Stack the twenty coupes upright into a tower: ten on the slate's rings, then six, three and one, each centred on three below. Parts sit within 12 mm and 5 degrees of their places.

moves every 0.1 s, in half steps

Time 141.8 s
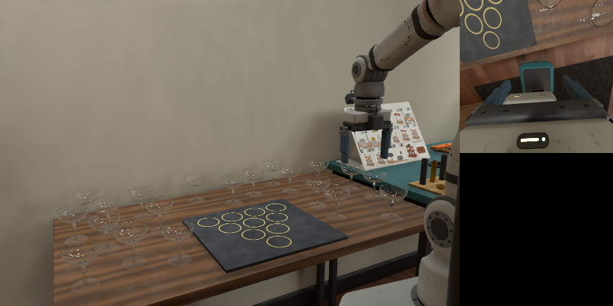C513 R590561482501600499596500528110e611470390

R502502496
B500500503
B500500511
R501500498 B500500523
R499500497 B500500538
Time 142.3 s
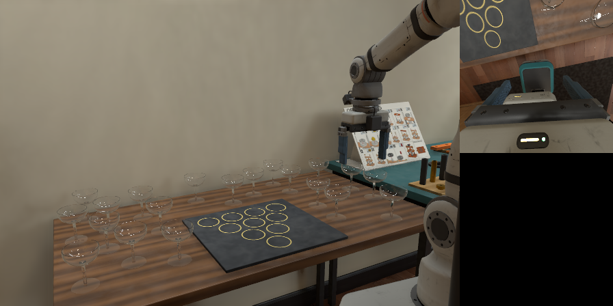C513 R588561482500600499595500530110e610470390

B500501551
B500501565
R500500496 B501501578
B501502590
B502503598
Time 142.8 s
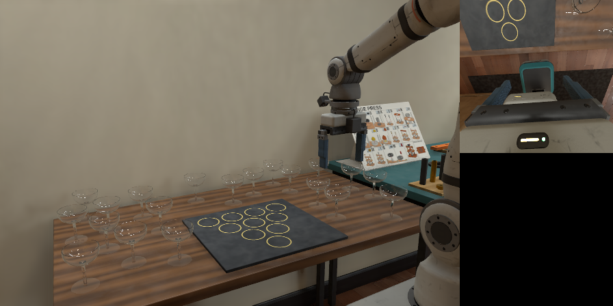C513 R571561475501600499588500547110e610470390

B502504606
R502500496 B502505611
R499500497500498500500 B501506613
B495506620
B486504629
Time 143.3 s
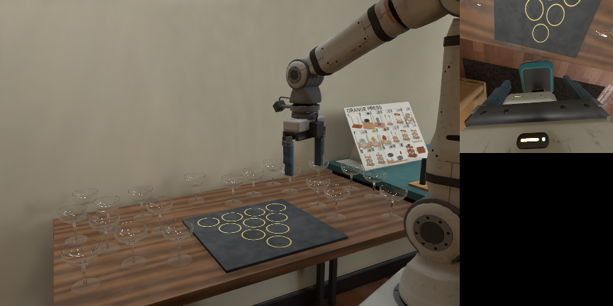C513 R548561466501600498571501570110e607470393

B489510623
B497516609
B494513615
B507517611
B527520594
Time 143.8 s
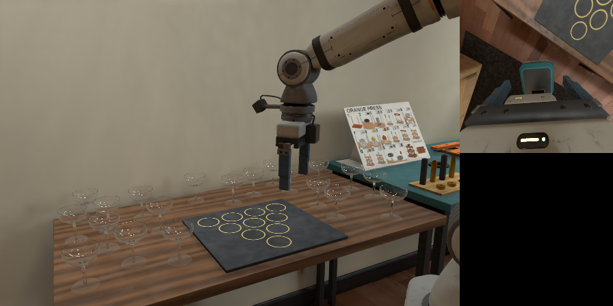C513 R528559429499600501544500590110e605469389

B513507545
R519502532 B504501519
R521490485501502503500 B499501524
R518484451 B496501520
B500504507
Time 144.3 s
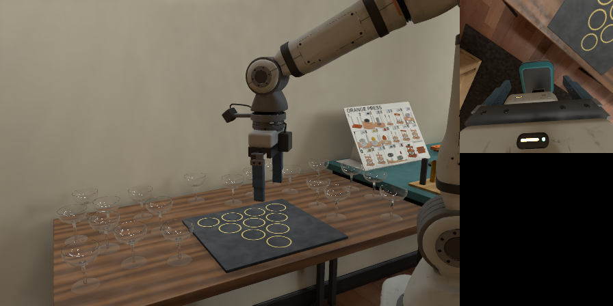C513 R523560429501600500541500591110e603470388

B508504506
B519504505
B528502495
R493504501500500500500 B536500488
B542500485
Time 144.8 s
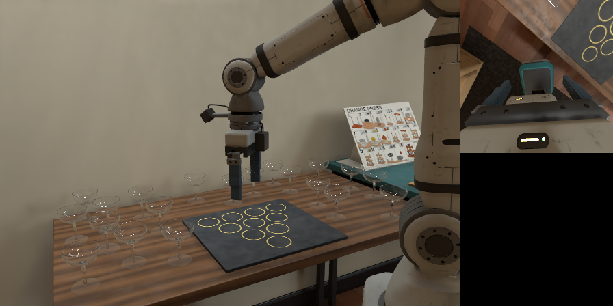C513 R508561432500600500538500593110e587470394

B547499485
B549498484
B549498483
B548497483
B545497483
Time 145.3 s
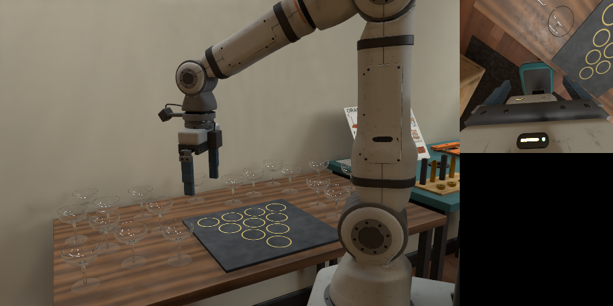C513 R484561443501600500538500592110e564470403

B540496484
B532496484
B524496486
B515495489
hold
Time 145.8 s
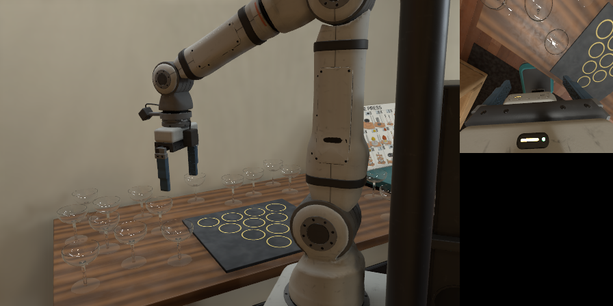C513 R474561450501600500541500591110e556470406

hold
hold
hold
hold
hold
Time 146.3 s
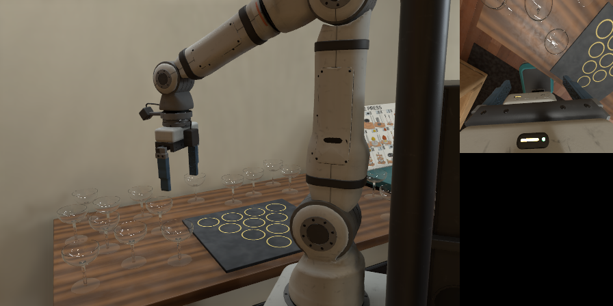C513 R474561450501600500541500591110e556470405

hold
hold
hold
R503502497 B500500499
B502500492
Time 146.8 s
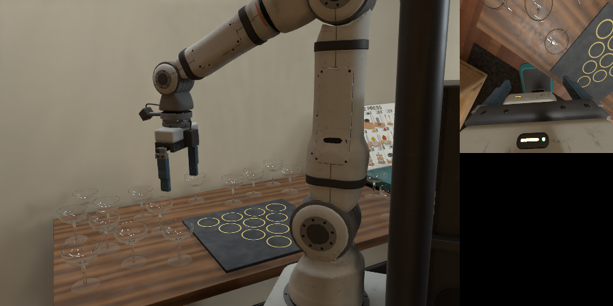C513 R473561450501600500541500591110e556470405

B504500480
B505500463
R504500500 B507499446
B511497434
B516496425
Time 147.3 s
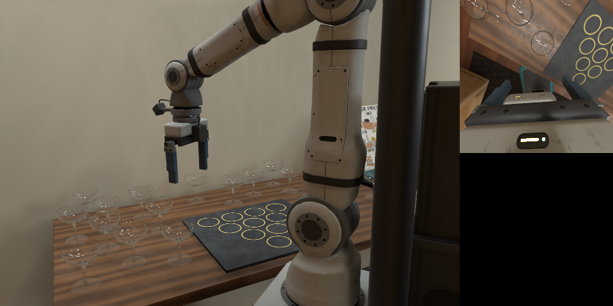C513 R478560463500600500552500586110e552470408

B510497414
R483506489 B509497399
B526492393
R511504524497502501500 B523495404
B507498402
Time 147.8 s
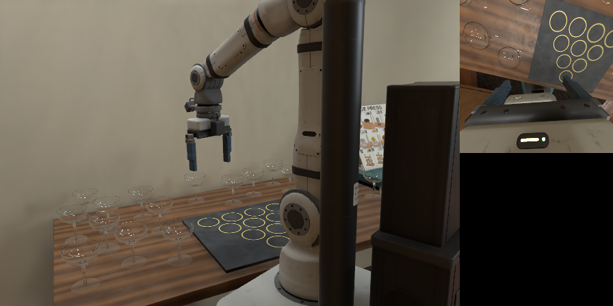C513 R488562486502600498574500567110e547470415

B518492407
B522492414
R493504501 B504497423
B504488451
B505486460
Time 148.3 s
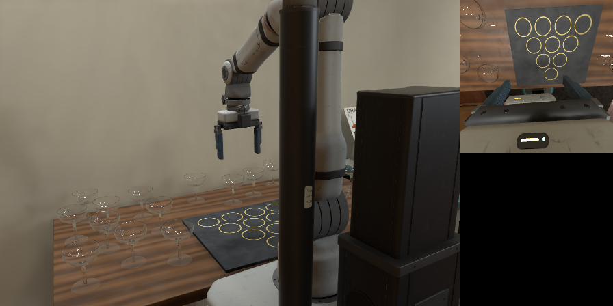C513 R510562508500600499589500545110e543469426

R494508515 B505491474
B502489482
R504500502
R499502502500498500500
hold
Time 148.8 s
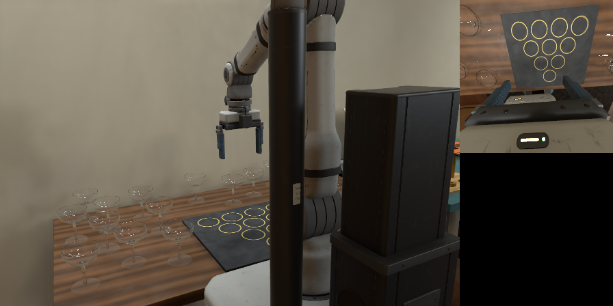C513 R510562509501600499590500543110e541470429

hold
hold
R498500499
hold
hold
hold
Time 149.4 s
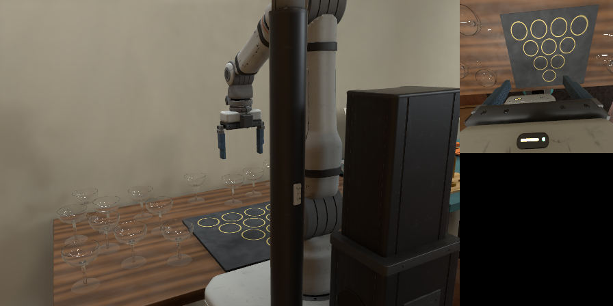C513 R510561509501600499590500543110e542470429

R487498505500500500494 B500500500
R473498512
R453506524
R437514530499498502500
R422522536499496502500
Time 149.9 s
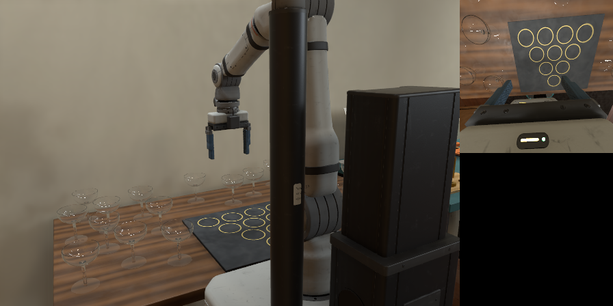C513 R499563514501600499590500544104e538470436

R413526541500494500500
R410530544502494501500
R408530544501494503500
R409530542501496503500
R409532542500496500500
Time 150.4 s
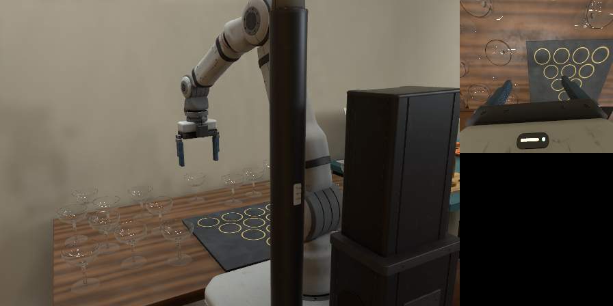C513 R475571526501600499588500548104e525475454

R410532542500494500500
R410532542501494503500
R410532542501494503500
R410532544501494503500
R410534544502494501500
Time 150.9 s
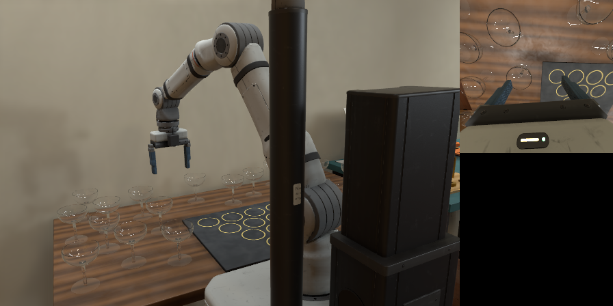C513 R451580537500600499585500553104e508485470

R412534543502496501500
R413534541502496501500
R413534541501494503500
R422532536
R437530532
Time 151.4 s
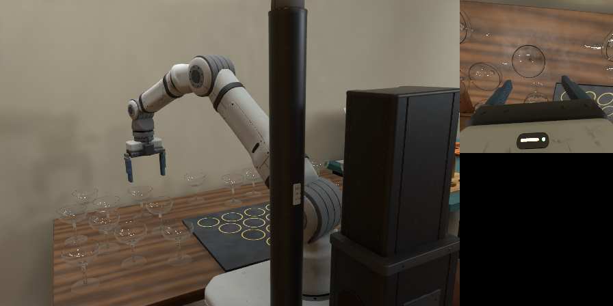C513 R429589547500600500583500556104e492502482

R456526523502498501500
R473522512
R487512505
hold
hold
hold
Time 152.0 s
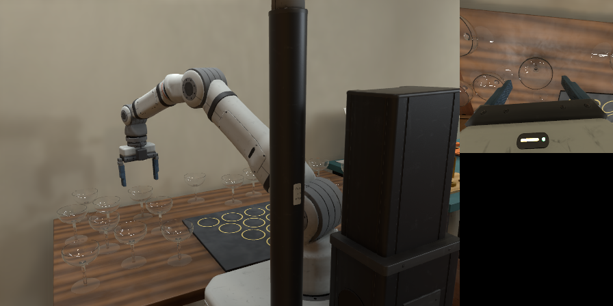C513 R424592550500600500583500556104e486510485

hold
R501512503
R500524504
R498540504
R498544504
R499540502
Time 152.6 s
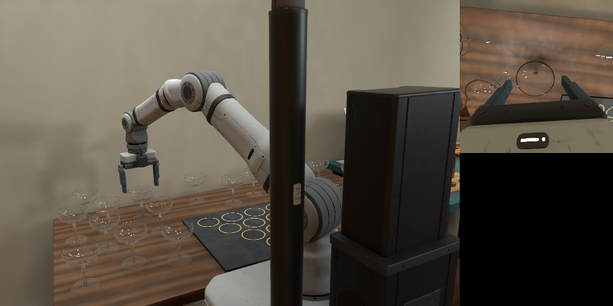C513 R424600551500600500583500556104e485513487

R500528500
R500514500
hold
hold
hold
R500498500500500500472
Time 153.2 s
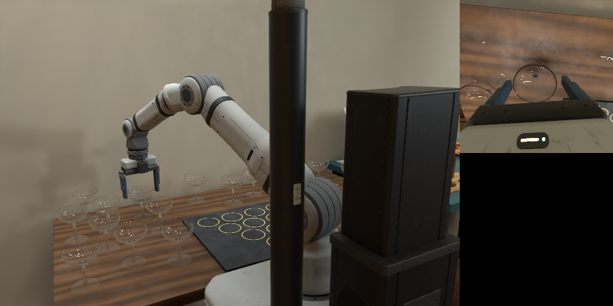C513 R424604551500600500583500556104e484514488

hold
hold
hold
hold
hold
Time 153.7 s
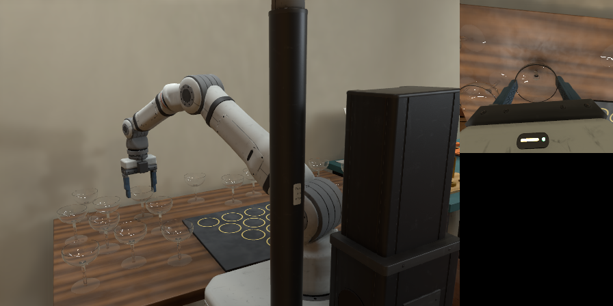C513 R424604551500600500583500556081e484514488

hold
R501500498500500500493
R501490498
R500476500500500500504
R503450499
R507426499
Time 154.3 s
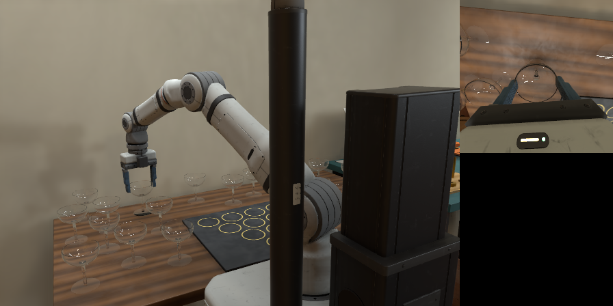C513 R424597551500600500583500557081e485512487

R520408493
R535402489
R556408480
R574420475
R588440468
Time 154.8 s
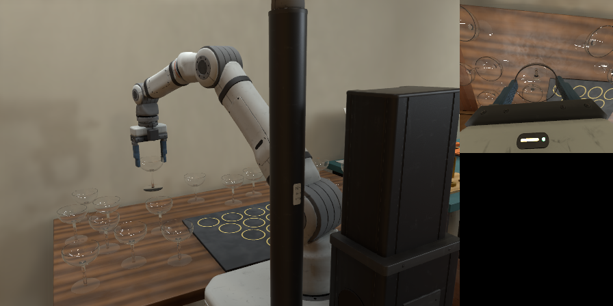C513 R438574546500600501583500556081e496497479

R597458465
R604476464
R607488463
R607502463
R604516464
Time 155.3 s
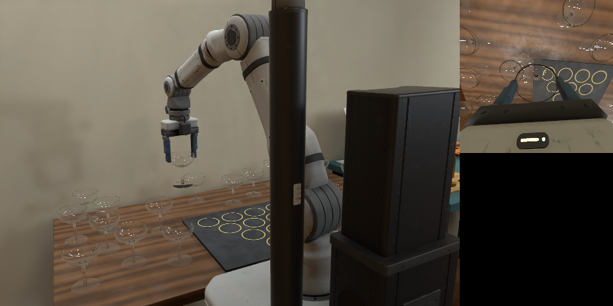C513 R465571537499600501582500557081e514482466

R596538467
R582562472
R559580479
R535584489
R518574494
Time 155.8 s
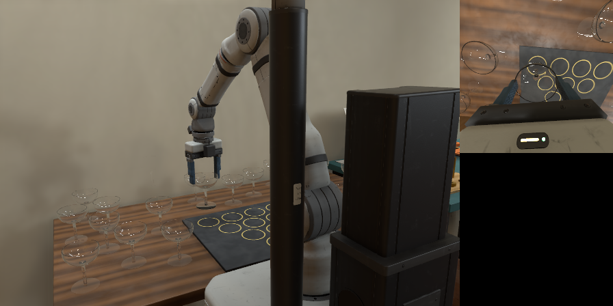C513 R482589531500600500582500557081e521479463

R506556496
R501532498
R500512500
hold
hold
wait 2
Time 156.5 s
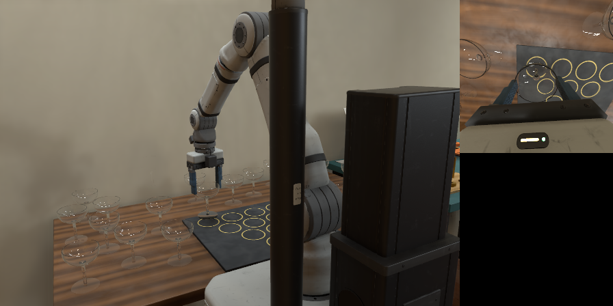C513 R482595531500600500582500557081e519480467

R500510500
R498522499
R498526499
R498522499
R500516500
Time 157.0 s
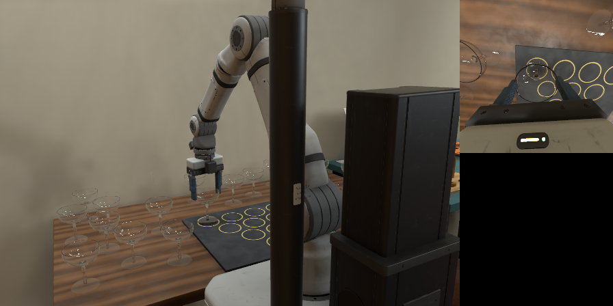C513 R482600531500600500582500557081e518482469

R500510500
hold
hold
hold
R500500500500500500523
hold
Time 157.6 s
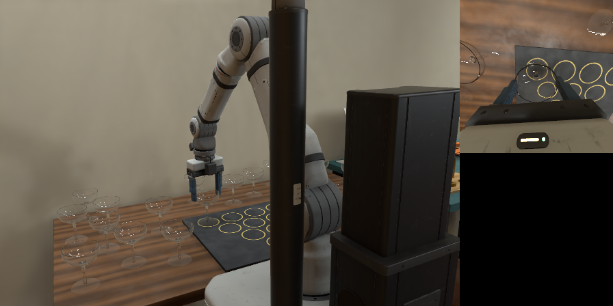C513 R482601531500600500582500557082e517482470

hold
R500498500
R500494500
R500488500
R500472500
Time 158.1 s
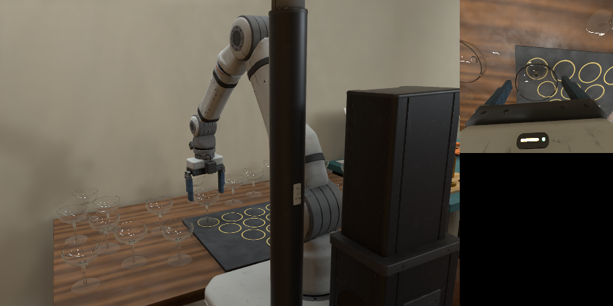C513 R482599531500600500582500557104e518482469

R497458501
R484456502502498501500
R463464506503496503500
R437478510507494505500
R418488515508492506500
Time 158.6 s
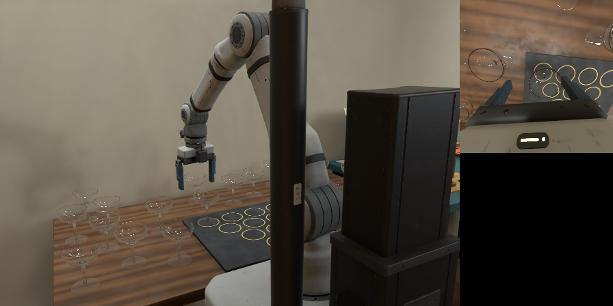C513 R472591532497600504581500559104e517480466

R402494517509490508500
R393496518511490509500
R390498519511490509500
R390498519511490511500
R389498520512490512500
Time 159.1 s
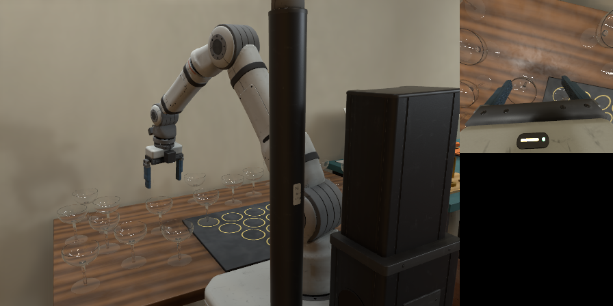C513 R444590538489599513575500566104e506486469

R390498519512488512500
R390498519512488512500
R392498519512490514500
R390496519512490514500
R390498519512488514500
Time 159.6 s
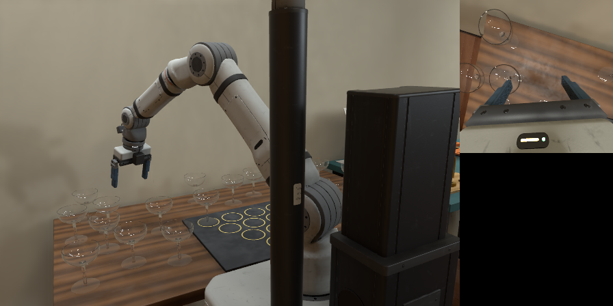C513 R414589542477595521568500574104e493495473

R389498520512488514500
R391498521512490514500
R392500519510490513500
R393502518510490513500
R403502518508490512500
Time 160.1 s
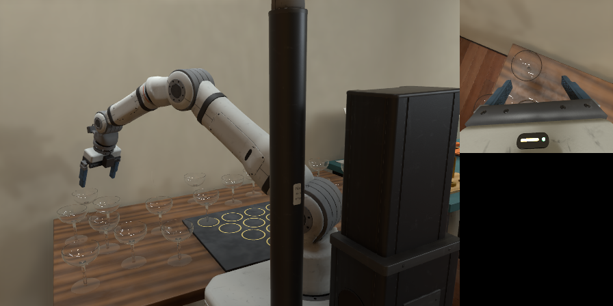C513 R386589547465590527560500580104e479510477

R418504515507492509500
R443508511506496507500
R465512507
R483508504
hold
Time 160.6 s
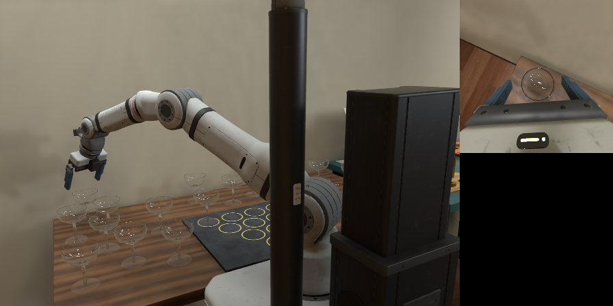C513 R374592550461588528558500581104e471522479

hold
hold
hold
R502510501
R502524501
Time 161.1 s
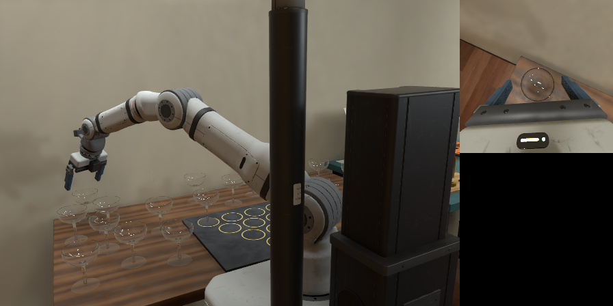C513 R375593550461588528558500581104e471522480

R503540499
R503548499
R503542499
R502530501
R500514500
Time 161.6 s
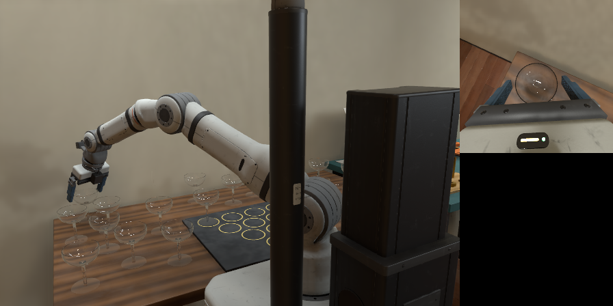C513 R375603550461588528558500581104e470525481

R500504500
hold
hold
R500498500500498500472
hold
R500500500500500500500
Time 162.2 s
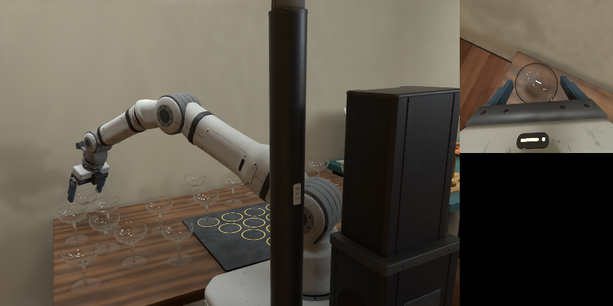C513 R375603550461588528558500582094e470525481

hold
hold
hold
R500496500
R500484500
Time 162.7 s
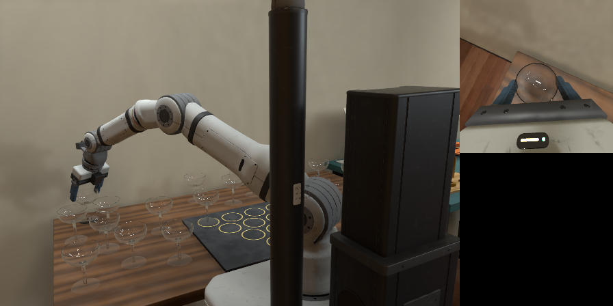C513 R375603550461588528558500582082e470525481

R502466501500500500490
R504440500500498500500
R510420498500494500500
R523404497500492500500
R538400497499492502500
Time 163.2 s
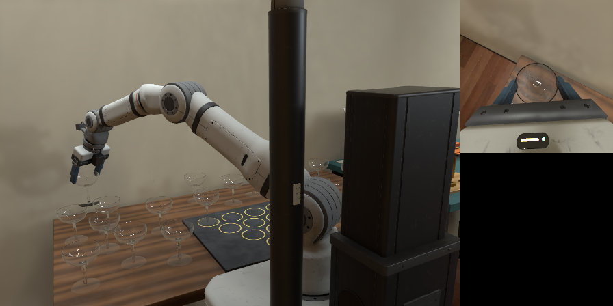C513 R378584549460588526554500584082e474518479

R558408496499492502500
R576426495500490500500
R590444492501490498500
R601462493501490498500
R607478493500490500500
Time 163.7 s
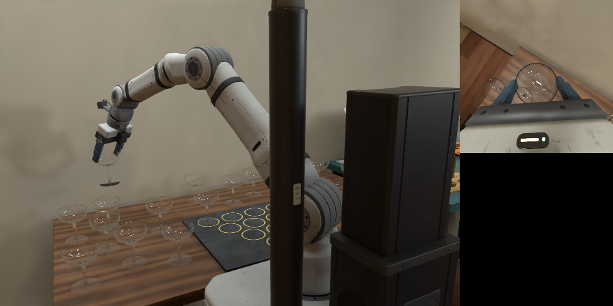C513 R400569548457587523547500588082e490498474

R609490494500490500500
R609498494501490498500
R610500492499490497500
R610500492498490499500
R612500493500490500500
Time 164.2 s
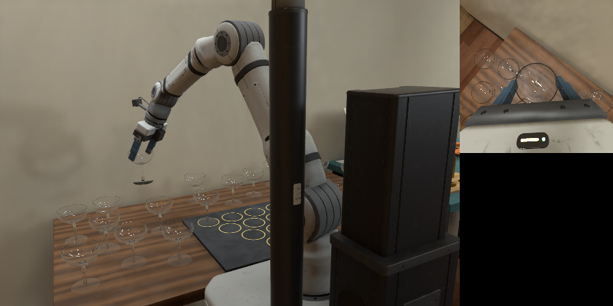C513 R426568546455587519539500592082e508485468

R612500493501490498500
R610500492501490498500
R610500492498488499500
R610500492498488499500
R609500494501490498500
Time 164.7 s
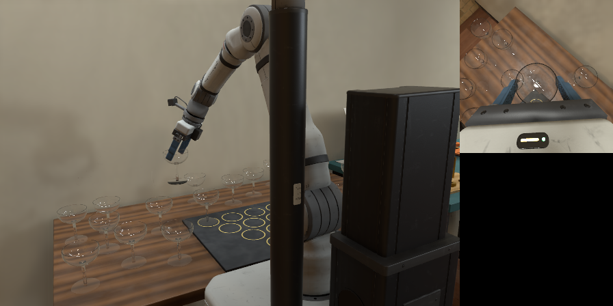C513 R459569544453587513528500596082e523478462

R610502492501490498500
R610502492501490498500
R612504493498490499500
R609506494498490499500
R607510493501490498500
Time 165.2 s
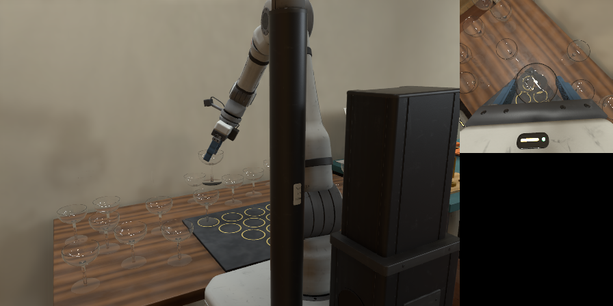C513 R487570541452587509519500598082e534474457

R594514494501492498500
R578524494499492497500
R548548499499492497500
R522570500500492500500
R504580500500494500500
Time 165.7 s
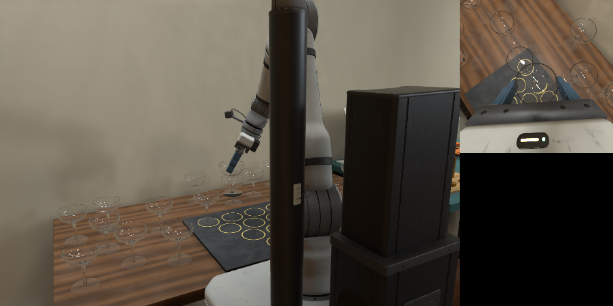C513 R501582540452587506512500599082e538475461

R503578499500494500500
R501562498
R500544500
R500522500
hold
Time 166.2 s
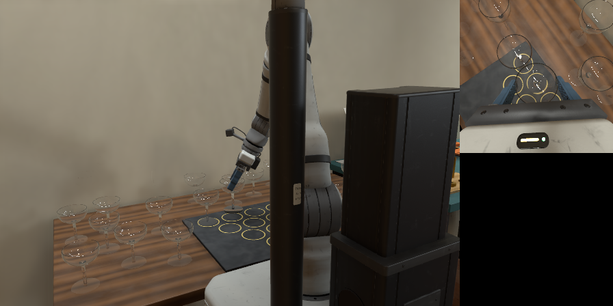C513 R501594540451587505510500600082e537479471

hold
hold
hold
R496510498
R494522498
R492528499
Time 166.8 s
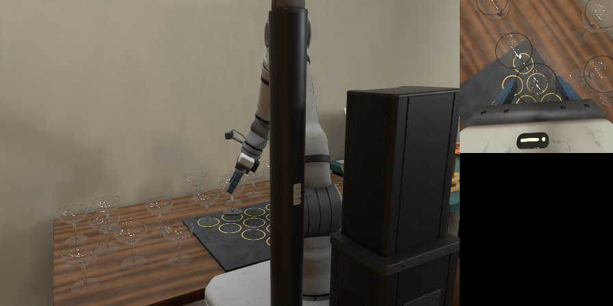C513 R500597540451587505510500600082e537480472

R494524500
R496516498
R498508499
hold
R500502500
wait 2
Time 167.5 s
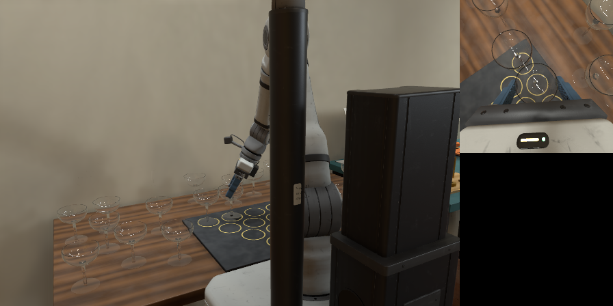C513 R500600540451587505510500600082e536481475

R500502500501498498522
R500500500
hold
R500498500
R500494500
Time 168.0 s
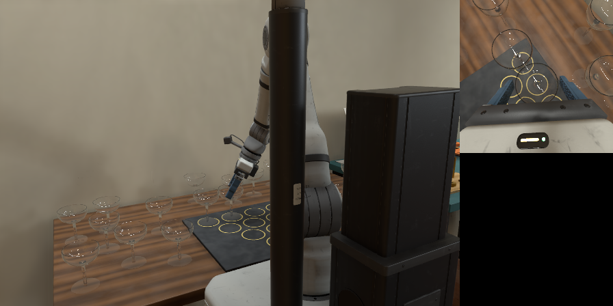C513 R500600540452587504509500600101e536481474

R500488500
R500474500
R498460499
R482458497499502497500
R463468495498502495500
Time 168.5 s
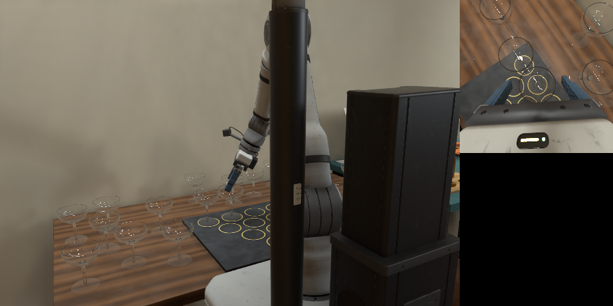C513 R498593540453588505510500600104e536479469

R436480492499504493500
R418488489500504489500
R408492487499504487500
R406494486497504486500
R408496487497504488500
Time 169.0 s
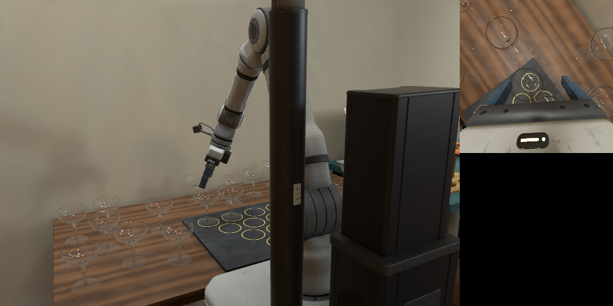C513 R478590537463593505513500599104e527479466

R408498487498506488500
R408498487498506488500
R406498486497504486500
R402498485497504486500
R398500485497506486500
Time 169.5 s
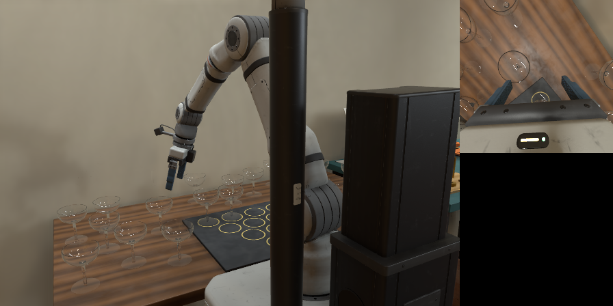C513 R453589534475597504517500598104e513483468

R398500485497506486500
R398500485495506485500
R398500485495506485500
R396500484497506486500
R396502484497504486500
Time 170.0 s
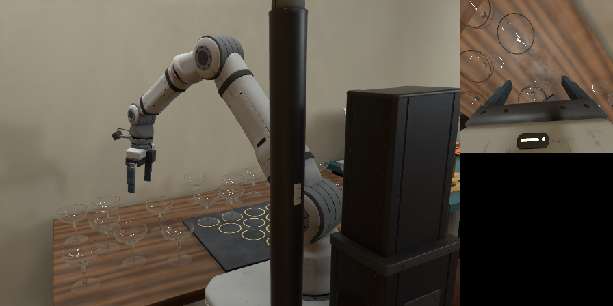C513 R426589530490599503523500597104e494493471

R400502484497504488500
R412506487496504490500
R427506489498504490500
R447510493
R466512494499502497500
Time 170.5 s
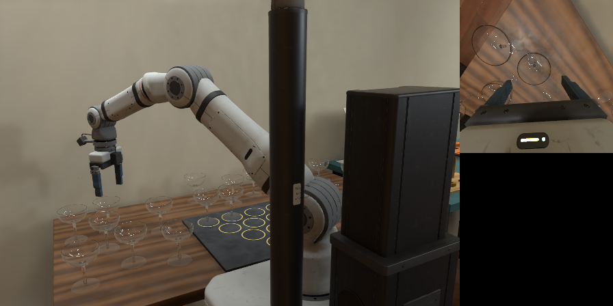C513 R404591527500600500526500596104e477509474

R484508497
hold
hold
hold
hold
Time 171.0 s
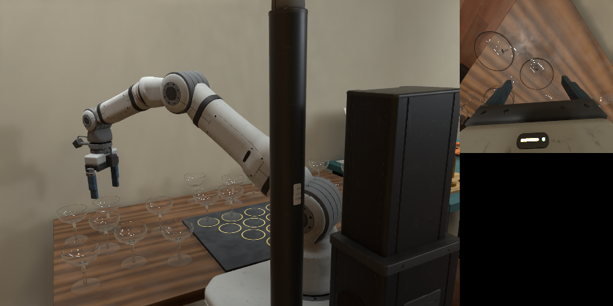C513 R402592527500600500527500596104e476511475

R500512500
R502524501
R502540501
R501546503
R500542500
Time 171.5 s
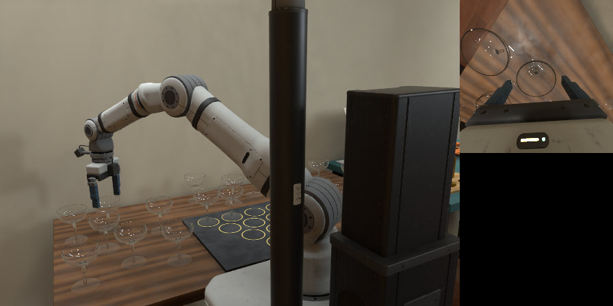C513 R402601527500600500527500596104e474514476

R500528500
R501514498
hold
R500500500
hold
R500498500500500500472
hold
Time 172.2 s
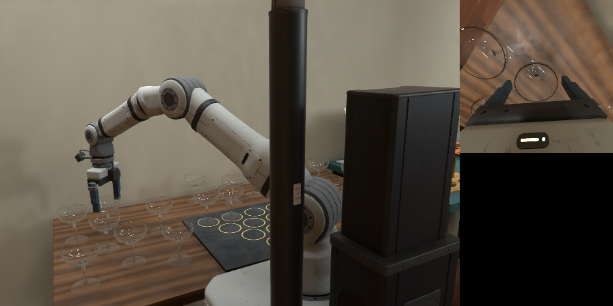C513 R402603527500600500527500596104e474515476

R500500500
hold
hold
hold
R500496500
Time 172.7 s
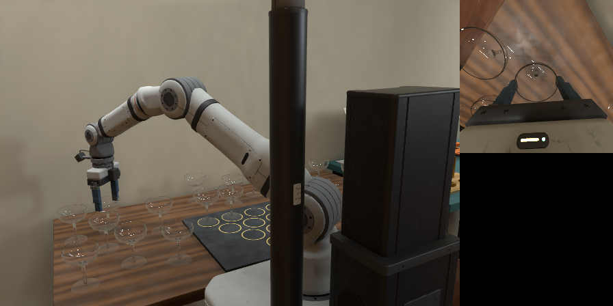C513 R402603527500600500527500596082e474515476

R500484500
R500466500500500500490
R504444500500504500500
R509424499500510500500
R520408498500514500500
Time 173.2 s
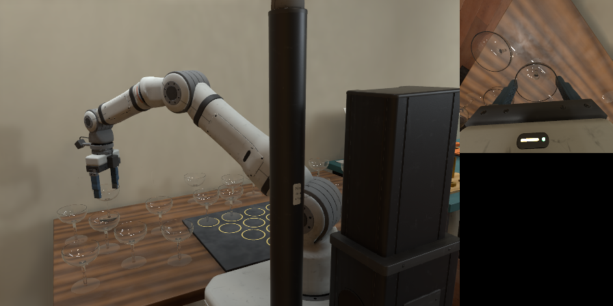C513 R403590527500600500531500595082e476511475

R535404495500516500500
R554410495500518500500
R570422493500520500500
R586442491500520500500
R598460489500520500500
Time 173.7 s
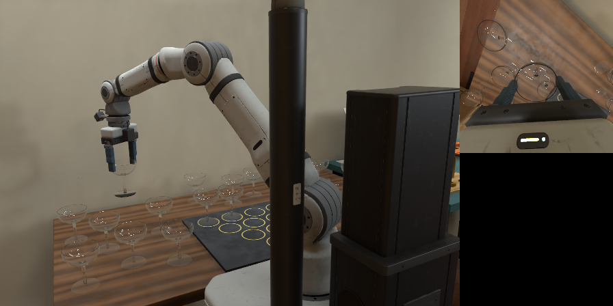C513 R421571525500600500547500588082e490495469

R604478490500520500500
R606488491498520499500
R606496491498522499500
R607498489501522498500
R607500489501520498500
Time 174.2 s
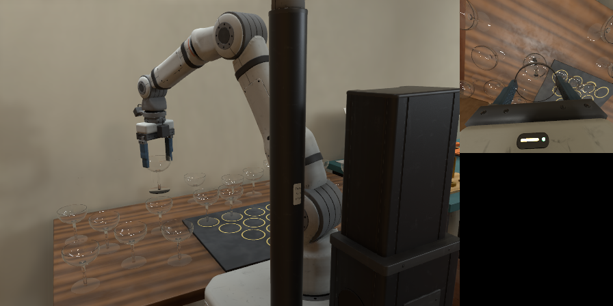C513 R449569522500600500563500577082e509481460

R607500489500520500500
R606500491498522499500
R607500489498522499500
R606502491501520498500
R608504491501520498500
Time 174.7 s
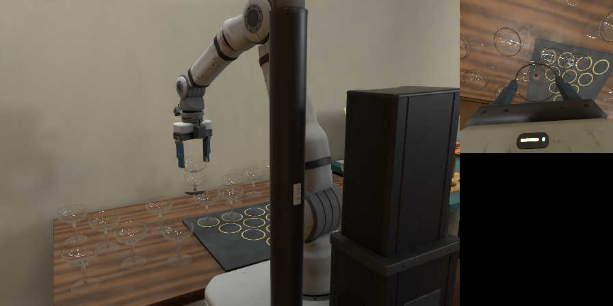C513 R477570519500600500577500564082e525474451

R606506491501520498500
R600510490500520500500
R584516492500516500500
R568524494499514497500
R538546497499512497500
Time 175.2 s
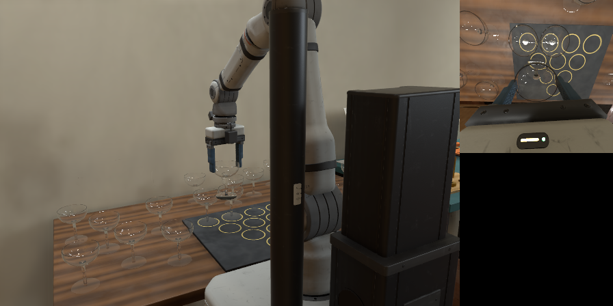C513 R499575517500600500586500551082e534471444

R513568499500514500500
R502578501500514500500
R500574500500512500500
R500558500500508500500
R500540500
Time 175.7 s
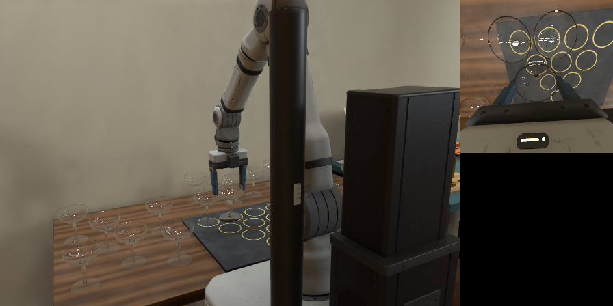C513 R500593517500600500591500542082e530474453

R500520500500502500500
R500506500
hold
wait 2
R500510500
R497522501
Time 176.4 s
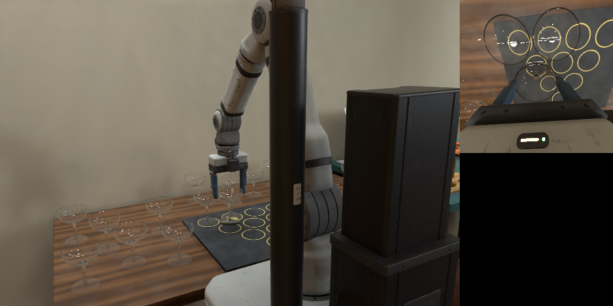C513 R500596517500600500591500542082e529474455

R497526501
R497522501
R500516500
R500510500
R500504500
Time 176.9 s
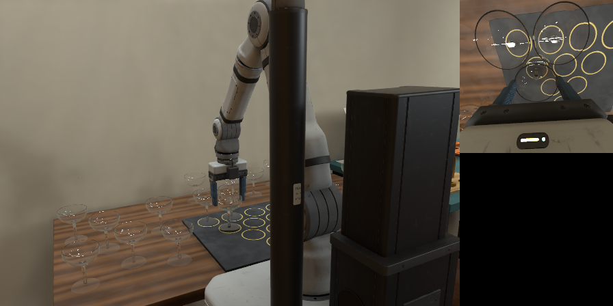C513 R500601518500600500591500542082e527476459

hold
hold
R500502500500500500522
R500500500
hold
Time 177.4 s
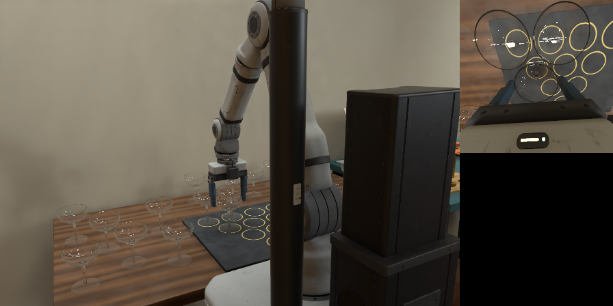C513 R500601518500600500591500542096e527476459

R500496500
R501494498
R500488500
R500474500
R498460499
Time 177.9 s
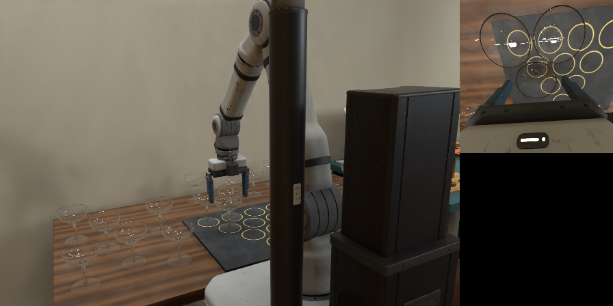C513 R500597517500600500591500542104e528475457

R481458499500496500500
R458468497500492500500
R431480495500486500500
R412488493500482500500
R397494491500478500500
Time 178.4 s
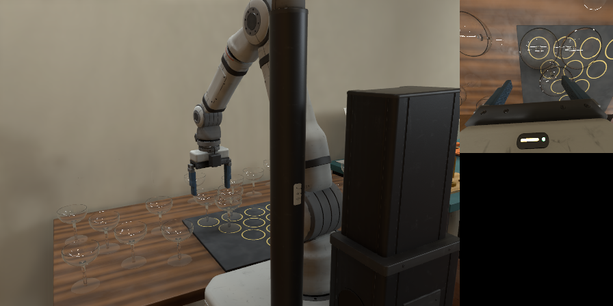C513 R484591516501600500586499552104e525475455

R390496493499478502500
R390496493499476502500
R390496493499476502500
R388498492500476500500
R388498492500476500500
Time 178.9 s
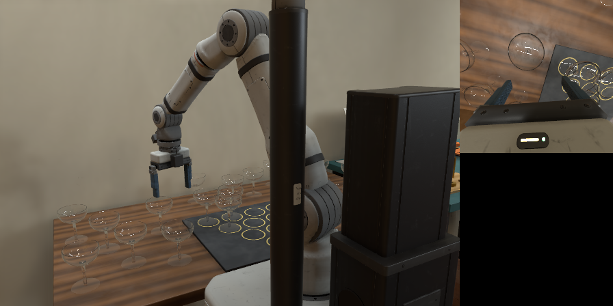C513 R454590514501600500573499569104e511480459

R390498493499474502500
R390498493499474502500
R390500493499476502500
R390500493502476501500
R391500491502474501500
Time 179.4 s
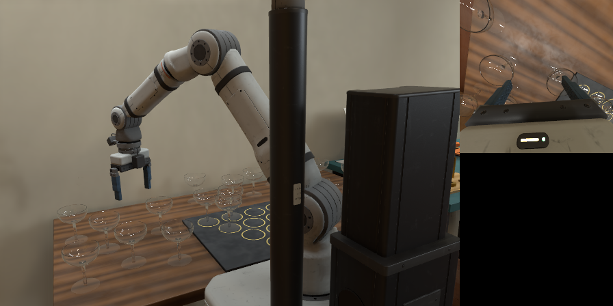C513 R425589513501600500555499584104e494489463

R391498491499474502500
R390500493499476502500
R390500493499478502500
R393502492500478500500
R396504493502478501500
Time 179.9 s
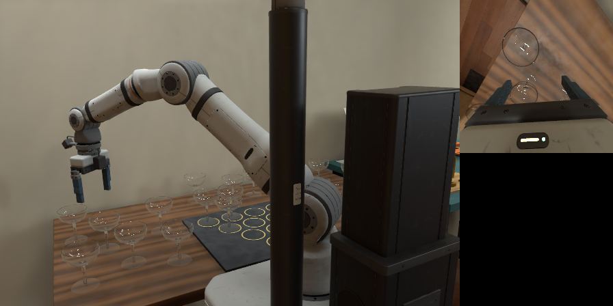C513 R399589511501600500537500593104e476505466

R412506493501482503500
R429506494499486502500
R451508497
R470512498500496500500
R486508498
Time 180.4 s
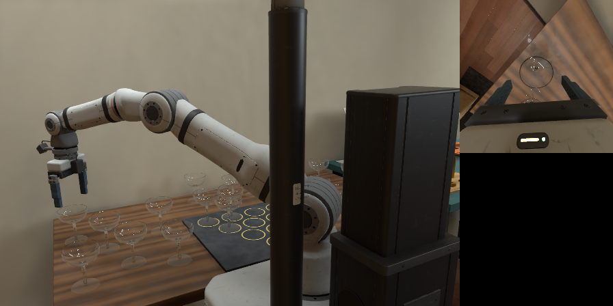C513 R382592510501600500526500596104e464521468

hold
hold
hold
hold
R499512502
R499524502
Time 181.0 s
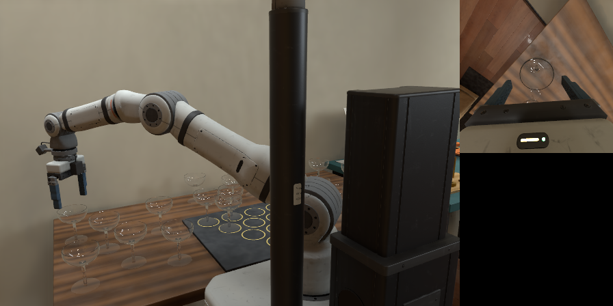C513 R382593510501600500526500596104e463523468

R499540502
R499546502
R500542500
R500530500
hold
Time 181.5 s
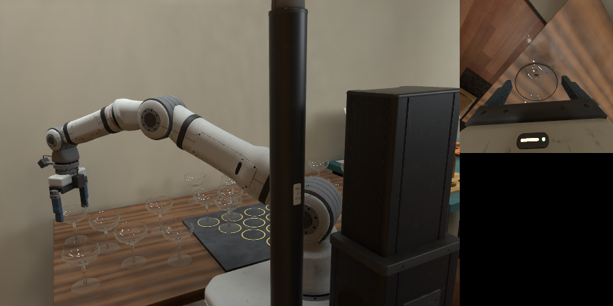C513 R381603510501600500526500596104e462525469

R500506500
R500500500
hold
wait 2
R500500500500500500472
hold
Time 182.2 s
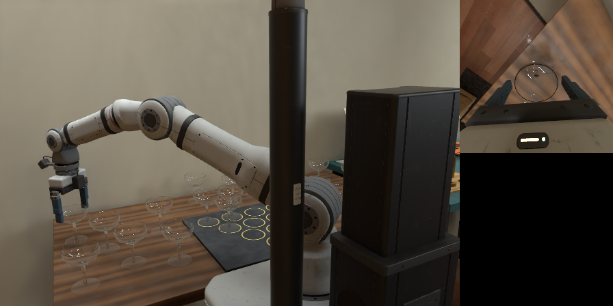C513 R381603510501600500526500596104e462526469

hold
hold
hold
hold
R500490500
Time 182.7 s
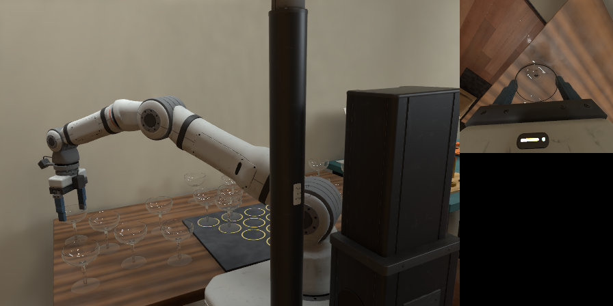C513 R381603510501600500526500596082e462526469

R500476500500500500492
R503452499
R506428500
R516410503502498501500
R529402504
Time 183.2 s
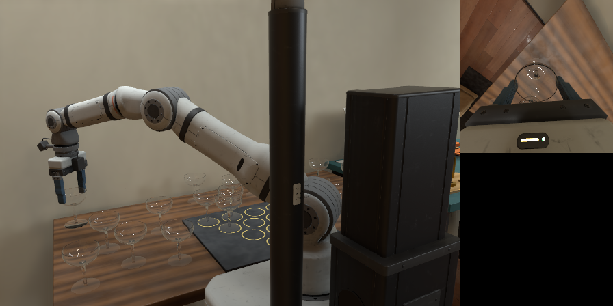C513 R384587510500600500526500597082e465520468

R548406505500496500500
R569416507
R587434511498498499500
R597452511500498500500
R603472513500496500500
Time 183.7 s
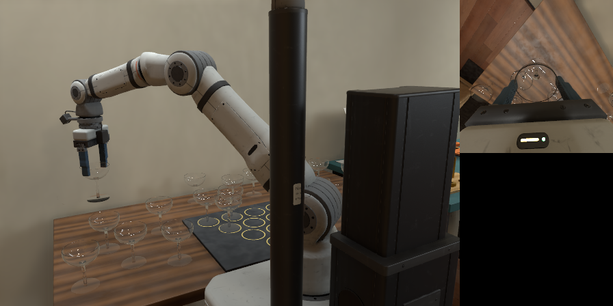C513 R404570513500600500523500597082e481500465

R609486514
R611494514501496498500
R609498514501496498500
R610498512
R609498514500498500500
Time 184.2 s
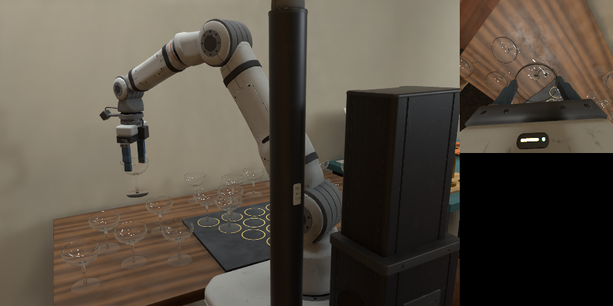C513 R434569516500600500520500598082e501485460

R609498514500496500500
R609498514499496497500
R610500512499496497500
R610500512
R609498514501496498500
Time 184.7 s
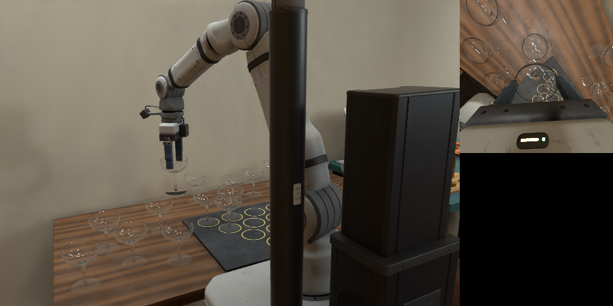C513 R463569519500600499517501599082e517477455

R611498514
R611500514501498498500
R609500514500498500500
R609500514500496500500
R609500514501496498500
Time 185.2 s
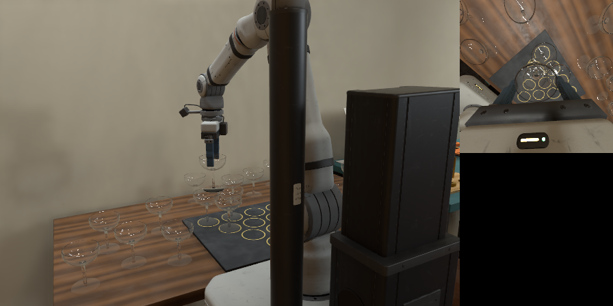C513 R492570523499600500514501599082e530473449

R611504514501496498500
R609506514
R603510513501498498500
R590516512501498498500
R565534510501498498500
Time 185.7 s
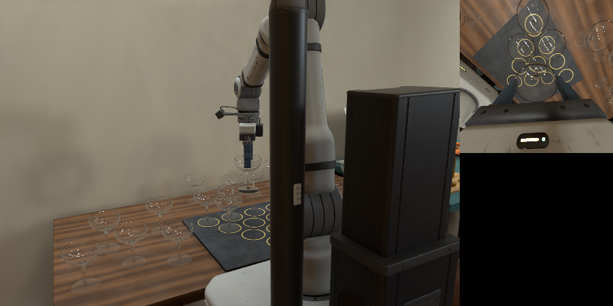C513 R518573526499600500512500599082e537471446

R536558507501498498500
R514576504
R502580501500498500500
R500570500500498500500
R500552500500498500500
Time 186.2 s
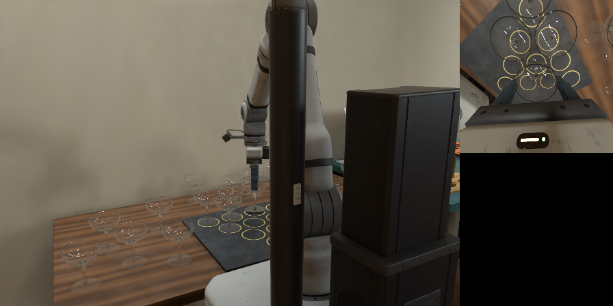C513 R521592527500600500510500600082e536474456

R500532500
hold
hold
R500498500
hold
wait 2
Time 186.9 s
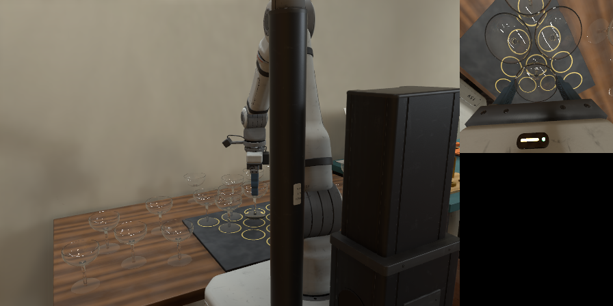C513 R521595527500600500509500600082e535475458

R497512501
R496524500
R495528502
R497524501
R499516502
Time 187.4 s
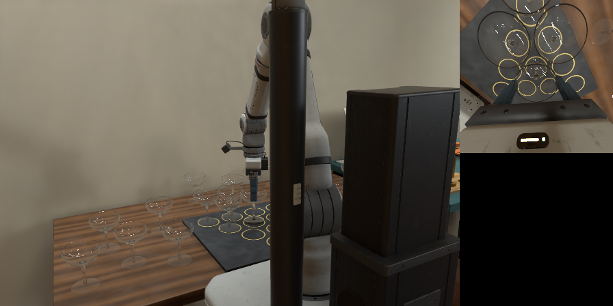C513 R520600527500600500509500600082e534476463

R500510500
hold
hold
R500502500500500500522
hold
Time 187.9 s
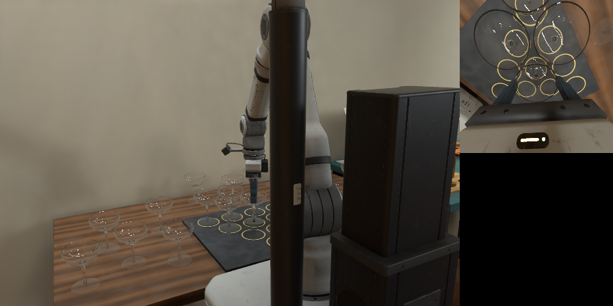C513 R520601527500600500509500600082e534476463

R500500500
R500498500
R501492498
R500488500
R500474500
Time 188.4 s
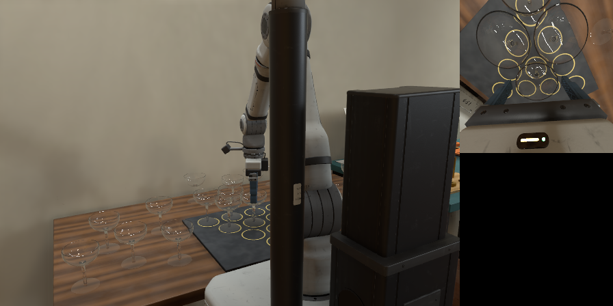C513 R520599527500600500509500600104e534476462

R501460503
R506458518499506502500
R511468541500514504500
R519482569501522507500
R524490588502528510500
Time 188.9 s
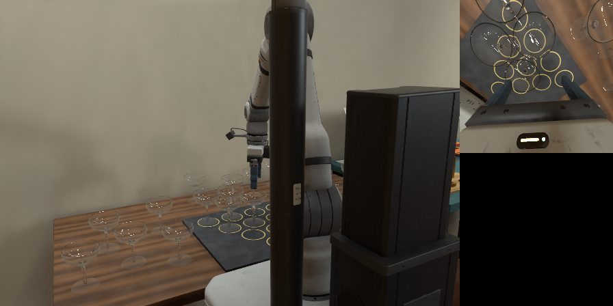C513 R523591538496600501521500598104e536476463

R527494600502534510500
R529496606502536510500
R529496606504536510500
R528496603506536511500
R529496601509538510500
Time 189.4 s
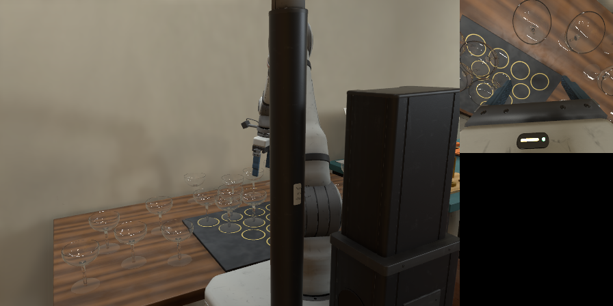C513 R529590563488599505549501587104e540484480

R527498600509538508500
R527498600509536508500
R527498600509536508500
R529498601509538508500
R529500601509538508500
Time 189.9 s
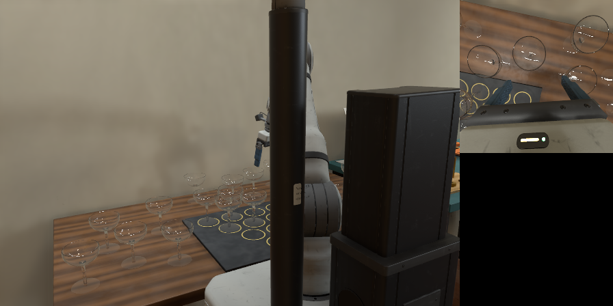C513 R537590592485597519578500563104e544495494

R528500603510536507500
R529500606510536507500
R530500608513536505500
R530502608513536505500
R527504596511530505500
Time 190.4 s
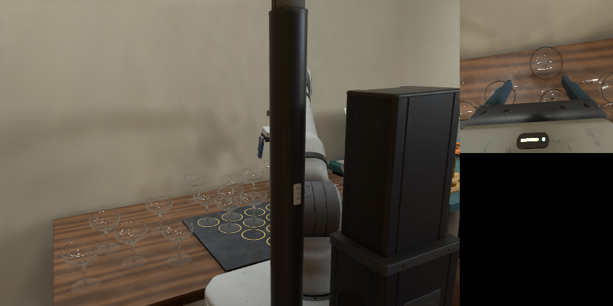C513 R545590620488594532594501535104e547512509

R521506578508524501500
R515508552506516500500
R506510531504508500500
R505506515
hold
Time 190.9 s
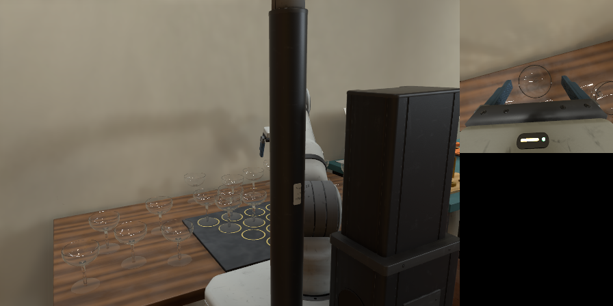C513 R548592630491593536597500525104e548525517

R500500500
hold
hold
R497512501
R496524500
R494540500
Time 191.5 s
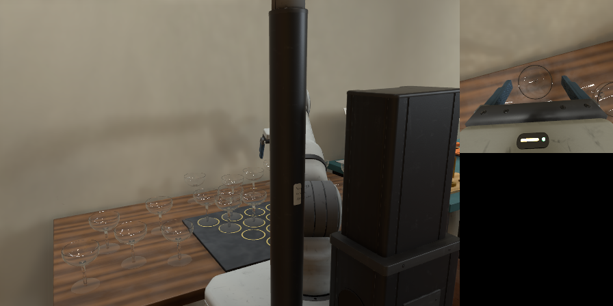C513 R548595630491593536597500525104e548526518

R496544500
R497540501
R500530500
hold
R500504500
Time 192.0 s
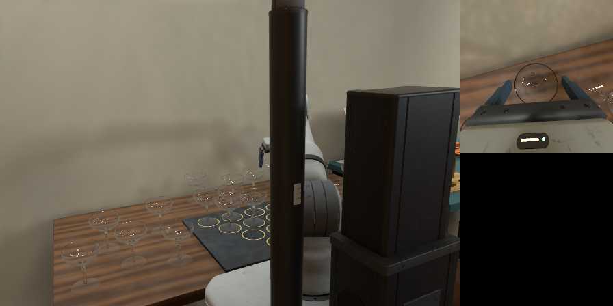C513 R547604630491593536597500526104e547529519

hold
hold
R501498498500500500472
hold
hold
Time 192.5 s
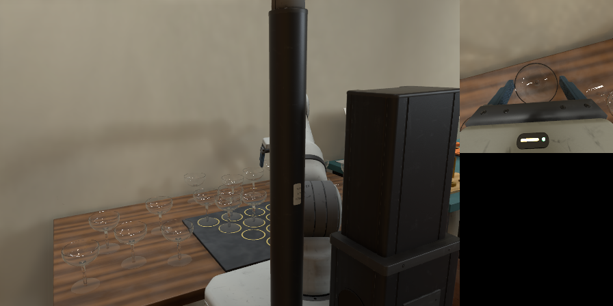C513 R547603630491593536597500525091e547529519

hold
R500500500
hold
R500498500
R500484500500500500492
R500464500500502500500
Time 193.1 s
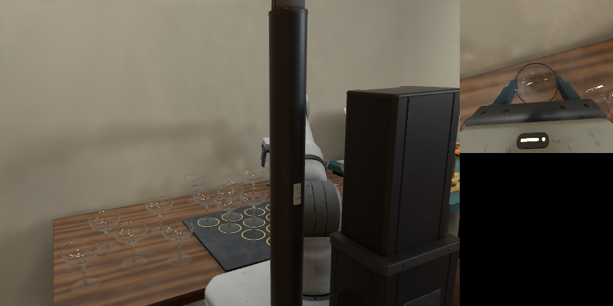C513 R547603630491593536597500525082e547528519

R501434498502508501500
R499414493502512501500
R495398485500518500500
R492394473500522500500
R486398455500524500500
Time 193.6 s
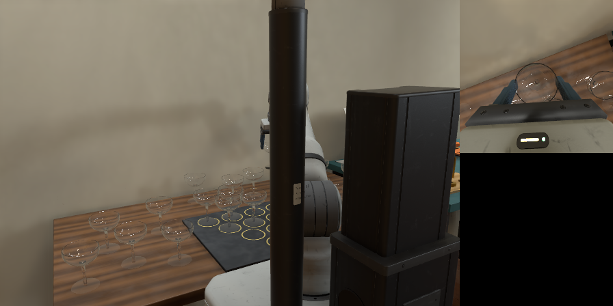C513 R546581628495593537599500513082e546518513

R481408438500524500500
R475432420499524502500
R472456406499526502500
R470482396498526499500
R467500393498526499500
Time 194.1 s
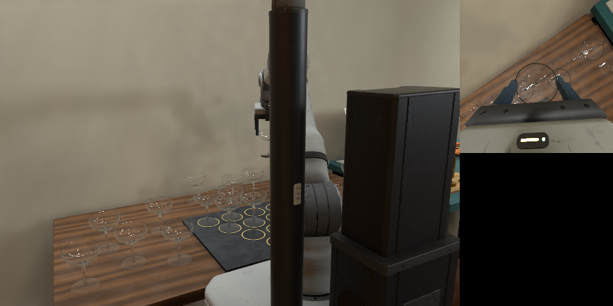C513 R540565606504592538599500489082e540494493

R467516393497526501500
R467520393499526502500
R467522393499526502500
R467526393498526499500
R468532395498526499500
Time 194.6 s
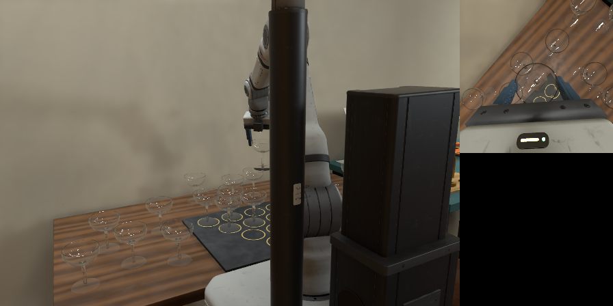C513 R531571577513593536594500466082e536480472

R469540400497524501500
R472548406499524502500
R475558416499522502500
R480566435497520501500
R486566455498516499500
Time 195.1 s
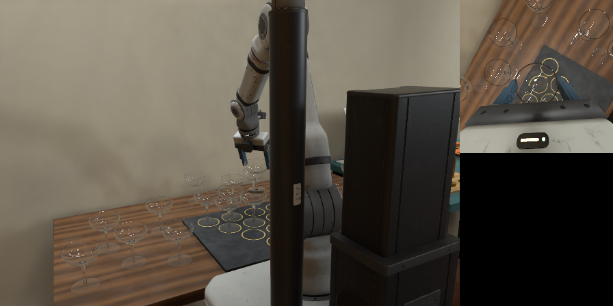C513 R524585554520593532585500447082e533476463

R492558477500512500500
R496542490
R499524497
hold
R501498498500502500500
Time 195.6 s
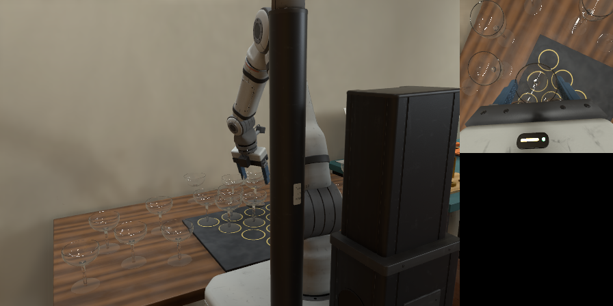C513 R523595551521593531582500443082e530478467

hold
R500498500
hold
hold
hold
R498512499
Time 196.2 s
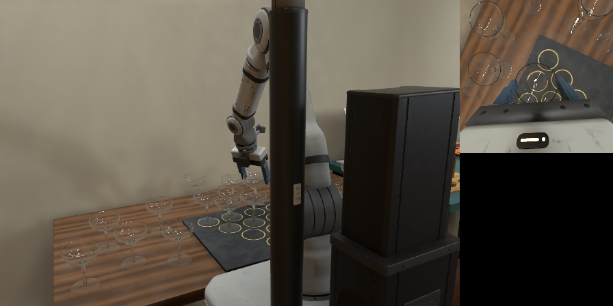C513 R523594551522593531581500442082e530478467

R495524496
R495528496
R495522496
R497516497
R498510499
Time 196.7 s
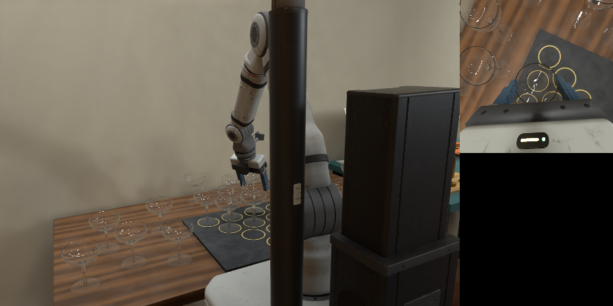C513 R522601550522593531581500442082e529480470

hold
hold
R500500500500500500522
hold
R500498500
R500496500
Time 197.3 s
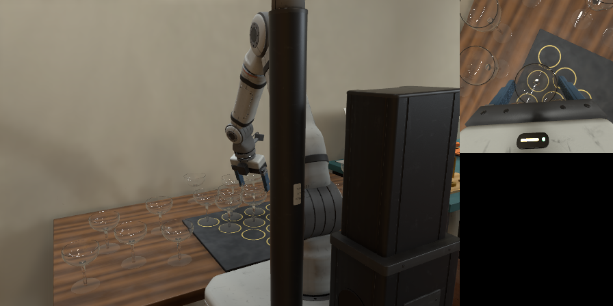C513 R522601550522593531581500442096e529480470

R500494500
R500488500
R500474500
R504460502
R516460513500498500500
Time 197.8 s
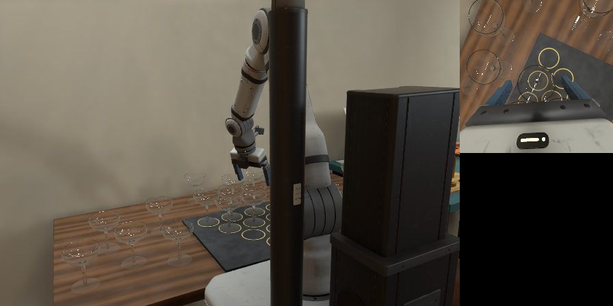C513 R523594551522593531581500442104e530479467

R529468530500496500500
R547480553503494499500
R562488565503492499500
R572494576503490499500
R577494580503490497500
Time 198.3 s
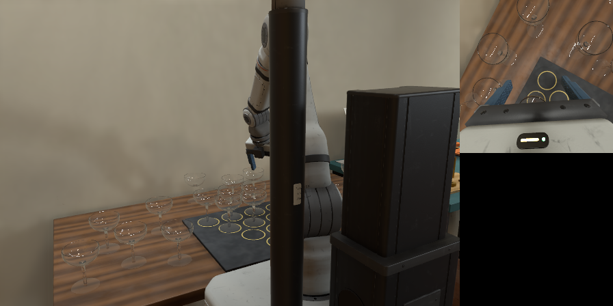C513 R537590567520592533585500448104e535480472

R577496580504490495500
R577496580503490497500
R578496583505490498500
R578496583505488498500
R576498582505488498500
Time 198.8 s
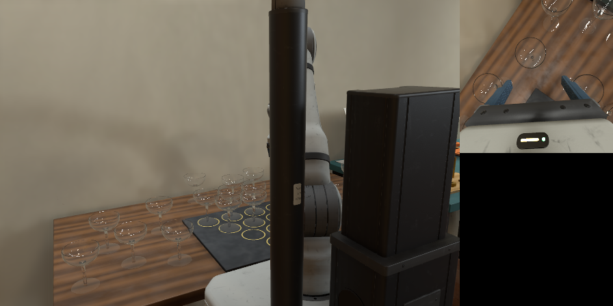C513 R558589588518591538590500457104e543488485

R576498582505490498500
R577498580505490498500
R577498580505490498500
R577500580505488498500
R576500582505490498500
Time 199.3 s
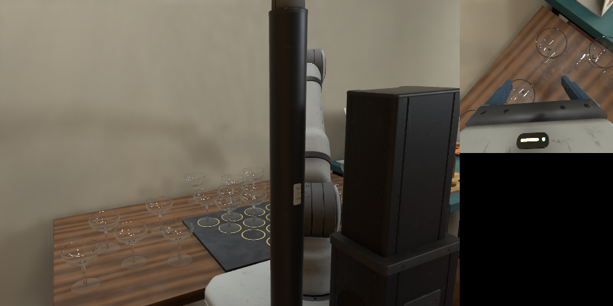C513 R578589610515589543594501466104e554500499

R577500580503490497500
R573502579503490497500
R563506568505492498500
R551506554504494500500
R535508536503496499500
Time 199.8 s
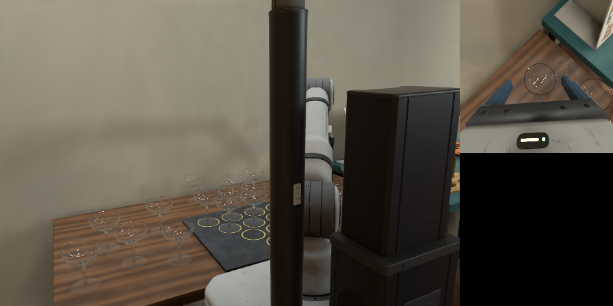C513 R594590628513588546596500473104e564519511

R523512523
R511508511
R503502503
hold
hold
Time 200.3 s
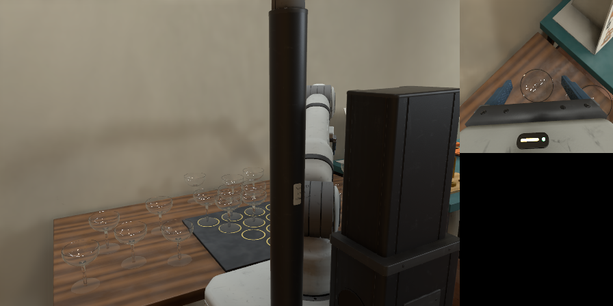C513 R596592630513588547596500473104e565525514

hold
R498510499
R498524499
R498540499
R499546497
R499542497
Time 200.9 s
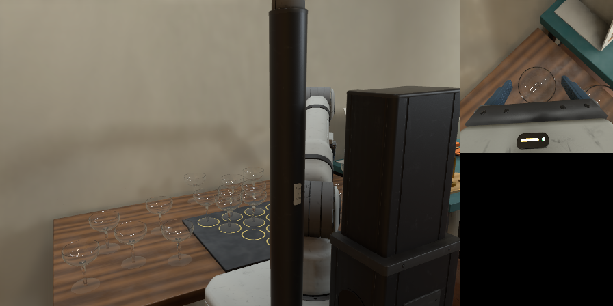C513 R596598630513588546596500473104e565526515

R500528500
R500514500
hold
hold
hold
R500500500500500500473
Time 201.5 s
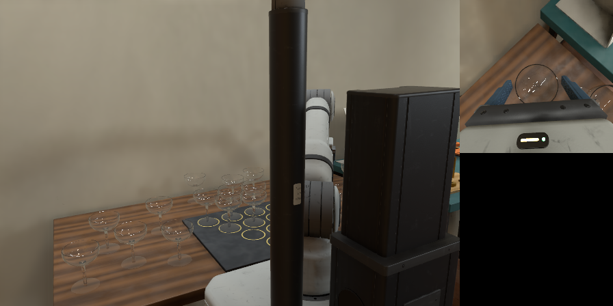C513 R596603629513588547596500473104e566528515

hold
hold
hold
hold
hold
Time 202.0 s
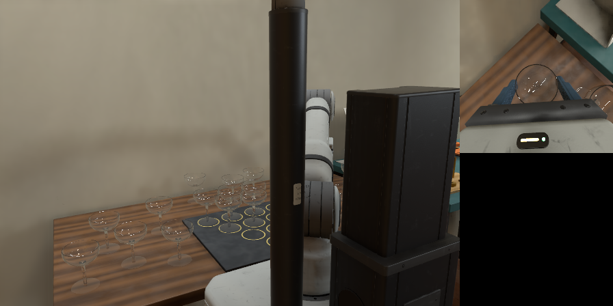C513 R596603629513588547596500473083e566528515

R500498500
R500484500
R499466497
R498438495500506500490
R495420491500514500500
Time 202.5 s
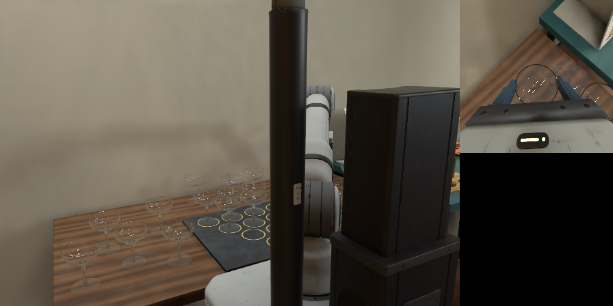C513 R596594629514588546596500471083e565525514

R491406481500522500500
R482400466500526500500
R472408449500528500500
R461424433500528500500
R454446420500528500500
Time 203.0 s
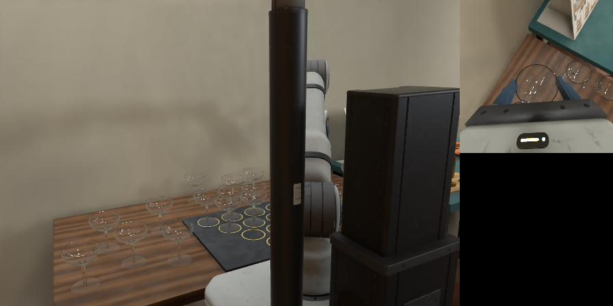C513 R589572617525587542586500448082e558507504

R450462412500528500500
R448480408499528502500
R446492408499528502500
R446500408497530501500
R444502407497530501500
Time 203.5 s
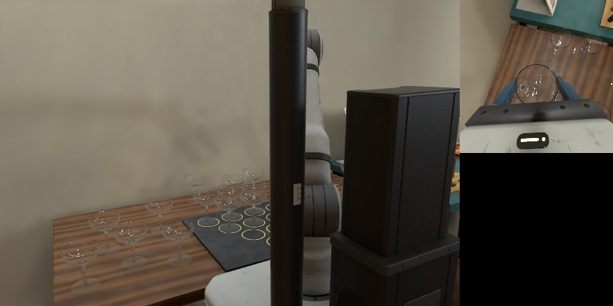C513 R576568595534587535571500430082e548489486

R445502405497530501500
R444502400499532502500
R443502400499532502500
R442504402498530499500
R444508402498530499500
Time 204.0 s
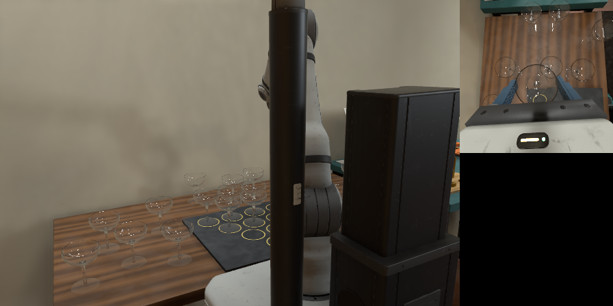C513 R560569567543587523547500412082e540479471

R444514402497530501500
R443524404499530502500
R444536407499530502500
R449552415497530501500
R458566426497528501500
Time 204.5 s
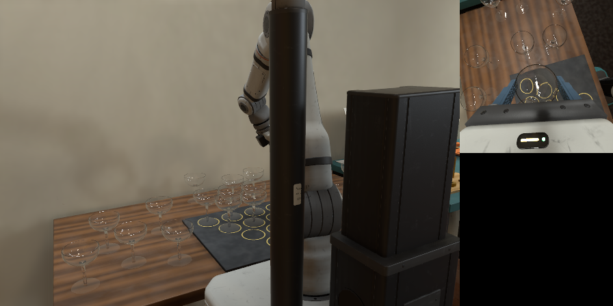C513 R546578543548587511521500402082e535475461

R470576448497524501500
R481576468499520502500
R489564485499514502500
R495544491
R499522497500502500500
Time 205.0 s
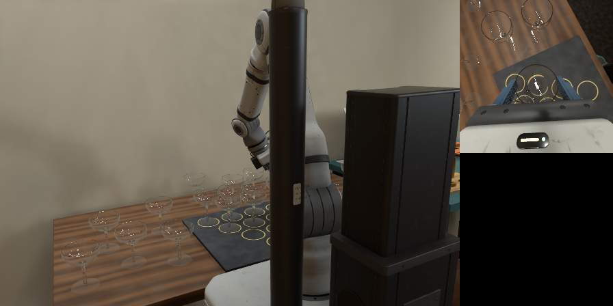C513 R543593537548587504509500400082e532479468

hold
hold
hold
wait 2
R498510499
R496522500
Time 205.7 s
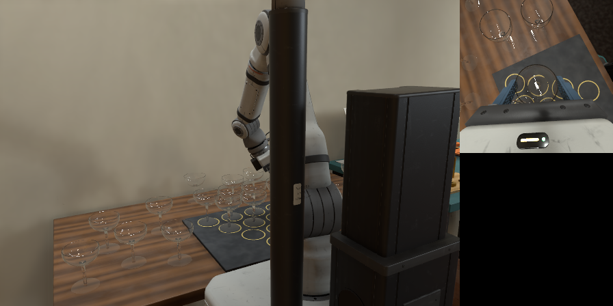C513 R543595537548587504508500400082e531479469

R494526500
R494522500
R496514498
R500510500
hold
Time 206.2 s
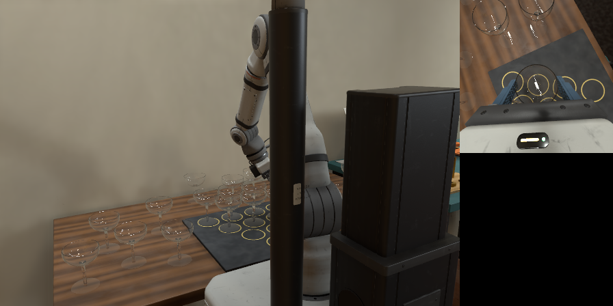C513 R542600537548587504508500400082e530481473

hold
hold
R500498500500500500521
hold
hold
R500496500
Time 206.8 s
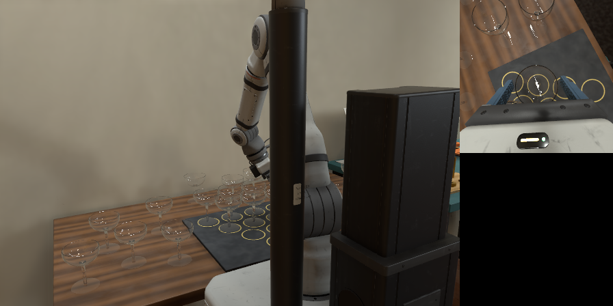C513 R542600537548587504508500400103e530481473

R500494500
R500488500
R500472500
R502456501
R515450511500494500500
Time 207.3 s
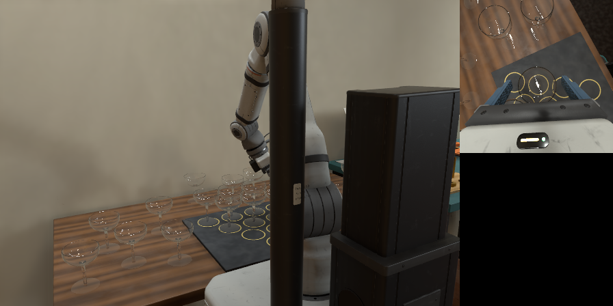C513 R542594537548587504508500400103e531479469

R532456527499488502500
R556468548501480503500
R572478561501474503500
R583486570499472502500
R586492573499470502500
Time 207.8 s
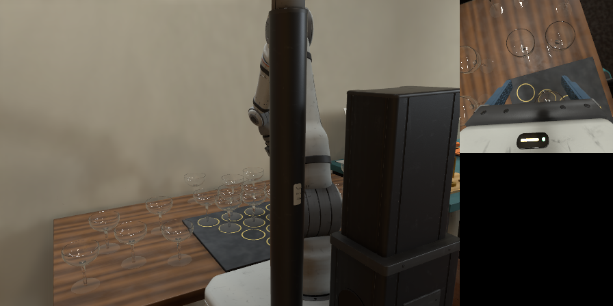C513 R557586550545589512527500404103e538479469

R586498573499468502500
R585498571499468502500
R581500569499470502500
R576502567499470502500
R572504561499472502500
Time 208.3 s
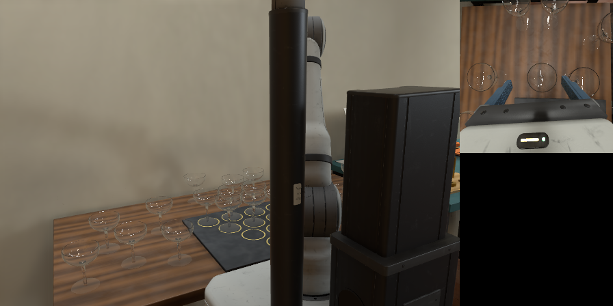C513 R578586568537590522552500415103e548483478

R569504557499474502500
R567502557499474502500
R565502556499474502500
R565502556499476502500
R565504556500476500500
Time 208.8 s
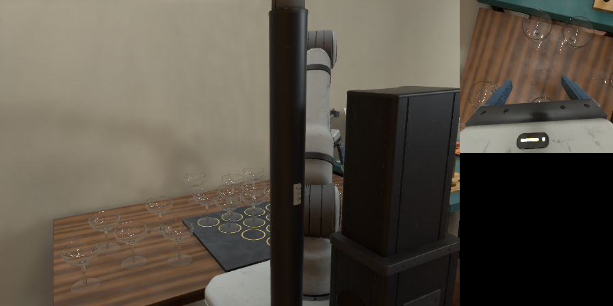C513 R596587583529591528571500429103e558491487

R565504556500476500500
R570504556499474502500
R575506560497474501500
R576508562497474501500
R568508559500476500500
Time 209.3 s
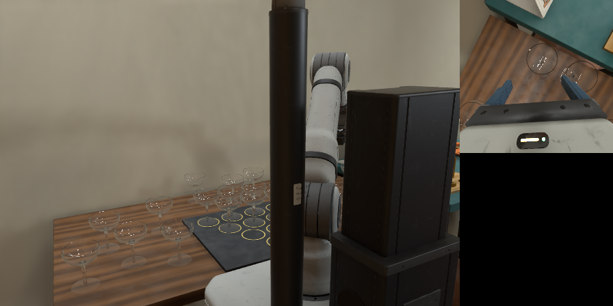C513 R615589599520593532585500448103e571505498

R560508549500480500500
R544512536500488500500
R527514522500494500500
R513510510
hold
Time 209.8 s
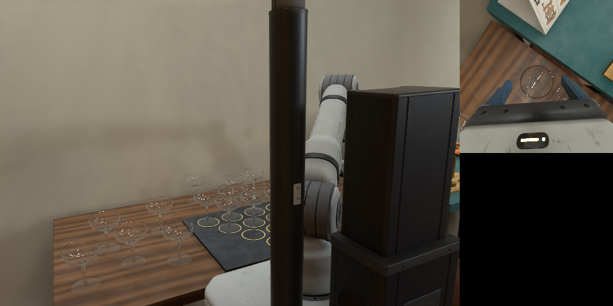C513 R625592607516593534590500457103e578517505

hold
hold
hold
R500512500
R499526502
R499540502
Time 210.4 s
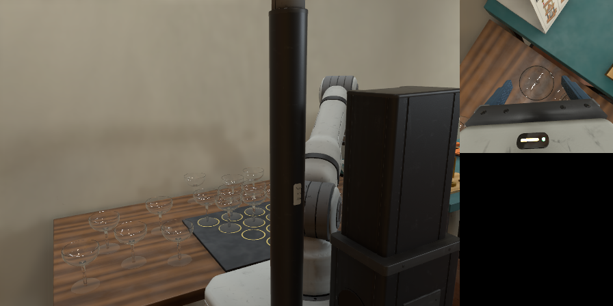C513 R625596608516593534590500457103e578518506

R500546500
R500542500
R500532500
R500516500
hold
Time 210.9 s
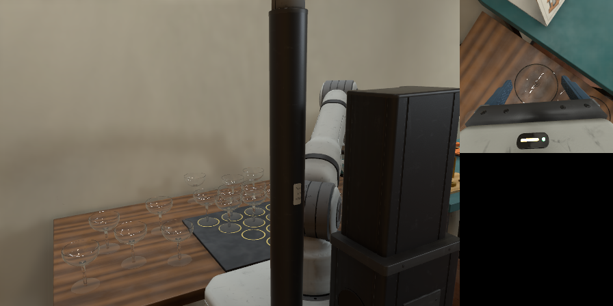C513 R625604608516593534590500457103e579521507

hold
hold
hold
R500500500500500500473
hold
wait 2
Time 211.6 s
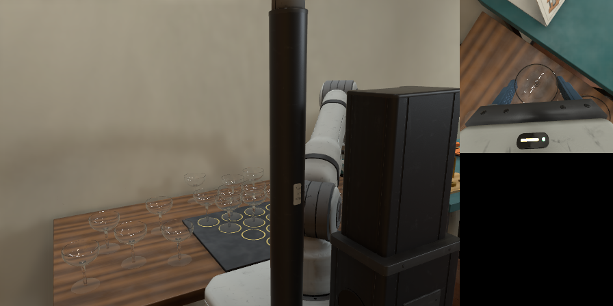C513 R625604608516593534590500457084e579521507

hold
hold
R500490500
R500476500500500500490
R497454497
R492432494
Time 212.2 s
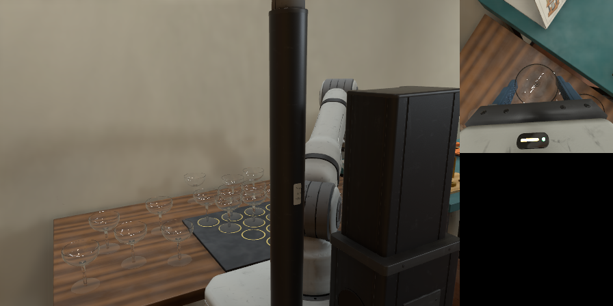C513 R625599608516593534590500457083e578519506

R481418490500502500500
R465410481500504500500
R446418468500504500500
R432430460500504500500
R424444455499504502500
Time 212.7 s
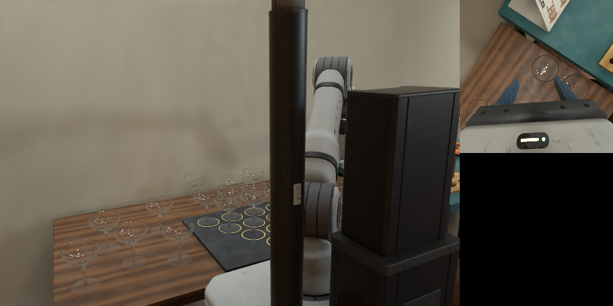C513 R614578601517592534589500454073e570504497

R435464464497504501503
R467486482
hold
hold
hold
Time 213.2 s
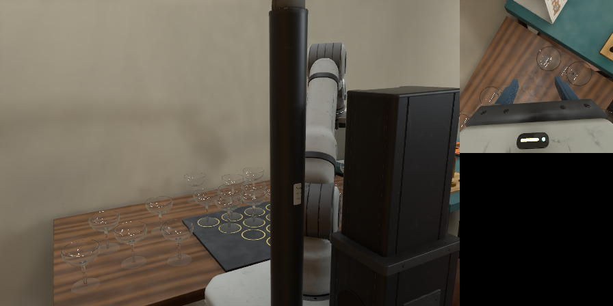C513 R605574597518593533588500453076e565497492

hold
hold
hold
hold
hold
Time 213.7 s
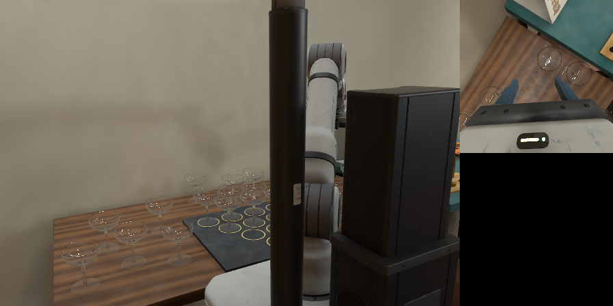C513 R605574597518593533588500453076e565497493

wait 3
R507500503500500500528
R518502508
R532516516
R543534522500498500500
R551548528500496500500
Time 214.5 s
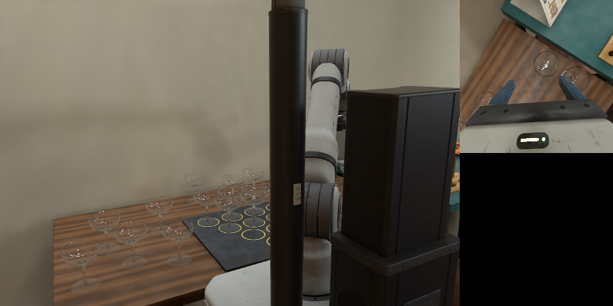C513 R611577600517593532588500453098e569502496

R557554529502494501500
R553552524503494499500
R542546520501496498500
R525538513
R515530506500498500500
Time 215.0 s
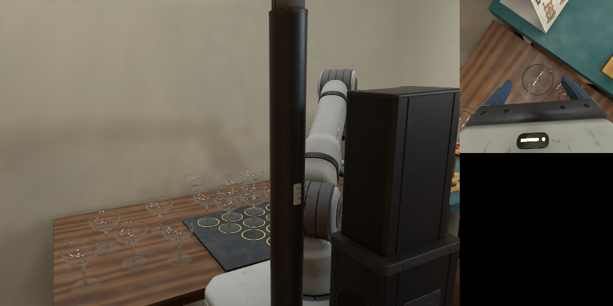C513 R623590606516593533590500457104e577514504

R506514502
R502504501
hold
hold
hold
R500512500
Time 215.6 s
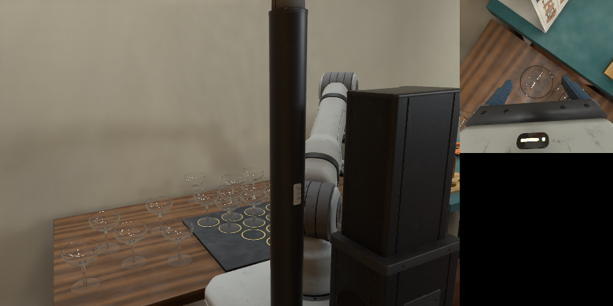C513 R624592606516593534590500457104e577516504

R499526502
R499542502
R497546501
R498542499
R500530500
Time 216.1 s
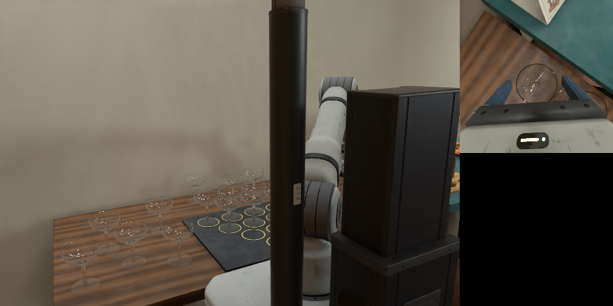C513 R624602606516593534590500457104e578519506

R500516500
hold
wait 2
R501498498500500500472
hold
hold
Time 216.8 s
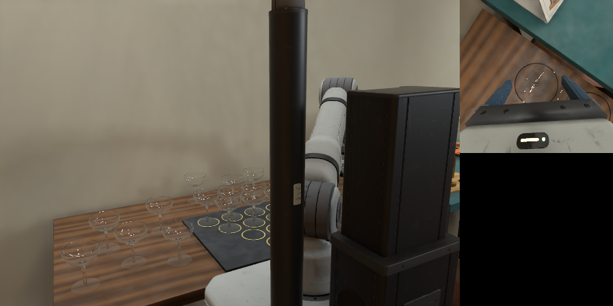C513 R624604606516593534590500457103e578519506

R500500500
hold
hold
hold
hold
R500492500500500500491
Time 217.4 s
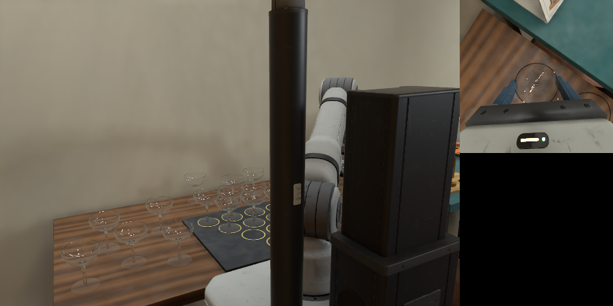C513 R624604606516593534590500457082e578519506

R500478500
R498454499
R493432497502502501500
R481418490
R465412479500504500500
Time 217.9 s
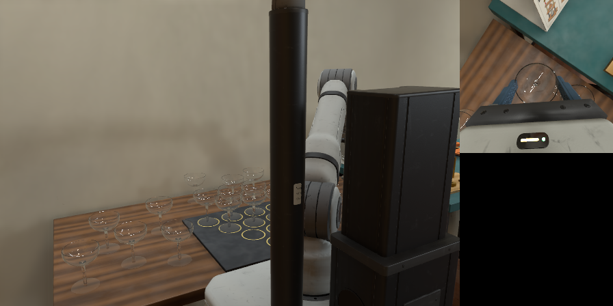C513 R621589605516593534590501456082e576513503

R448416469
R433426463500504500500
R423442457500506500500
R416454452
R413466450500504500500
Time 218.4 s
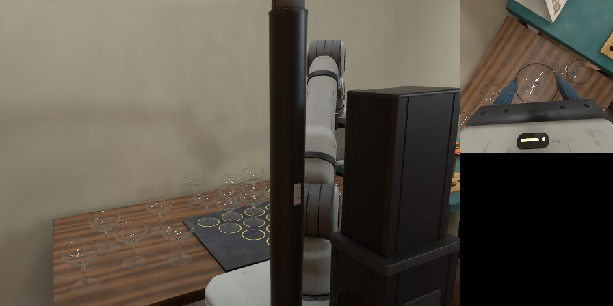C513 R602573594518592534588500453082e564495491

R411476449499504502500
R407482448499506502500
R407486448
R407492448498504499500
R407496448497504501500
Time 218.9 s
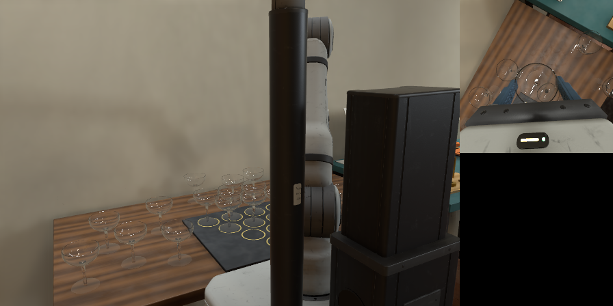C513 R578569580520592532586500449082e552483477

R407502448499506502500
R407506448
R409516448500504500500
R411528449499504502500
R418544452499504502500
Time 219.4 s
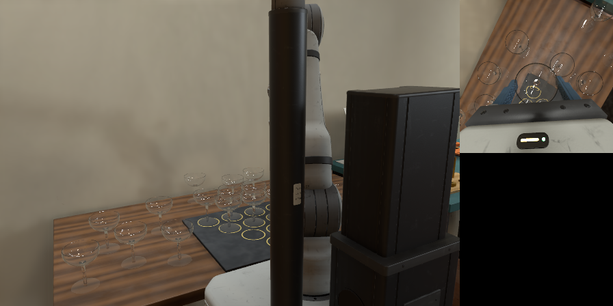C513 R554574566521592532583500445082e543477466

R428560459499504502500
R445572470497504501500
R465576481498504499500
R482566490500502500500
R492548494
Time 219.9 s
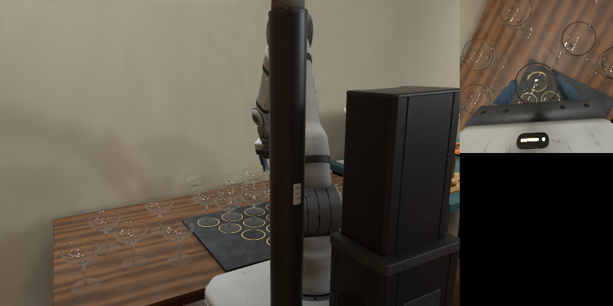C513 R543590561522593531582500443082e538479470

R499530497
hold
hold
hold
hold
hold
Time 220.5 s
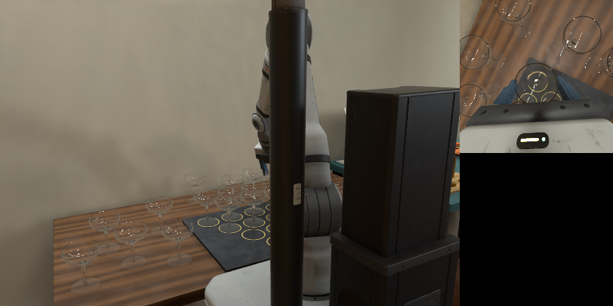C513 R543594560522593531582500443082e538480472

R499510497
R495522496
R495528496
R495524496
R497516497
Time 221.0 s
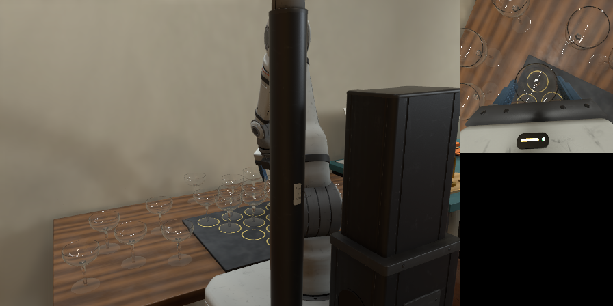C513 R542600560522593531582500443082e537481475

R498510499
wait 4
R500500500
hold
hold
R500502500
hold
hold
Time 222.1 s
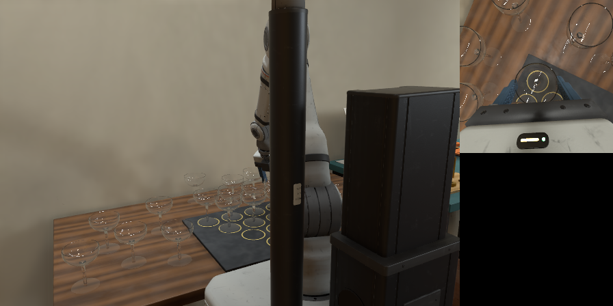C513 R542601560522593531582500443082e537482476

R500502500500502500522
hold
R500500500
R500496500
R501494498
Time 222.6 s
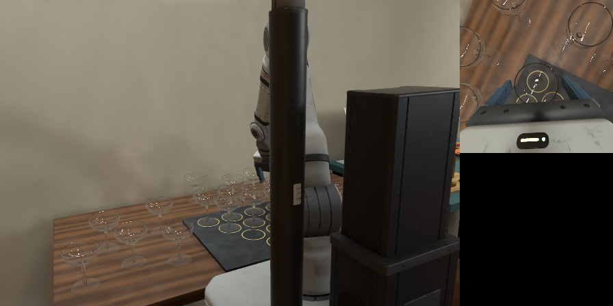C513 R542601560522593531581500442104e537482476

R500488500
R500472500
R504456502
R518452503499500502500
R538456507497500503500
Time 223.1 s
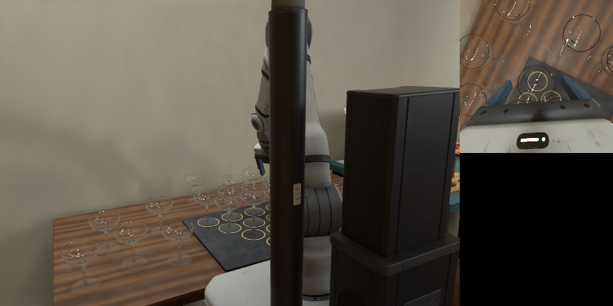C513 R544593560522593531581500442104e538480471

R565468515497500503500
R587478520495500502500
R604486522494500504500
R607492524494500504500
R609496524494500504500
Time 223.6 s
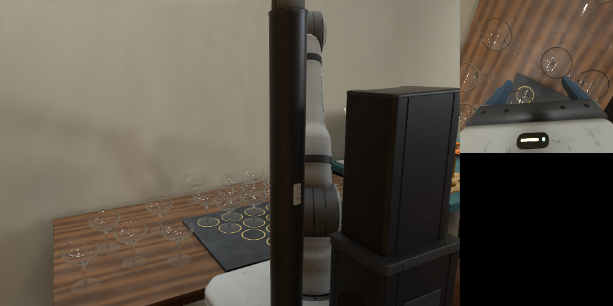C513 R563588564518595526582500442104e547481473

R609498524494500504500
R610502523492500503500
R609502524492500503500
R609504524494500504500
R609504524494500504500
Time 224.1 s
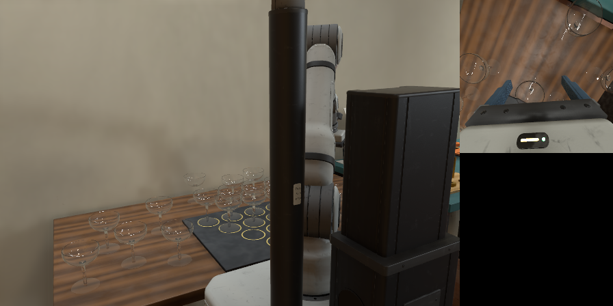C513 R595588572514597520582500442104e561488482

R607504524494500504500
R607504524494500504500
R608506522494500504500
R607506524495502502500
R597508522495502502500
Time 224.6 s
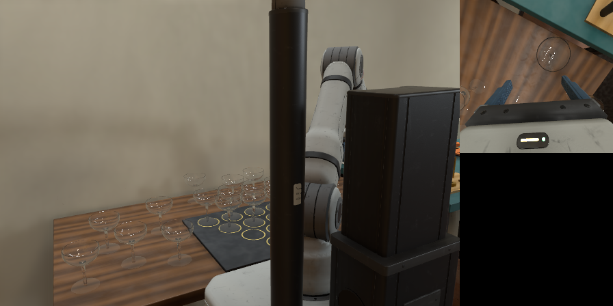C513 R623589578509599514582500442104e577501492

R584510518497500503500
R560512512497500501500
R537514509
R517510505
hold
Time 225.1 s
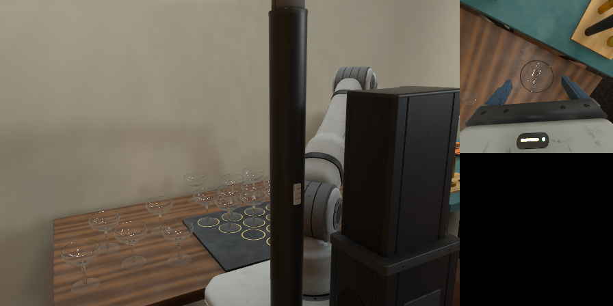C513 R637592581508599511581500442104e585513497

hold
hold
hold
R499512502
R499524502
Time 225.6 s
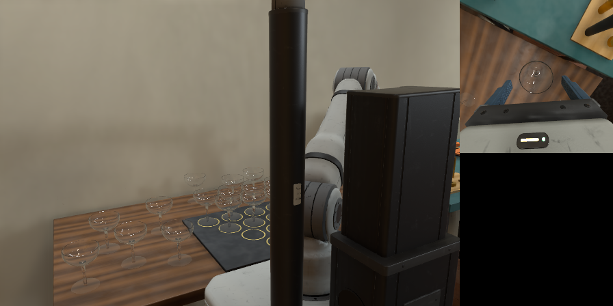C513 R637594581508599511581500442104e586513498

R499540502
R500546500
R500540500
R500530500
R500514500
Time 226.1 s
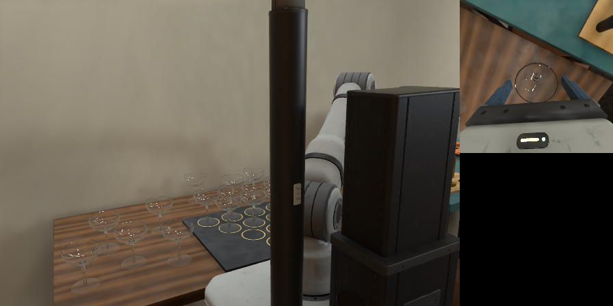C513 R637603581508599511581500442104e587516499

R500504500
hold
hold
R500500500500500500472
hold
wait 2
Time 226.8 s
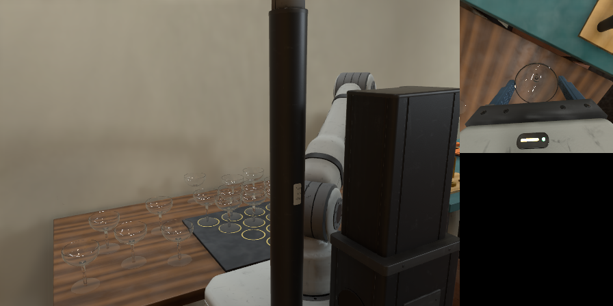C513 R637604581508599511581500442086e587516500

hold
hold
R500490500
R500474500
R495452496500496500490
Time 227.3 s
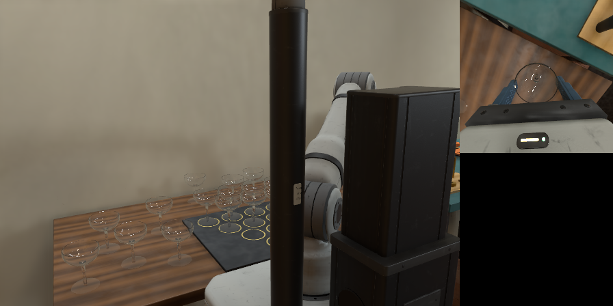C513 R637602581508599511581500442082e586515499

R485430489500490500500
R468422478500486500500
R448422465500482500500
R429432453500480500500
R419442446500478500500
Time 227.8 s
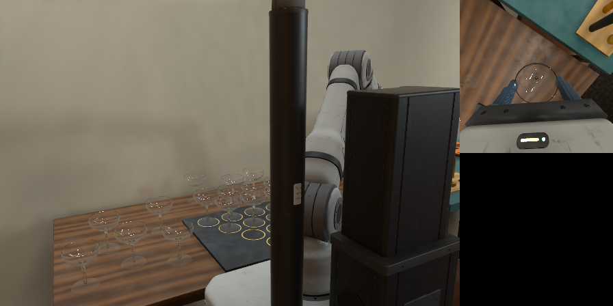C513 R627583574507599513589500454082e578500490

R414454442499478502500
R410464440497478501500
R408468440498478499500
R409470438500476500500
R409472438499476502500
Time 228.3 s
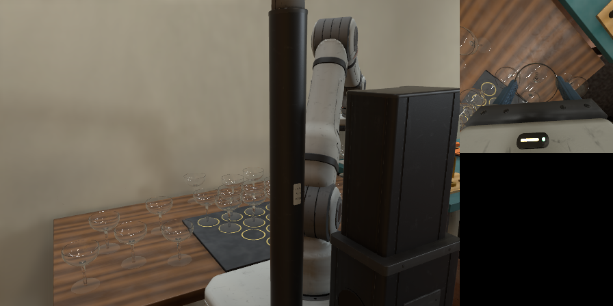C513 R604574559504599514596499473082e564483472

R409474438499476502500
R408474440499476502500
R406472439500476500500
R408472440498476499500
R409472438497476501500
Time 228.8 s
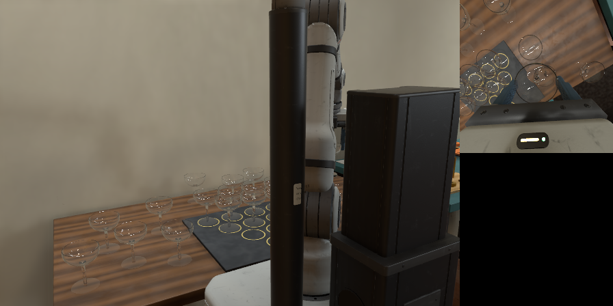C513 R582567544502599515600500492082e551473453

R409474438499476502500
R407478437499476502500
R405488438500476500500
R406500439500476500500
R410520440499476502500
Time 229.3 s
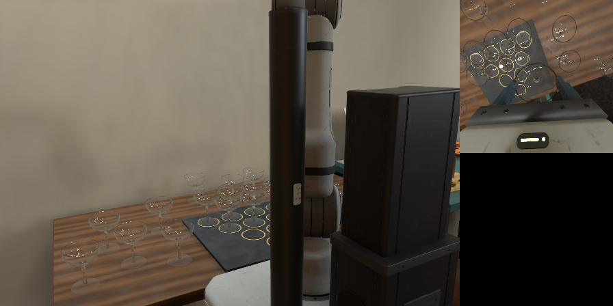C513 R555563526498599515599499516082e543470432

R417544445497478501500
R432570456497478501500
R449590467499478502500
R465596479499480502500
R481590488500484500500
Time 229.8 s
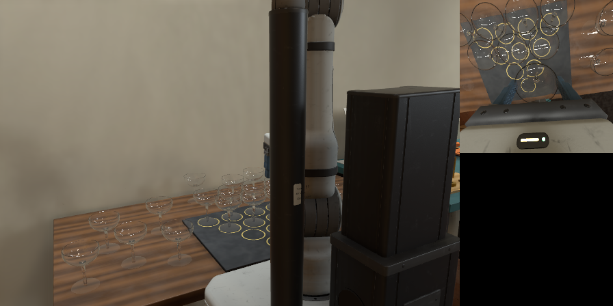C513 R539582515495599513593500536082e542470432

R492574494500488500500
R497554497500492500500
R498532499
R500514500
hold
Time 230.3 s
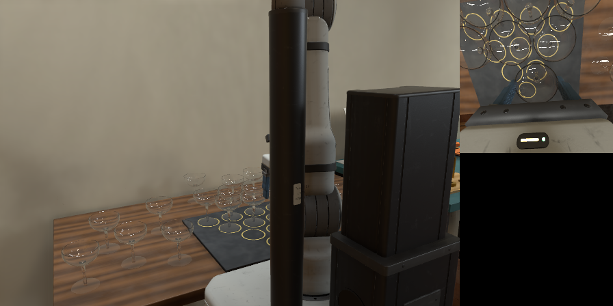C513 R538595514494599512591500542082e542470441

hold
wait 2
R499510502
R499524502
R497528501
R497524501
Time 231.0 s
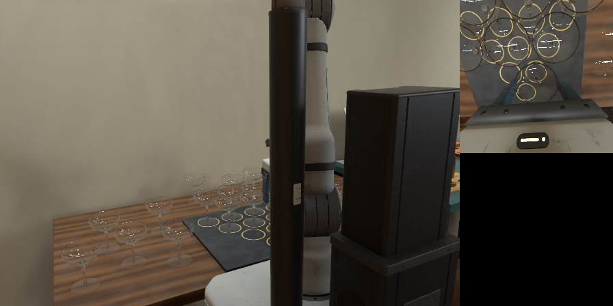C513 R538599514494599512591500542082e542471445

R498516499
R499510502
R500504500
hold
hold
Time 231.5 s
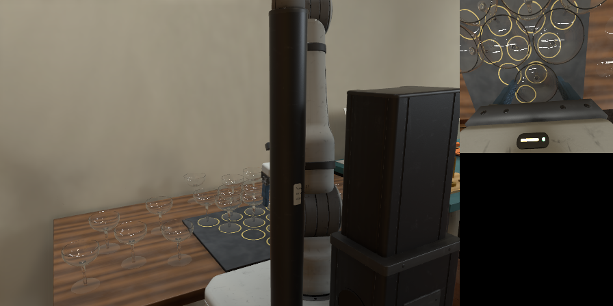C513 R537601514494599513591500541082e542472448

R500502500500500500521
R500500500
hold
R500498500
R500494500
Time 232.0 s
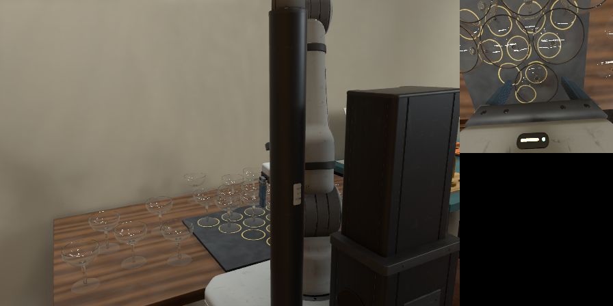C513 R537601514494599513591500541103e542472448

R500488500
R500474500
R502462501
R513458505500504500500
R529462512498508499500
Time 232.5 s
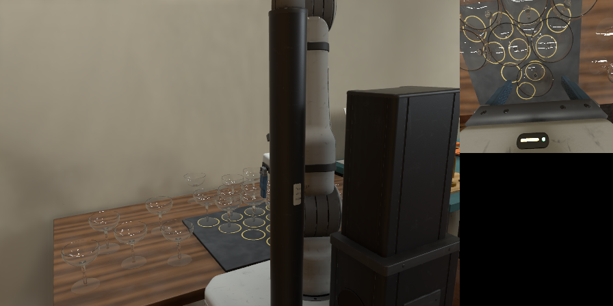C513 R538594515494599513591500541103e542471442

R553474523496516498500
R574486529494522498500
R587494535493526497500
R593496537493528497500
R597498539492528499500
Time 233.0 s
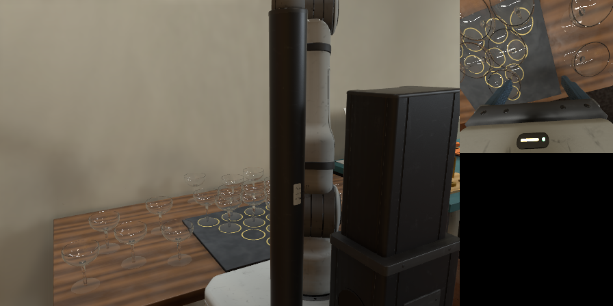C513 R560590524498600508598501519103e546472448

R597500539492530499500
R596500541493530497500
R590502538493528497500
R581504534494524500500
R569506527496518500500
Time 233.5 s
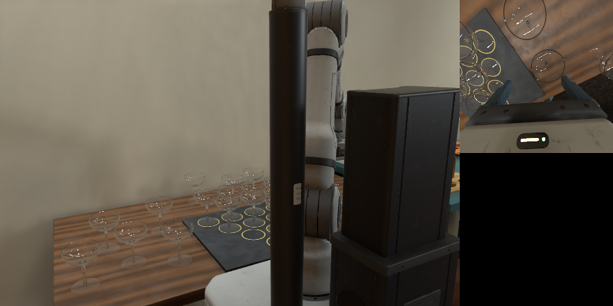C513 R581590533499600502600501496103e555476462

R551508519496512498500
R531512513
R515508506
hold
hold
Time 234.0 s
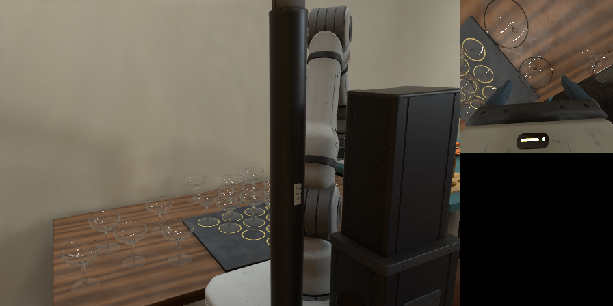C513 R589592536500600500600500491103e559479467

hold
hold
R499512502
R499526502
R499540502
R500546500
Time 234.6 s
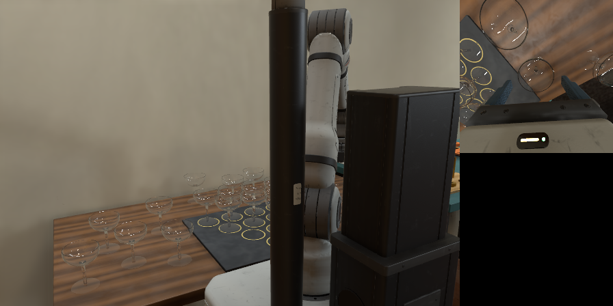C513 R589597536500600500600500491103e560480469

R500542500
R500530500
R500516500
hold
hold
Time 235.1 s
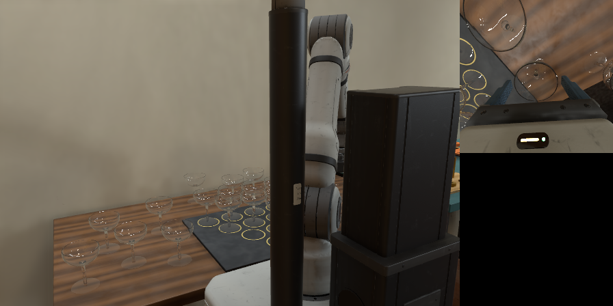C513 R589604536500600500600500491103e562483473

hold
R501498498500502500473
hold
R500500500500500500500
hold
hold
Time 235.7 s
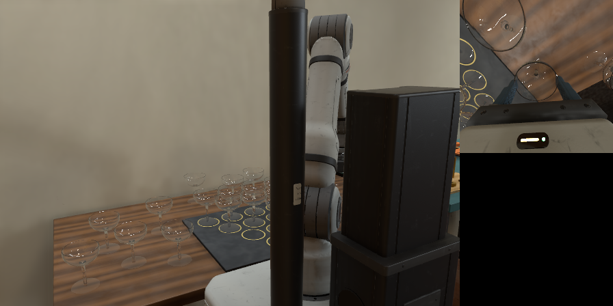C513 R589603536500600500600500491081e562482473

hold
R500492500500500500493
R500478500
R496454498
R493432497
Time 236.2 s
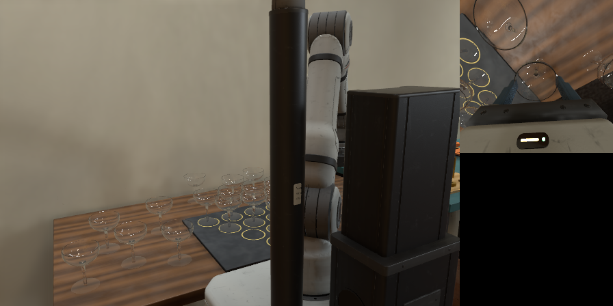C513 R588597536500600500600500491081e561481470

R482416492500500500504
R468408484
R448412474
R432426467
R418442463
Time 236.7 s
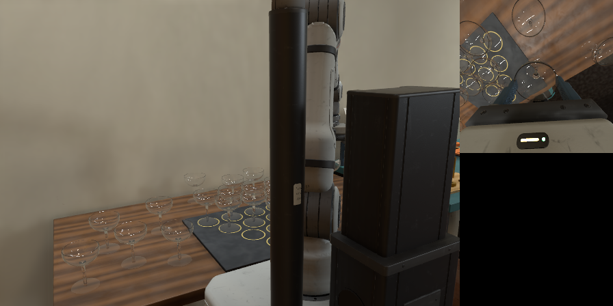C513 R576576530501600500600499491081e551474454

R411456458
R406468456
R402478454
R400488453
R400494453
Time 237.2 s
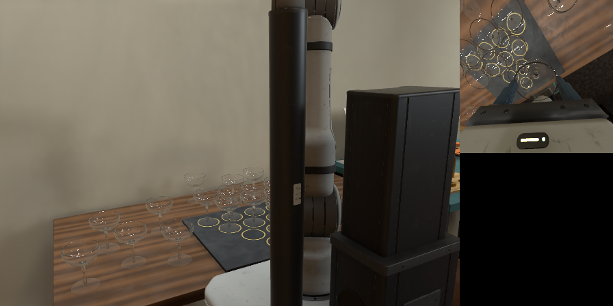C513 R551569518501600500600499491081e543470436

R400498453
R400502453
R402506454
R404510455
R413516459500500504500
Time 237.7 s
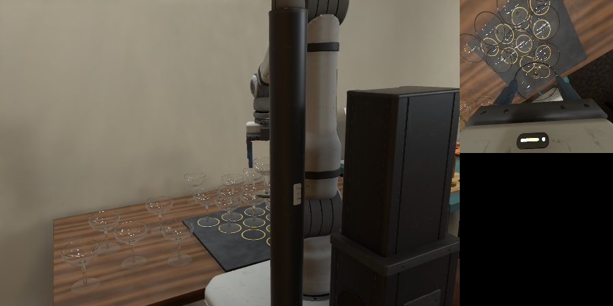C513 R526571506501600500600499491081e542470426

R428522465
R451538477499500502500
R474560489
R492576499
R500580500
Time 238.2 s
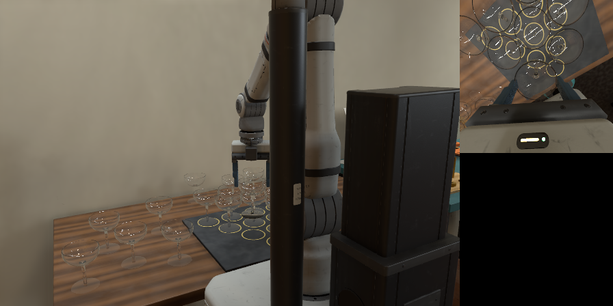C513 R517585502500600500600500491081e541470431

R500570500
R500552500
R500530500
R500512500
hold
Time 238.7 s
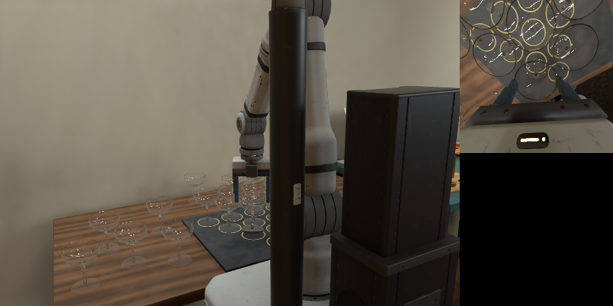C513 R517595502500600500600500491081e538470440

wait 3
R501504503503500499500
R502510505505500498500
R502512505505500498500
R502512505505500498500
R500516504
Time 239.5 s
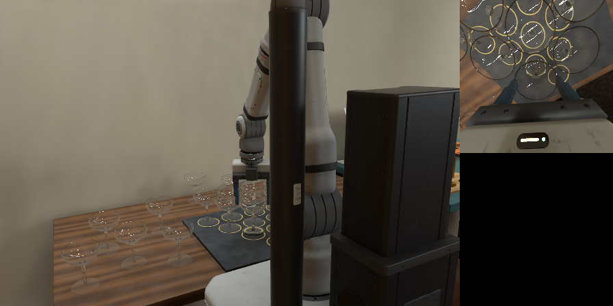C513 R518597503501600504600499491081e537471441

R499518502
R500516500
R501510498
hold
hold
R501504498500500500510
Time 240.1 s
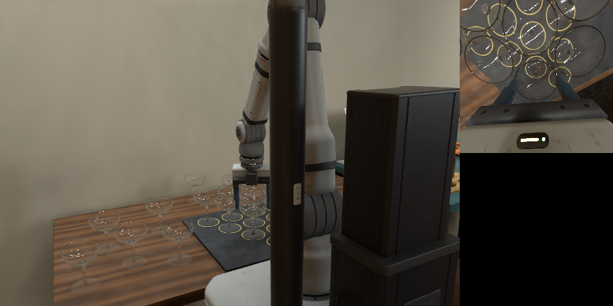C513 R517600503502600504600499491081e536471444

R501502498500500500506
hold
R500498500
R500494500
R500488500
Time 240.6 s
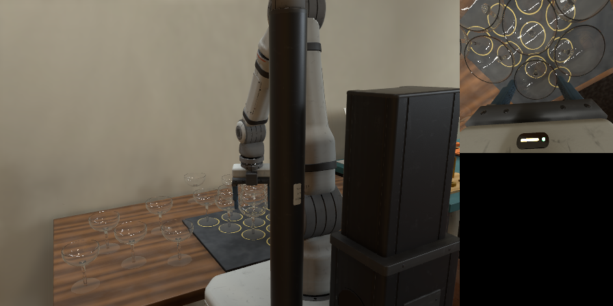C513 R517600503502600504600499491087e537471443

R500474500
R498460499
R484458491497496501500
R467466482496490500500
R443478470494484500500
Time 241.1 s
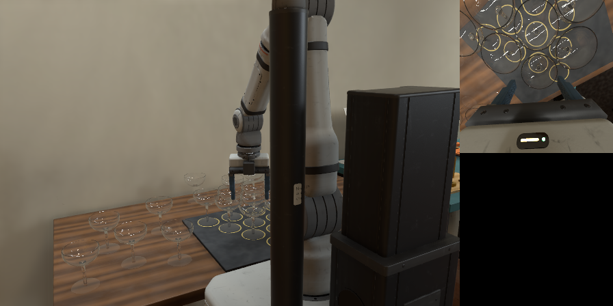C513 R514592501501600503600499494087e539470436

R425486457491478501500
R413492450488474502500
R407496448488472502500
R405498447489472500500
R405498447487470499500
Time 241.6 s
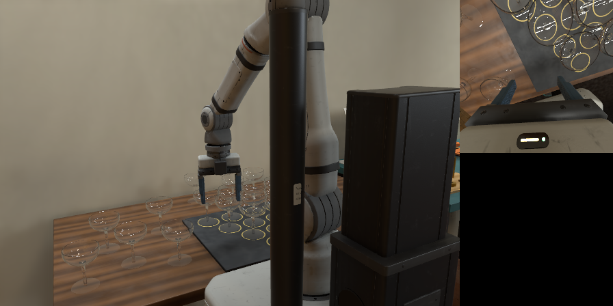C513 R495589490502600496599499514087e535470437

R406500445487472499500
R407502448487474499500
R418504452489476500500
R430506460491480501500
R449510472496488500500
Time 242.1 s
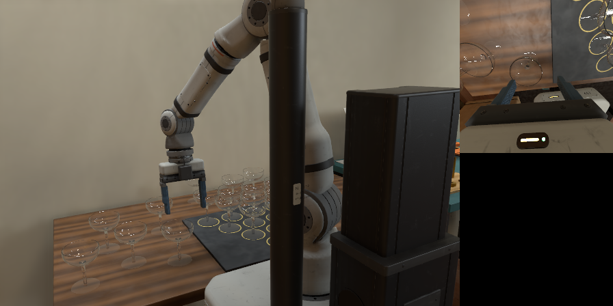C513 R470590476506599487592499539087e524472441

R468514482497494501500
R486512492
R496504498
hold
hold
R500500500
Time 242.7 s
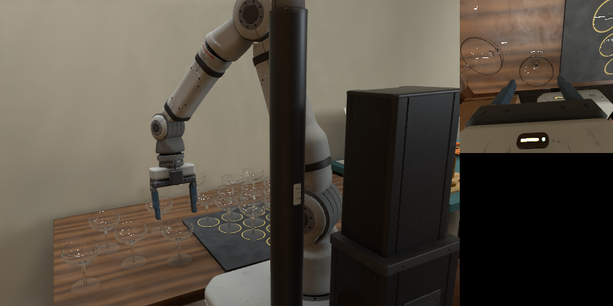C513 R466592474506599486591500541087e520473443

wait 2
R500504500500500500517
R500508500
R501514498
R503522499
R502534501
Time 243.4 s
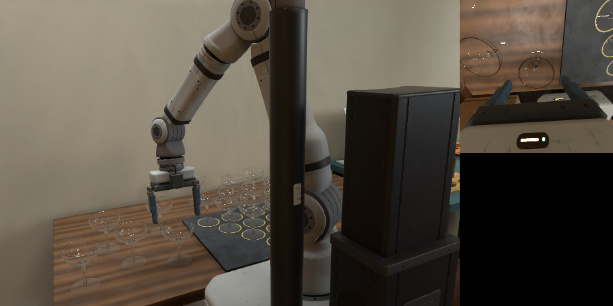C513 R466595474506599486591500542104e518474444

R500544500
R500540500
R500530500
R500516500
hold
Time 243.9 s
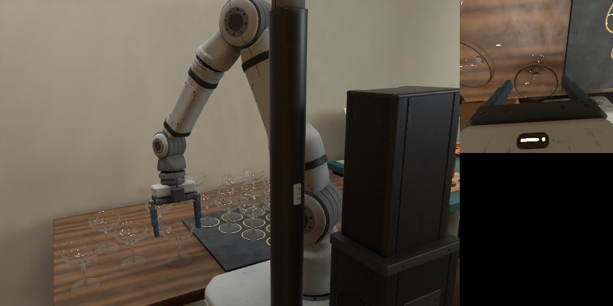C513 R466604474506599486591500541104e513476448

hold
hold
R500498500500500500473
hold
hold
hold
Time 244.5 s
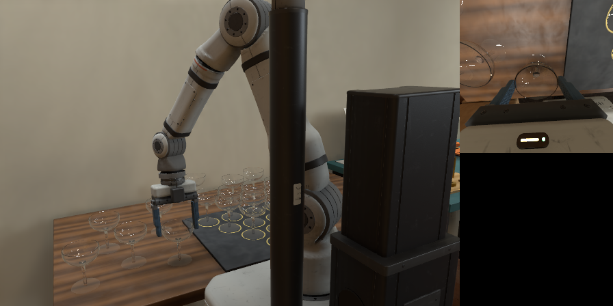C513 R466603474506599486591500541086e513476447

hold
hold
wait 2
R500494500500500500490
R500480500
R506462500
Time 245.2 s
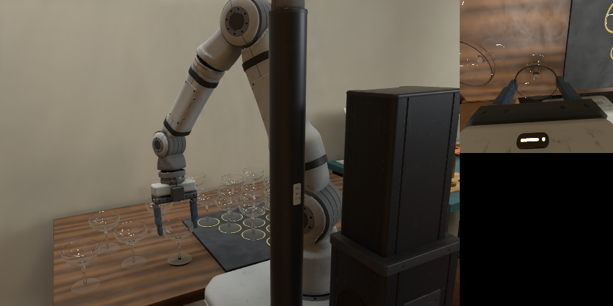C513 R466602474506599486591500541083e514475447

R518448503
R539448510
R563458516
R585472521
R596486523
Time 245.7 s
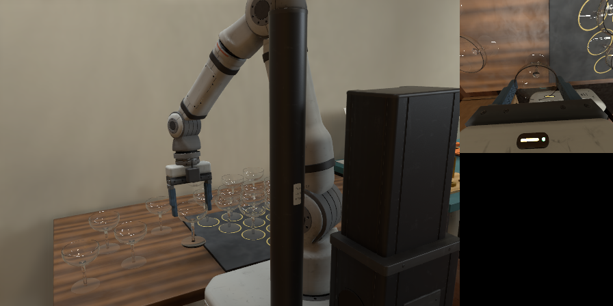C513 R478591477505599486591501541083e528471440

R601494523
R601496523
R603496524
R603496524
R603496524502500496500
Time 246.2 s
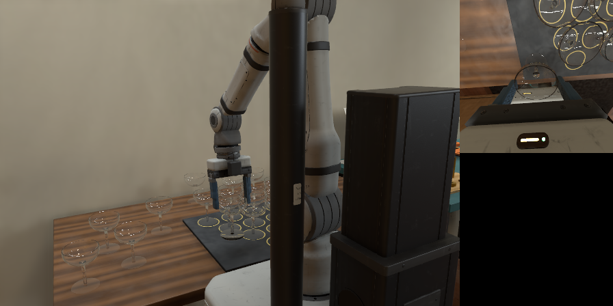C513 R505589483505599485591502541083e539470433

R603496524
R600496525
R598496524
R587502521
R571512517
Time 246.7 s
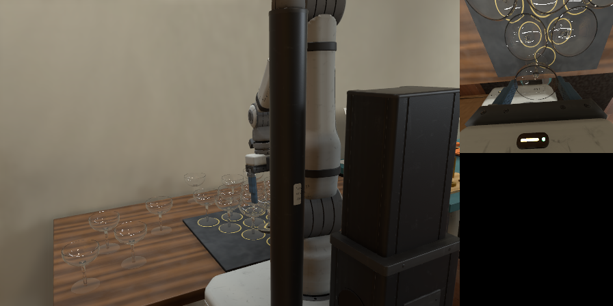C513 R530589489505599486591501541083e542470429

R547522511
R524530506
R507526503
hold
hold
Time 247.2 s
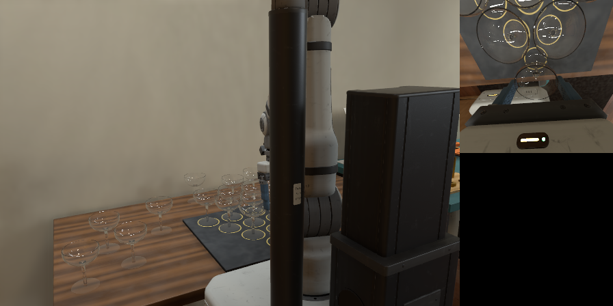C513 R537595490506599486591500541083e541470435

hold
hold
hold
R500512500
R499524502
R498528504
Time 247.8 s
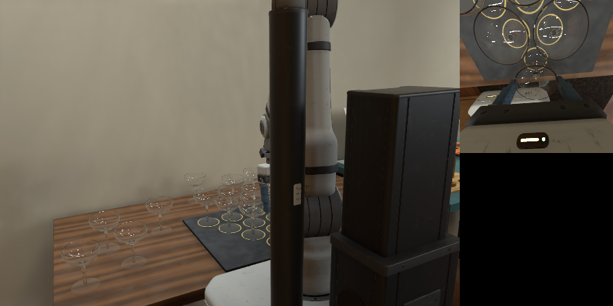C513 R536597490506599486591500541083e541470437

R498522504
R499516502
R499510502
R500504500
hold
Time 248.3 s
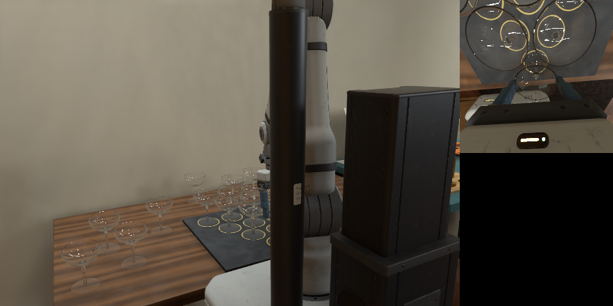C513 R536601491506599486591500541083e540471442

hold
R500502500500500500521
hold
R501500498
R501496498
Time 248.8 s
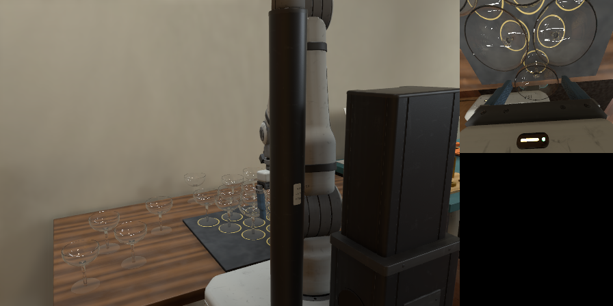C513 R536601491506599486591500541104e540471442

R500494500
R500488500
R500474500
R498460499
R486454498
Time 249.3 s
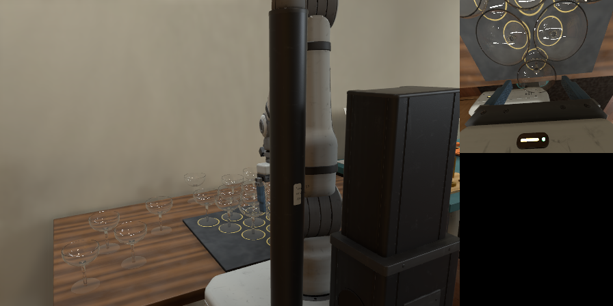C513 R536595491506599486591500541104e541470436

R467454495
R441466490502498501500
R419476485504500502500
R403486483503500503500
R397492482503500503500
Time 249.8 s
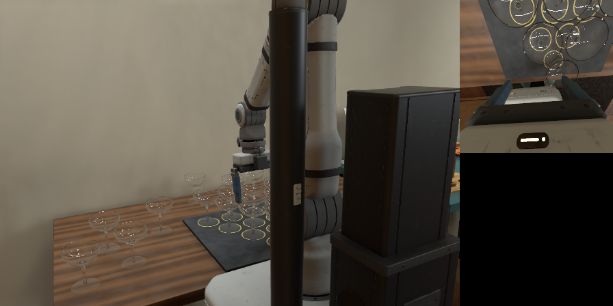C513 R517587488506599489591500542104e542470429

R395496482503500503500
R393498481505500504500
R393500481505500504500
R392502483503500503500
R393504481503500503500
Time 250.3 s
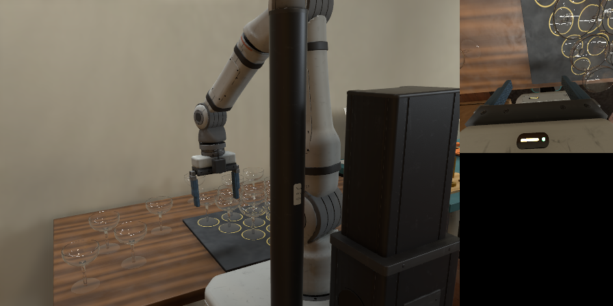C513 R489587483505600493591499542104e537470434

R393504481504500506500
R393504481504500506500
R392504483503500503500
R392506483503500503500
R395506482505500504500
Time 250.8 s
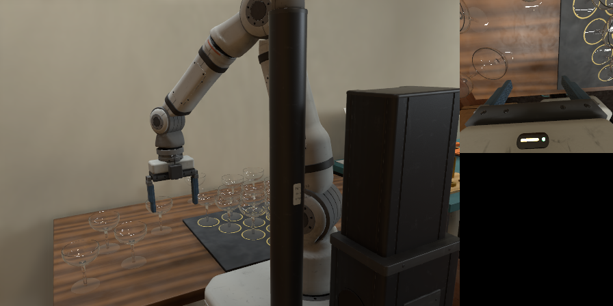C513 R462588478502600497591499542104e524472440

R395506482
R397508482503500503500
R407510484503502503500
R423510487
R444512489501500503500
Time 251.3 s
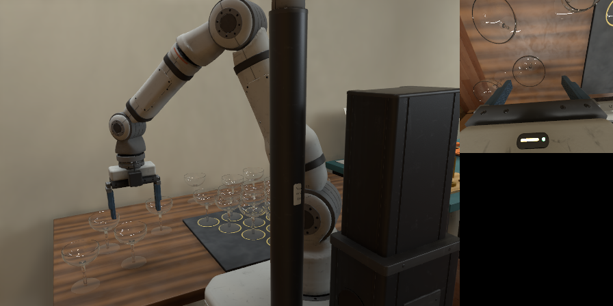C513 R438590474501600500591499541104e508477443

R464514493
R484510497
hold
hold
R500500500
hold
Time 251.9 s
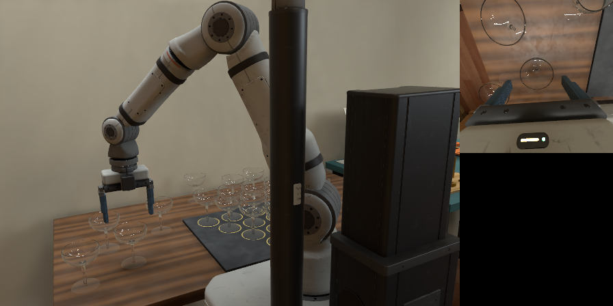C513 R435592473500600500591500542104e504479444

hold
R502512501
R502526501
R500540500
R500546500
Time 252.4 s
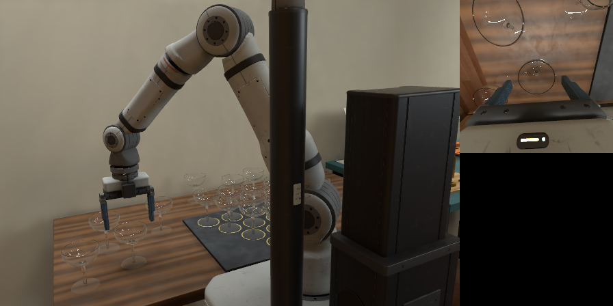C513 R435598474500600500591500542104e501480445

R502542501
R502530501
R501516498
hold
R500500500
hold
R500498500500500500472
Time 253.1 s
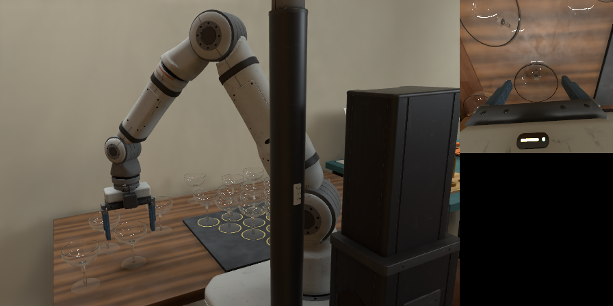C513 R435604474500600500591500542104e498482447

hold
hold
hold
hold
hold
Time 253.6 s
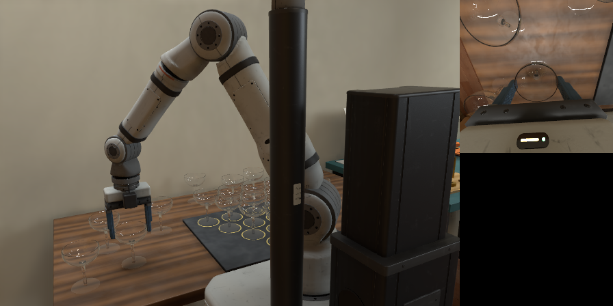C513 R435603473500600500591500542083e498482447

R500498500
R500484500
R503468503500500500490
R517450516
R534442532
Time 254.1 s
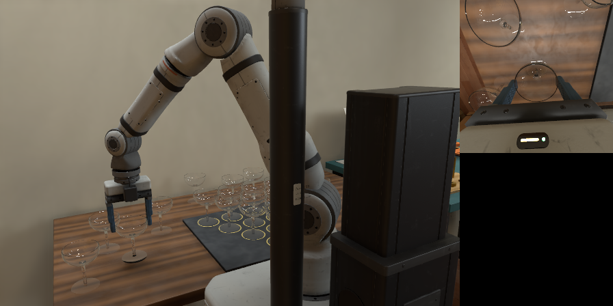C513 R436599474500600500591500542083e502480446

R551440550
R563442561
R571448567
R575452569
R576456571
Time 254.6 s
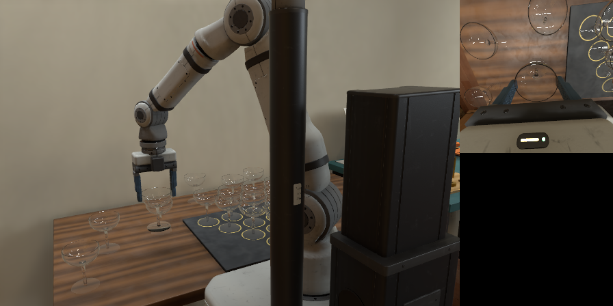C513 R453583490500600499591501542083e517474446

R576458571503500499500
R578460572
R577460574
R577462574
R577464574
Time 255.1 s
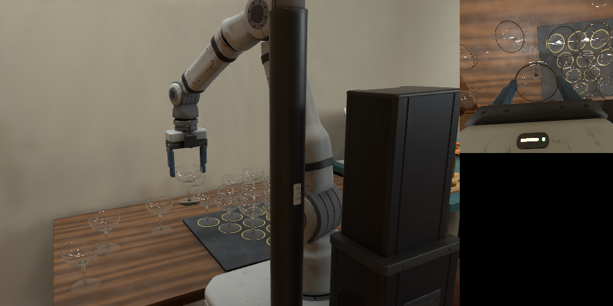C513 R473573509499600500591501542083e527472446

R577466574
R575470573
R570478566
R559488555
R538504538
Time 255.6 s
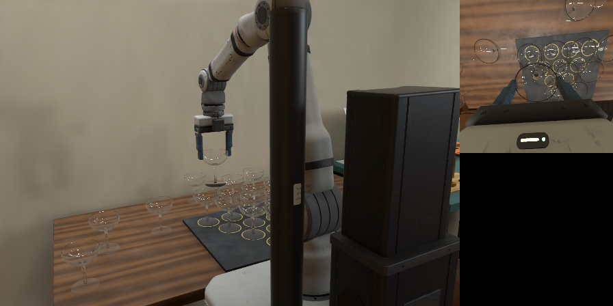C513 R491566527499600500591501542083e531473450

R522518520
R508516508
hold
hold
hold
hold
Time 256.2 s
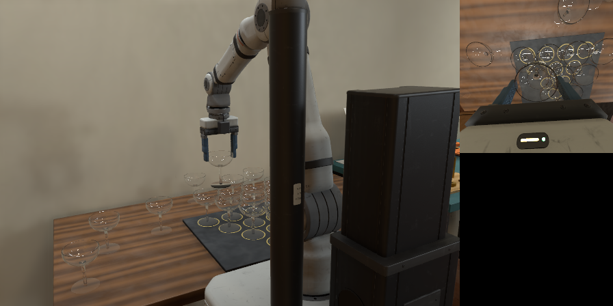C513 R494569529500600500591500542083e530473452

R502510501
R502522501
R502526501
R501522498
R501516498
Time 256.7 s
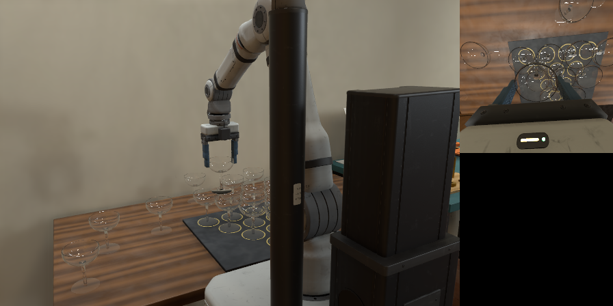C513 R494574529500600500591500542083e530474454

R500510500
hold
R500500500
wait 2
R500498500500500500521
hold
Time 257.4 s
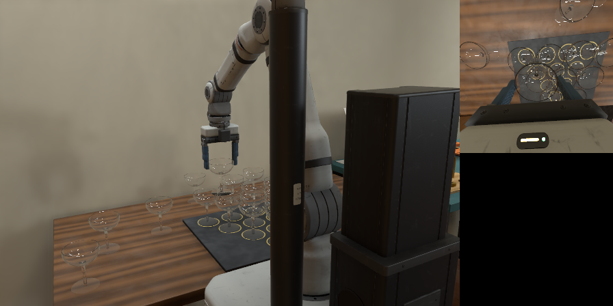C513 R494575529500600500591500542091e529474454

hold
R500496500
R500494500
R501488498
R501472498
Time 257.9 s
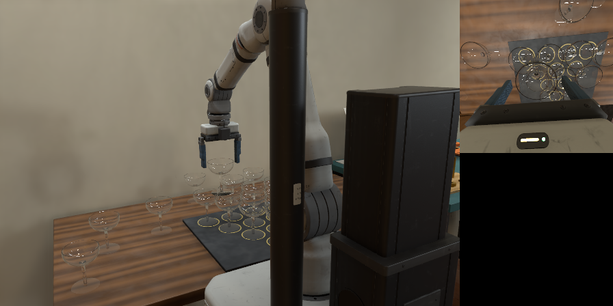C513 R494573529500600500591500542104e530474454

R496458498
R480456496
R459466494
R430480490
R406492486
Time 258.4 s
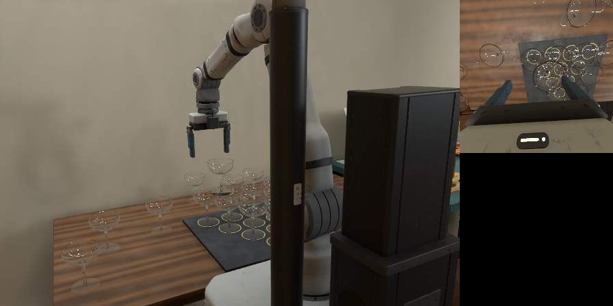C513 R483564528500600500591500542104e528474452

R392502483
R389510481
R390524482
R396540484
R409560485
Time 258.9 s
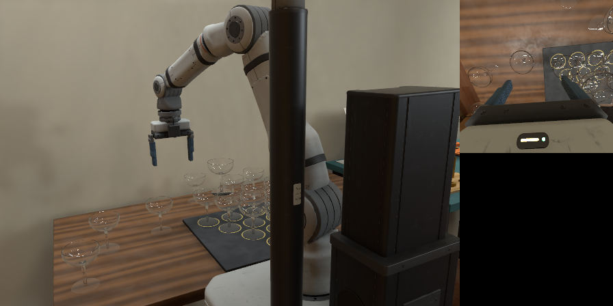C513 R455570523501600500591499542104e515478458

R423576487
R447584493
R469582496
R488566497
R496546498
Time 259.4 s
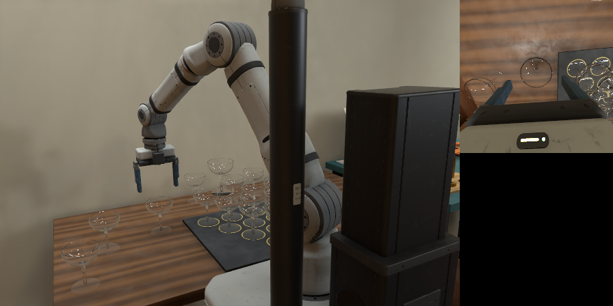C513 R445590521500600500591500542104e503485465

R500522500
R500508500
R500500500
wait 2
R500512500
R500526500
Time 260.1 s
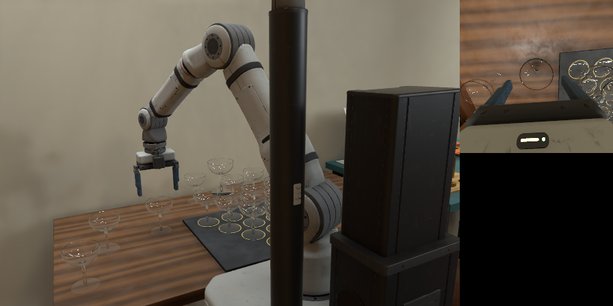C513 R445593521500600500591500542104e502486466

R500540500
R500546500
R500542500
R500530500
R502514501
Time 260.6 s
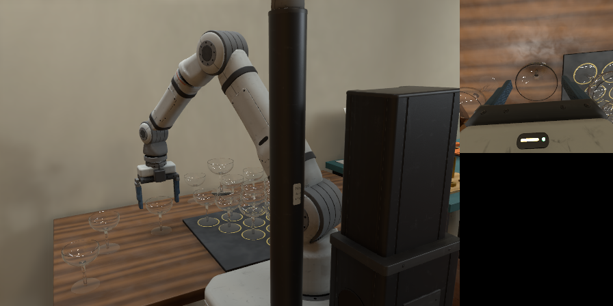C513 R445603522500600500591500542104e499490469

hold
R500500500
hold
R500500500500500500472
R500500500
hold
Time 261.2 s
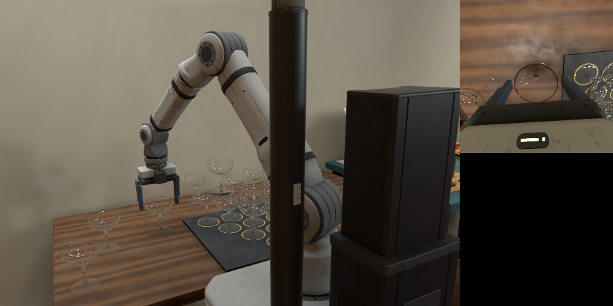C513 R445604522500600500591500542098e499490470

hold
hold
hold
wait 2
R500496500500500500492
R500482500
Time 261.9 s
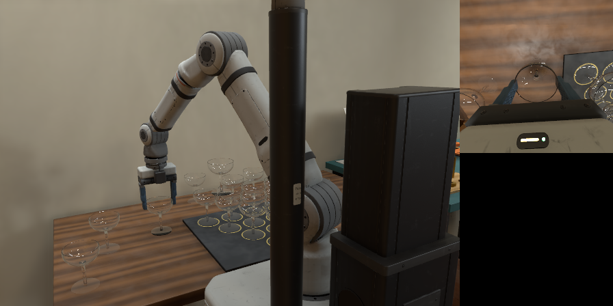C513 R445603522500600500591500542082e499490470

R500464500
R503438499
R505416498
R512398498
R520390500
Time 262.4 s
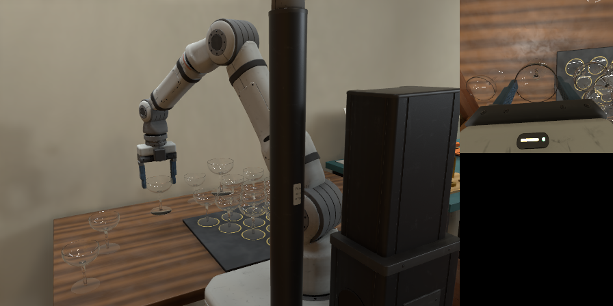C513 R446583521500600500591500542081e505484464

R529390497
R538394497
R552400496
R565408495
R581420493
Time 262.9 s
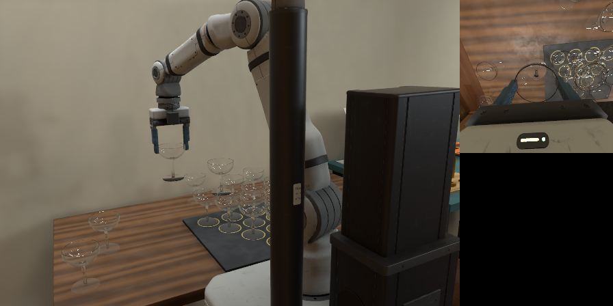C513 R460557520500600500591500542081e518476454

R590432492
R599448492
R605462492
R612474491
R612482491
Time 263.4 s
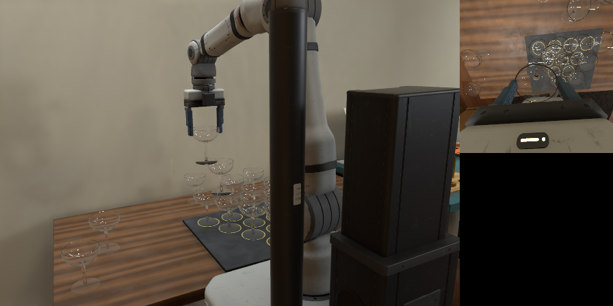C513 R487546518499600500591501542081e533471441

R612490491
R610498492
R596506493
R578518494
R546542498
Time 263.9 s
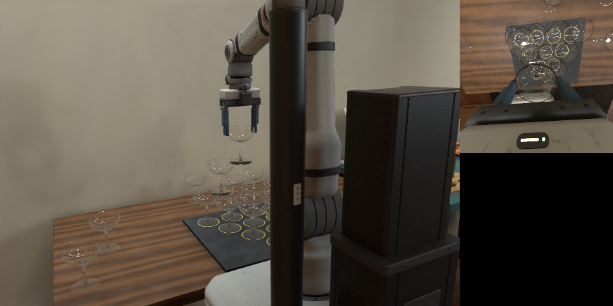C513 R511548516499600500591501542081e541470431

R522566500
R506580500
R502582501
R500566500
R500546500500500500504
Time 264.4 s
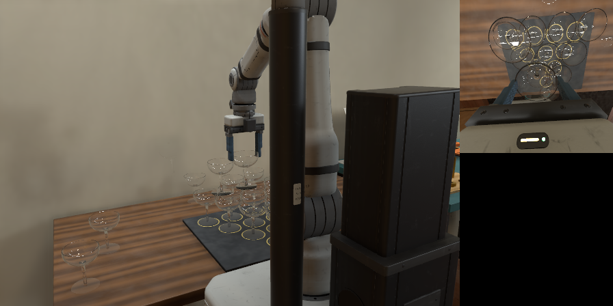C513 R513567516500600500591500542081e539470435

R501522498
hold
hold
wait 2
R497504501501500503500
R497510501502500505500
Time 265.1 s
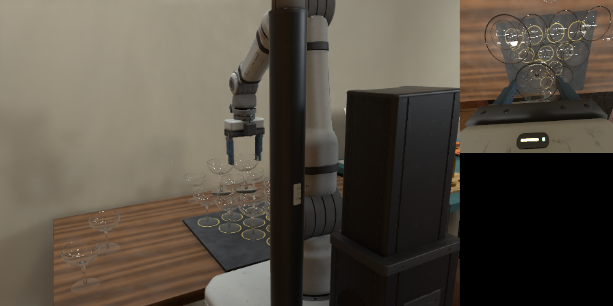C513 R513569516499600500591501542080e539470437

R497512501502500505500
R497512501502500505500
R497516501
R500520500499500502500
R500516500
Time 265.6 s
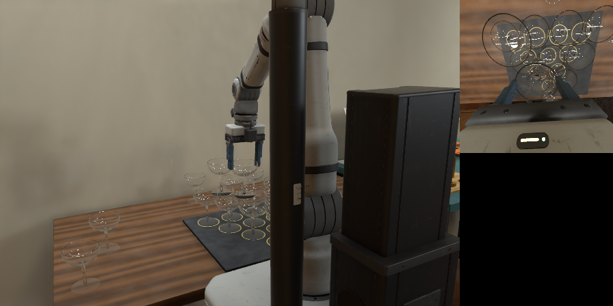C513 R512573516495600501591504542080e539470438

R500510500
hold
hold
R500500500500500500523
hold
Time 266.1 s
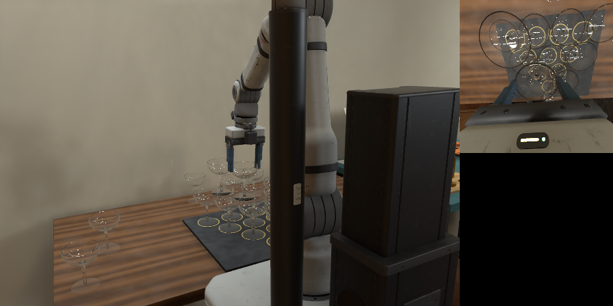C513 R512574516495600501591504542080e539470439

R500498500
R500496500
R500494500
R500488500
R500474500
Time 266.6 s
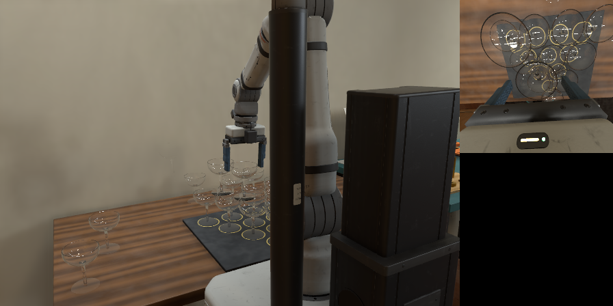C513 R512573516495600501591504542103e539470438

R500460500
R493456510
R482460527
R468478550
R456492568
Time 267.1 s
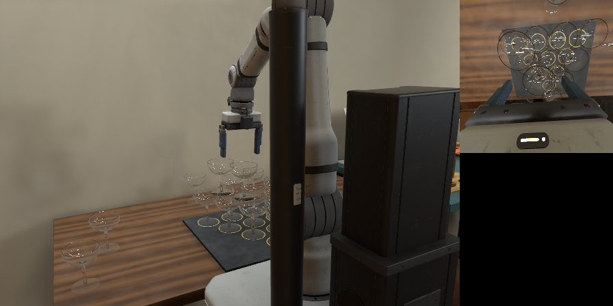C513 R508564522495600501591504542103e538470440

R449504580498500499500
R444512587
R443516589501500498500
R443518589
R443520589
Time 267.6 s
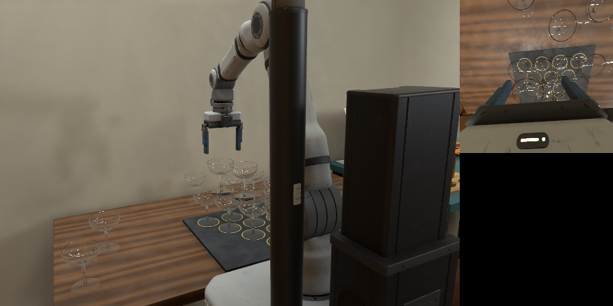C513 R494566544497600500591503542103e528477463

R443522589500500500500
R444524587501500498500
R444526587
R444530585
R447536584500500500500
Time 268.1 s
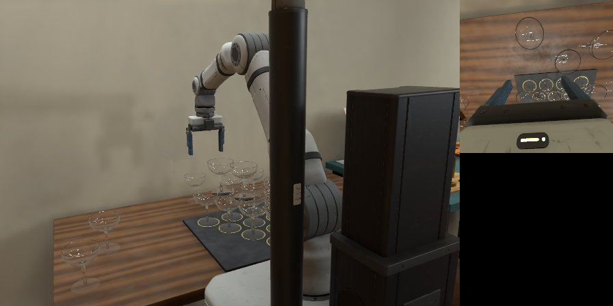C513 R479573568498600500591502542103e517492485

R448544582
R451552575501500498500
R462558560
R473560543
R485550524
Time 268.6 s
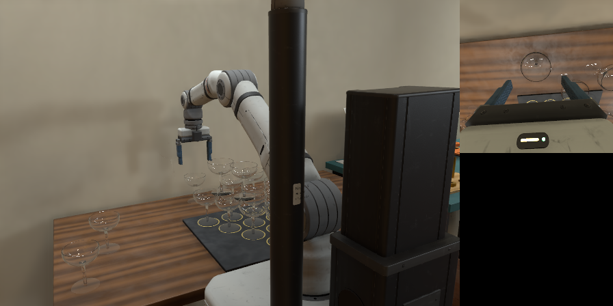C513 R468587585500600499591501542103e507513503

R493538510503500499500
R498520504
R500506500
hold
hold
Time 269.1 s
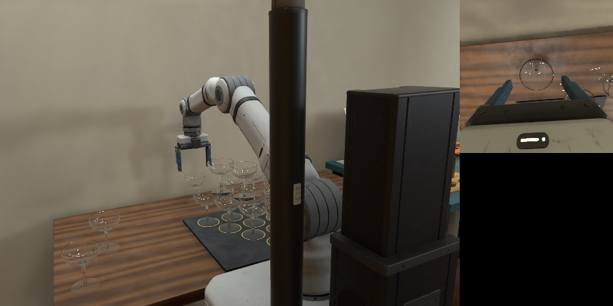C513 R467592587500600500591500542103e506516504

hold
hold
R501512498
R501524498
R500538500
R500544500
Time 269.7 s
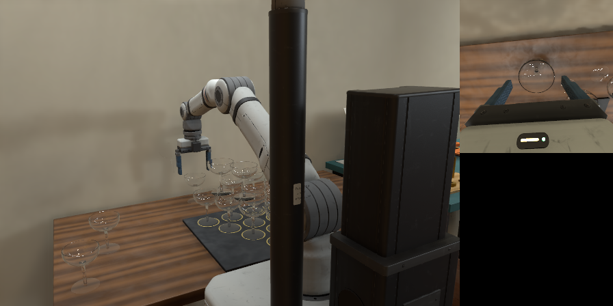C513 R467597586500600500591500542103e506517505

R501542498
R501530498
R500514500
hold
hold
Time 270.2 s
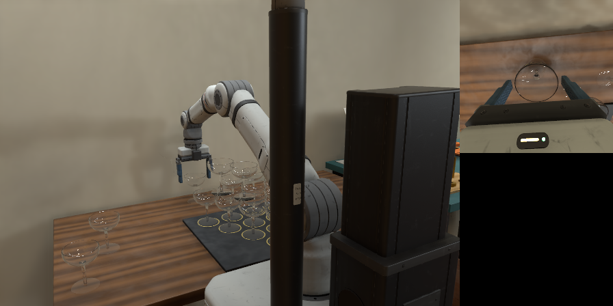C513 R467603586500600500591500542103e505519506

hold
hold
R500498500500500500473
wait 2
R501500498
hold
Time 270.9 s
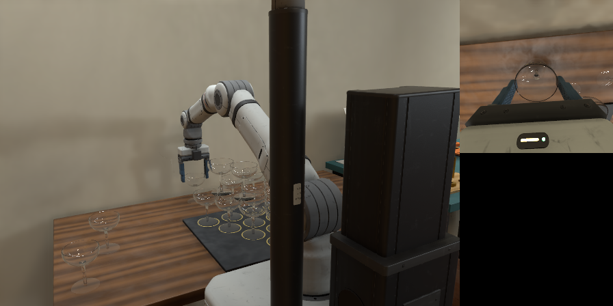C513 R467603586500600500591500542083e505519506

hold
R500498500
R500484500
R500466500500502500490
R504440495500510500500
R510422491500520500500
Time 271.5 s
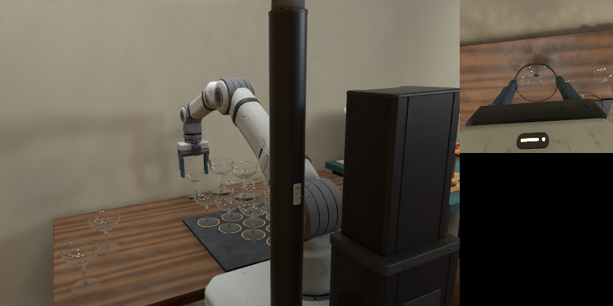C513 R467599586500600500591500540083e506516504

R522410479500528500500
R534410466500534500500
R545420454500538500500
R556434445500538500500
R562450441499538502500
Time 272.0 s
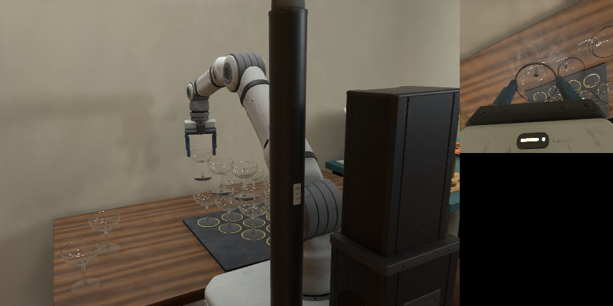C513 R477576577500600501600500509083e514499493

R565460438499538502500
R567468435498538499500
R567474433498538499500
R567478433498538499500
R570482432498538499500
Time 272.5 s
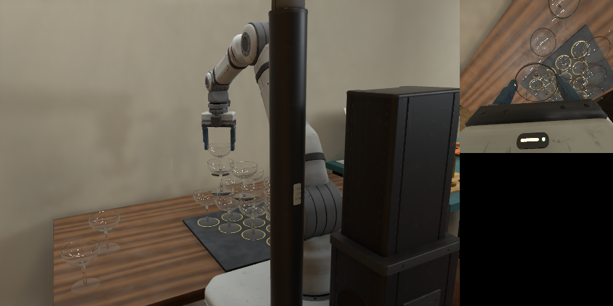C513 R494568559500600500597500474083e525483476

R571482430500536500500
R572484428500536500500
R567490435500532500500
R556500445498528499500
R537512464498518499500
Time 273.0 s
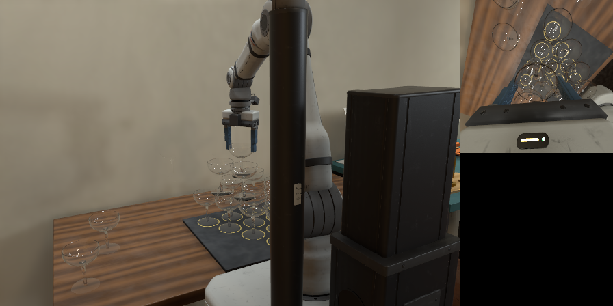C513 R512566542500600501584501446083e534475458

R521520481498510499500
R508514492
hold
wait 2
R500500500
hold
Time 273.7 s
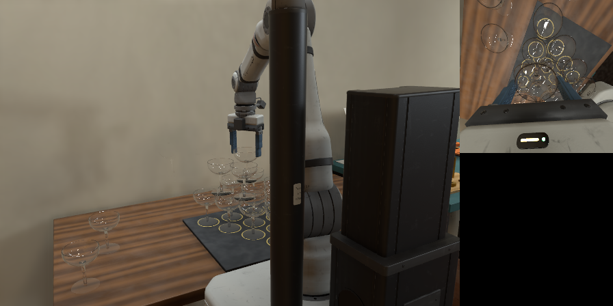C513 R515569539500600500582500442083e535474456

hold
hold
R498510499
R496522498
R497526497
R497522497
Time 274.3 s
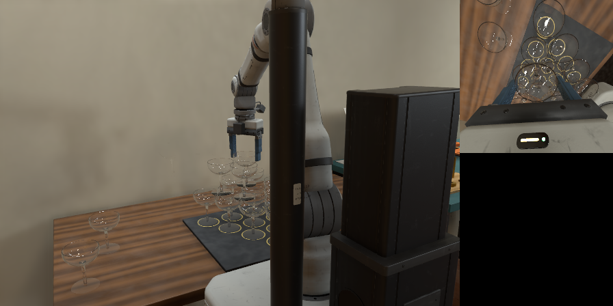C513 R514572539500600500582500442083e535475458

R499516497
R500510500
R500504500
hold
hold
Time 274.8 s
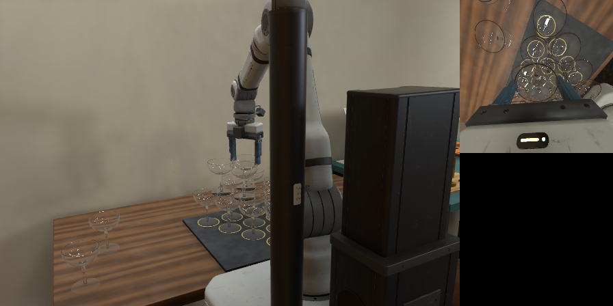C513 R514575539500600500582500442083e534475459

R500500500500500500521
hold
R500498500
R500496500
R500494500
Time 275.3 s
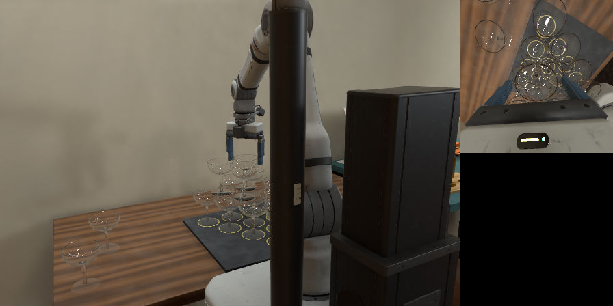C513 R514574539500600500582500442104e534475458

R500490500
R500474500
R499460502
R496458516
R492466535
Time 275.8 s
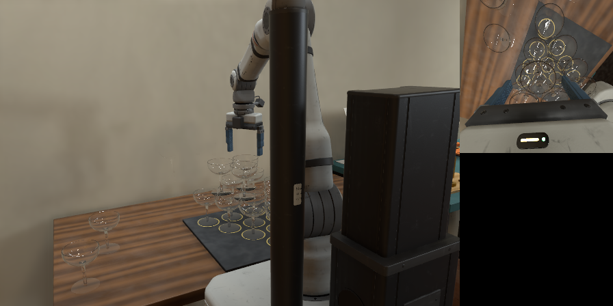C513 R513566541500600500582500442104e535474457

R485480561
R478488582
R473498595
R471506599
R474522593
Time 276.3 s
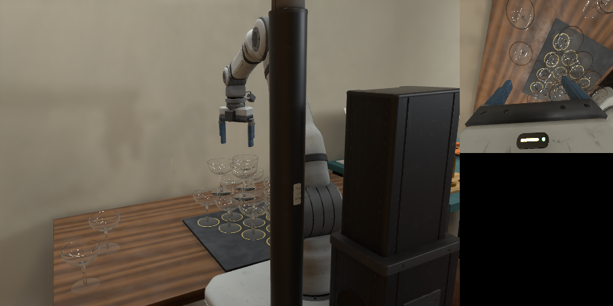C513 R508565561500600499582499442104e530482475

R478542584
R484568565
R488586545
R494588526
R496578514
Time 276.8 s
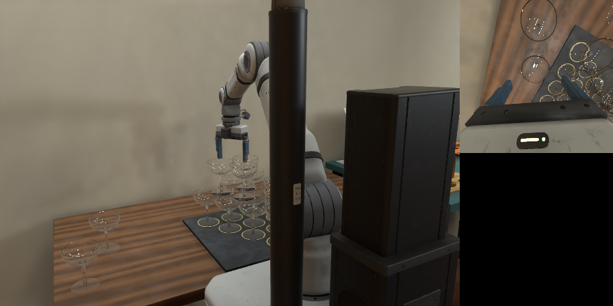C513 R503584577500600499582499442104e526495492

R500560506
R499540502
R500520500
hold
hold
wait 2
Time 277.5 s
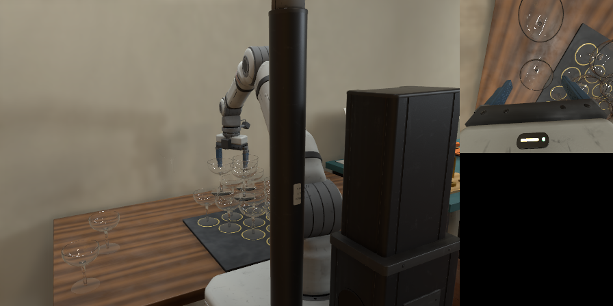C513 R503592578500600500582500442104e525498495

R501512498
R499526497
R499540497
R498546499
R501542498
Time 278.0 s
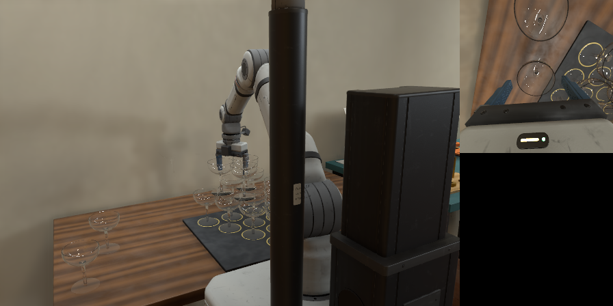C513 R503599577500600500582500442104e524500497

R500530500
R500514500
R500504500
hold
hold
R500498500500500500472
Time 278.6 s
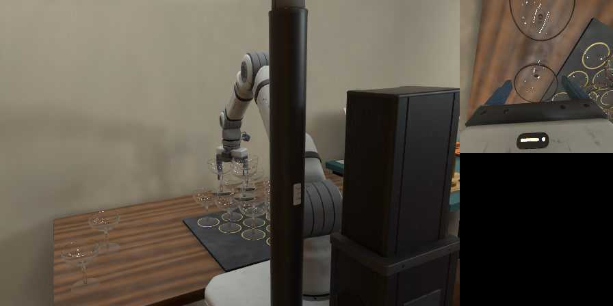C513 R503604577500600500582500442104e524501498

hold
hold
hold
hold
hold
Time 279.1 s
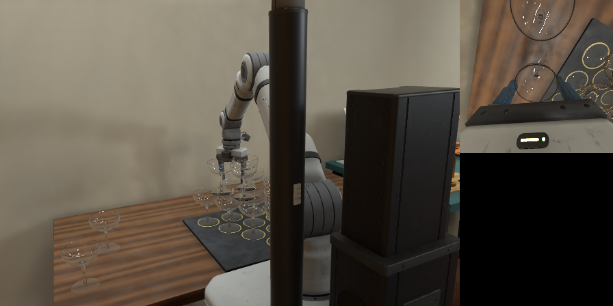C513 R503603577500600500582500442083e524501498

R501492498
R501476498500500500490
R501452498500504500500
R501430498500508500500
R504412495500514500500
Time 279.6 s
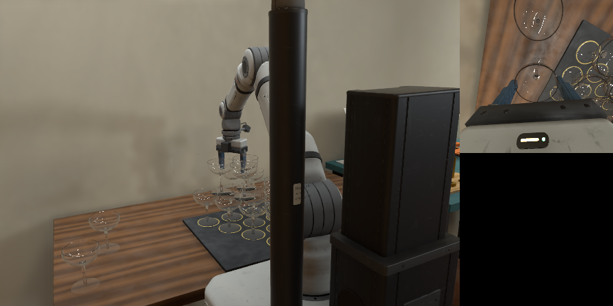C513 R503592577500600500579500439083e525498495

R506398492500518500500
R509392484500522500500
R514392478500522500500
R520394469500524500500
R523398460500524500500
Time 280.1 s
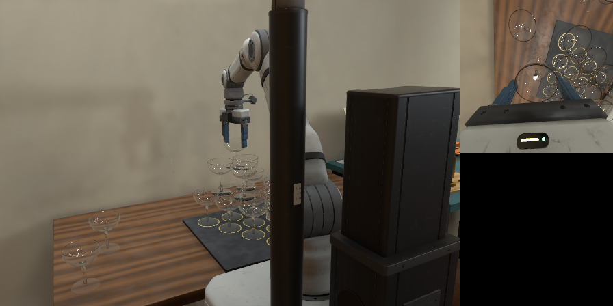C513 R507565571500600500565500424083e528488484

R528408449500524500500
R534416440500524500500
R542426431500524500500
R546438422500524500500
R549450414498524499500
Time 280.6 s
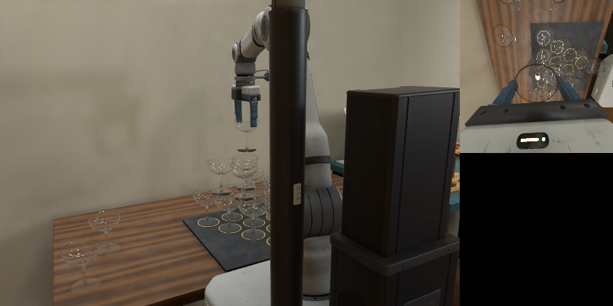C513 R517545553500600501547501412083e534477465

R553462412497526501500
R555476410497526501500
R554488408500524500500
R548506416501520498500
R540526432498518499500
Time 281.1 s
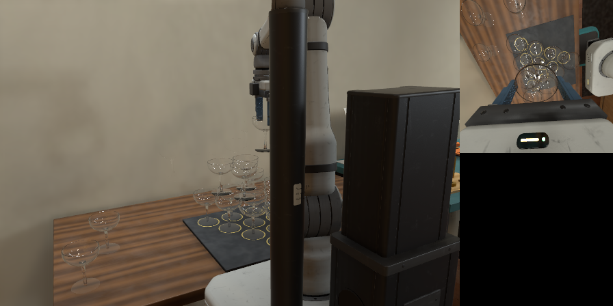C513 R531542530500600501527501404083e540470441

R527550457498518499500
R513576479498518499500
R505586493500518500500
R500586500500516500500
R500572500500514500500
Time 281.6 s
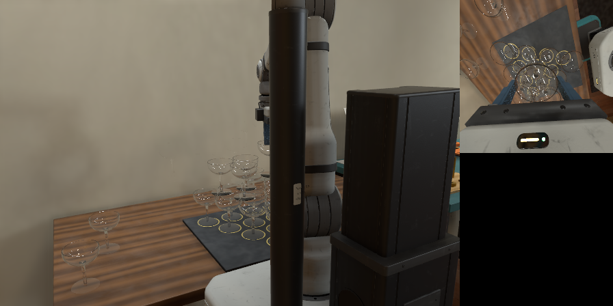C513 R533563526500600500511500401083e541470440

R501554498500508500500
R500530500
R500512500
hold
hold
hold
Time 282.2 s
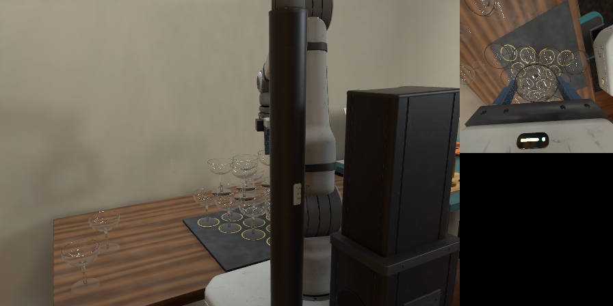C513 R533569526500600500509500400083e541471443

hold
R496510498
R494524498
R494528500500502500500
R496524500
R496516498
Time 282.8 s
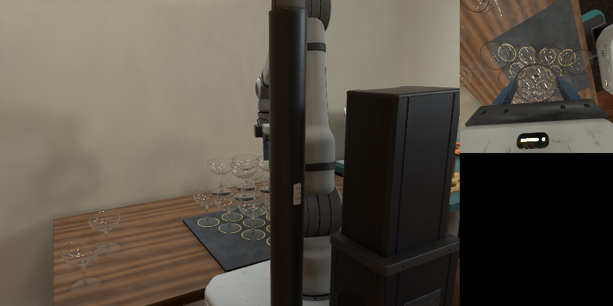C513 R532574526500600500508500400083e540471445

R498510499
R500504500
hold
hold
R500500500500500500521
R500498500
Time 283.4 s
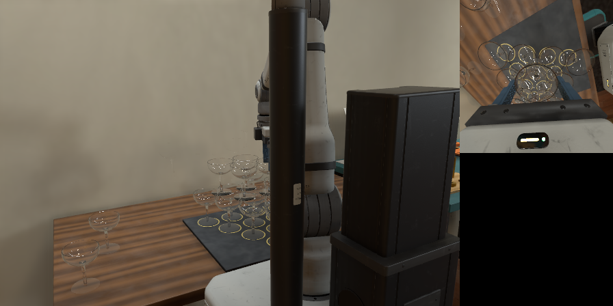C513 R532575526500600500508500400085e540471446

hold
R500496500
R500494500
R500488500
R500474500
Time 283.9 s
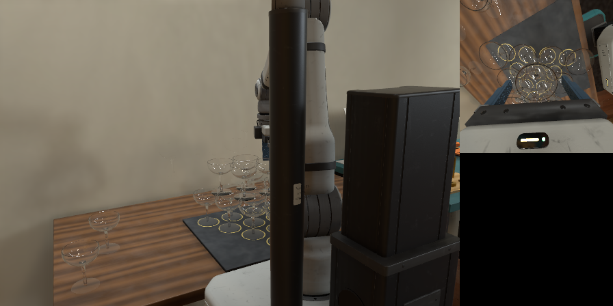C513 R532574526500600500508500400104e540471445

R504462500500498500500
R519466501500496500500
R538478503500494500500
R564496503500490500500
R583508505500486500500
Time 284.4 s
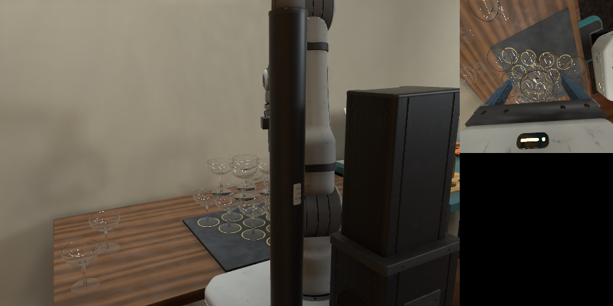C513 R539567526500600500513500401104e542471442

R597518506500482500500
R604522507501480498500
R606522506501478498500
R606522506499478497500
R605524508499478497500
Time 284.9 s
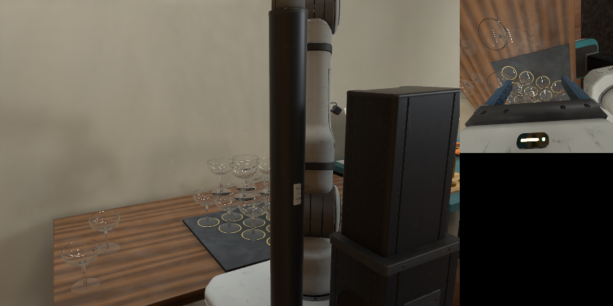C513 R566572528499600500530500405104e547472448

R605526508501478498500
R606526506501478498500
R607524508501478498500
R605526508499478497500
R605526508499478497500
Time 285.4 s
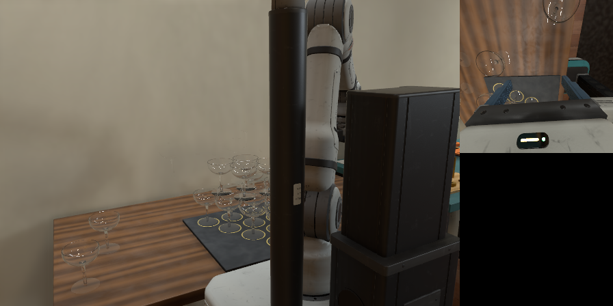C513 R593579530499600500549500413104e557475458

R606526506501478498500
R606526506501478498500
R604528507501480498500
R601528508499482497500
R591528506499482497500
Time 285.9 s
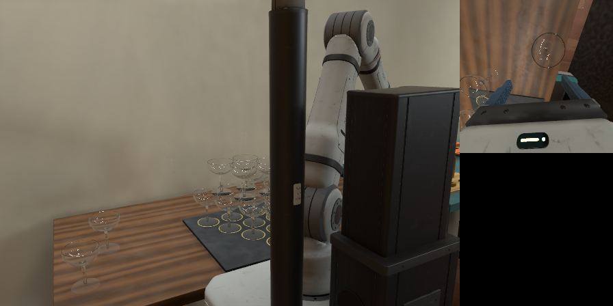C513 R621586532499600500564500424104e572483467

R578526505501486498500
R555524504501490498500
R533520503
R514512502
hold
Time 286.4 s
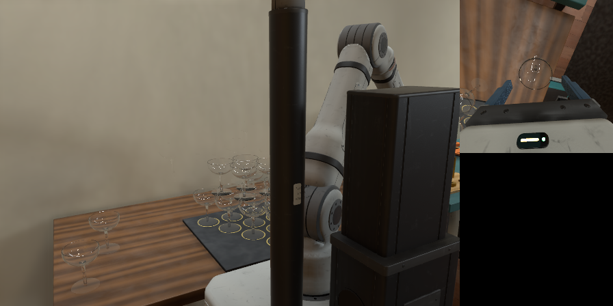C513 R634592533500600500570500429104e581488471

hold
hold
hold
R499512502
R498526504
R498542504
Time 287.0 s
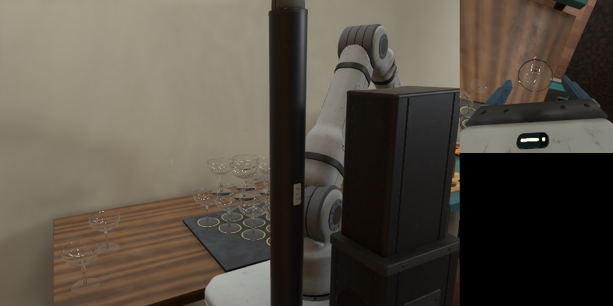C513 R634594533500600500570500429104e581489472

R499548502
R500542500
R500530500
R500516500
R500506500
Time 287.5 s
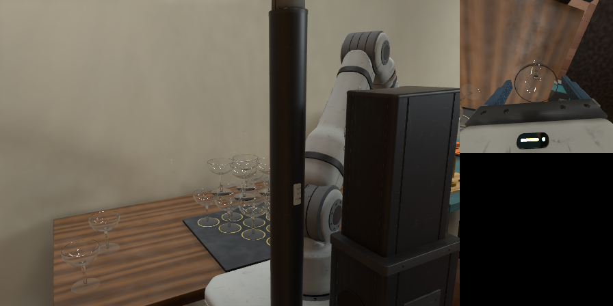C513 R634604533500600500570500429104e584492475

hold
hold
hold
R500498500500500500472
hold
hold
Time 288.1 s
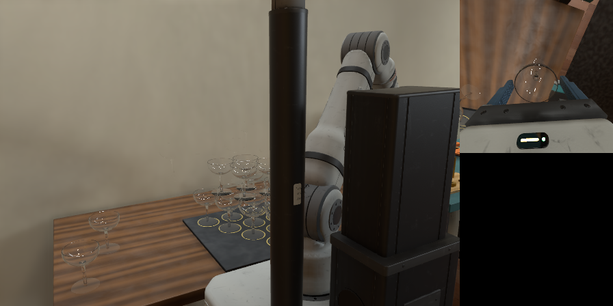C513 R634604533500600500570500429093e584492475

hold
hold
hold
R500498500
R500484500500500500492
R496468498500498500500
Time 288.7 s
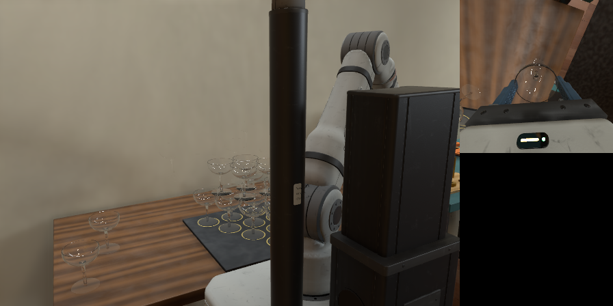C513 R634603533500600500570500429082e583492475

R477452492500492500500
R452446486500484500500
R426444480500474500500
R409450474500468500500
R401456471500466500500
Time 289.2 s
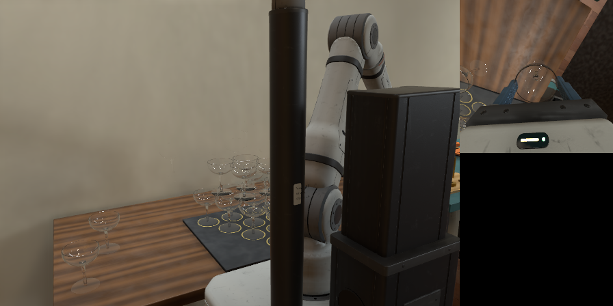C513 R619590529501600500582500442082e571482466

R398458470499466502500
R398462470499464502500
R398464470499464502500
R396466469499464502500
R395466471500462500500
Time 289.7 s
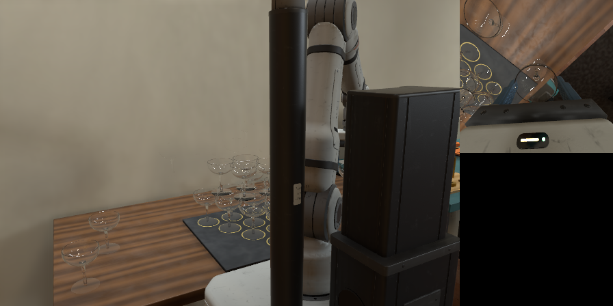C513 R593580521500600500596500471082e555473451

R395468471500462500500
R393468470499462502500
R394470468499464502500
R394470468499464502500
R393470470499464502500
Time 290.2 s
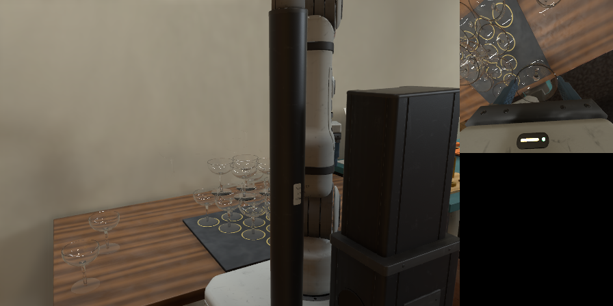C513 R565572513500600501600500505082e544470433

R393472470499464502500
R393474470499464502500
R395478471499466502500
R407486474499472502500
R422494478499478502500
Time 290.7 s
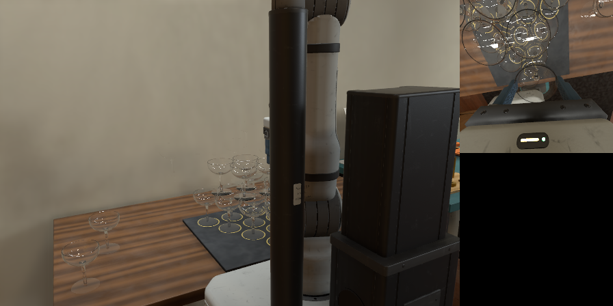C513 R538566505500600500594500535082e542470420

R447506486499484502500
R469518491
R486516496500496500500
hold
R499498502500500500500
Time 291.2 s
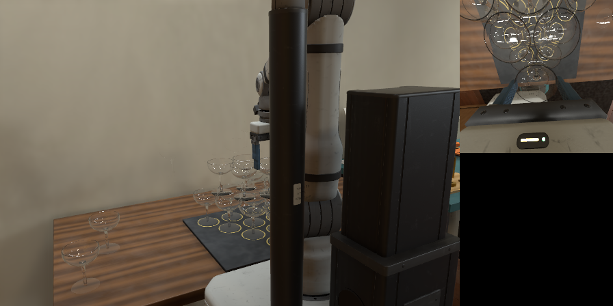C513 R531569503500600500591500542082e543470420

hold
hold
hold
R499510502
R500524504
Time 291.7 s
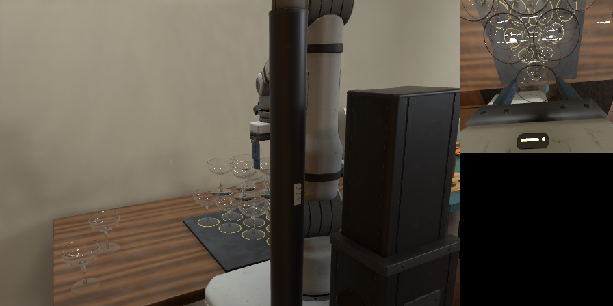C513 R531569503500600500591500542082e543470421

R500528504
R498524504
R499516502
R499510502
hold
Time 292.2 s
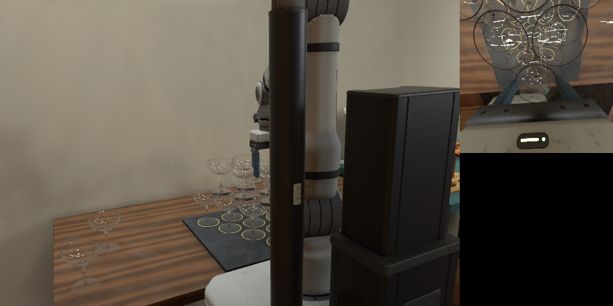C513 R531575504500600500591500542082e542470425

hold
R500500500
R500502500
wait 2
R500502500500500500522
R500500500
hold
R500498500
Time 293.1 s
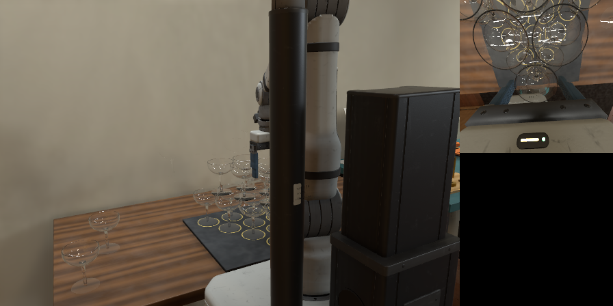C513 R531575504500600500591500542096e542470425

R500494500
R500488500
R500474500
R502460501
R506448507500504500500
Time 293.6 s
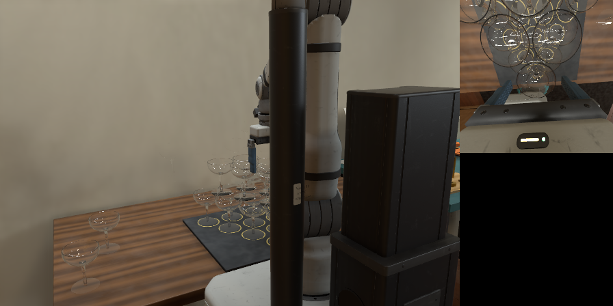C513 R531570504500600500591500542104e543470422

R515444517500508500500
R530456537500514500500
R546474554500518500500
R557494570500520500500
R565506577500522500500
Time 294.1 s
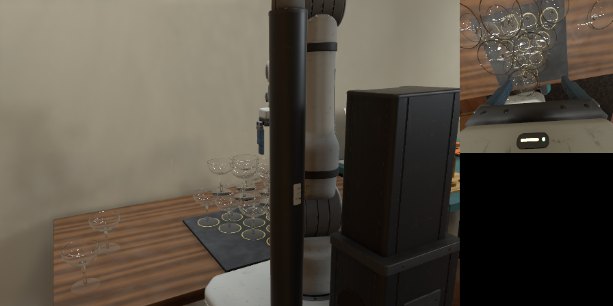C513 R540561515500600500596500530104e542470428

R566516580500524500500
R566522580501524498500
R566526580501524498500
R564528579501524498500
R564530579500524500500
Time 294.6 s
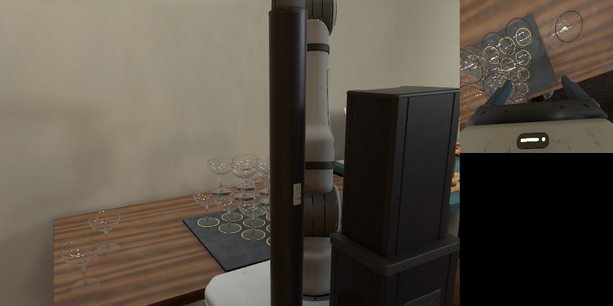C513 R557566536500600500600500508104e545472451

R563534577501524498500
R564540575501526498500
R560544573503524499500
R557552570502524501500
R552558563500522500500
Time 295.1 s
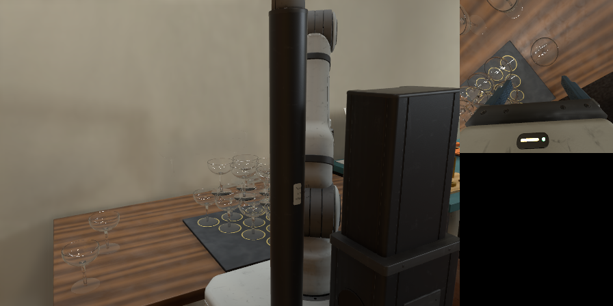C513 R573577555499600500599501486104e553481473

R541562552501520498500
R528562536503516499500
R514552519503510499500
R506538507
R501520503
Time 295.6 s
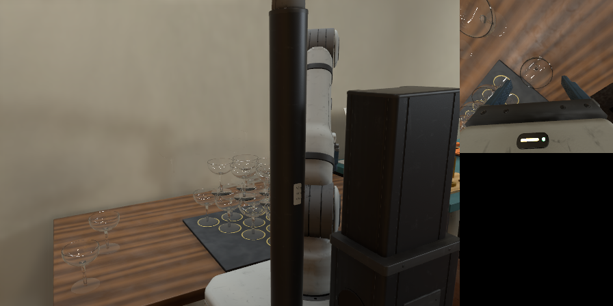C513 R580591564500600500597500474104e558489485

hold
hold
hold
hold
R501512498
R501526498
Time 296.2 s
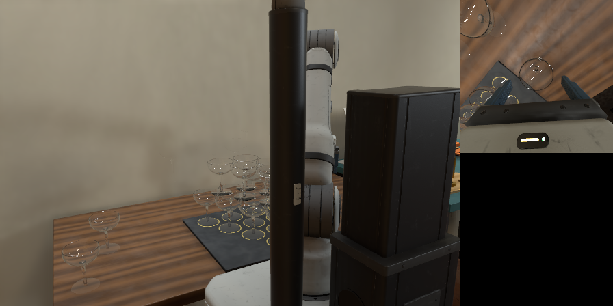C513 R580594564500600500597500474104e558489485

R502540501
R502546501
R500542500
R500530500
R500514500500502500500
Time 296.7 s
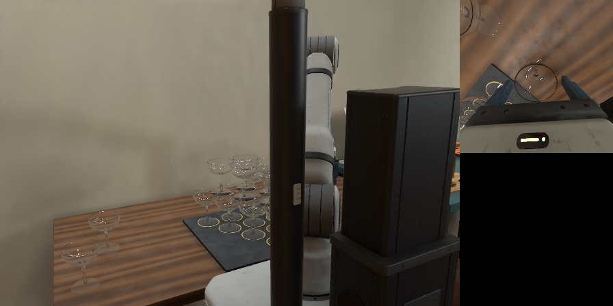C513 R580603564500600500597500474104e559493489

hold
R500500500500500500500
hold
R500500500500500500473
hold
hold
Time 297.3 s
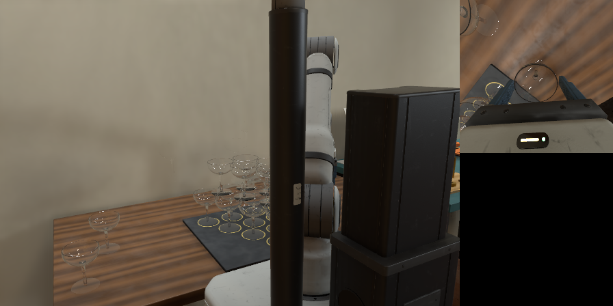C513 R580604564500600500596500473089e559493490

hold
hold
hold
R500496500
R500484500500500500493
R500466500
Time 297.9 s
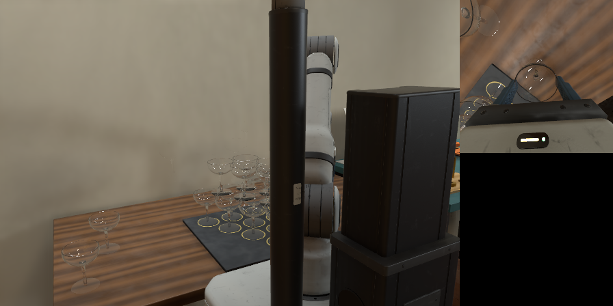C513 R580602564500600500596500473081e559493489

R494440498500504500500
R486420496500508500500
R472408490500512500504
R454406485500516500500
R435414479500518500500
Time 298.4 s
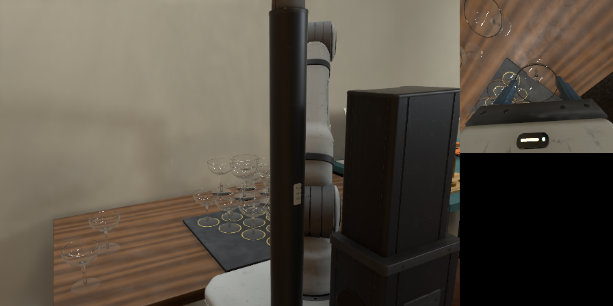C513 R574582562500600500594500465081e555485480

R422426474499518502500
R413440470499518502500
R405452468499518502500
R401462467500518500500
R401472467500516500500
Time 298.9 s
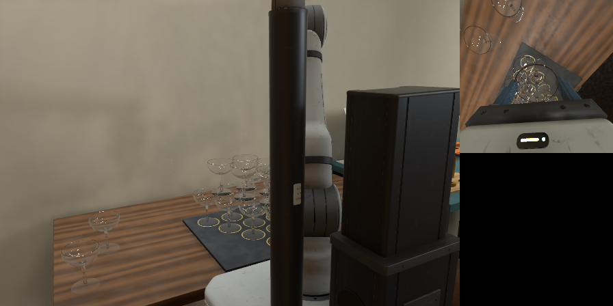C513 R551567554501600500587500450081e545478467

R411482469499514502500
R426494475499512502500
R452510484499508502500
R475522492
R492518499
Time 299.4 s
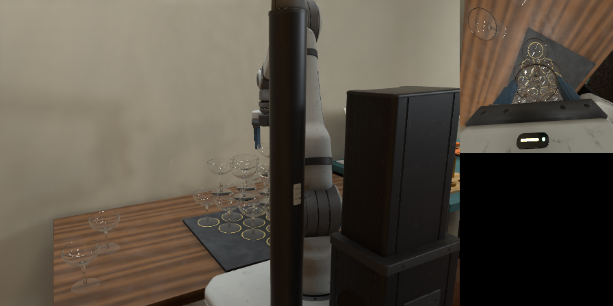C513 R535568549500600500582500442081e540476462

hold
hold
hold
hold
R499512497
R499526497
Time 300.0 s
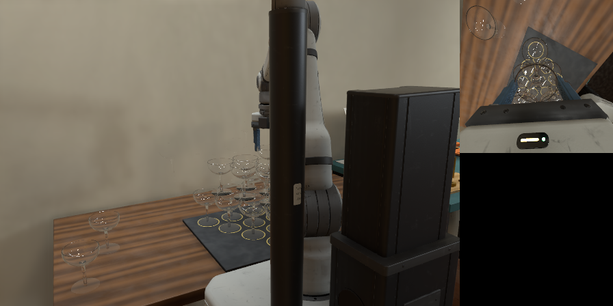C513 R534570549500600500582500443081e540476463

R499530497
R499524497
R499516497
R498510499
R500504500
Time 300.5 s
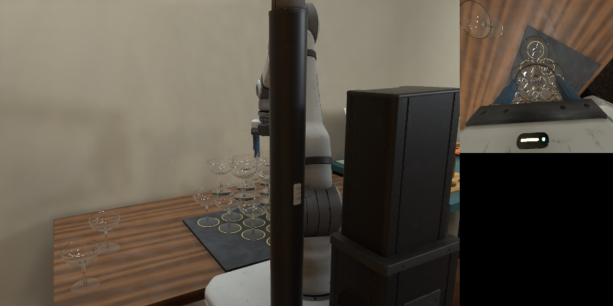C513 R534575548500600500582500443081e540477465

R500502500
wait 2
R500502500500500500523
hold
R500500500
R500498500
R500494500
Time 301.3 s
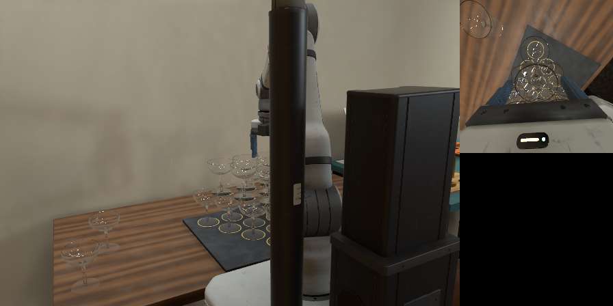C513 R534575548500600500582500443101e540477465

R501488498
R501472498
R501456503
R497452516502494501500
R492462534500488500500
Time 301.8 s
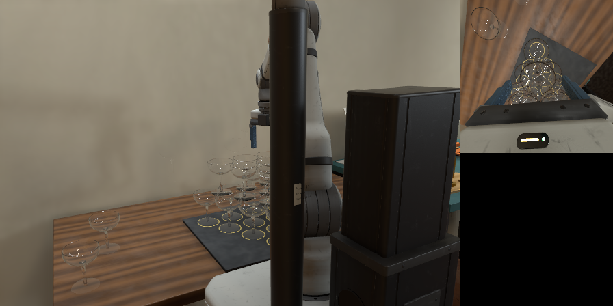C513 R534566550500600501583500445104e540476463

R487482562500478500500
R483502586500472500500
R479520600500468500500
R478528604500464500500
R478534604500462500500
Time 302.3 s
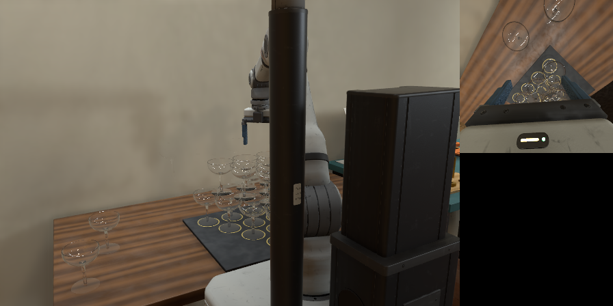C513 R529568571500600500594500467104e537486482

R481540603502462501500
R480552598503462499500
R482562588503464499500
R486570568502468501500
R491572546502474501500
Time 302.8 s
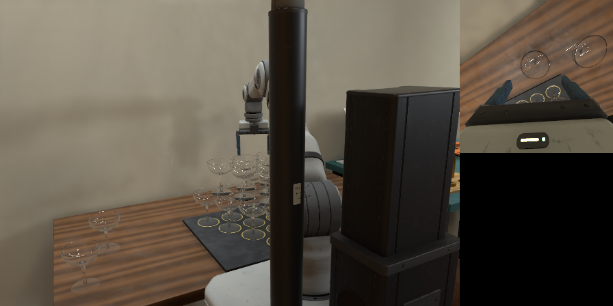C513 R524584596500600500600500502104e534506505

R496560524502482501500
R497542512501490498500
R499522502
hold
hold
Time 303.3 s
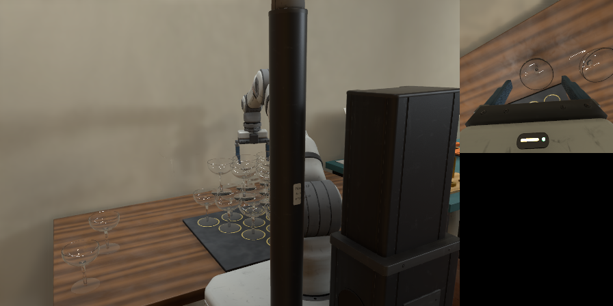C513 R524592599500600500600500508104e533512509

hold
hold
R503512499
R503526499
R501540498
R500546500
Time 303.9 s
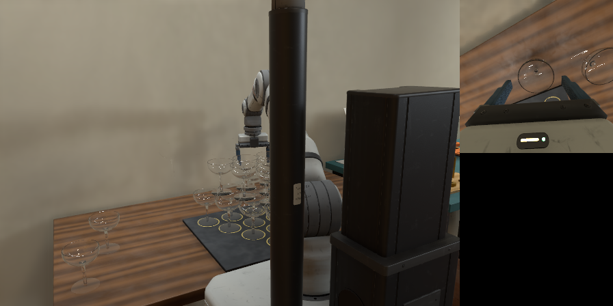C513 R524597599500600500600500508104e533513510

R500542500
R500530500
R501516498
hold
R500500500
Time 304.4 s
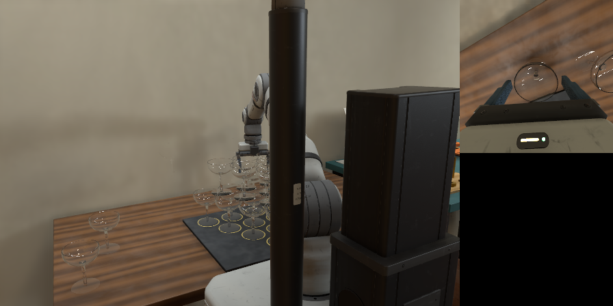C513 R524604598500600500600500508104e533515511

hold
R500500500500500500472
hold
hold
hold
hold
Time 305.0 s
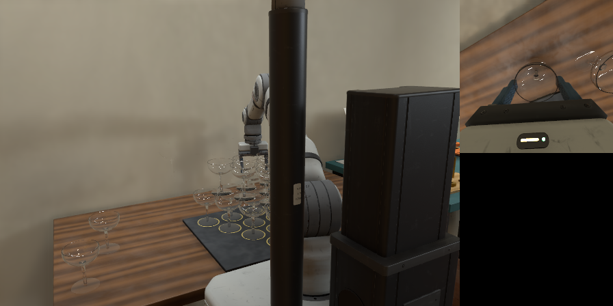C513 R524604598500600500600500508083e533515511

hold
R500496500
R500482500
R500464500502500501490
R501440498
R500420496
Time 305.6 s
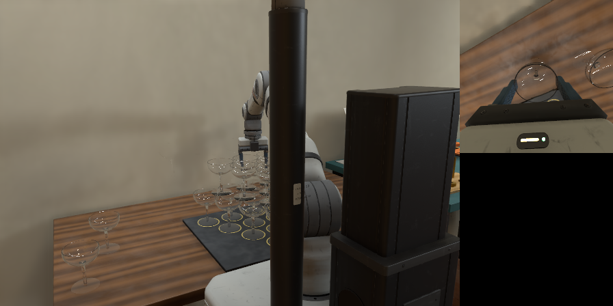C513 R524597598500600501600500508083e534513509

R499404491
R500396485
R503392477
R502394470
R502398460
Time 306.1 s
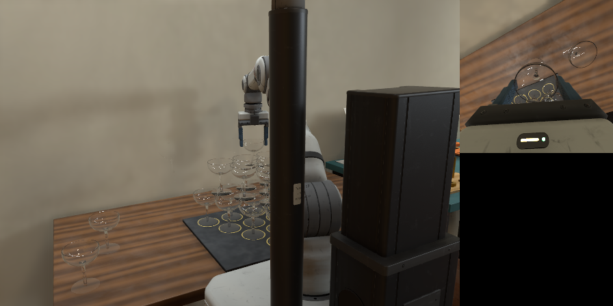C513 R524571594500600501600500508083e534502501

R502402449
R503410436
R503418425
R504430415
R504442408
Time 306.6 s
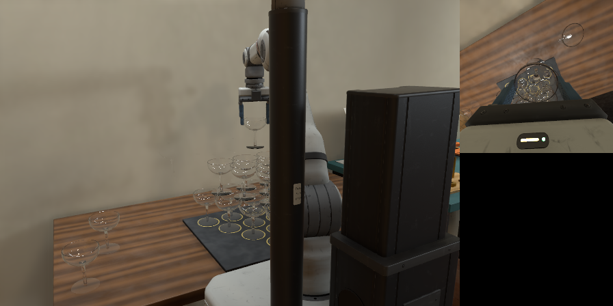C513 R525548576500600501600500508083e536487483

R505454402
R504464398497500501500
R504474393
R505480396
R505490406
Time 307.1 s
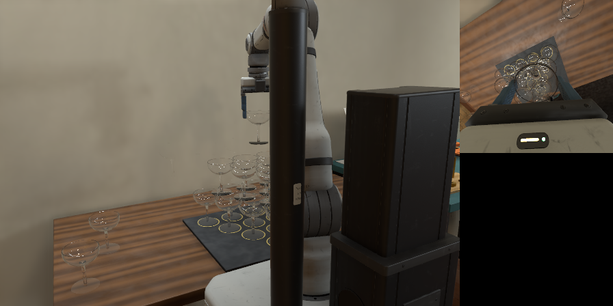C513 R526540549500600501600500508083e538474457

R504500424
R501514451
R499522476
R501516492
hold
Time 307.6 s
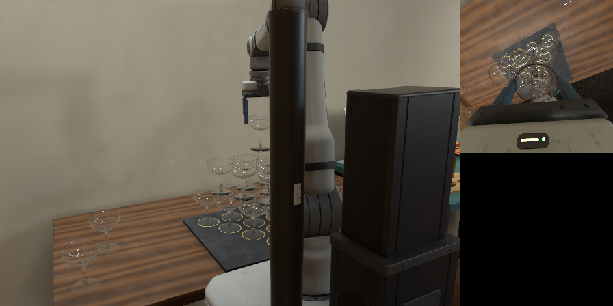C513 R527543538500600500600500508083e540471447

hold
R500500500
hold
hold
hold
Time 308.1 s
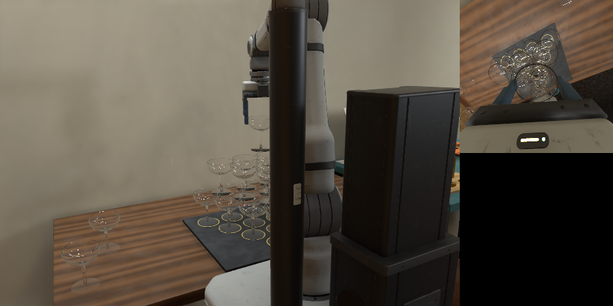C513 R527543537500600500600500508083e540471446

R500512500
R500524500
R500528500
R502524501
R503518499
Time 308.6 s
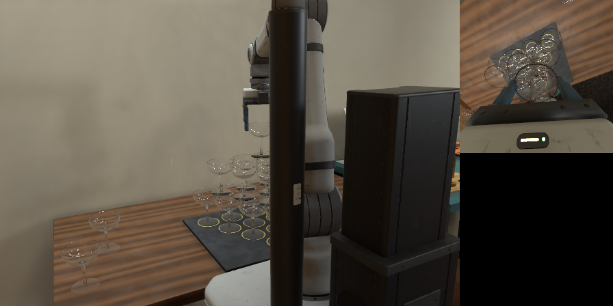C513 R527549538500600500600500508083e539472447

R500510500
R500504500
hold
hold
R500500500500500500521
hold
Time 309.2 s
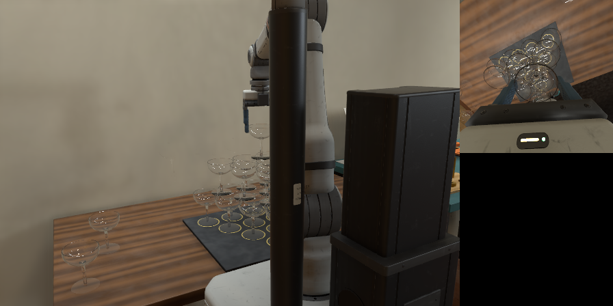C513 R527550538500600500600500508083e539472448

R500498500
hold
R501494498
R501488498
R500472500
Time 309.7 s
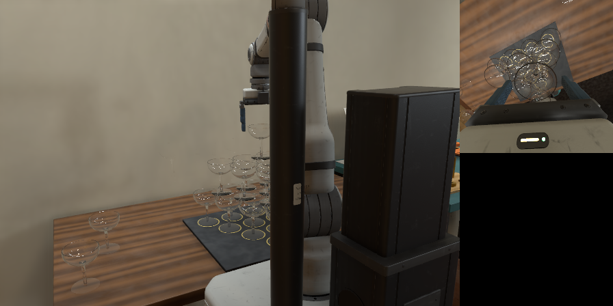C513 R527548537500600500600500508104e539472447

R501456503
R505450513
R514456528
R528482553
R537508572
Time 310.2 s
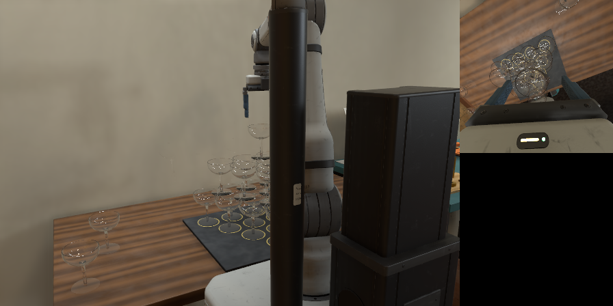C513 R531539545500600500600500508104e540472452

R544530586
R548538592
R549542595
R549544595
R549546595
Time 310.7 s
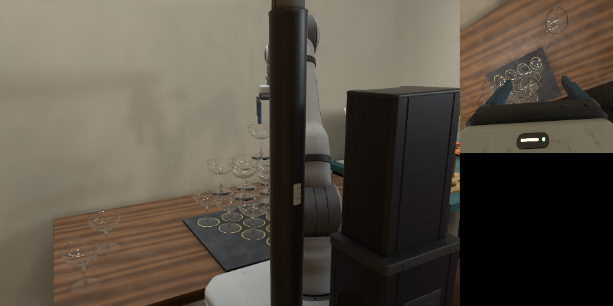C513 R544549570499600499600501508104e542482475

R549548595
R546554591
R543560588
R542566581
R540576575
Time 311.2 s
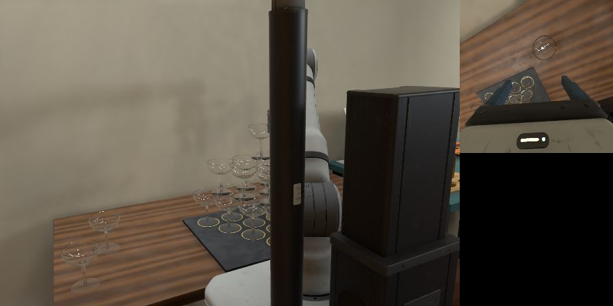C513 R555564593499600499600501508104e548499499

R533586566
R529594556
R520592539
R511584524
R503564512
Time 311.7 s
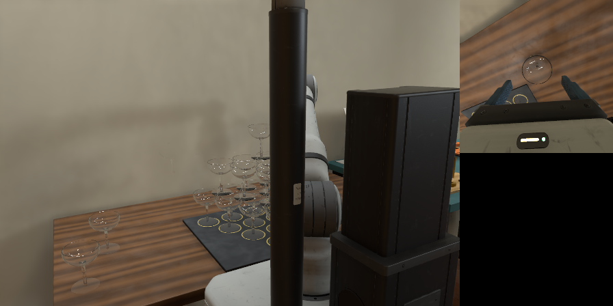C513 R561587604499600500600501508104e551517512

R502546505
R500524500
hold
hold
hold
hold
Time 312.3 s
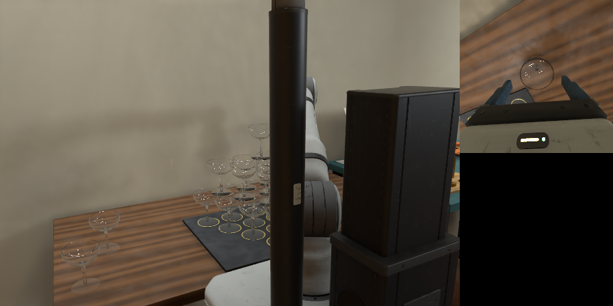C513 R561592604500600500600500508104e552518513

R502510501
R502524501
R502540501
R500544500
R500540500
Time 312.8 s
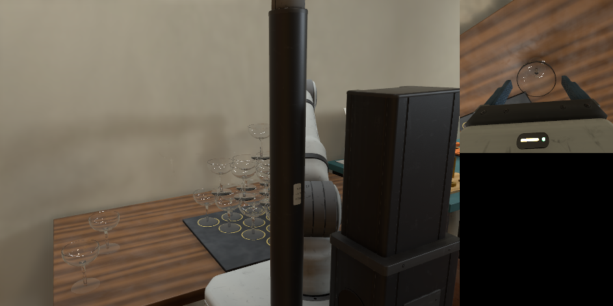C513 R561600604500600500600500508104e552520514

R500530500
R500514500
R501504498
hold
hold
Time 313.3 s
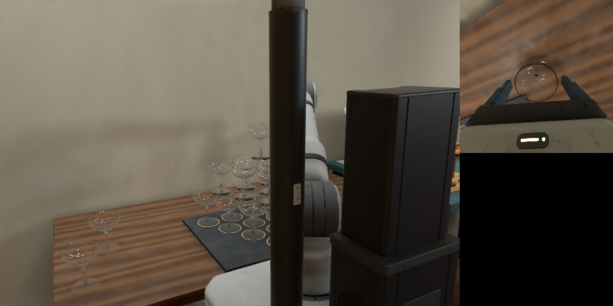C513 R561603604500600500600500508104e552521515

R500498500501500498472
hold
R500500500500500500500
R500500500
hold
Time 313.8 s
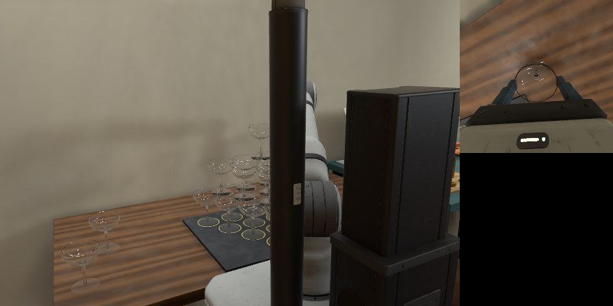C513 R561603604500600500600500508081e552521515

hold
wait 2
R500496500500500500493
R500484500500500500504
R500466500
R499440497
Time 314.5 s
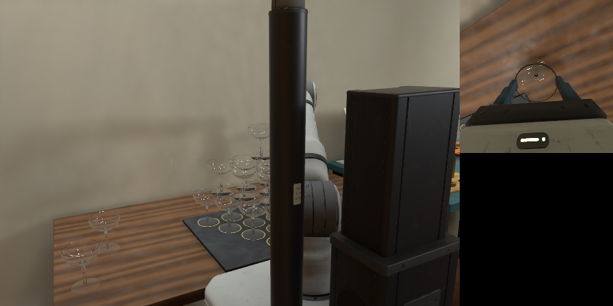C513 R561600604500600500600500508081e552520514

R500420496500498500500
R497404492
R495396487500496500500
R491392481
R491392475500496500500
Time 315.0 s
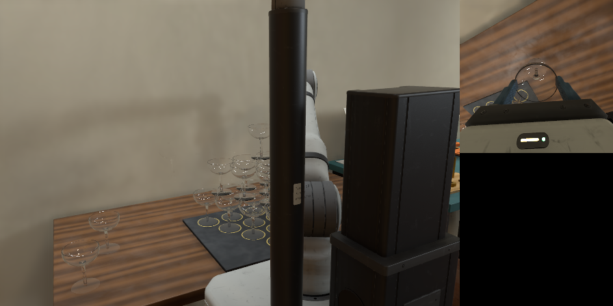C513 R560575602500600500599500510081e551512509

R487394469
R484398461500496500500
R481402453
R479406448500496500500
R477410442
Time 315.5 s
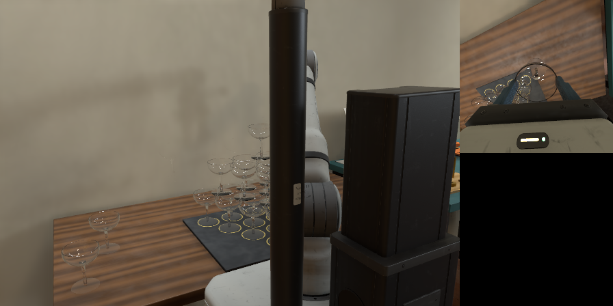C513 R556549591500600501599500514081e548499498

R473414434499496502500
R472420427
R469426424498496499500
R466432421
R466438416500496500500
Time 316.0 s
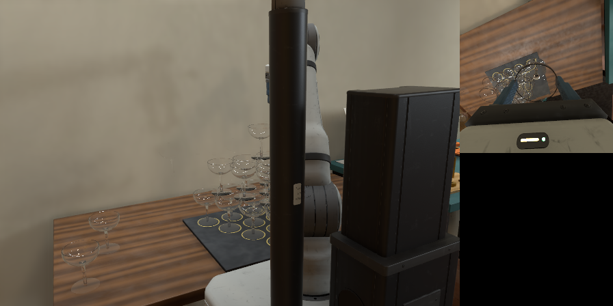C513 R548529572500600500599500517081e544484480

R466442412
R465448409500496500500
R463454408
R461458407497496501500
R461462403
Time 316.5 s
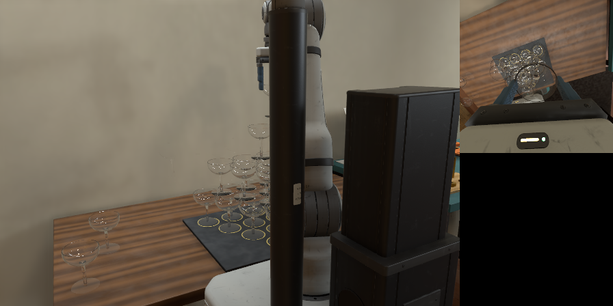C513 R538516548500600501598500520081e541474456

R459470402499496502500
R460484400500496500500
R461500403
R463524413498498499500
R468548426499496502500
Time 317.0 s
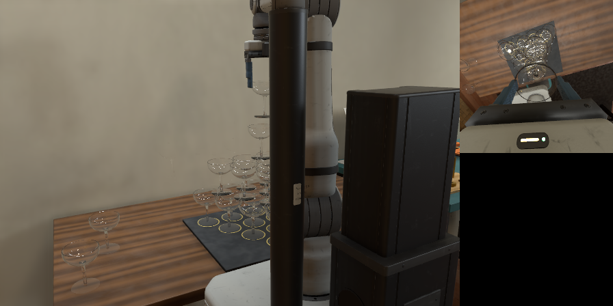C513 R528515522501600501597499522081e541470432

R479576448499496502500
R487592469
R495592487498498499500
R497580497500498500500
R500560500
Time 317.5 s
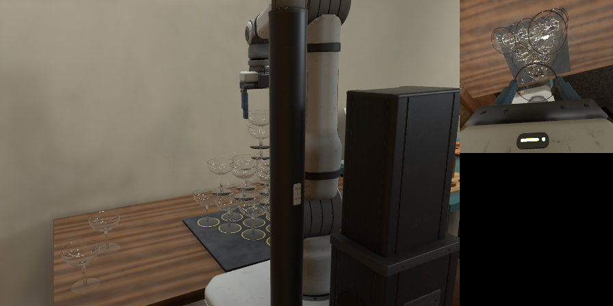C513 R525535515500600500597500525081e543470424

R500542500
R500522500
hold
hold
hold
hold
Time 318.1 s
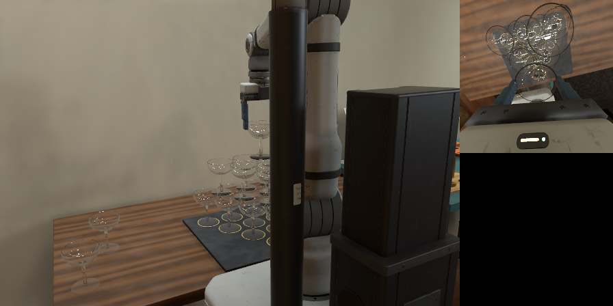C513 R525543515500600500597500525081e543470425

R502510501
R502522501
R501526503
R501522503
R501516503
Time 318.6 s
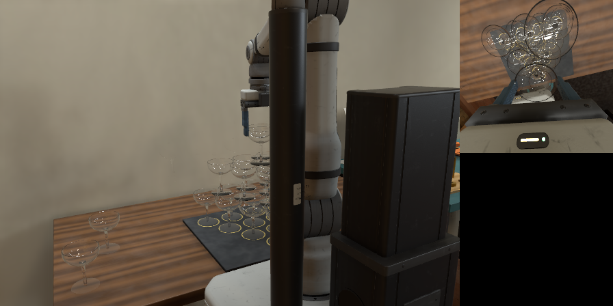C513 R525548515500600500597500525081e542470426

R500510500
R500504500
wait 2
R500500500
hold
R500502500500498500500
hold
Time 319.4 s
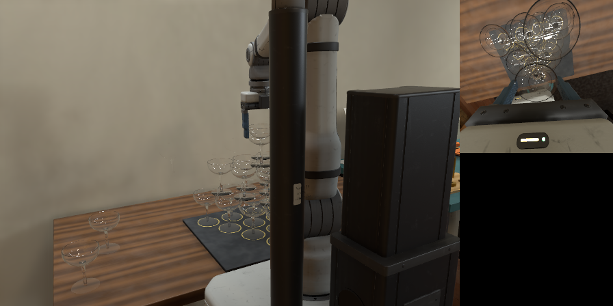C513 R525549515500600500597500525081e542469426

hold
R500500500500500500523
hold
R500498500
hold
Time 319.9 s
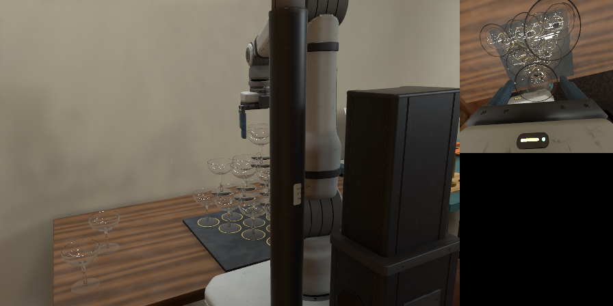C513 R525549515500600500597500526101e542470426

R500494500
R500488500
R500472500
R499456497
R488448493500496500500
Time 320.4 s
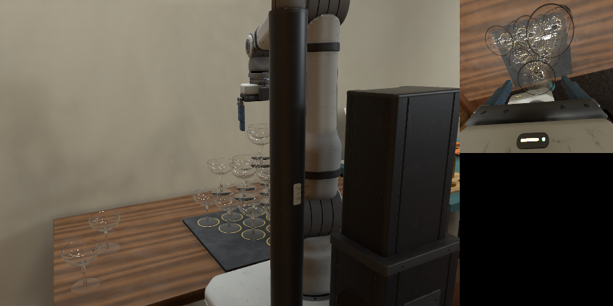C513 R525542515500600500597500526104e543470425

R474450485500490500500
R450468470500484500500
R429492457500480500500
R415514449499476502500
R410526447499474502500
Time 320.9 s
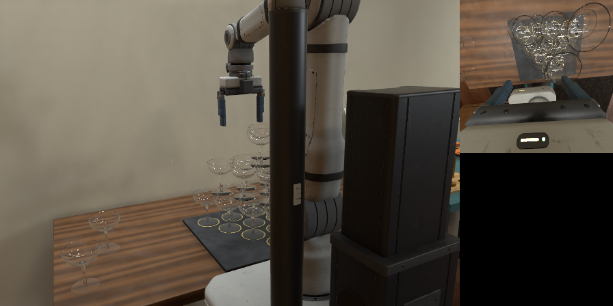C513 R508538505500600501591500542104e545470420

R408536446499474502500
R408540446498474499500
R410544447497472501500
R412546447499472502500
R412548446499472502500
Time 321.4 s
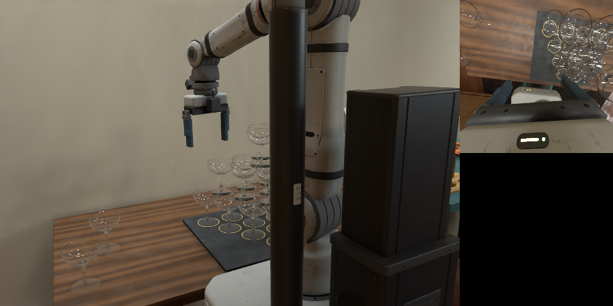C513 R485549491501600501578499563104e546470423

R412548446499472502500
R412550447499470502500
R412548447499470502500
R412548447499470502500
R412548447499472502500
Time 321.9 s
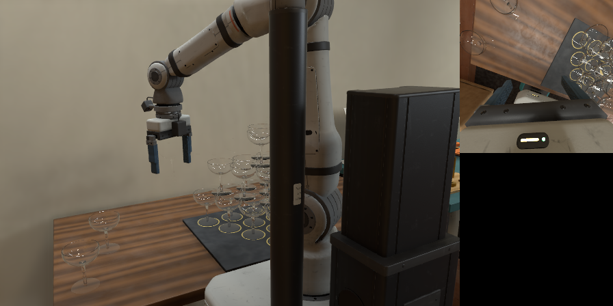C513 R462562477500600501558499581104e537470431

R412550447499472502500
R412550447499472502500
R412548447499472502500
R412548447499472502500
R412550447499472502500
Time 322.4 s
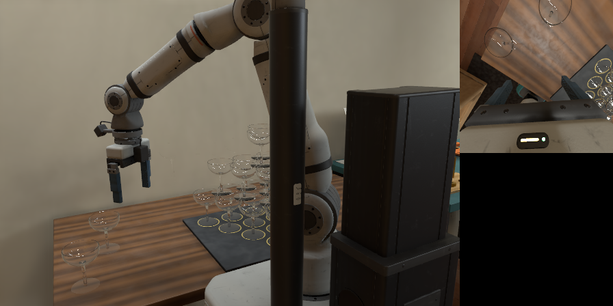C513 R439574464500600501536499593104e519473436

R412550447500472500500
R413550448500474500500
R415552449499474502500
R424548455499478502500
R434544461499482502500
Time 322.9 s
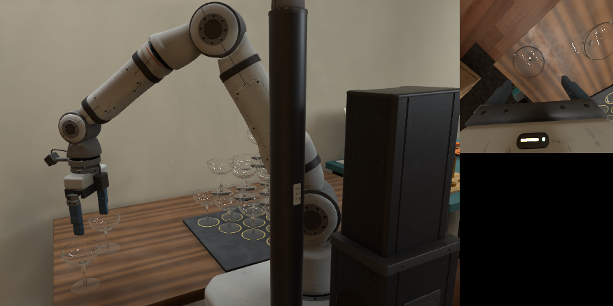C513 R418587451500600501514499599104e498480436

R453538473499488502500
R472530484499492502500
R488516493
hold
R500500500
hold
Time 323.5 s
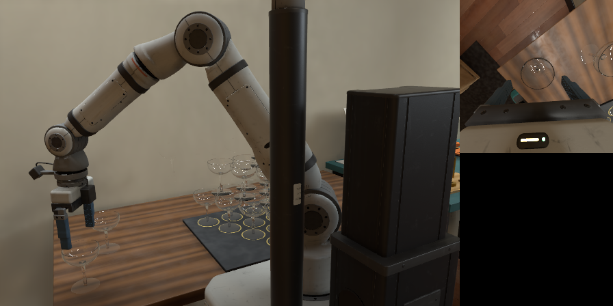C513 R412592448499600500509500600104e490484436

hold
R499512502
R498526504
R498542504
R501548503
R502542501
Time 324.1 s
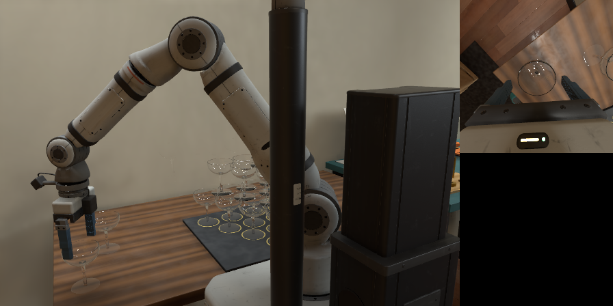C513 R412599448500600500509500600104e487487436

R500530500
R500514500
R500506500
R500500500
hold
hold
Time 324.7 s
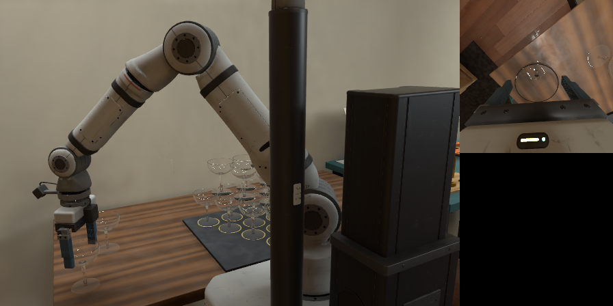C513 R412604448499600500509500600104e485488437

hold
R500500500500500500472
hold
hold
hold
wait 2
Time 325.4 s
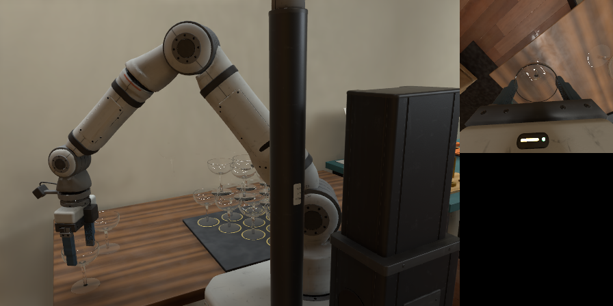C513 R412604448499600500509500600082e485488437

hold
R500500500500500500492
R500490500
R500474500
R507452505
R520434515
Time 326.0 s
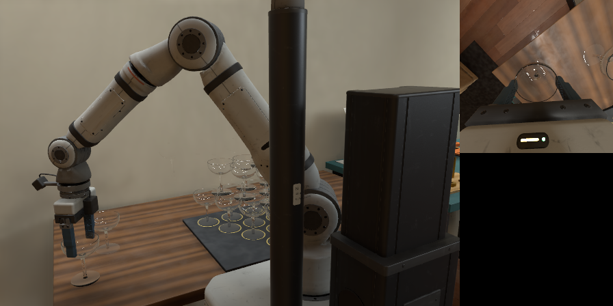C513 R413597449499600500509500600081e487486437

R537422531
R552422546
R565428556
R572434561
R575440564501500498500
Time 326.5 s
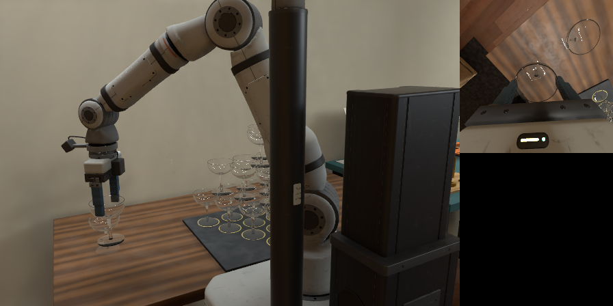C513 R429578462499600500509500600081e506477438

R576446567
R578448568
R580450568
R581454569
R581456569
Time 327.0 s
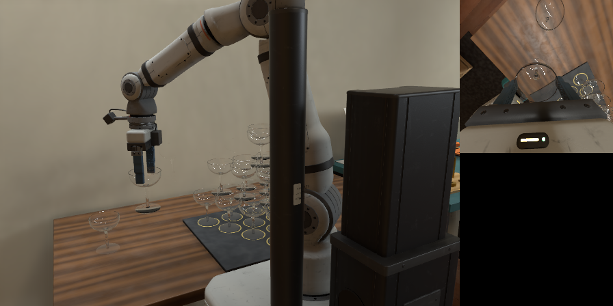C513 R449565480499600499509501600081e523472438

R581456569
R583458572
R583458572
R583458572
R583458570
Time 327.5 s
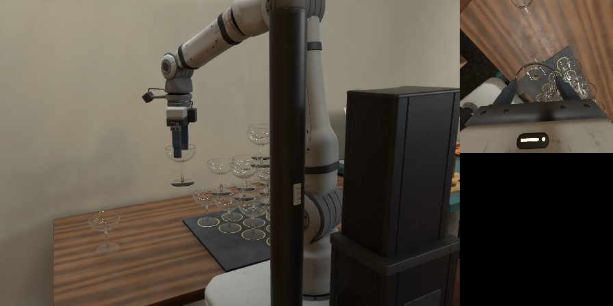C513 R471554498499600499509501600081e534470436

R583460572
R583460572
R583460572
R583462570
R583464572
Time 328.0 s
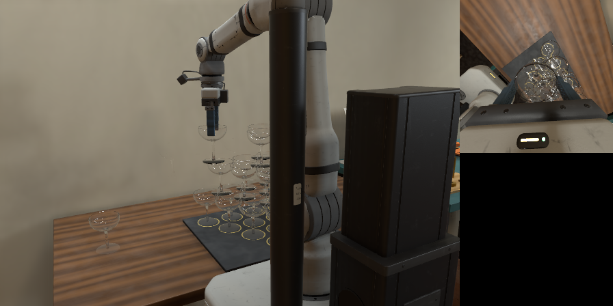C513 R492544516499600499509501600081e537470436

R578470568
R570480560
R554494547
R533510529
R515516515
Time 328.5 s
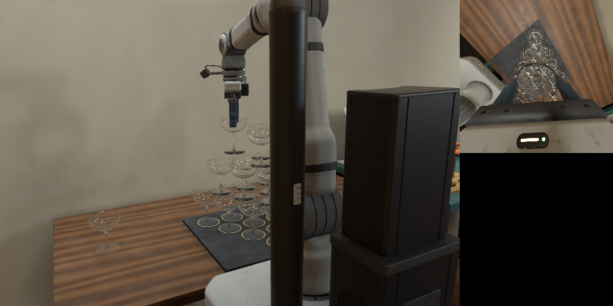C513 R506541528499600499509501600081e537471441

R506508507503500499500
hold
hold
hold
hold
R501512498
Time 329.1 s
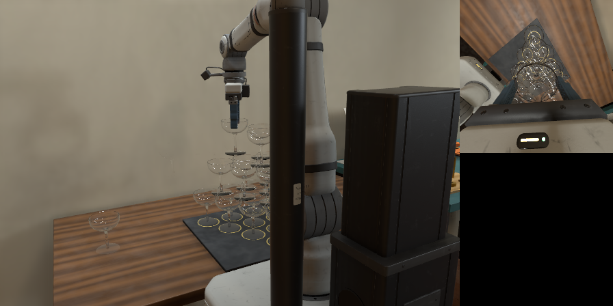C513 R506543528500600500509500600081e537471442

R503526499
R504530502
R504524502
R502516501
R502510501
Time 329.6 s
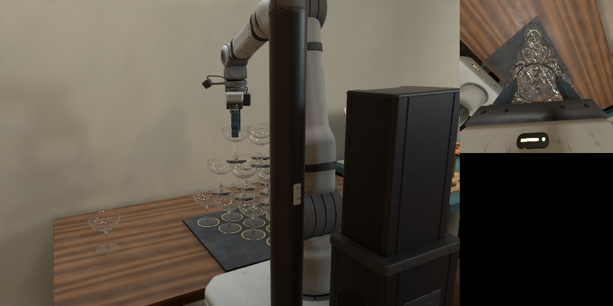C513 R507549529500600500509500600081e537471443

hold
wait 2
R500500500500500500522
hold
hold
R500498500
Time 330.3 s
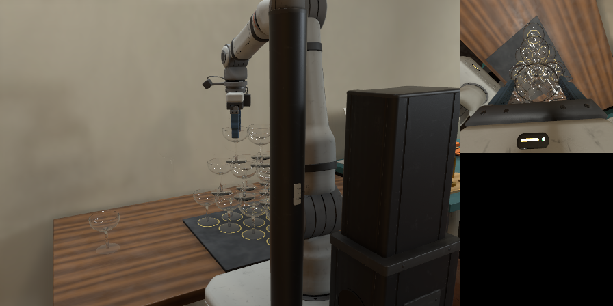C513 R507549529499600500509500600098e537471443

R500494500
R500488500
R500472500
R498458499
R487452495500502500500
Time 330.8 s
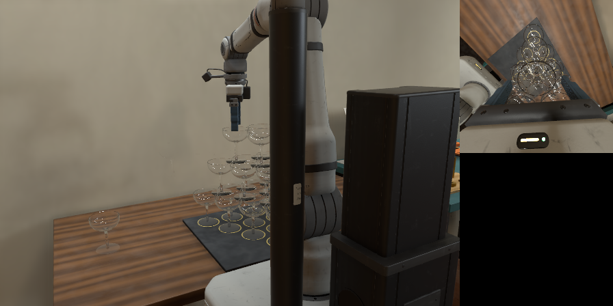C513 R507543529499600500509500600103e537471442

R474458489500504500500
R451480482500504500500
R432508476498506499500
R417530471498508499500
R409542468500508500500
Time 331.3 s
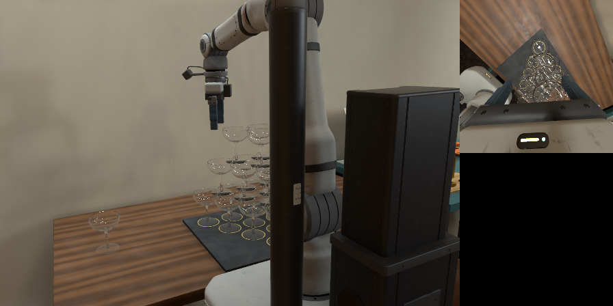C513 R491543523501600500515500599103e535471442

R408546466499508502500
R406548465499510502500
R406550467499510502500
R406550467499510502500
R407548467499510502500
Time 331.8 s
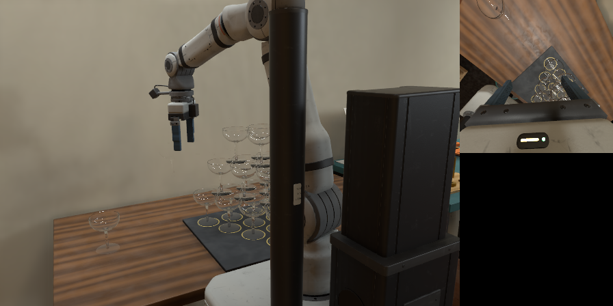C513 R466555514500600500524500597103e526473446

R407548467499510502500
R406548467499510502500
R406548467499510502500
R407550467499510502500
R408550466499510502500
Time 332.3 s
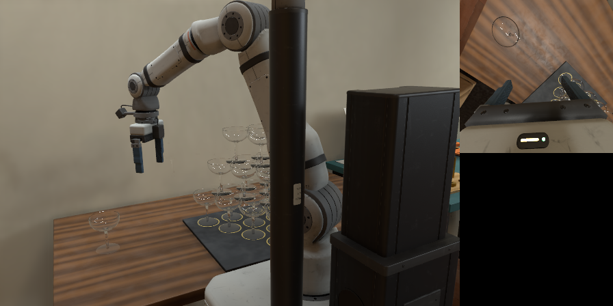C513 R442568505500600500533500595103e512477452

R408550466500510500500
R409552468502508501500
R411554469501508503500
R416556469499508502500
R425556473499508502500
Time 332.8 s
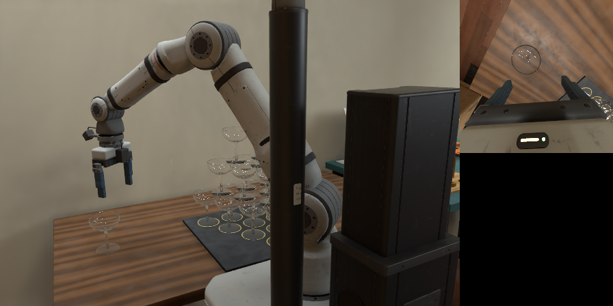C513 R418583497500600500540500592103e494486455

R439554479499506502500
R462544486499504502500
R479534493
R492518499
R498508499
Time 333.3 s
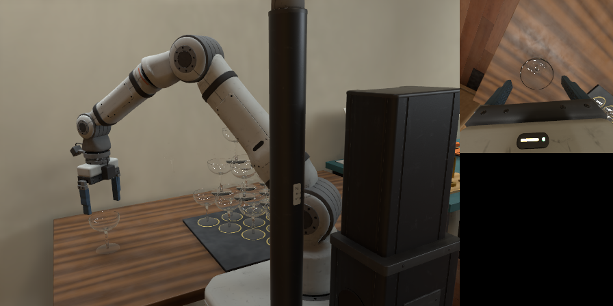C513 R411592494500600500542500591103e485492457

hold
hold
R500498500
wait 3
R500512500
R502526501
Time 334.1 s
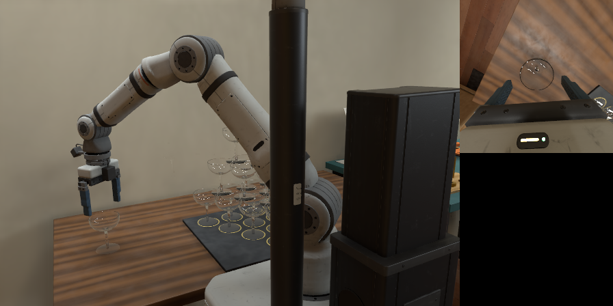C513 R411593494500600500542500591103e485493457

R502540501
R502546501
R500542500
R500530500
R500516500
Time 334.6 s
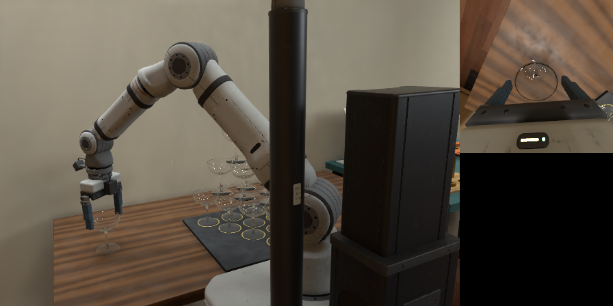C513 R411603494500600500542500591103e482496458

hold
hold
hold
R501498498500502500473
hold
hold
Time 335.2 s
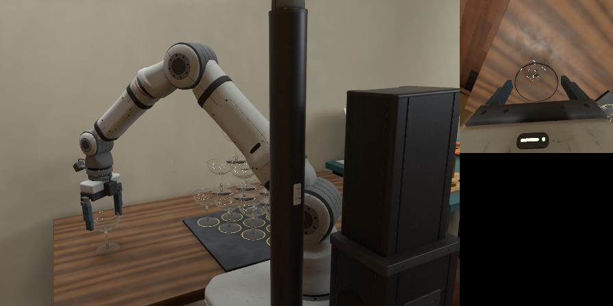C513 R411603494500600500543500590097e482496458

hold
hold
hold
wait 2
R500492500500500500494
R500478500
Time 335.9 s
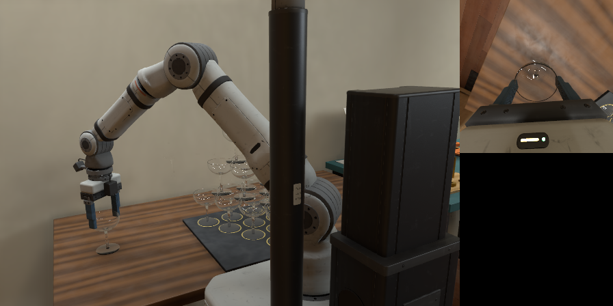C513 R411603494500600500543500590081e482496458

R502454501
R504430502
R509410504
R516398504
R526394506
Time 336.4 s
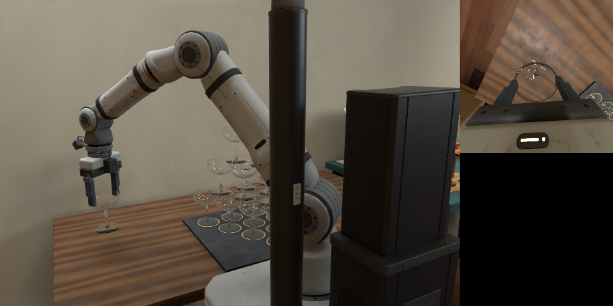C513 R413584495500600500543500590081e489489455

R533394510
R544400514
R551404517
R559410519
R568414520
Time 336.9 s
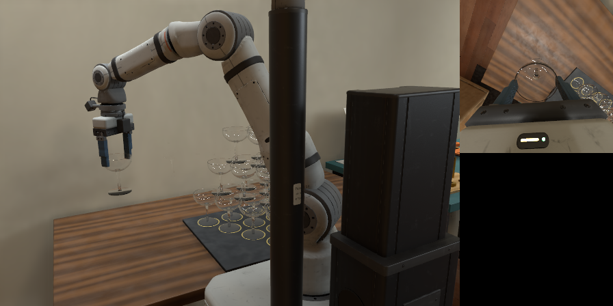C513 R425558499499600500543500590081e503481452

R574422520
R579428523
R584434527
R588438528501500498500
R592444528
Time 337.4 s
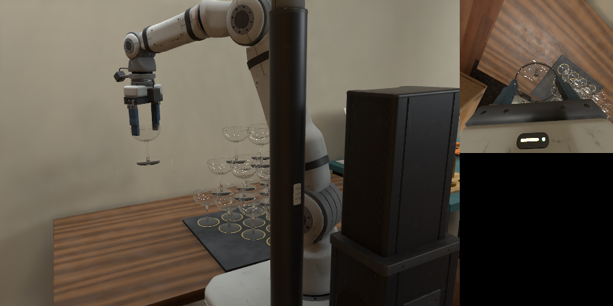C513 R444541504499600500543501590081e518474447

R595450527
R596454530
R598458531
R598462531
R600462531
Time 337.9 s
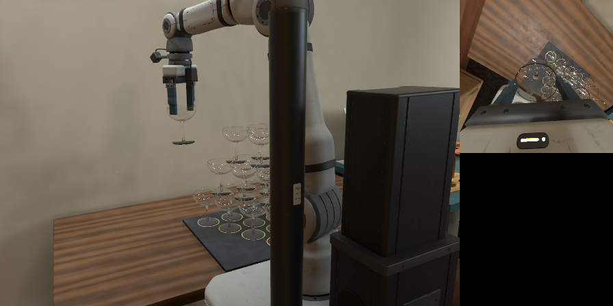C513 R471528512499600500543501590081e531471441

R600462531
R600464531
R602464532
R602464532
R600464531
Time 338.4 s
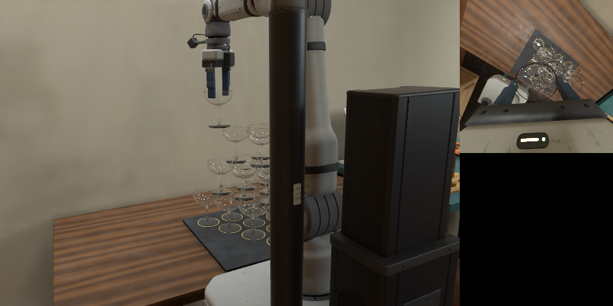C513 R498518520499600499543501590081e537470437

R596466530
R588474528
R576486526
R553504518501500498500
R528522510
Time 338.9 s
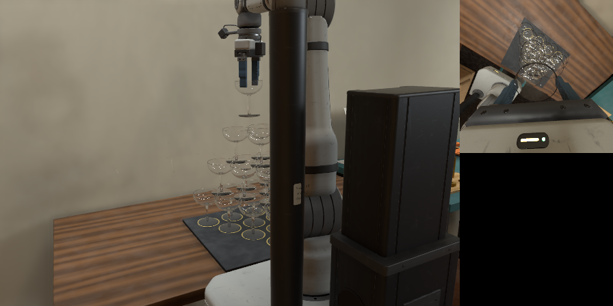C513 R519513527499600499543501590081e540470438

R509526504
hold
R500502500
hold
hold
hold
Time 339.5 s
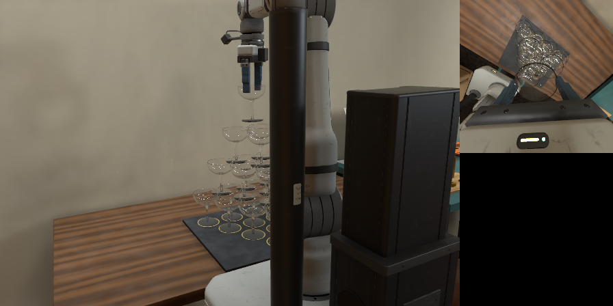C513 R520517527500600500543500590081e540470438

R500510500
R500522500
R502526501
R502524501
R501516498
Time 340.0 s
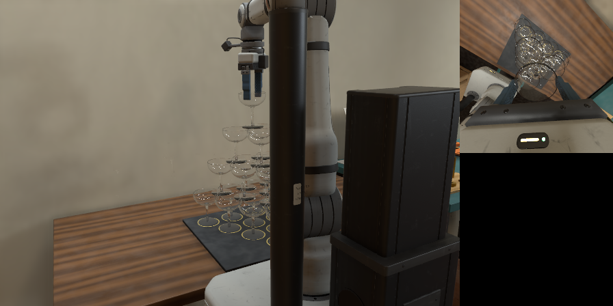C513 R520522527500600500543500590081e540470437

R500510500
hold
hold
R500500500500500500523
hold
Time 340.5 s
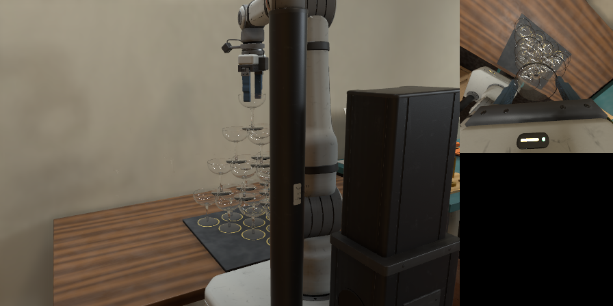C513 R520523527500600499543501590081e540470437

R500498500
R500496500
R500494500
R500490500
R500480500
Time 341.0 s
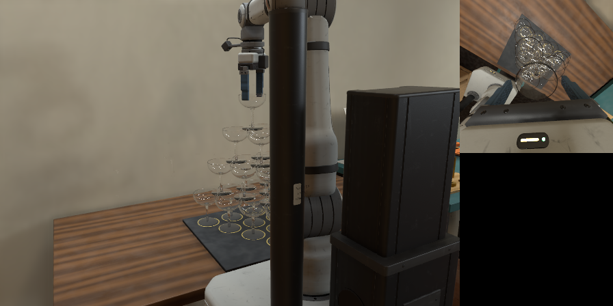C513 R520521527500600500543501590104e540470437

R501470498
R502454496
R501442492
R506442474
R511448453
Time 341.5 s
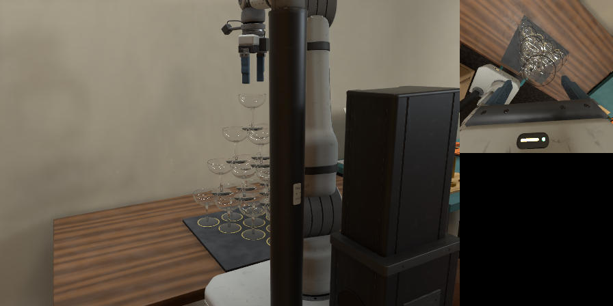C513 R521509524500600500543501590104e540470436

R515458428
R518472416
R517484418
R515492428
R512498446
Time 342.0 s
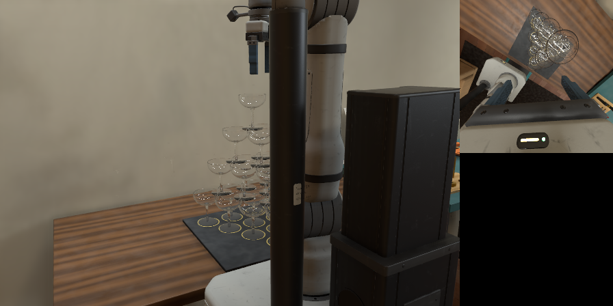C513 R525503504499600500543500590104e544470418

R509498463
R505498483
R500500494
hold
hold
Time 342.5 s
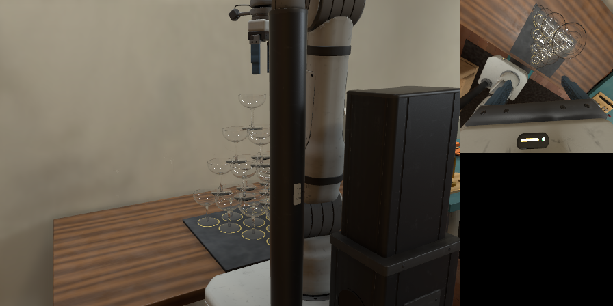C513 R526503500500600500543500590104e545471413

hold
hold
hold
hold
hold
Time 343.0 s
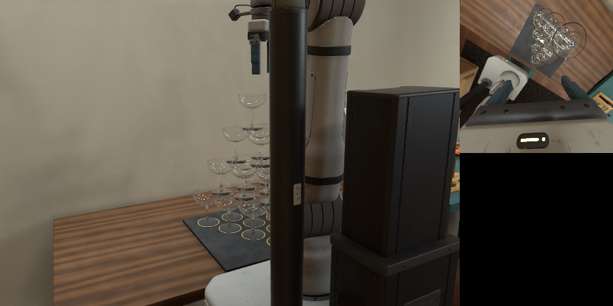C513 R526503500500600500543501590104e545471414

hold
hold
hold
hold
hold
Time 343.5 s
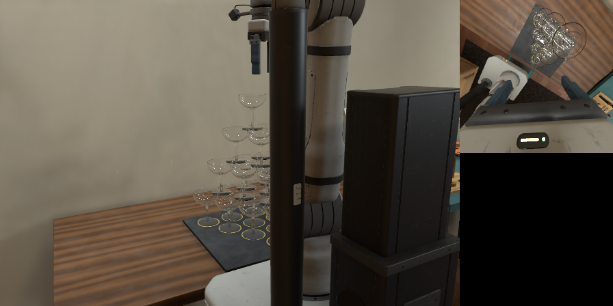C513 R526503500500600500543501590104e545471414

done
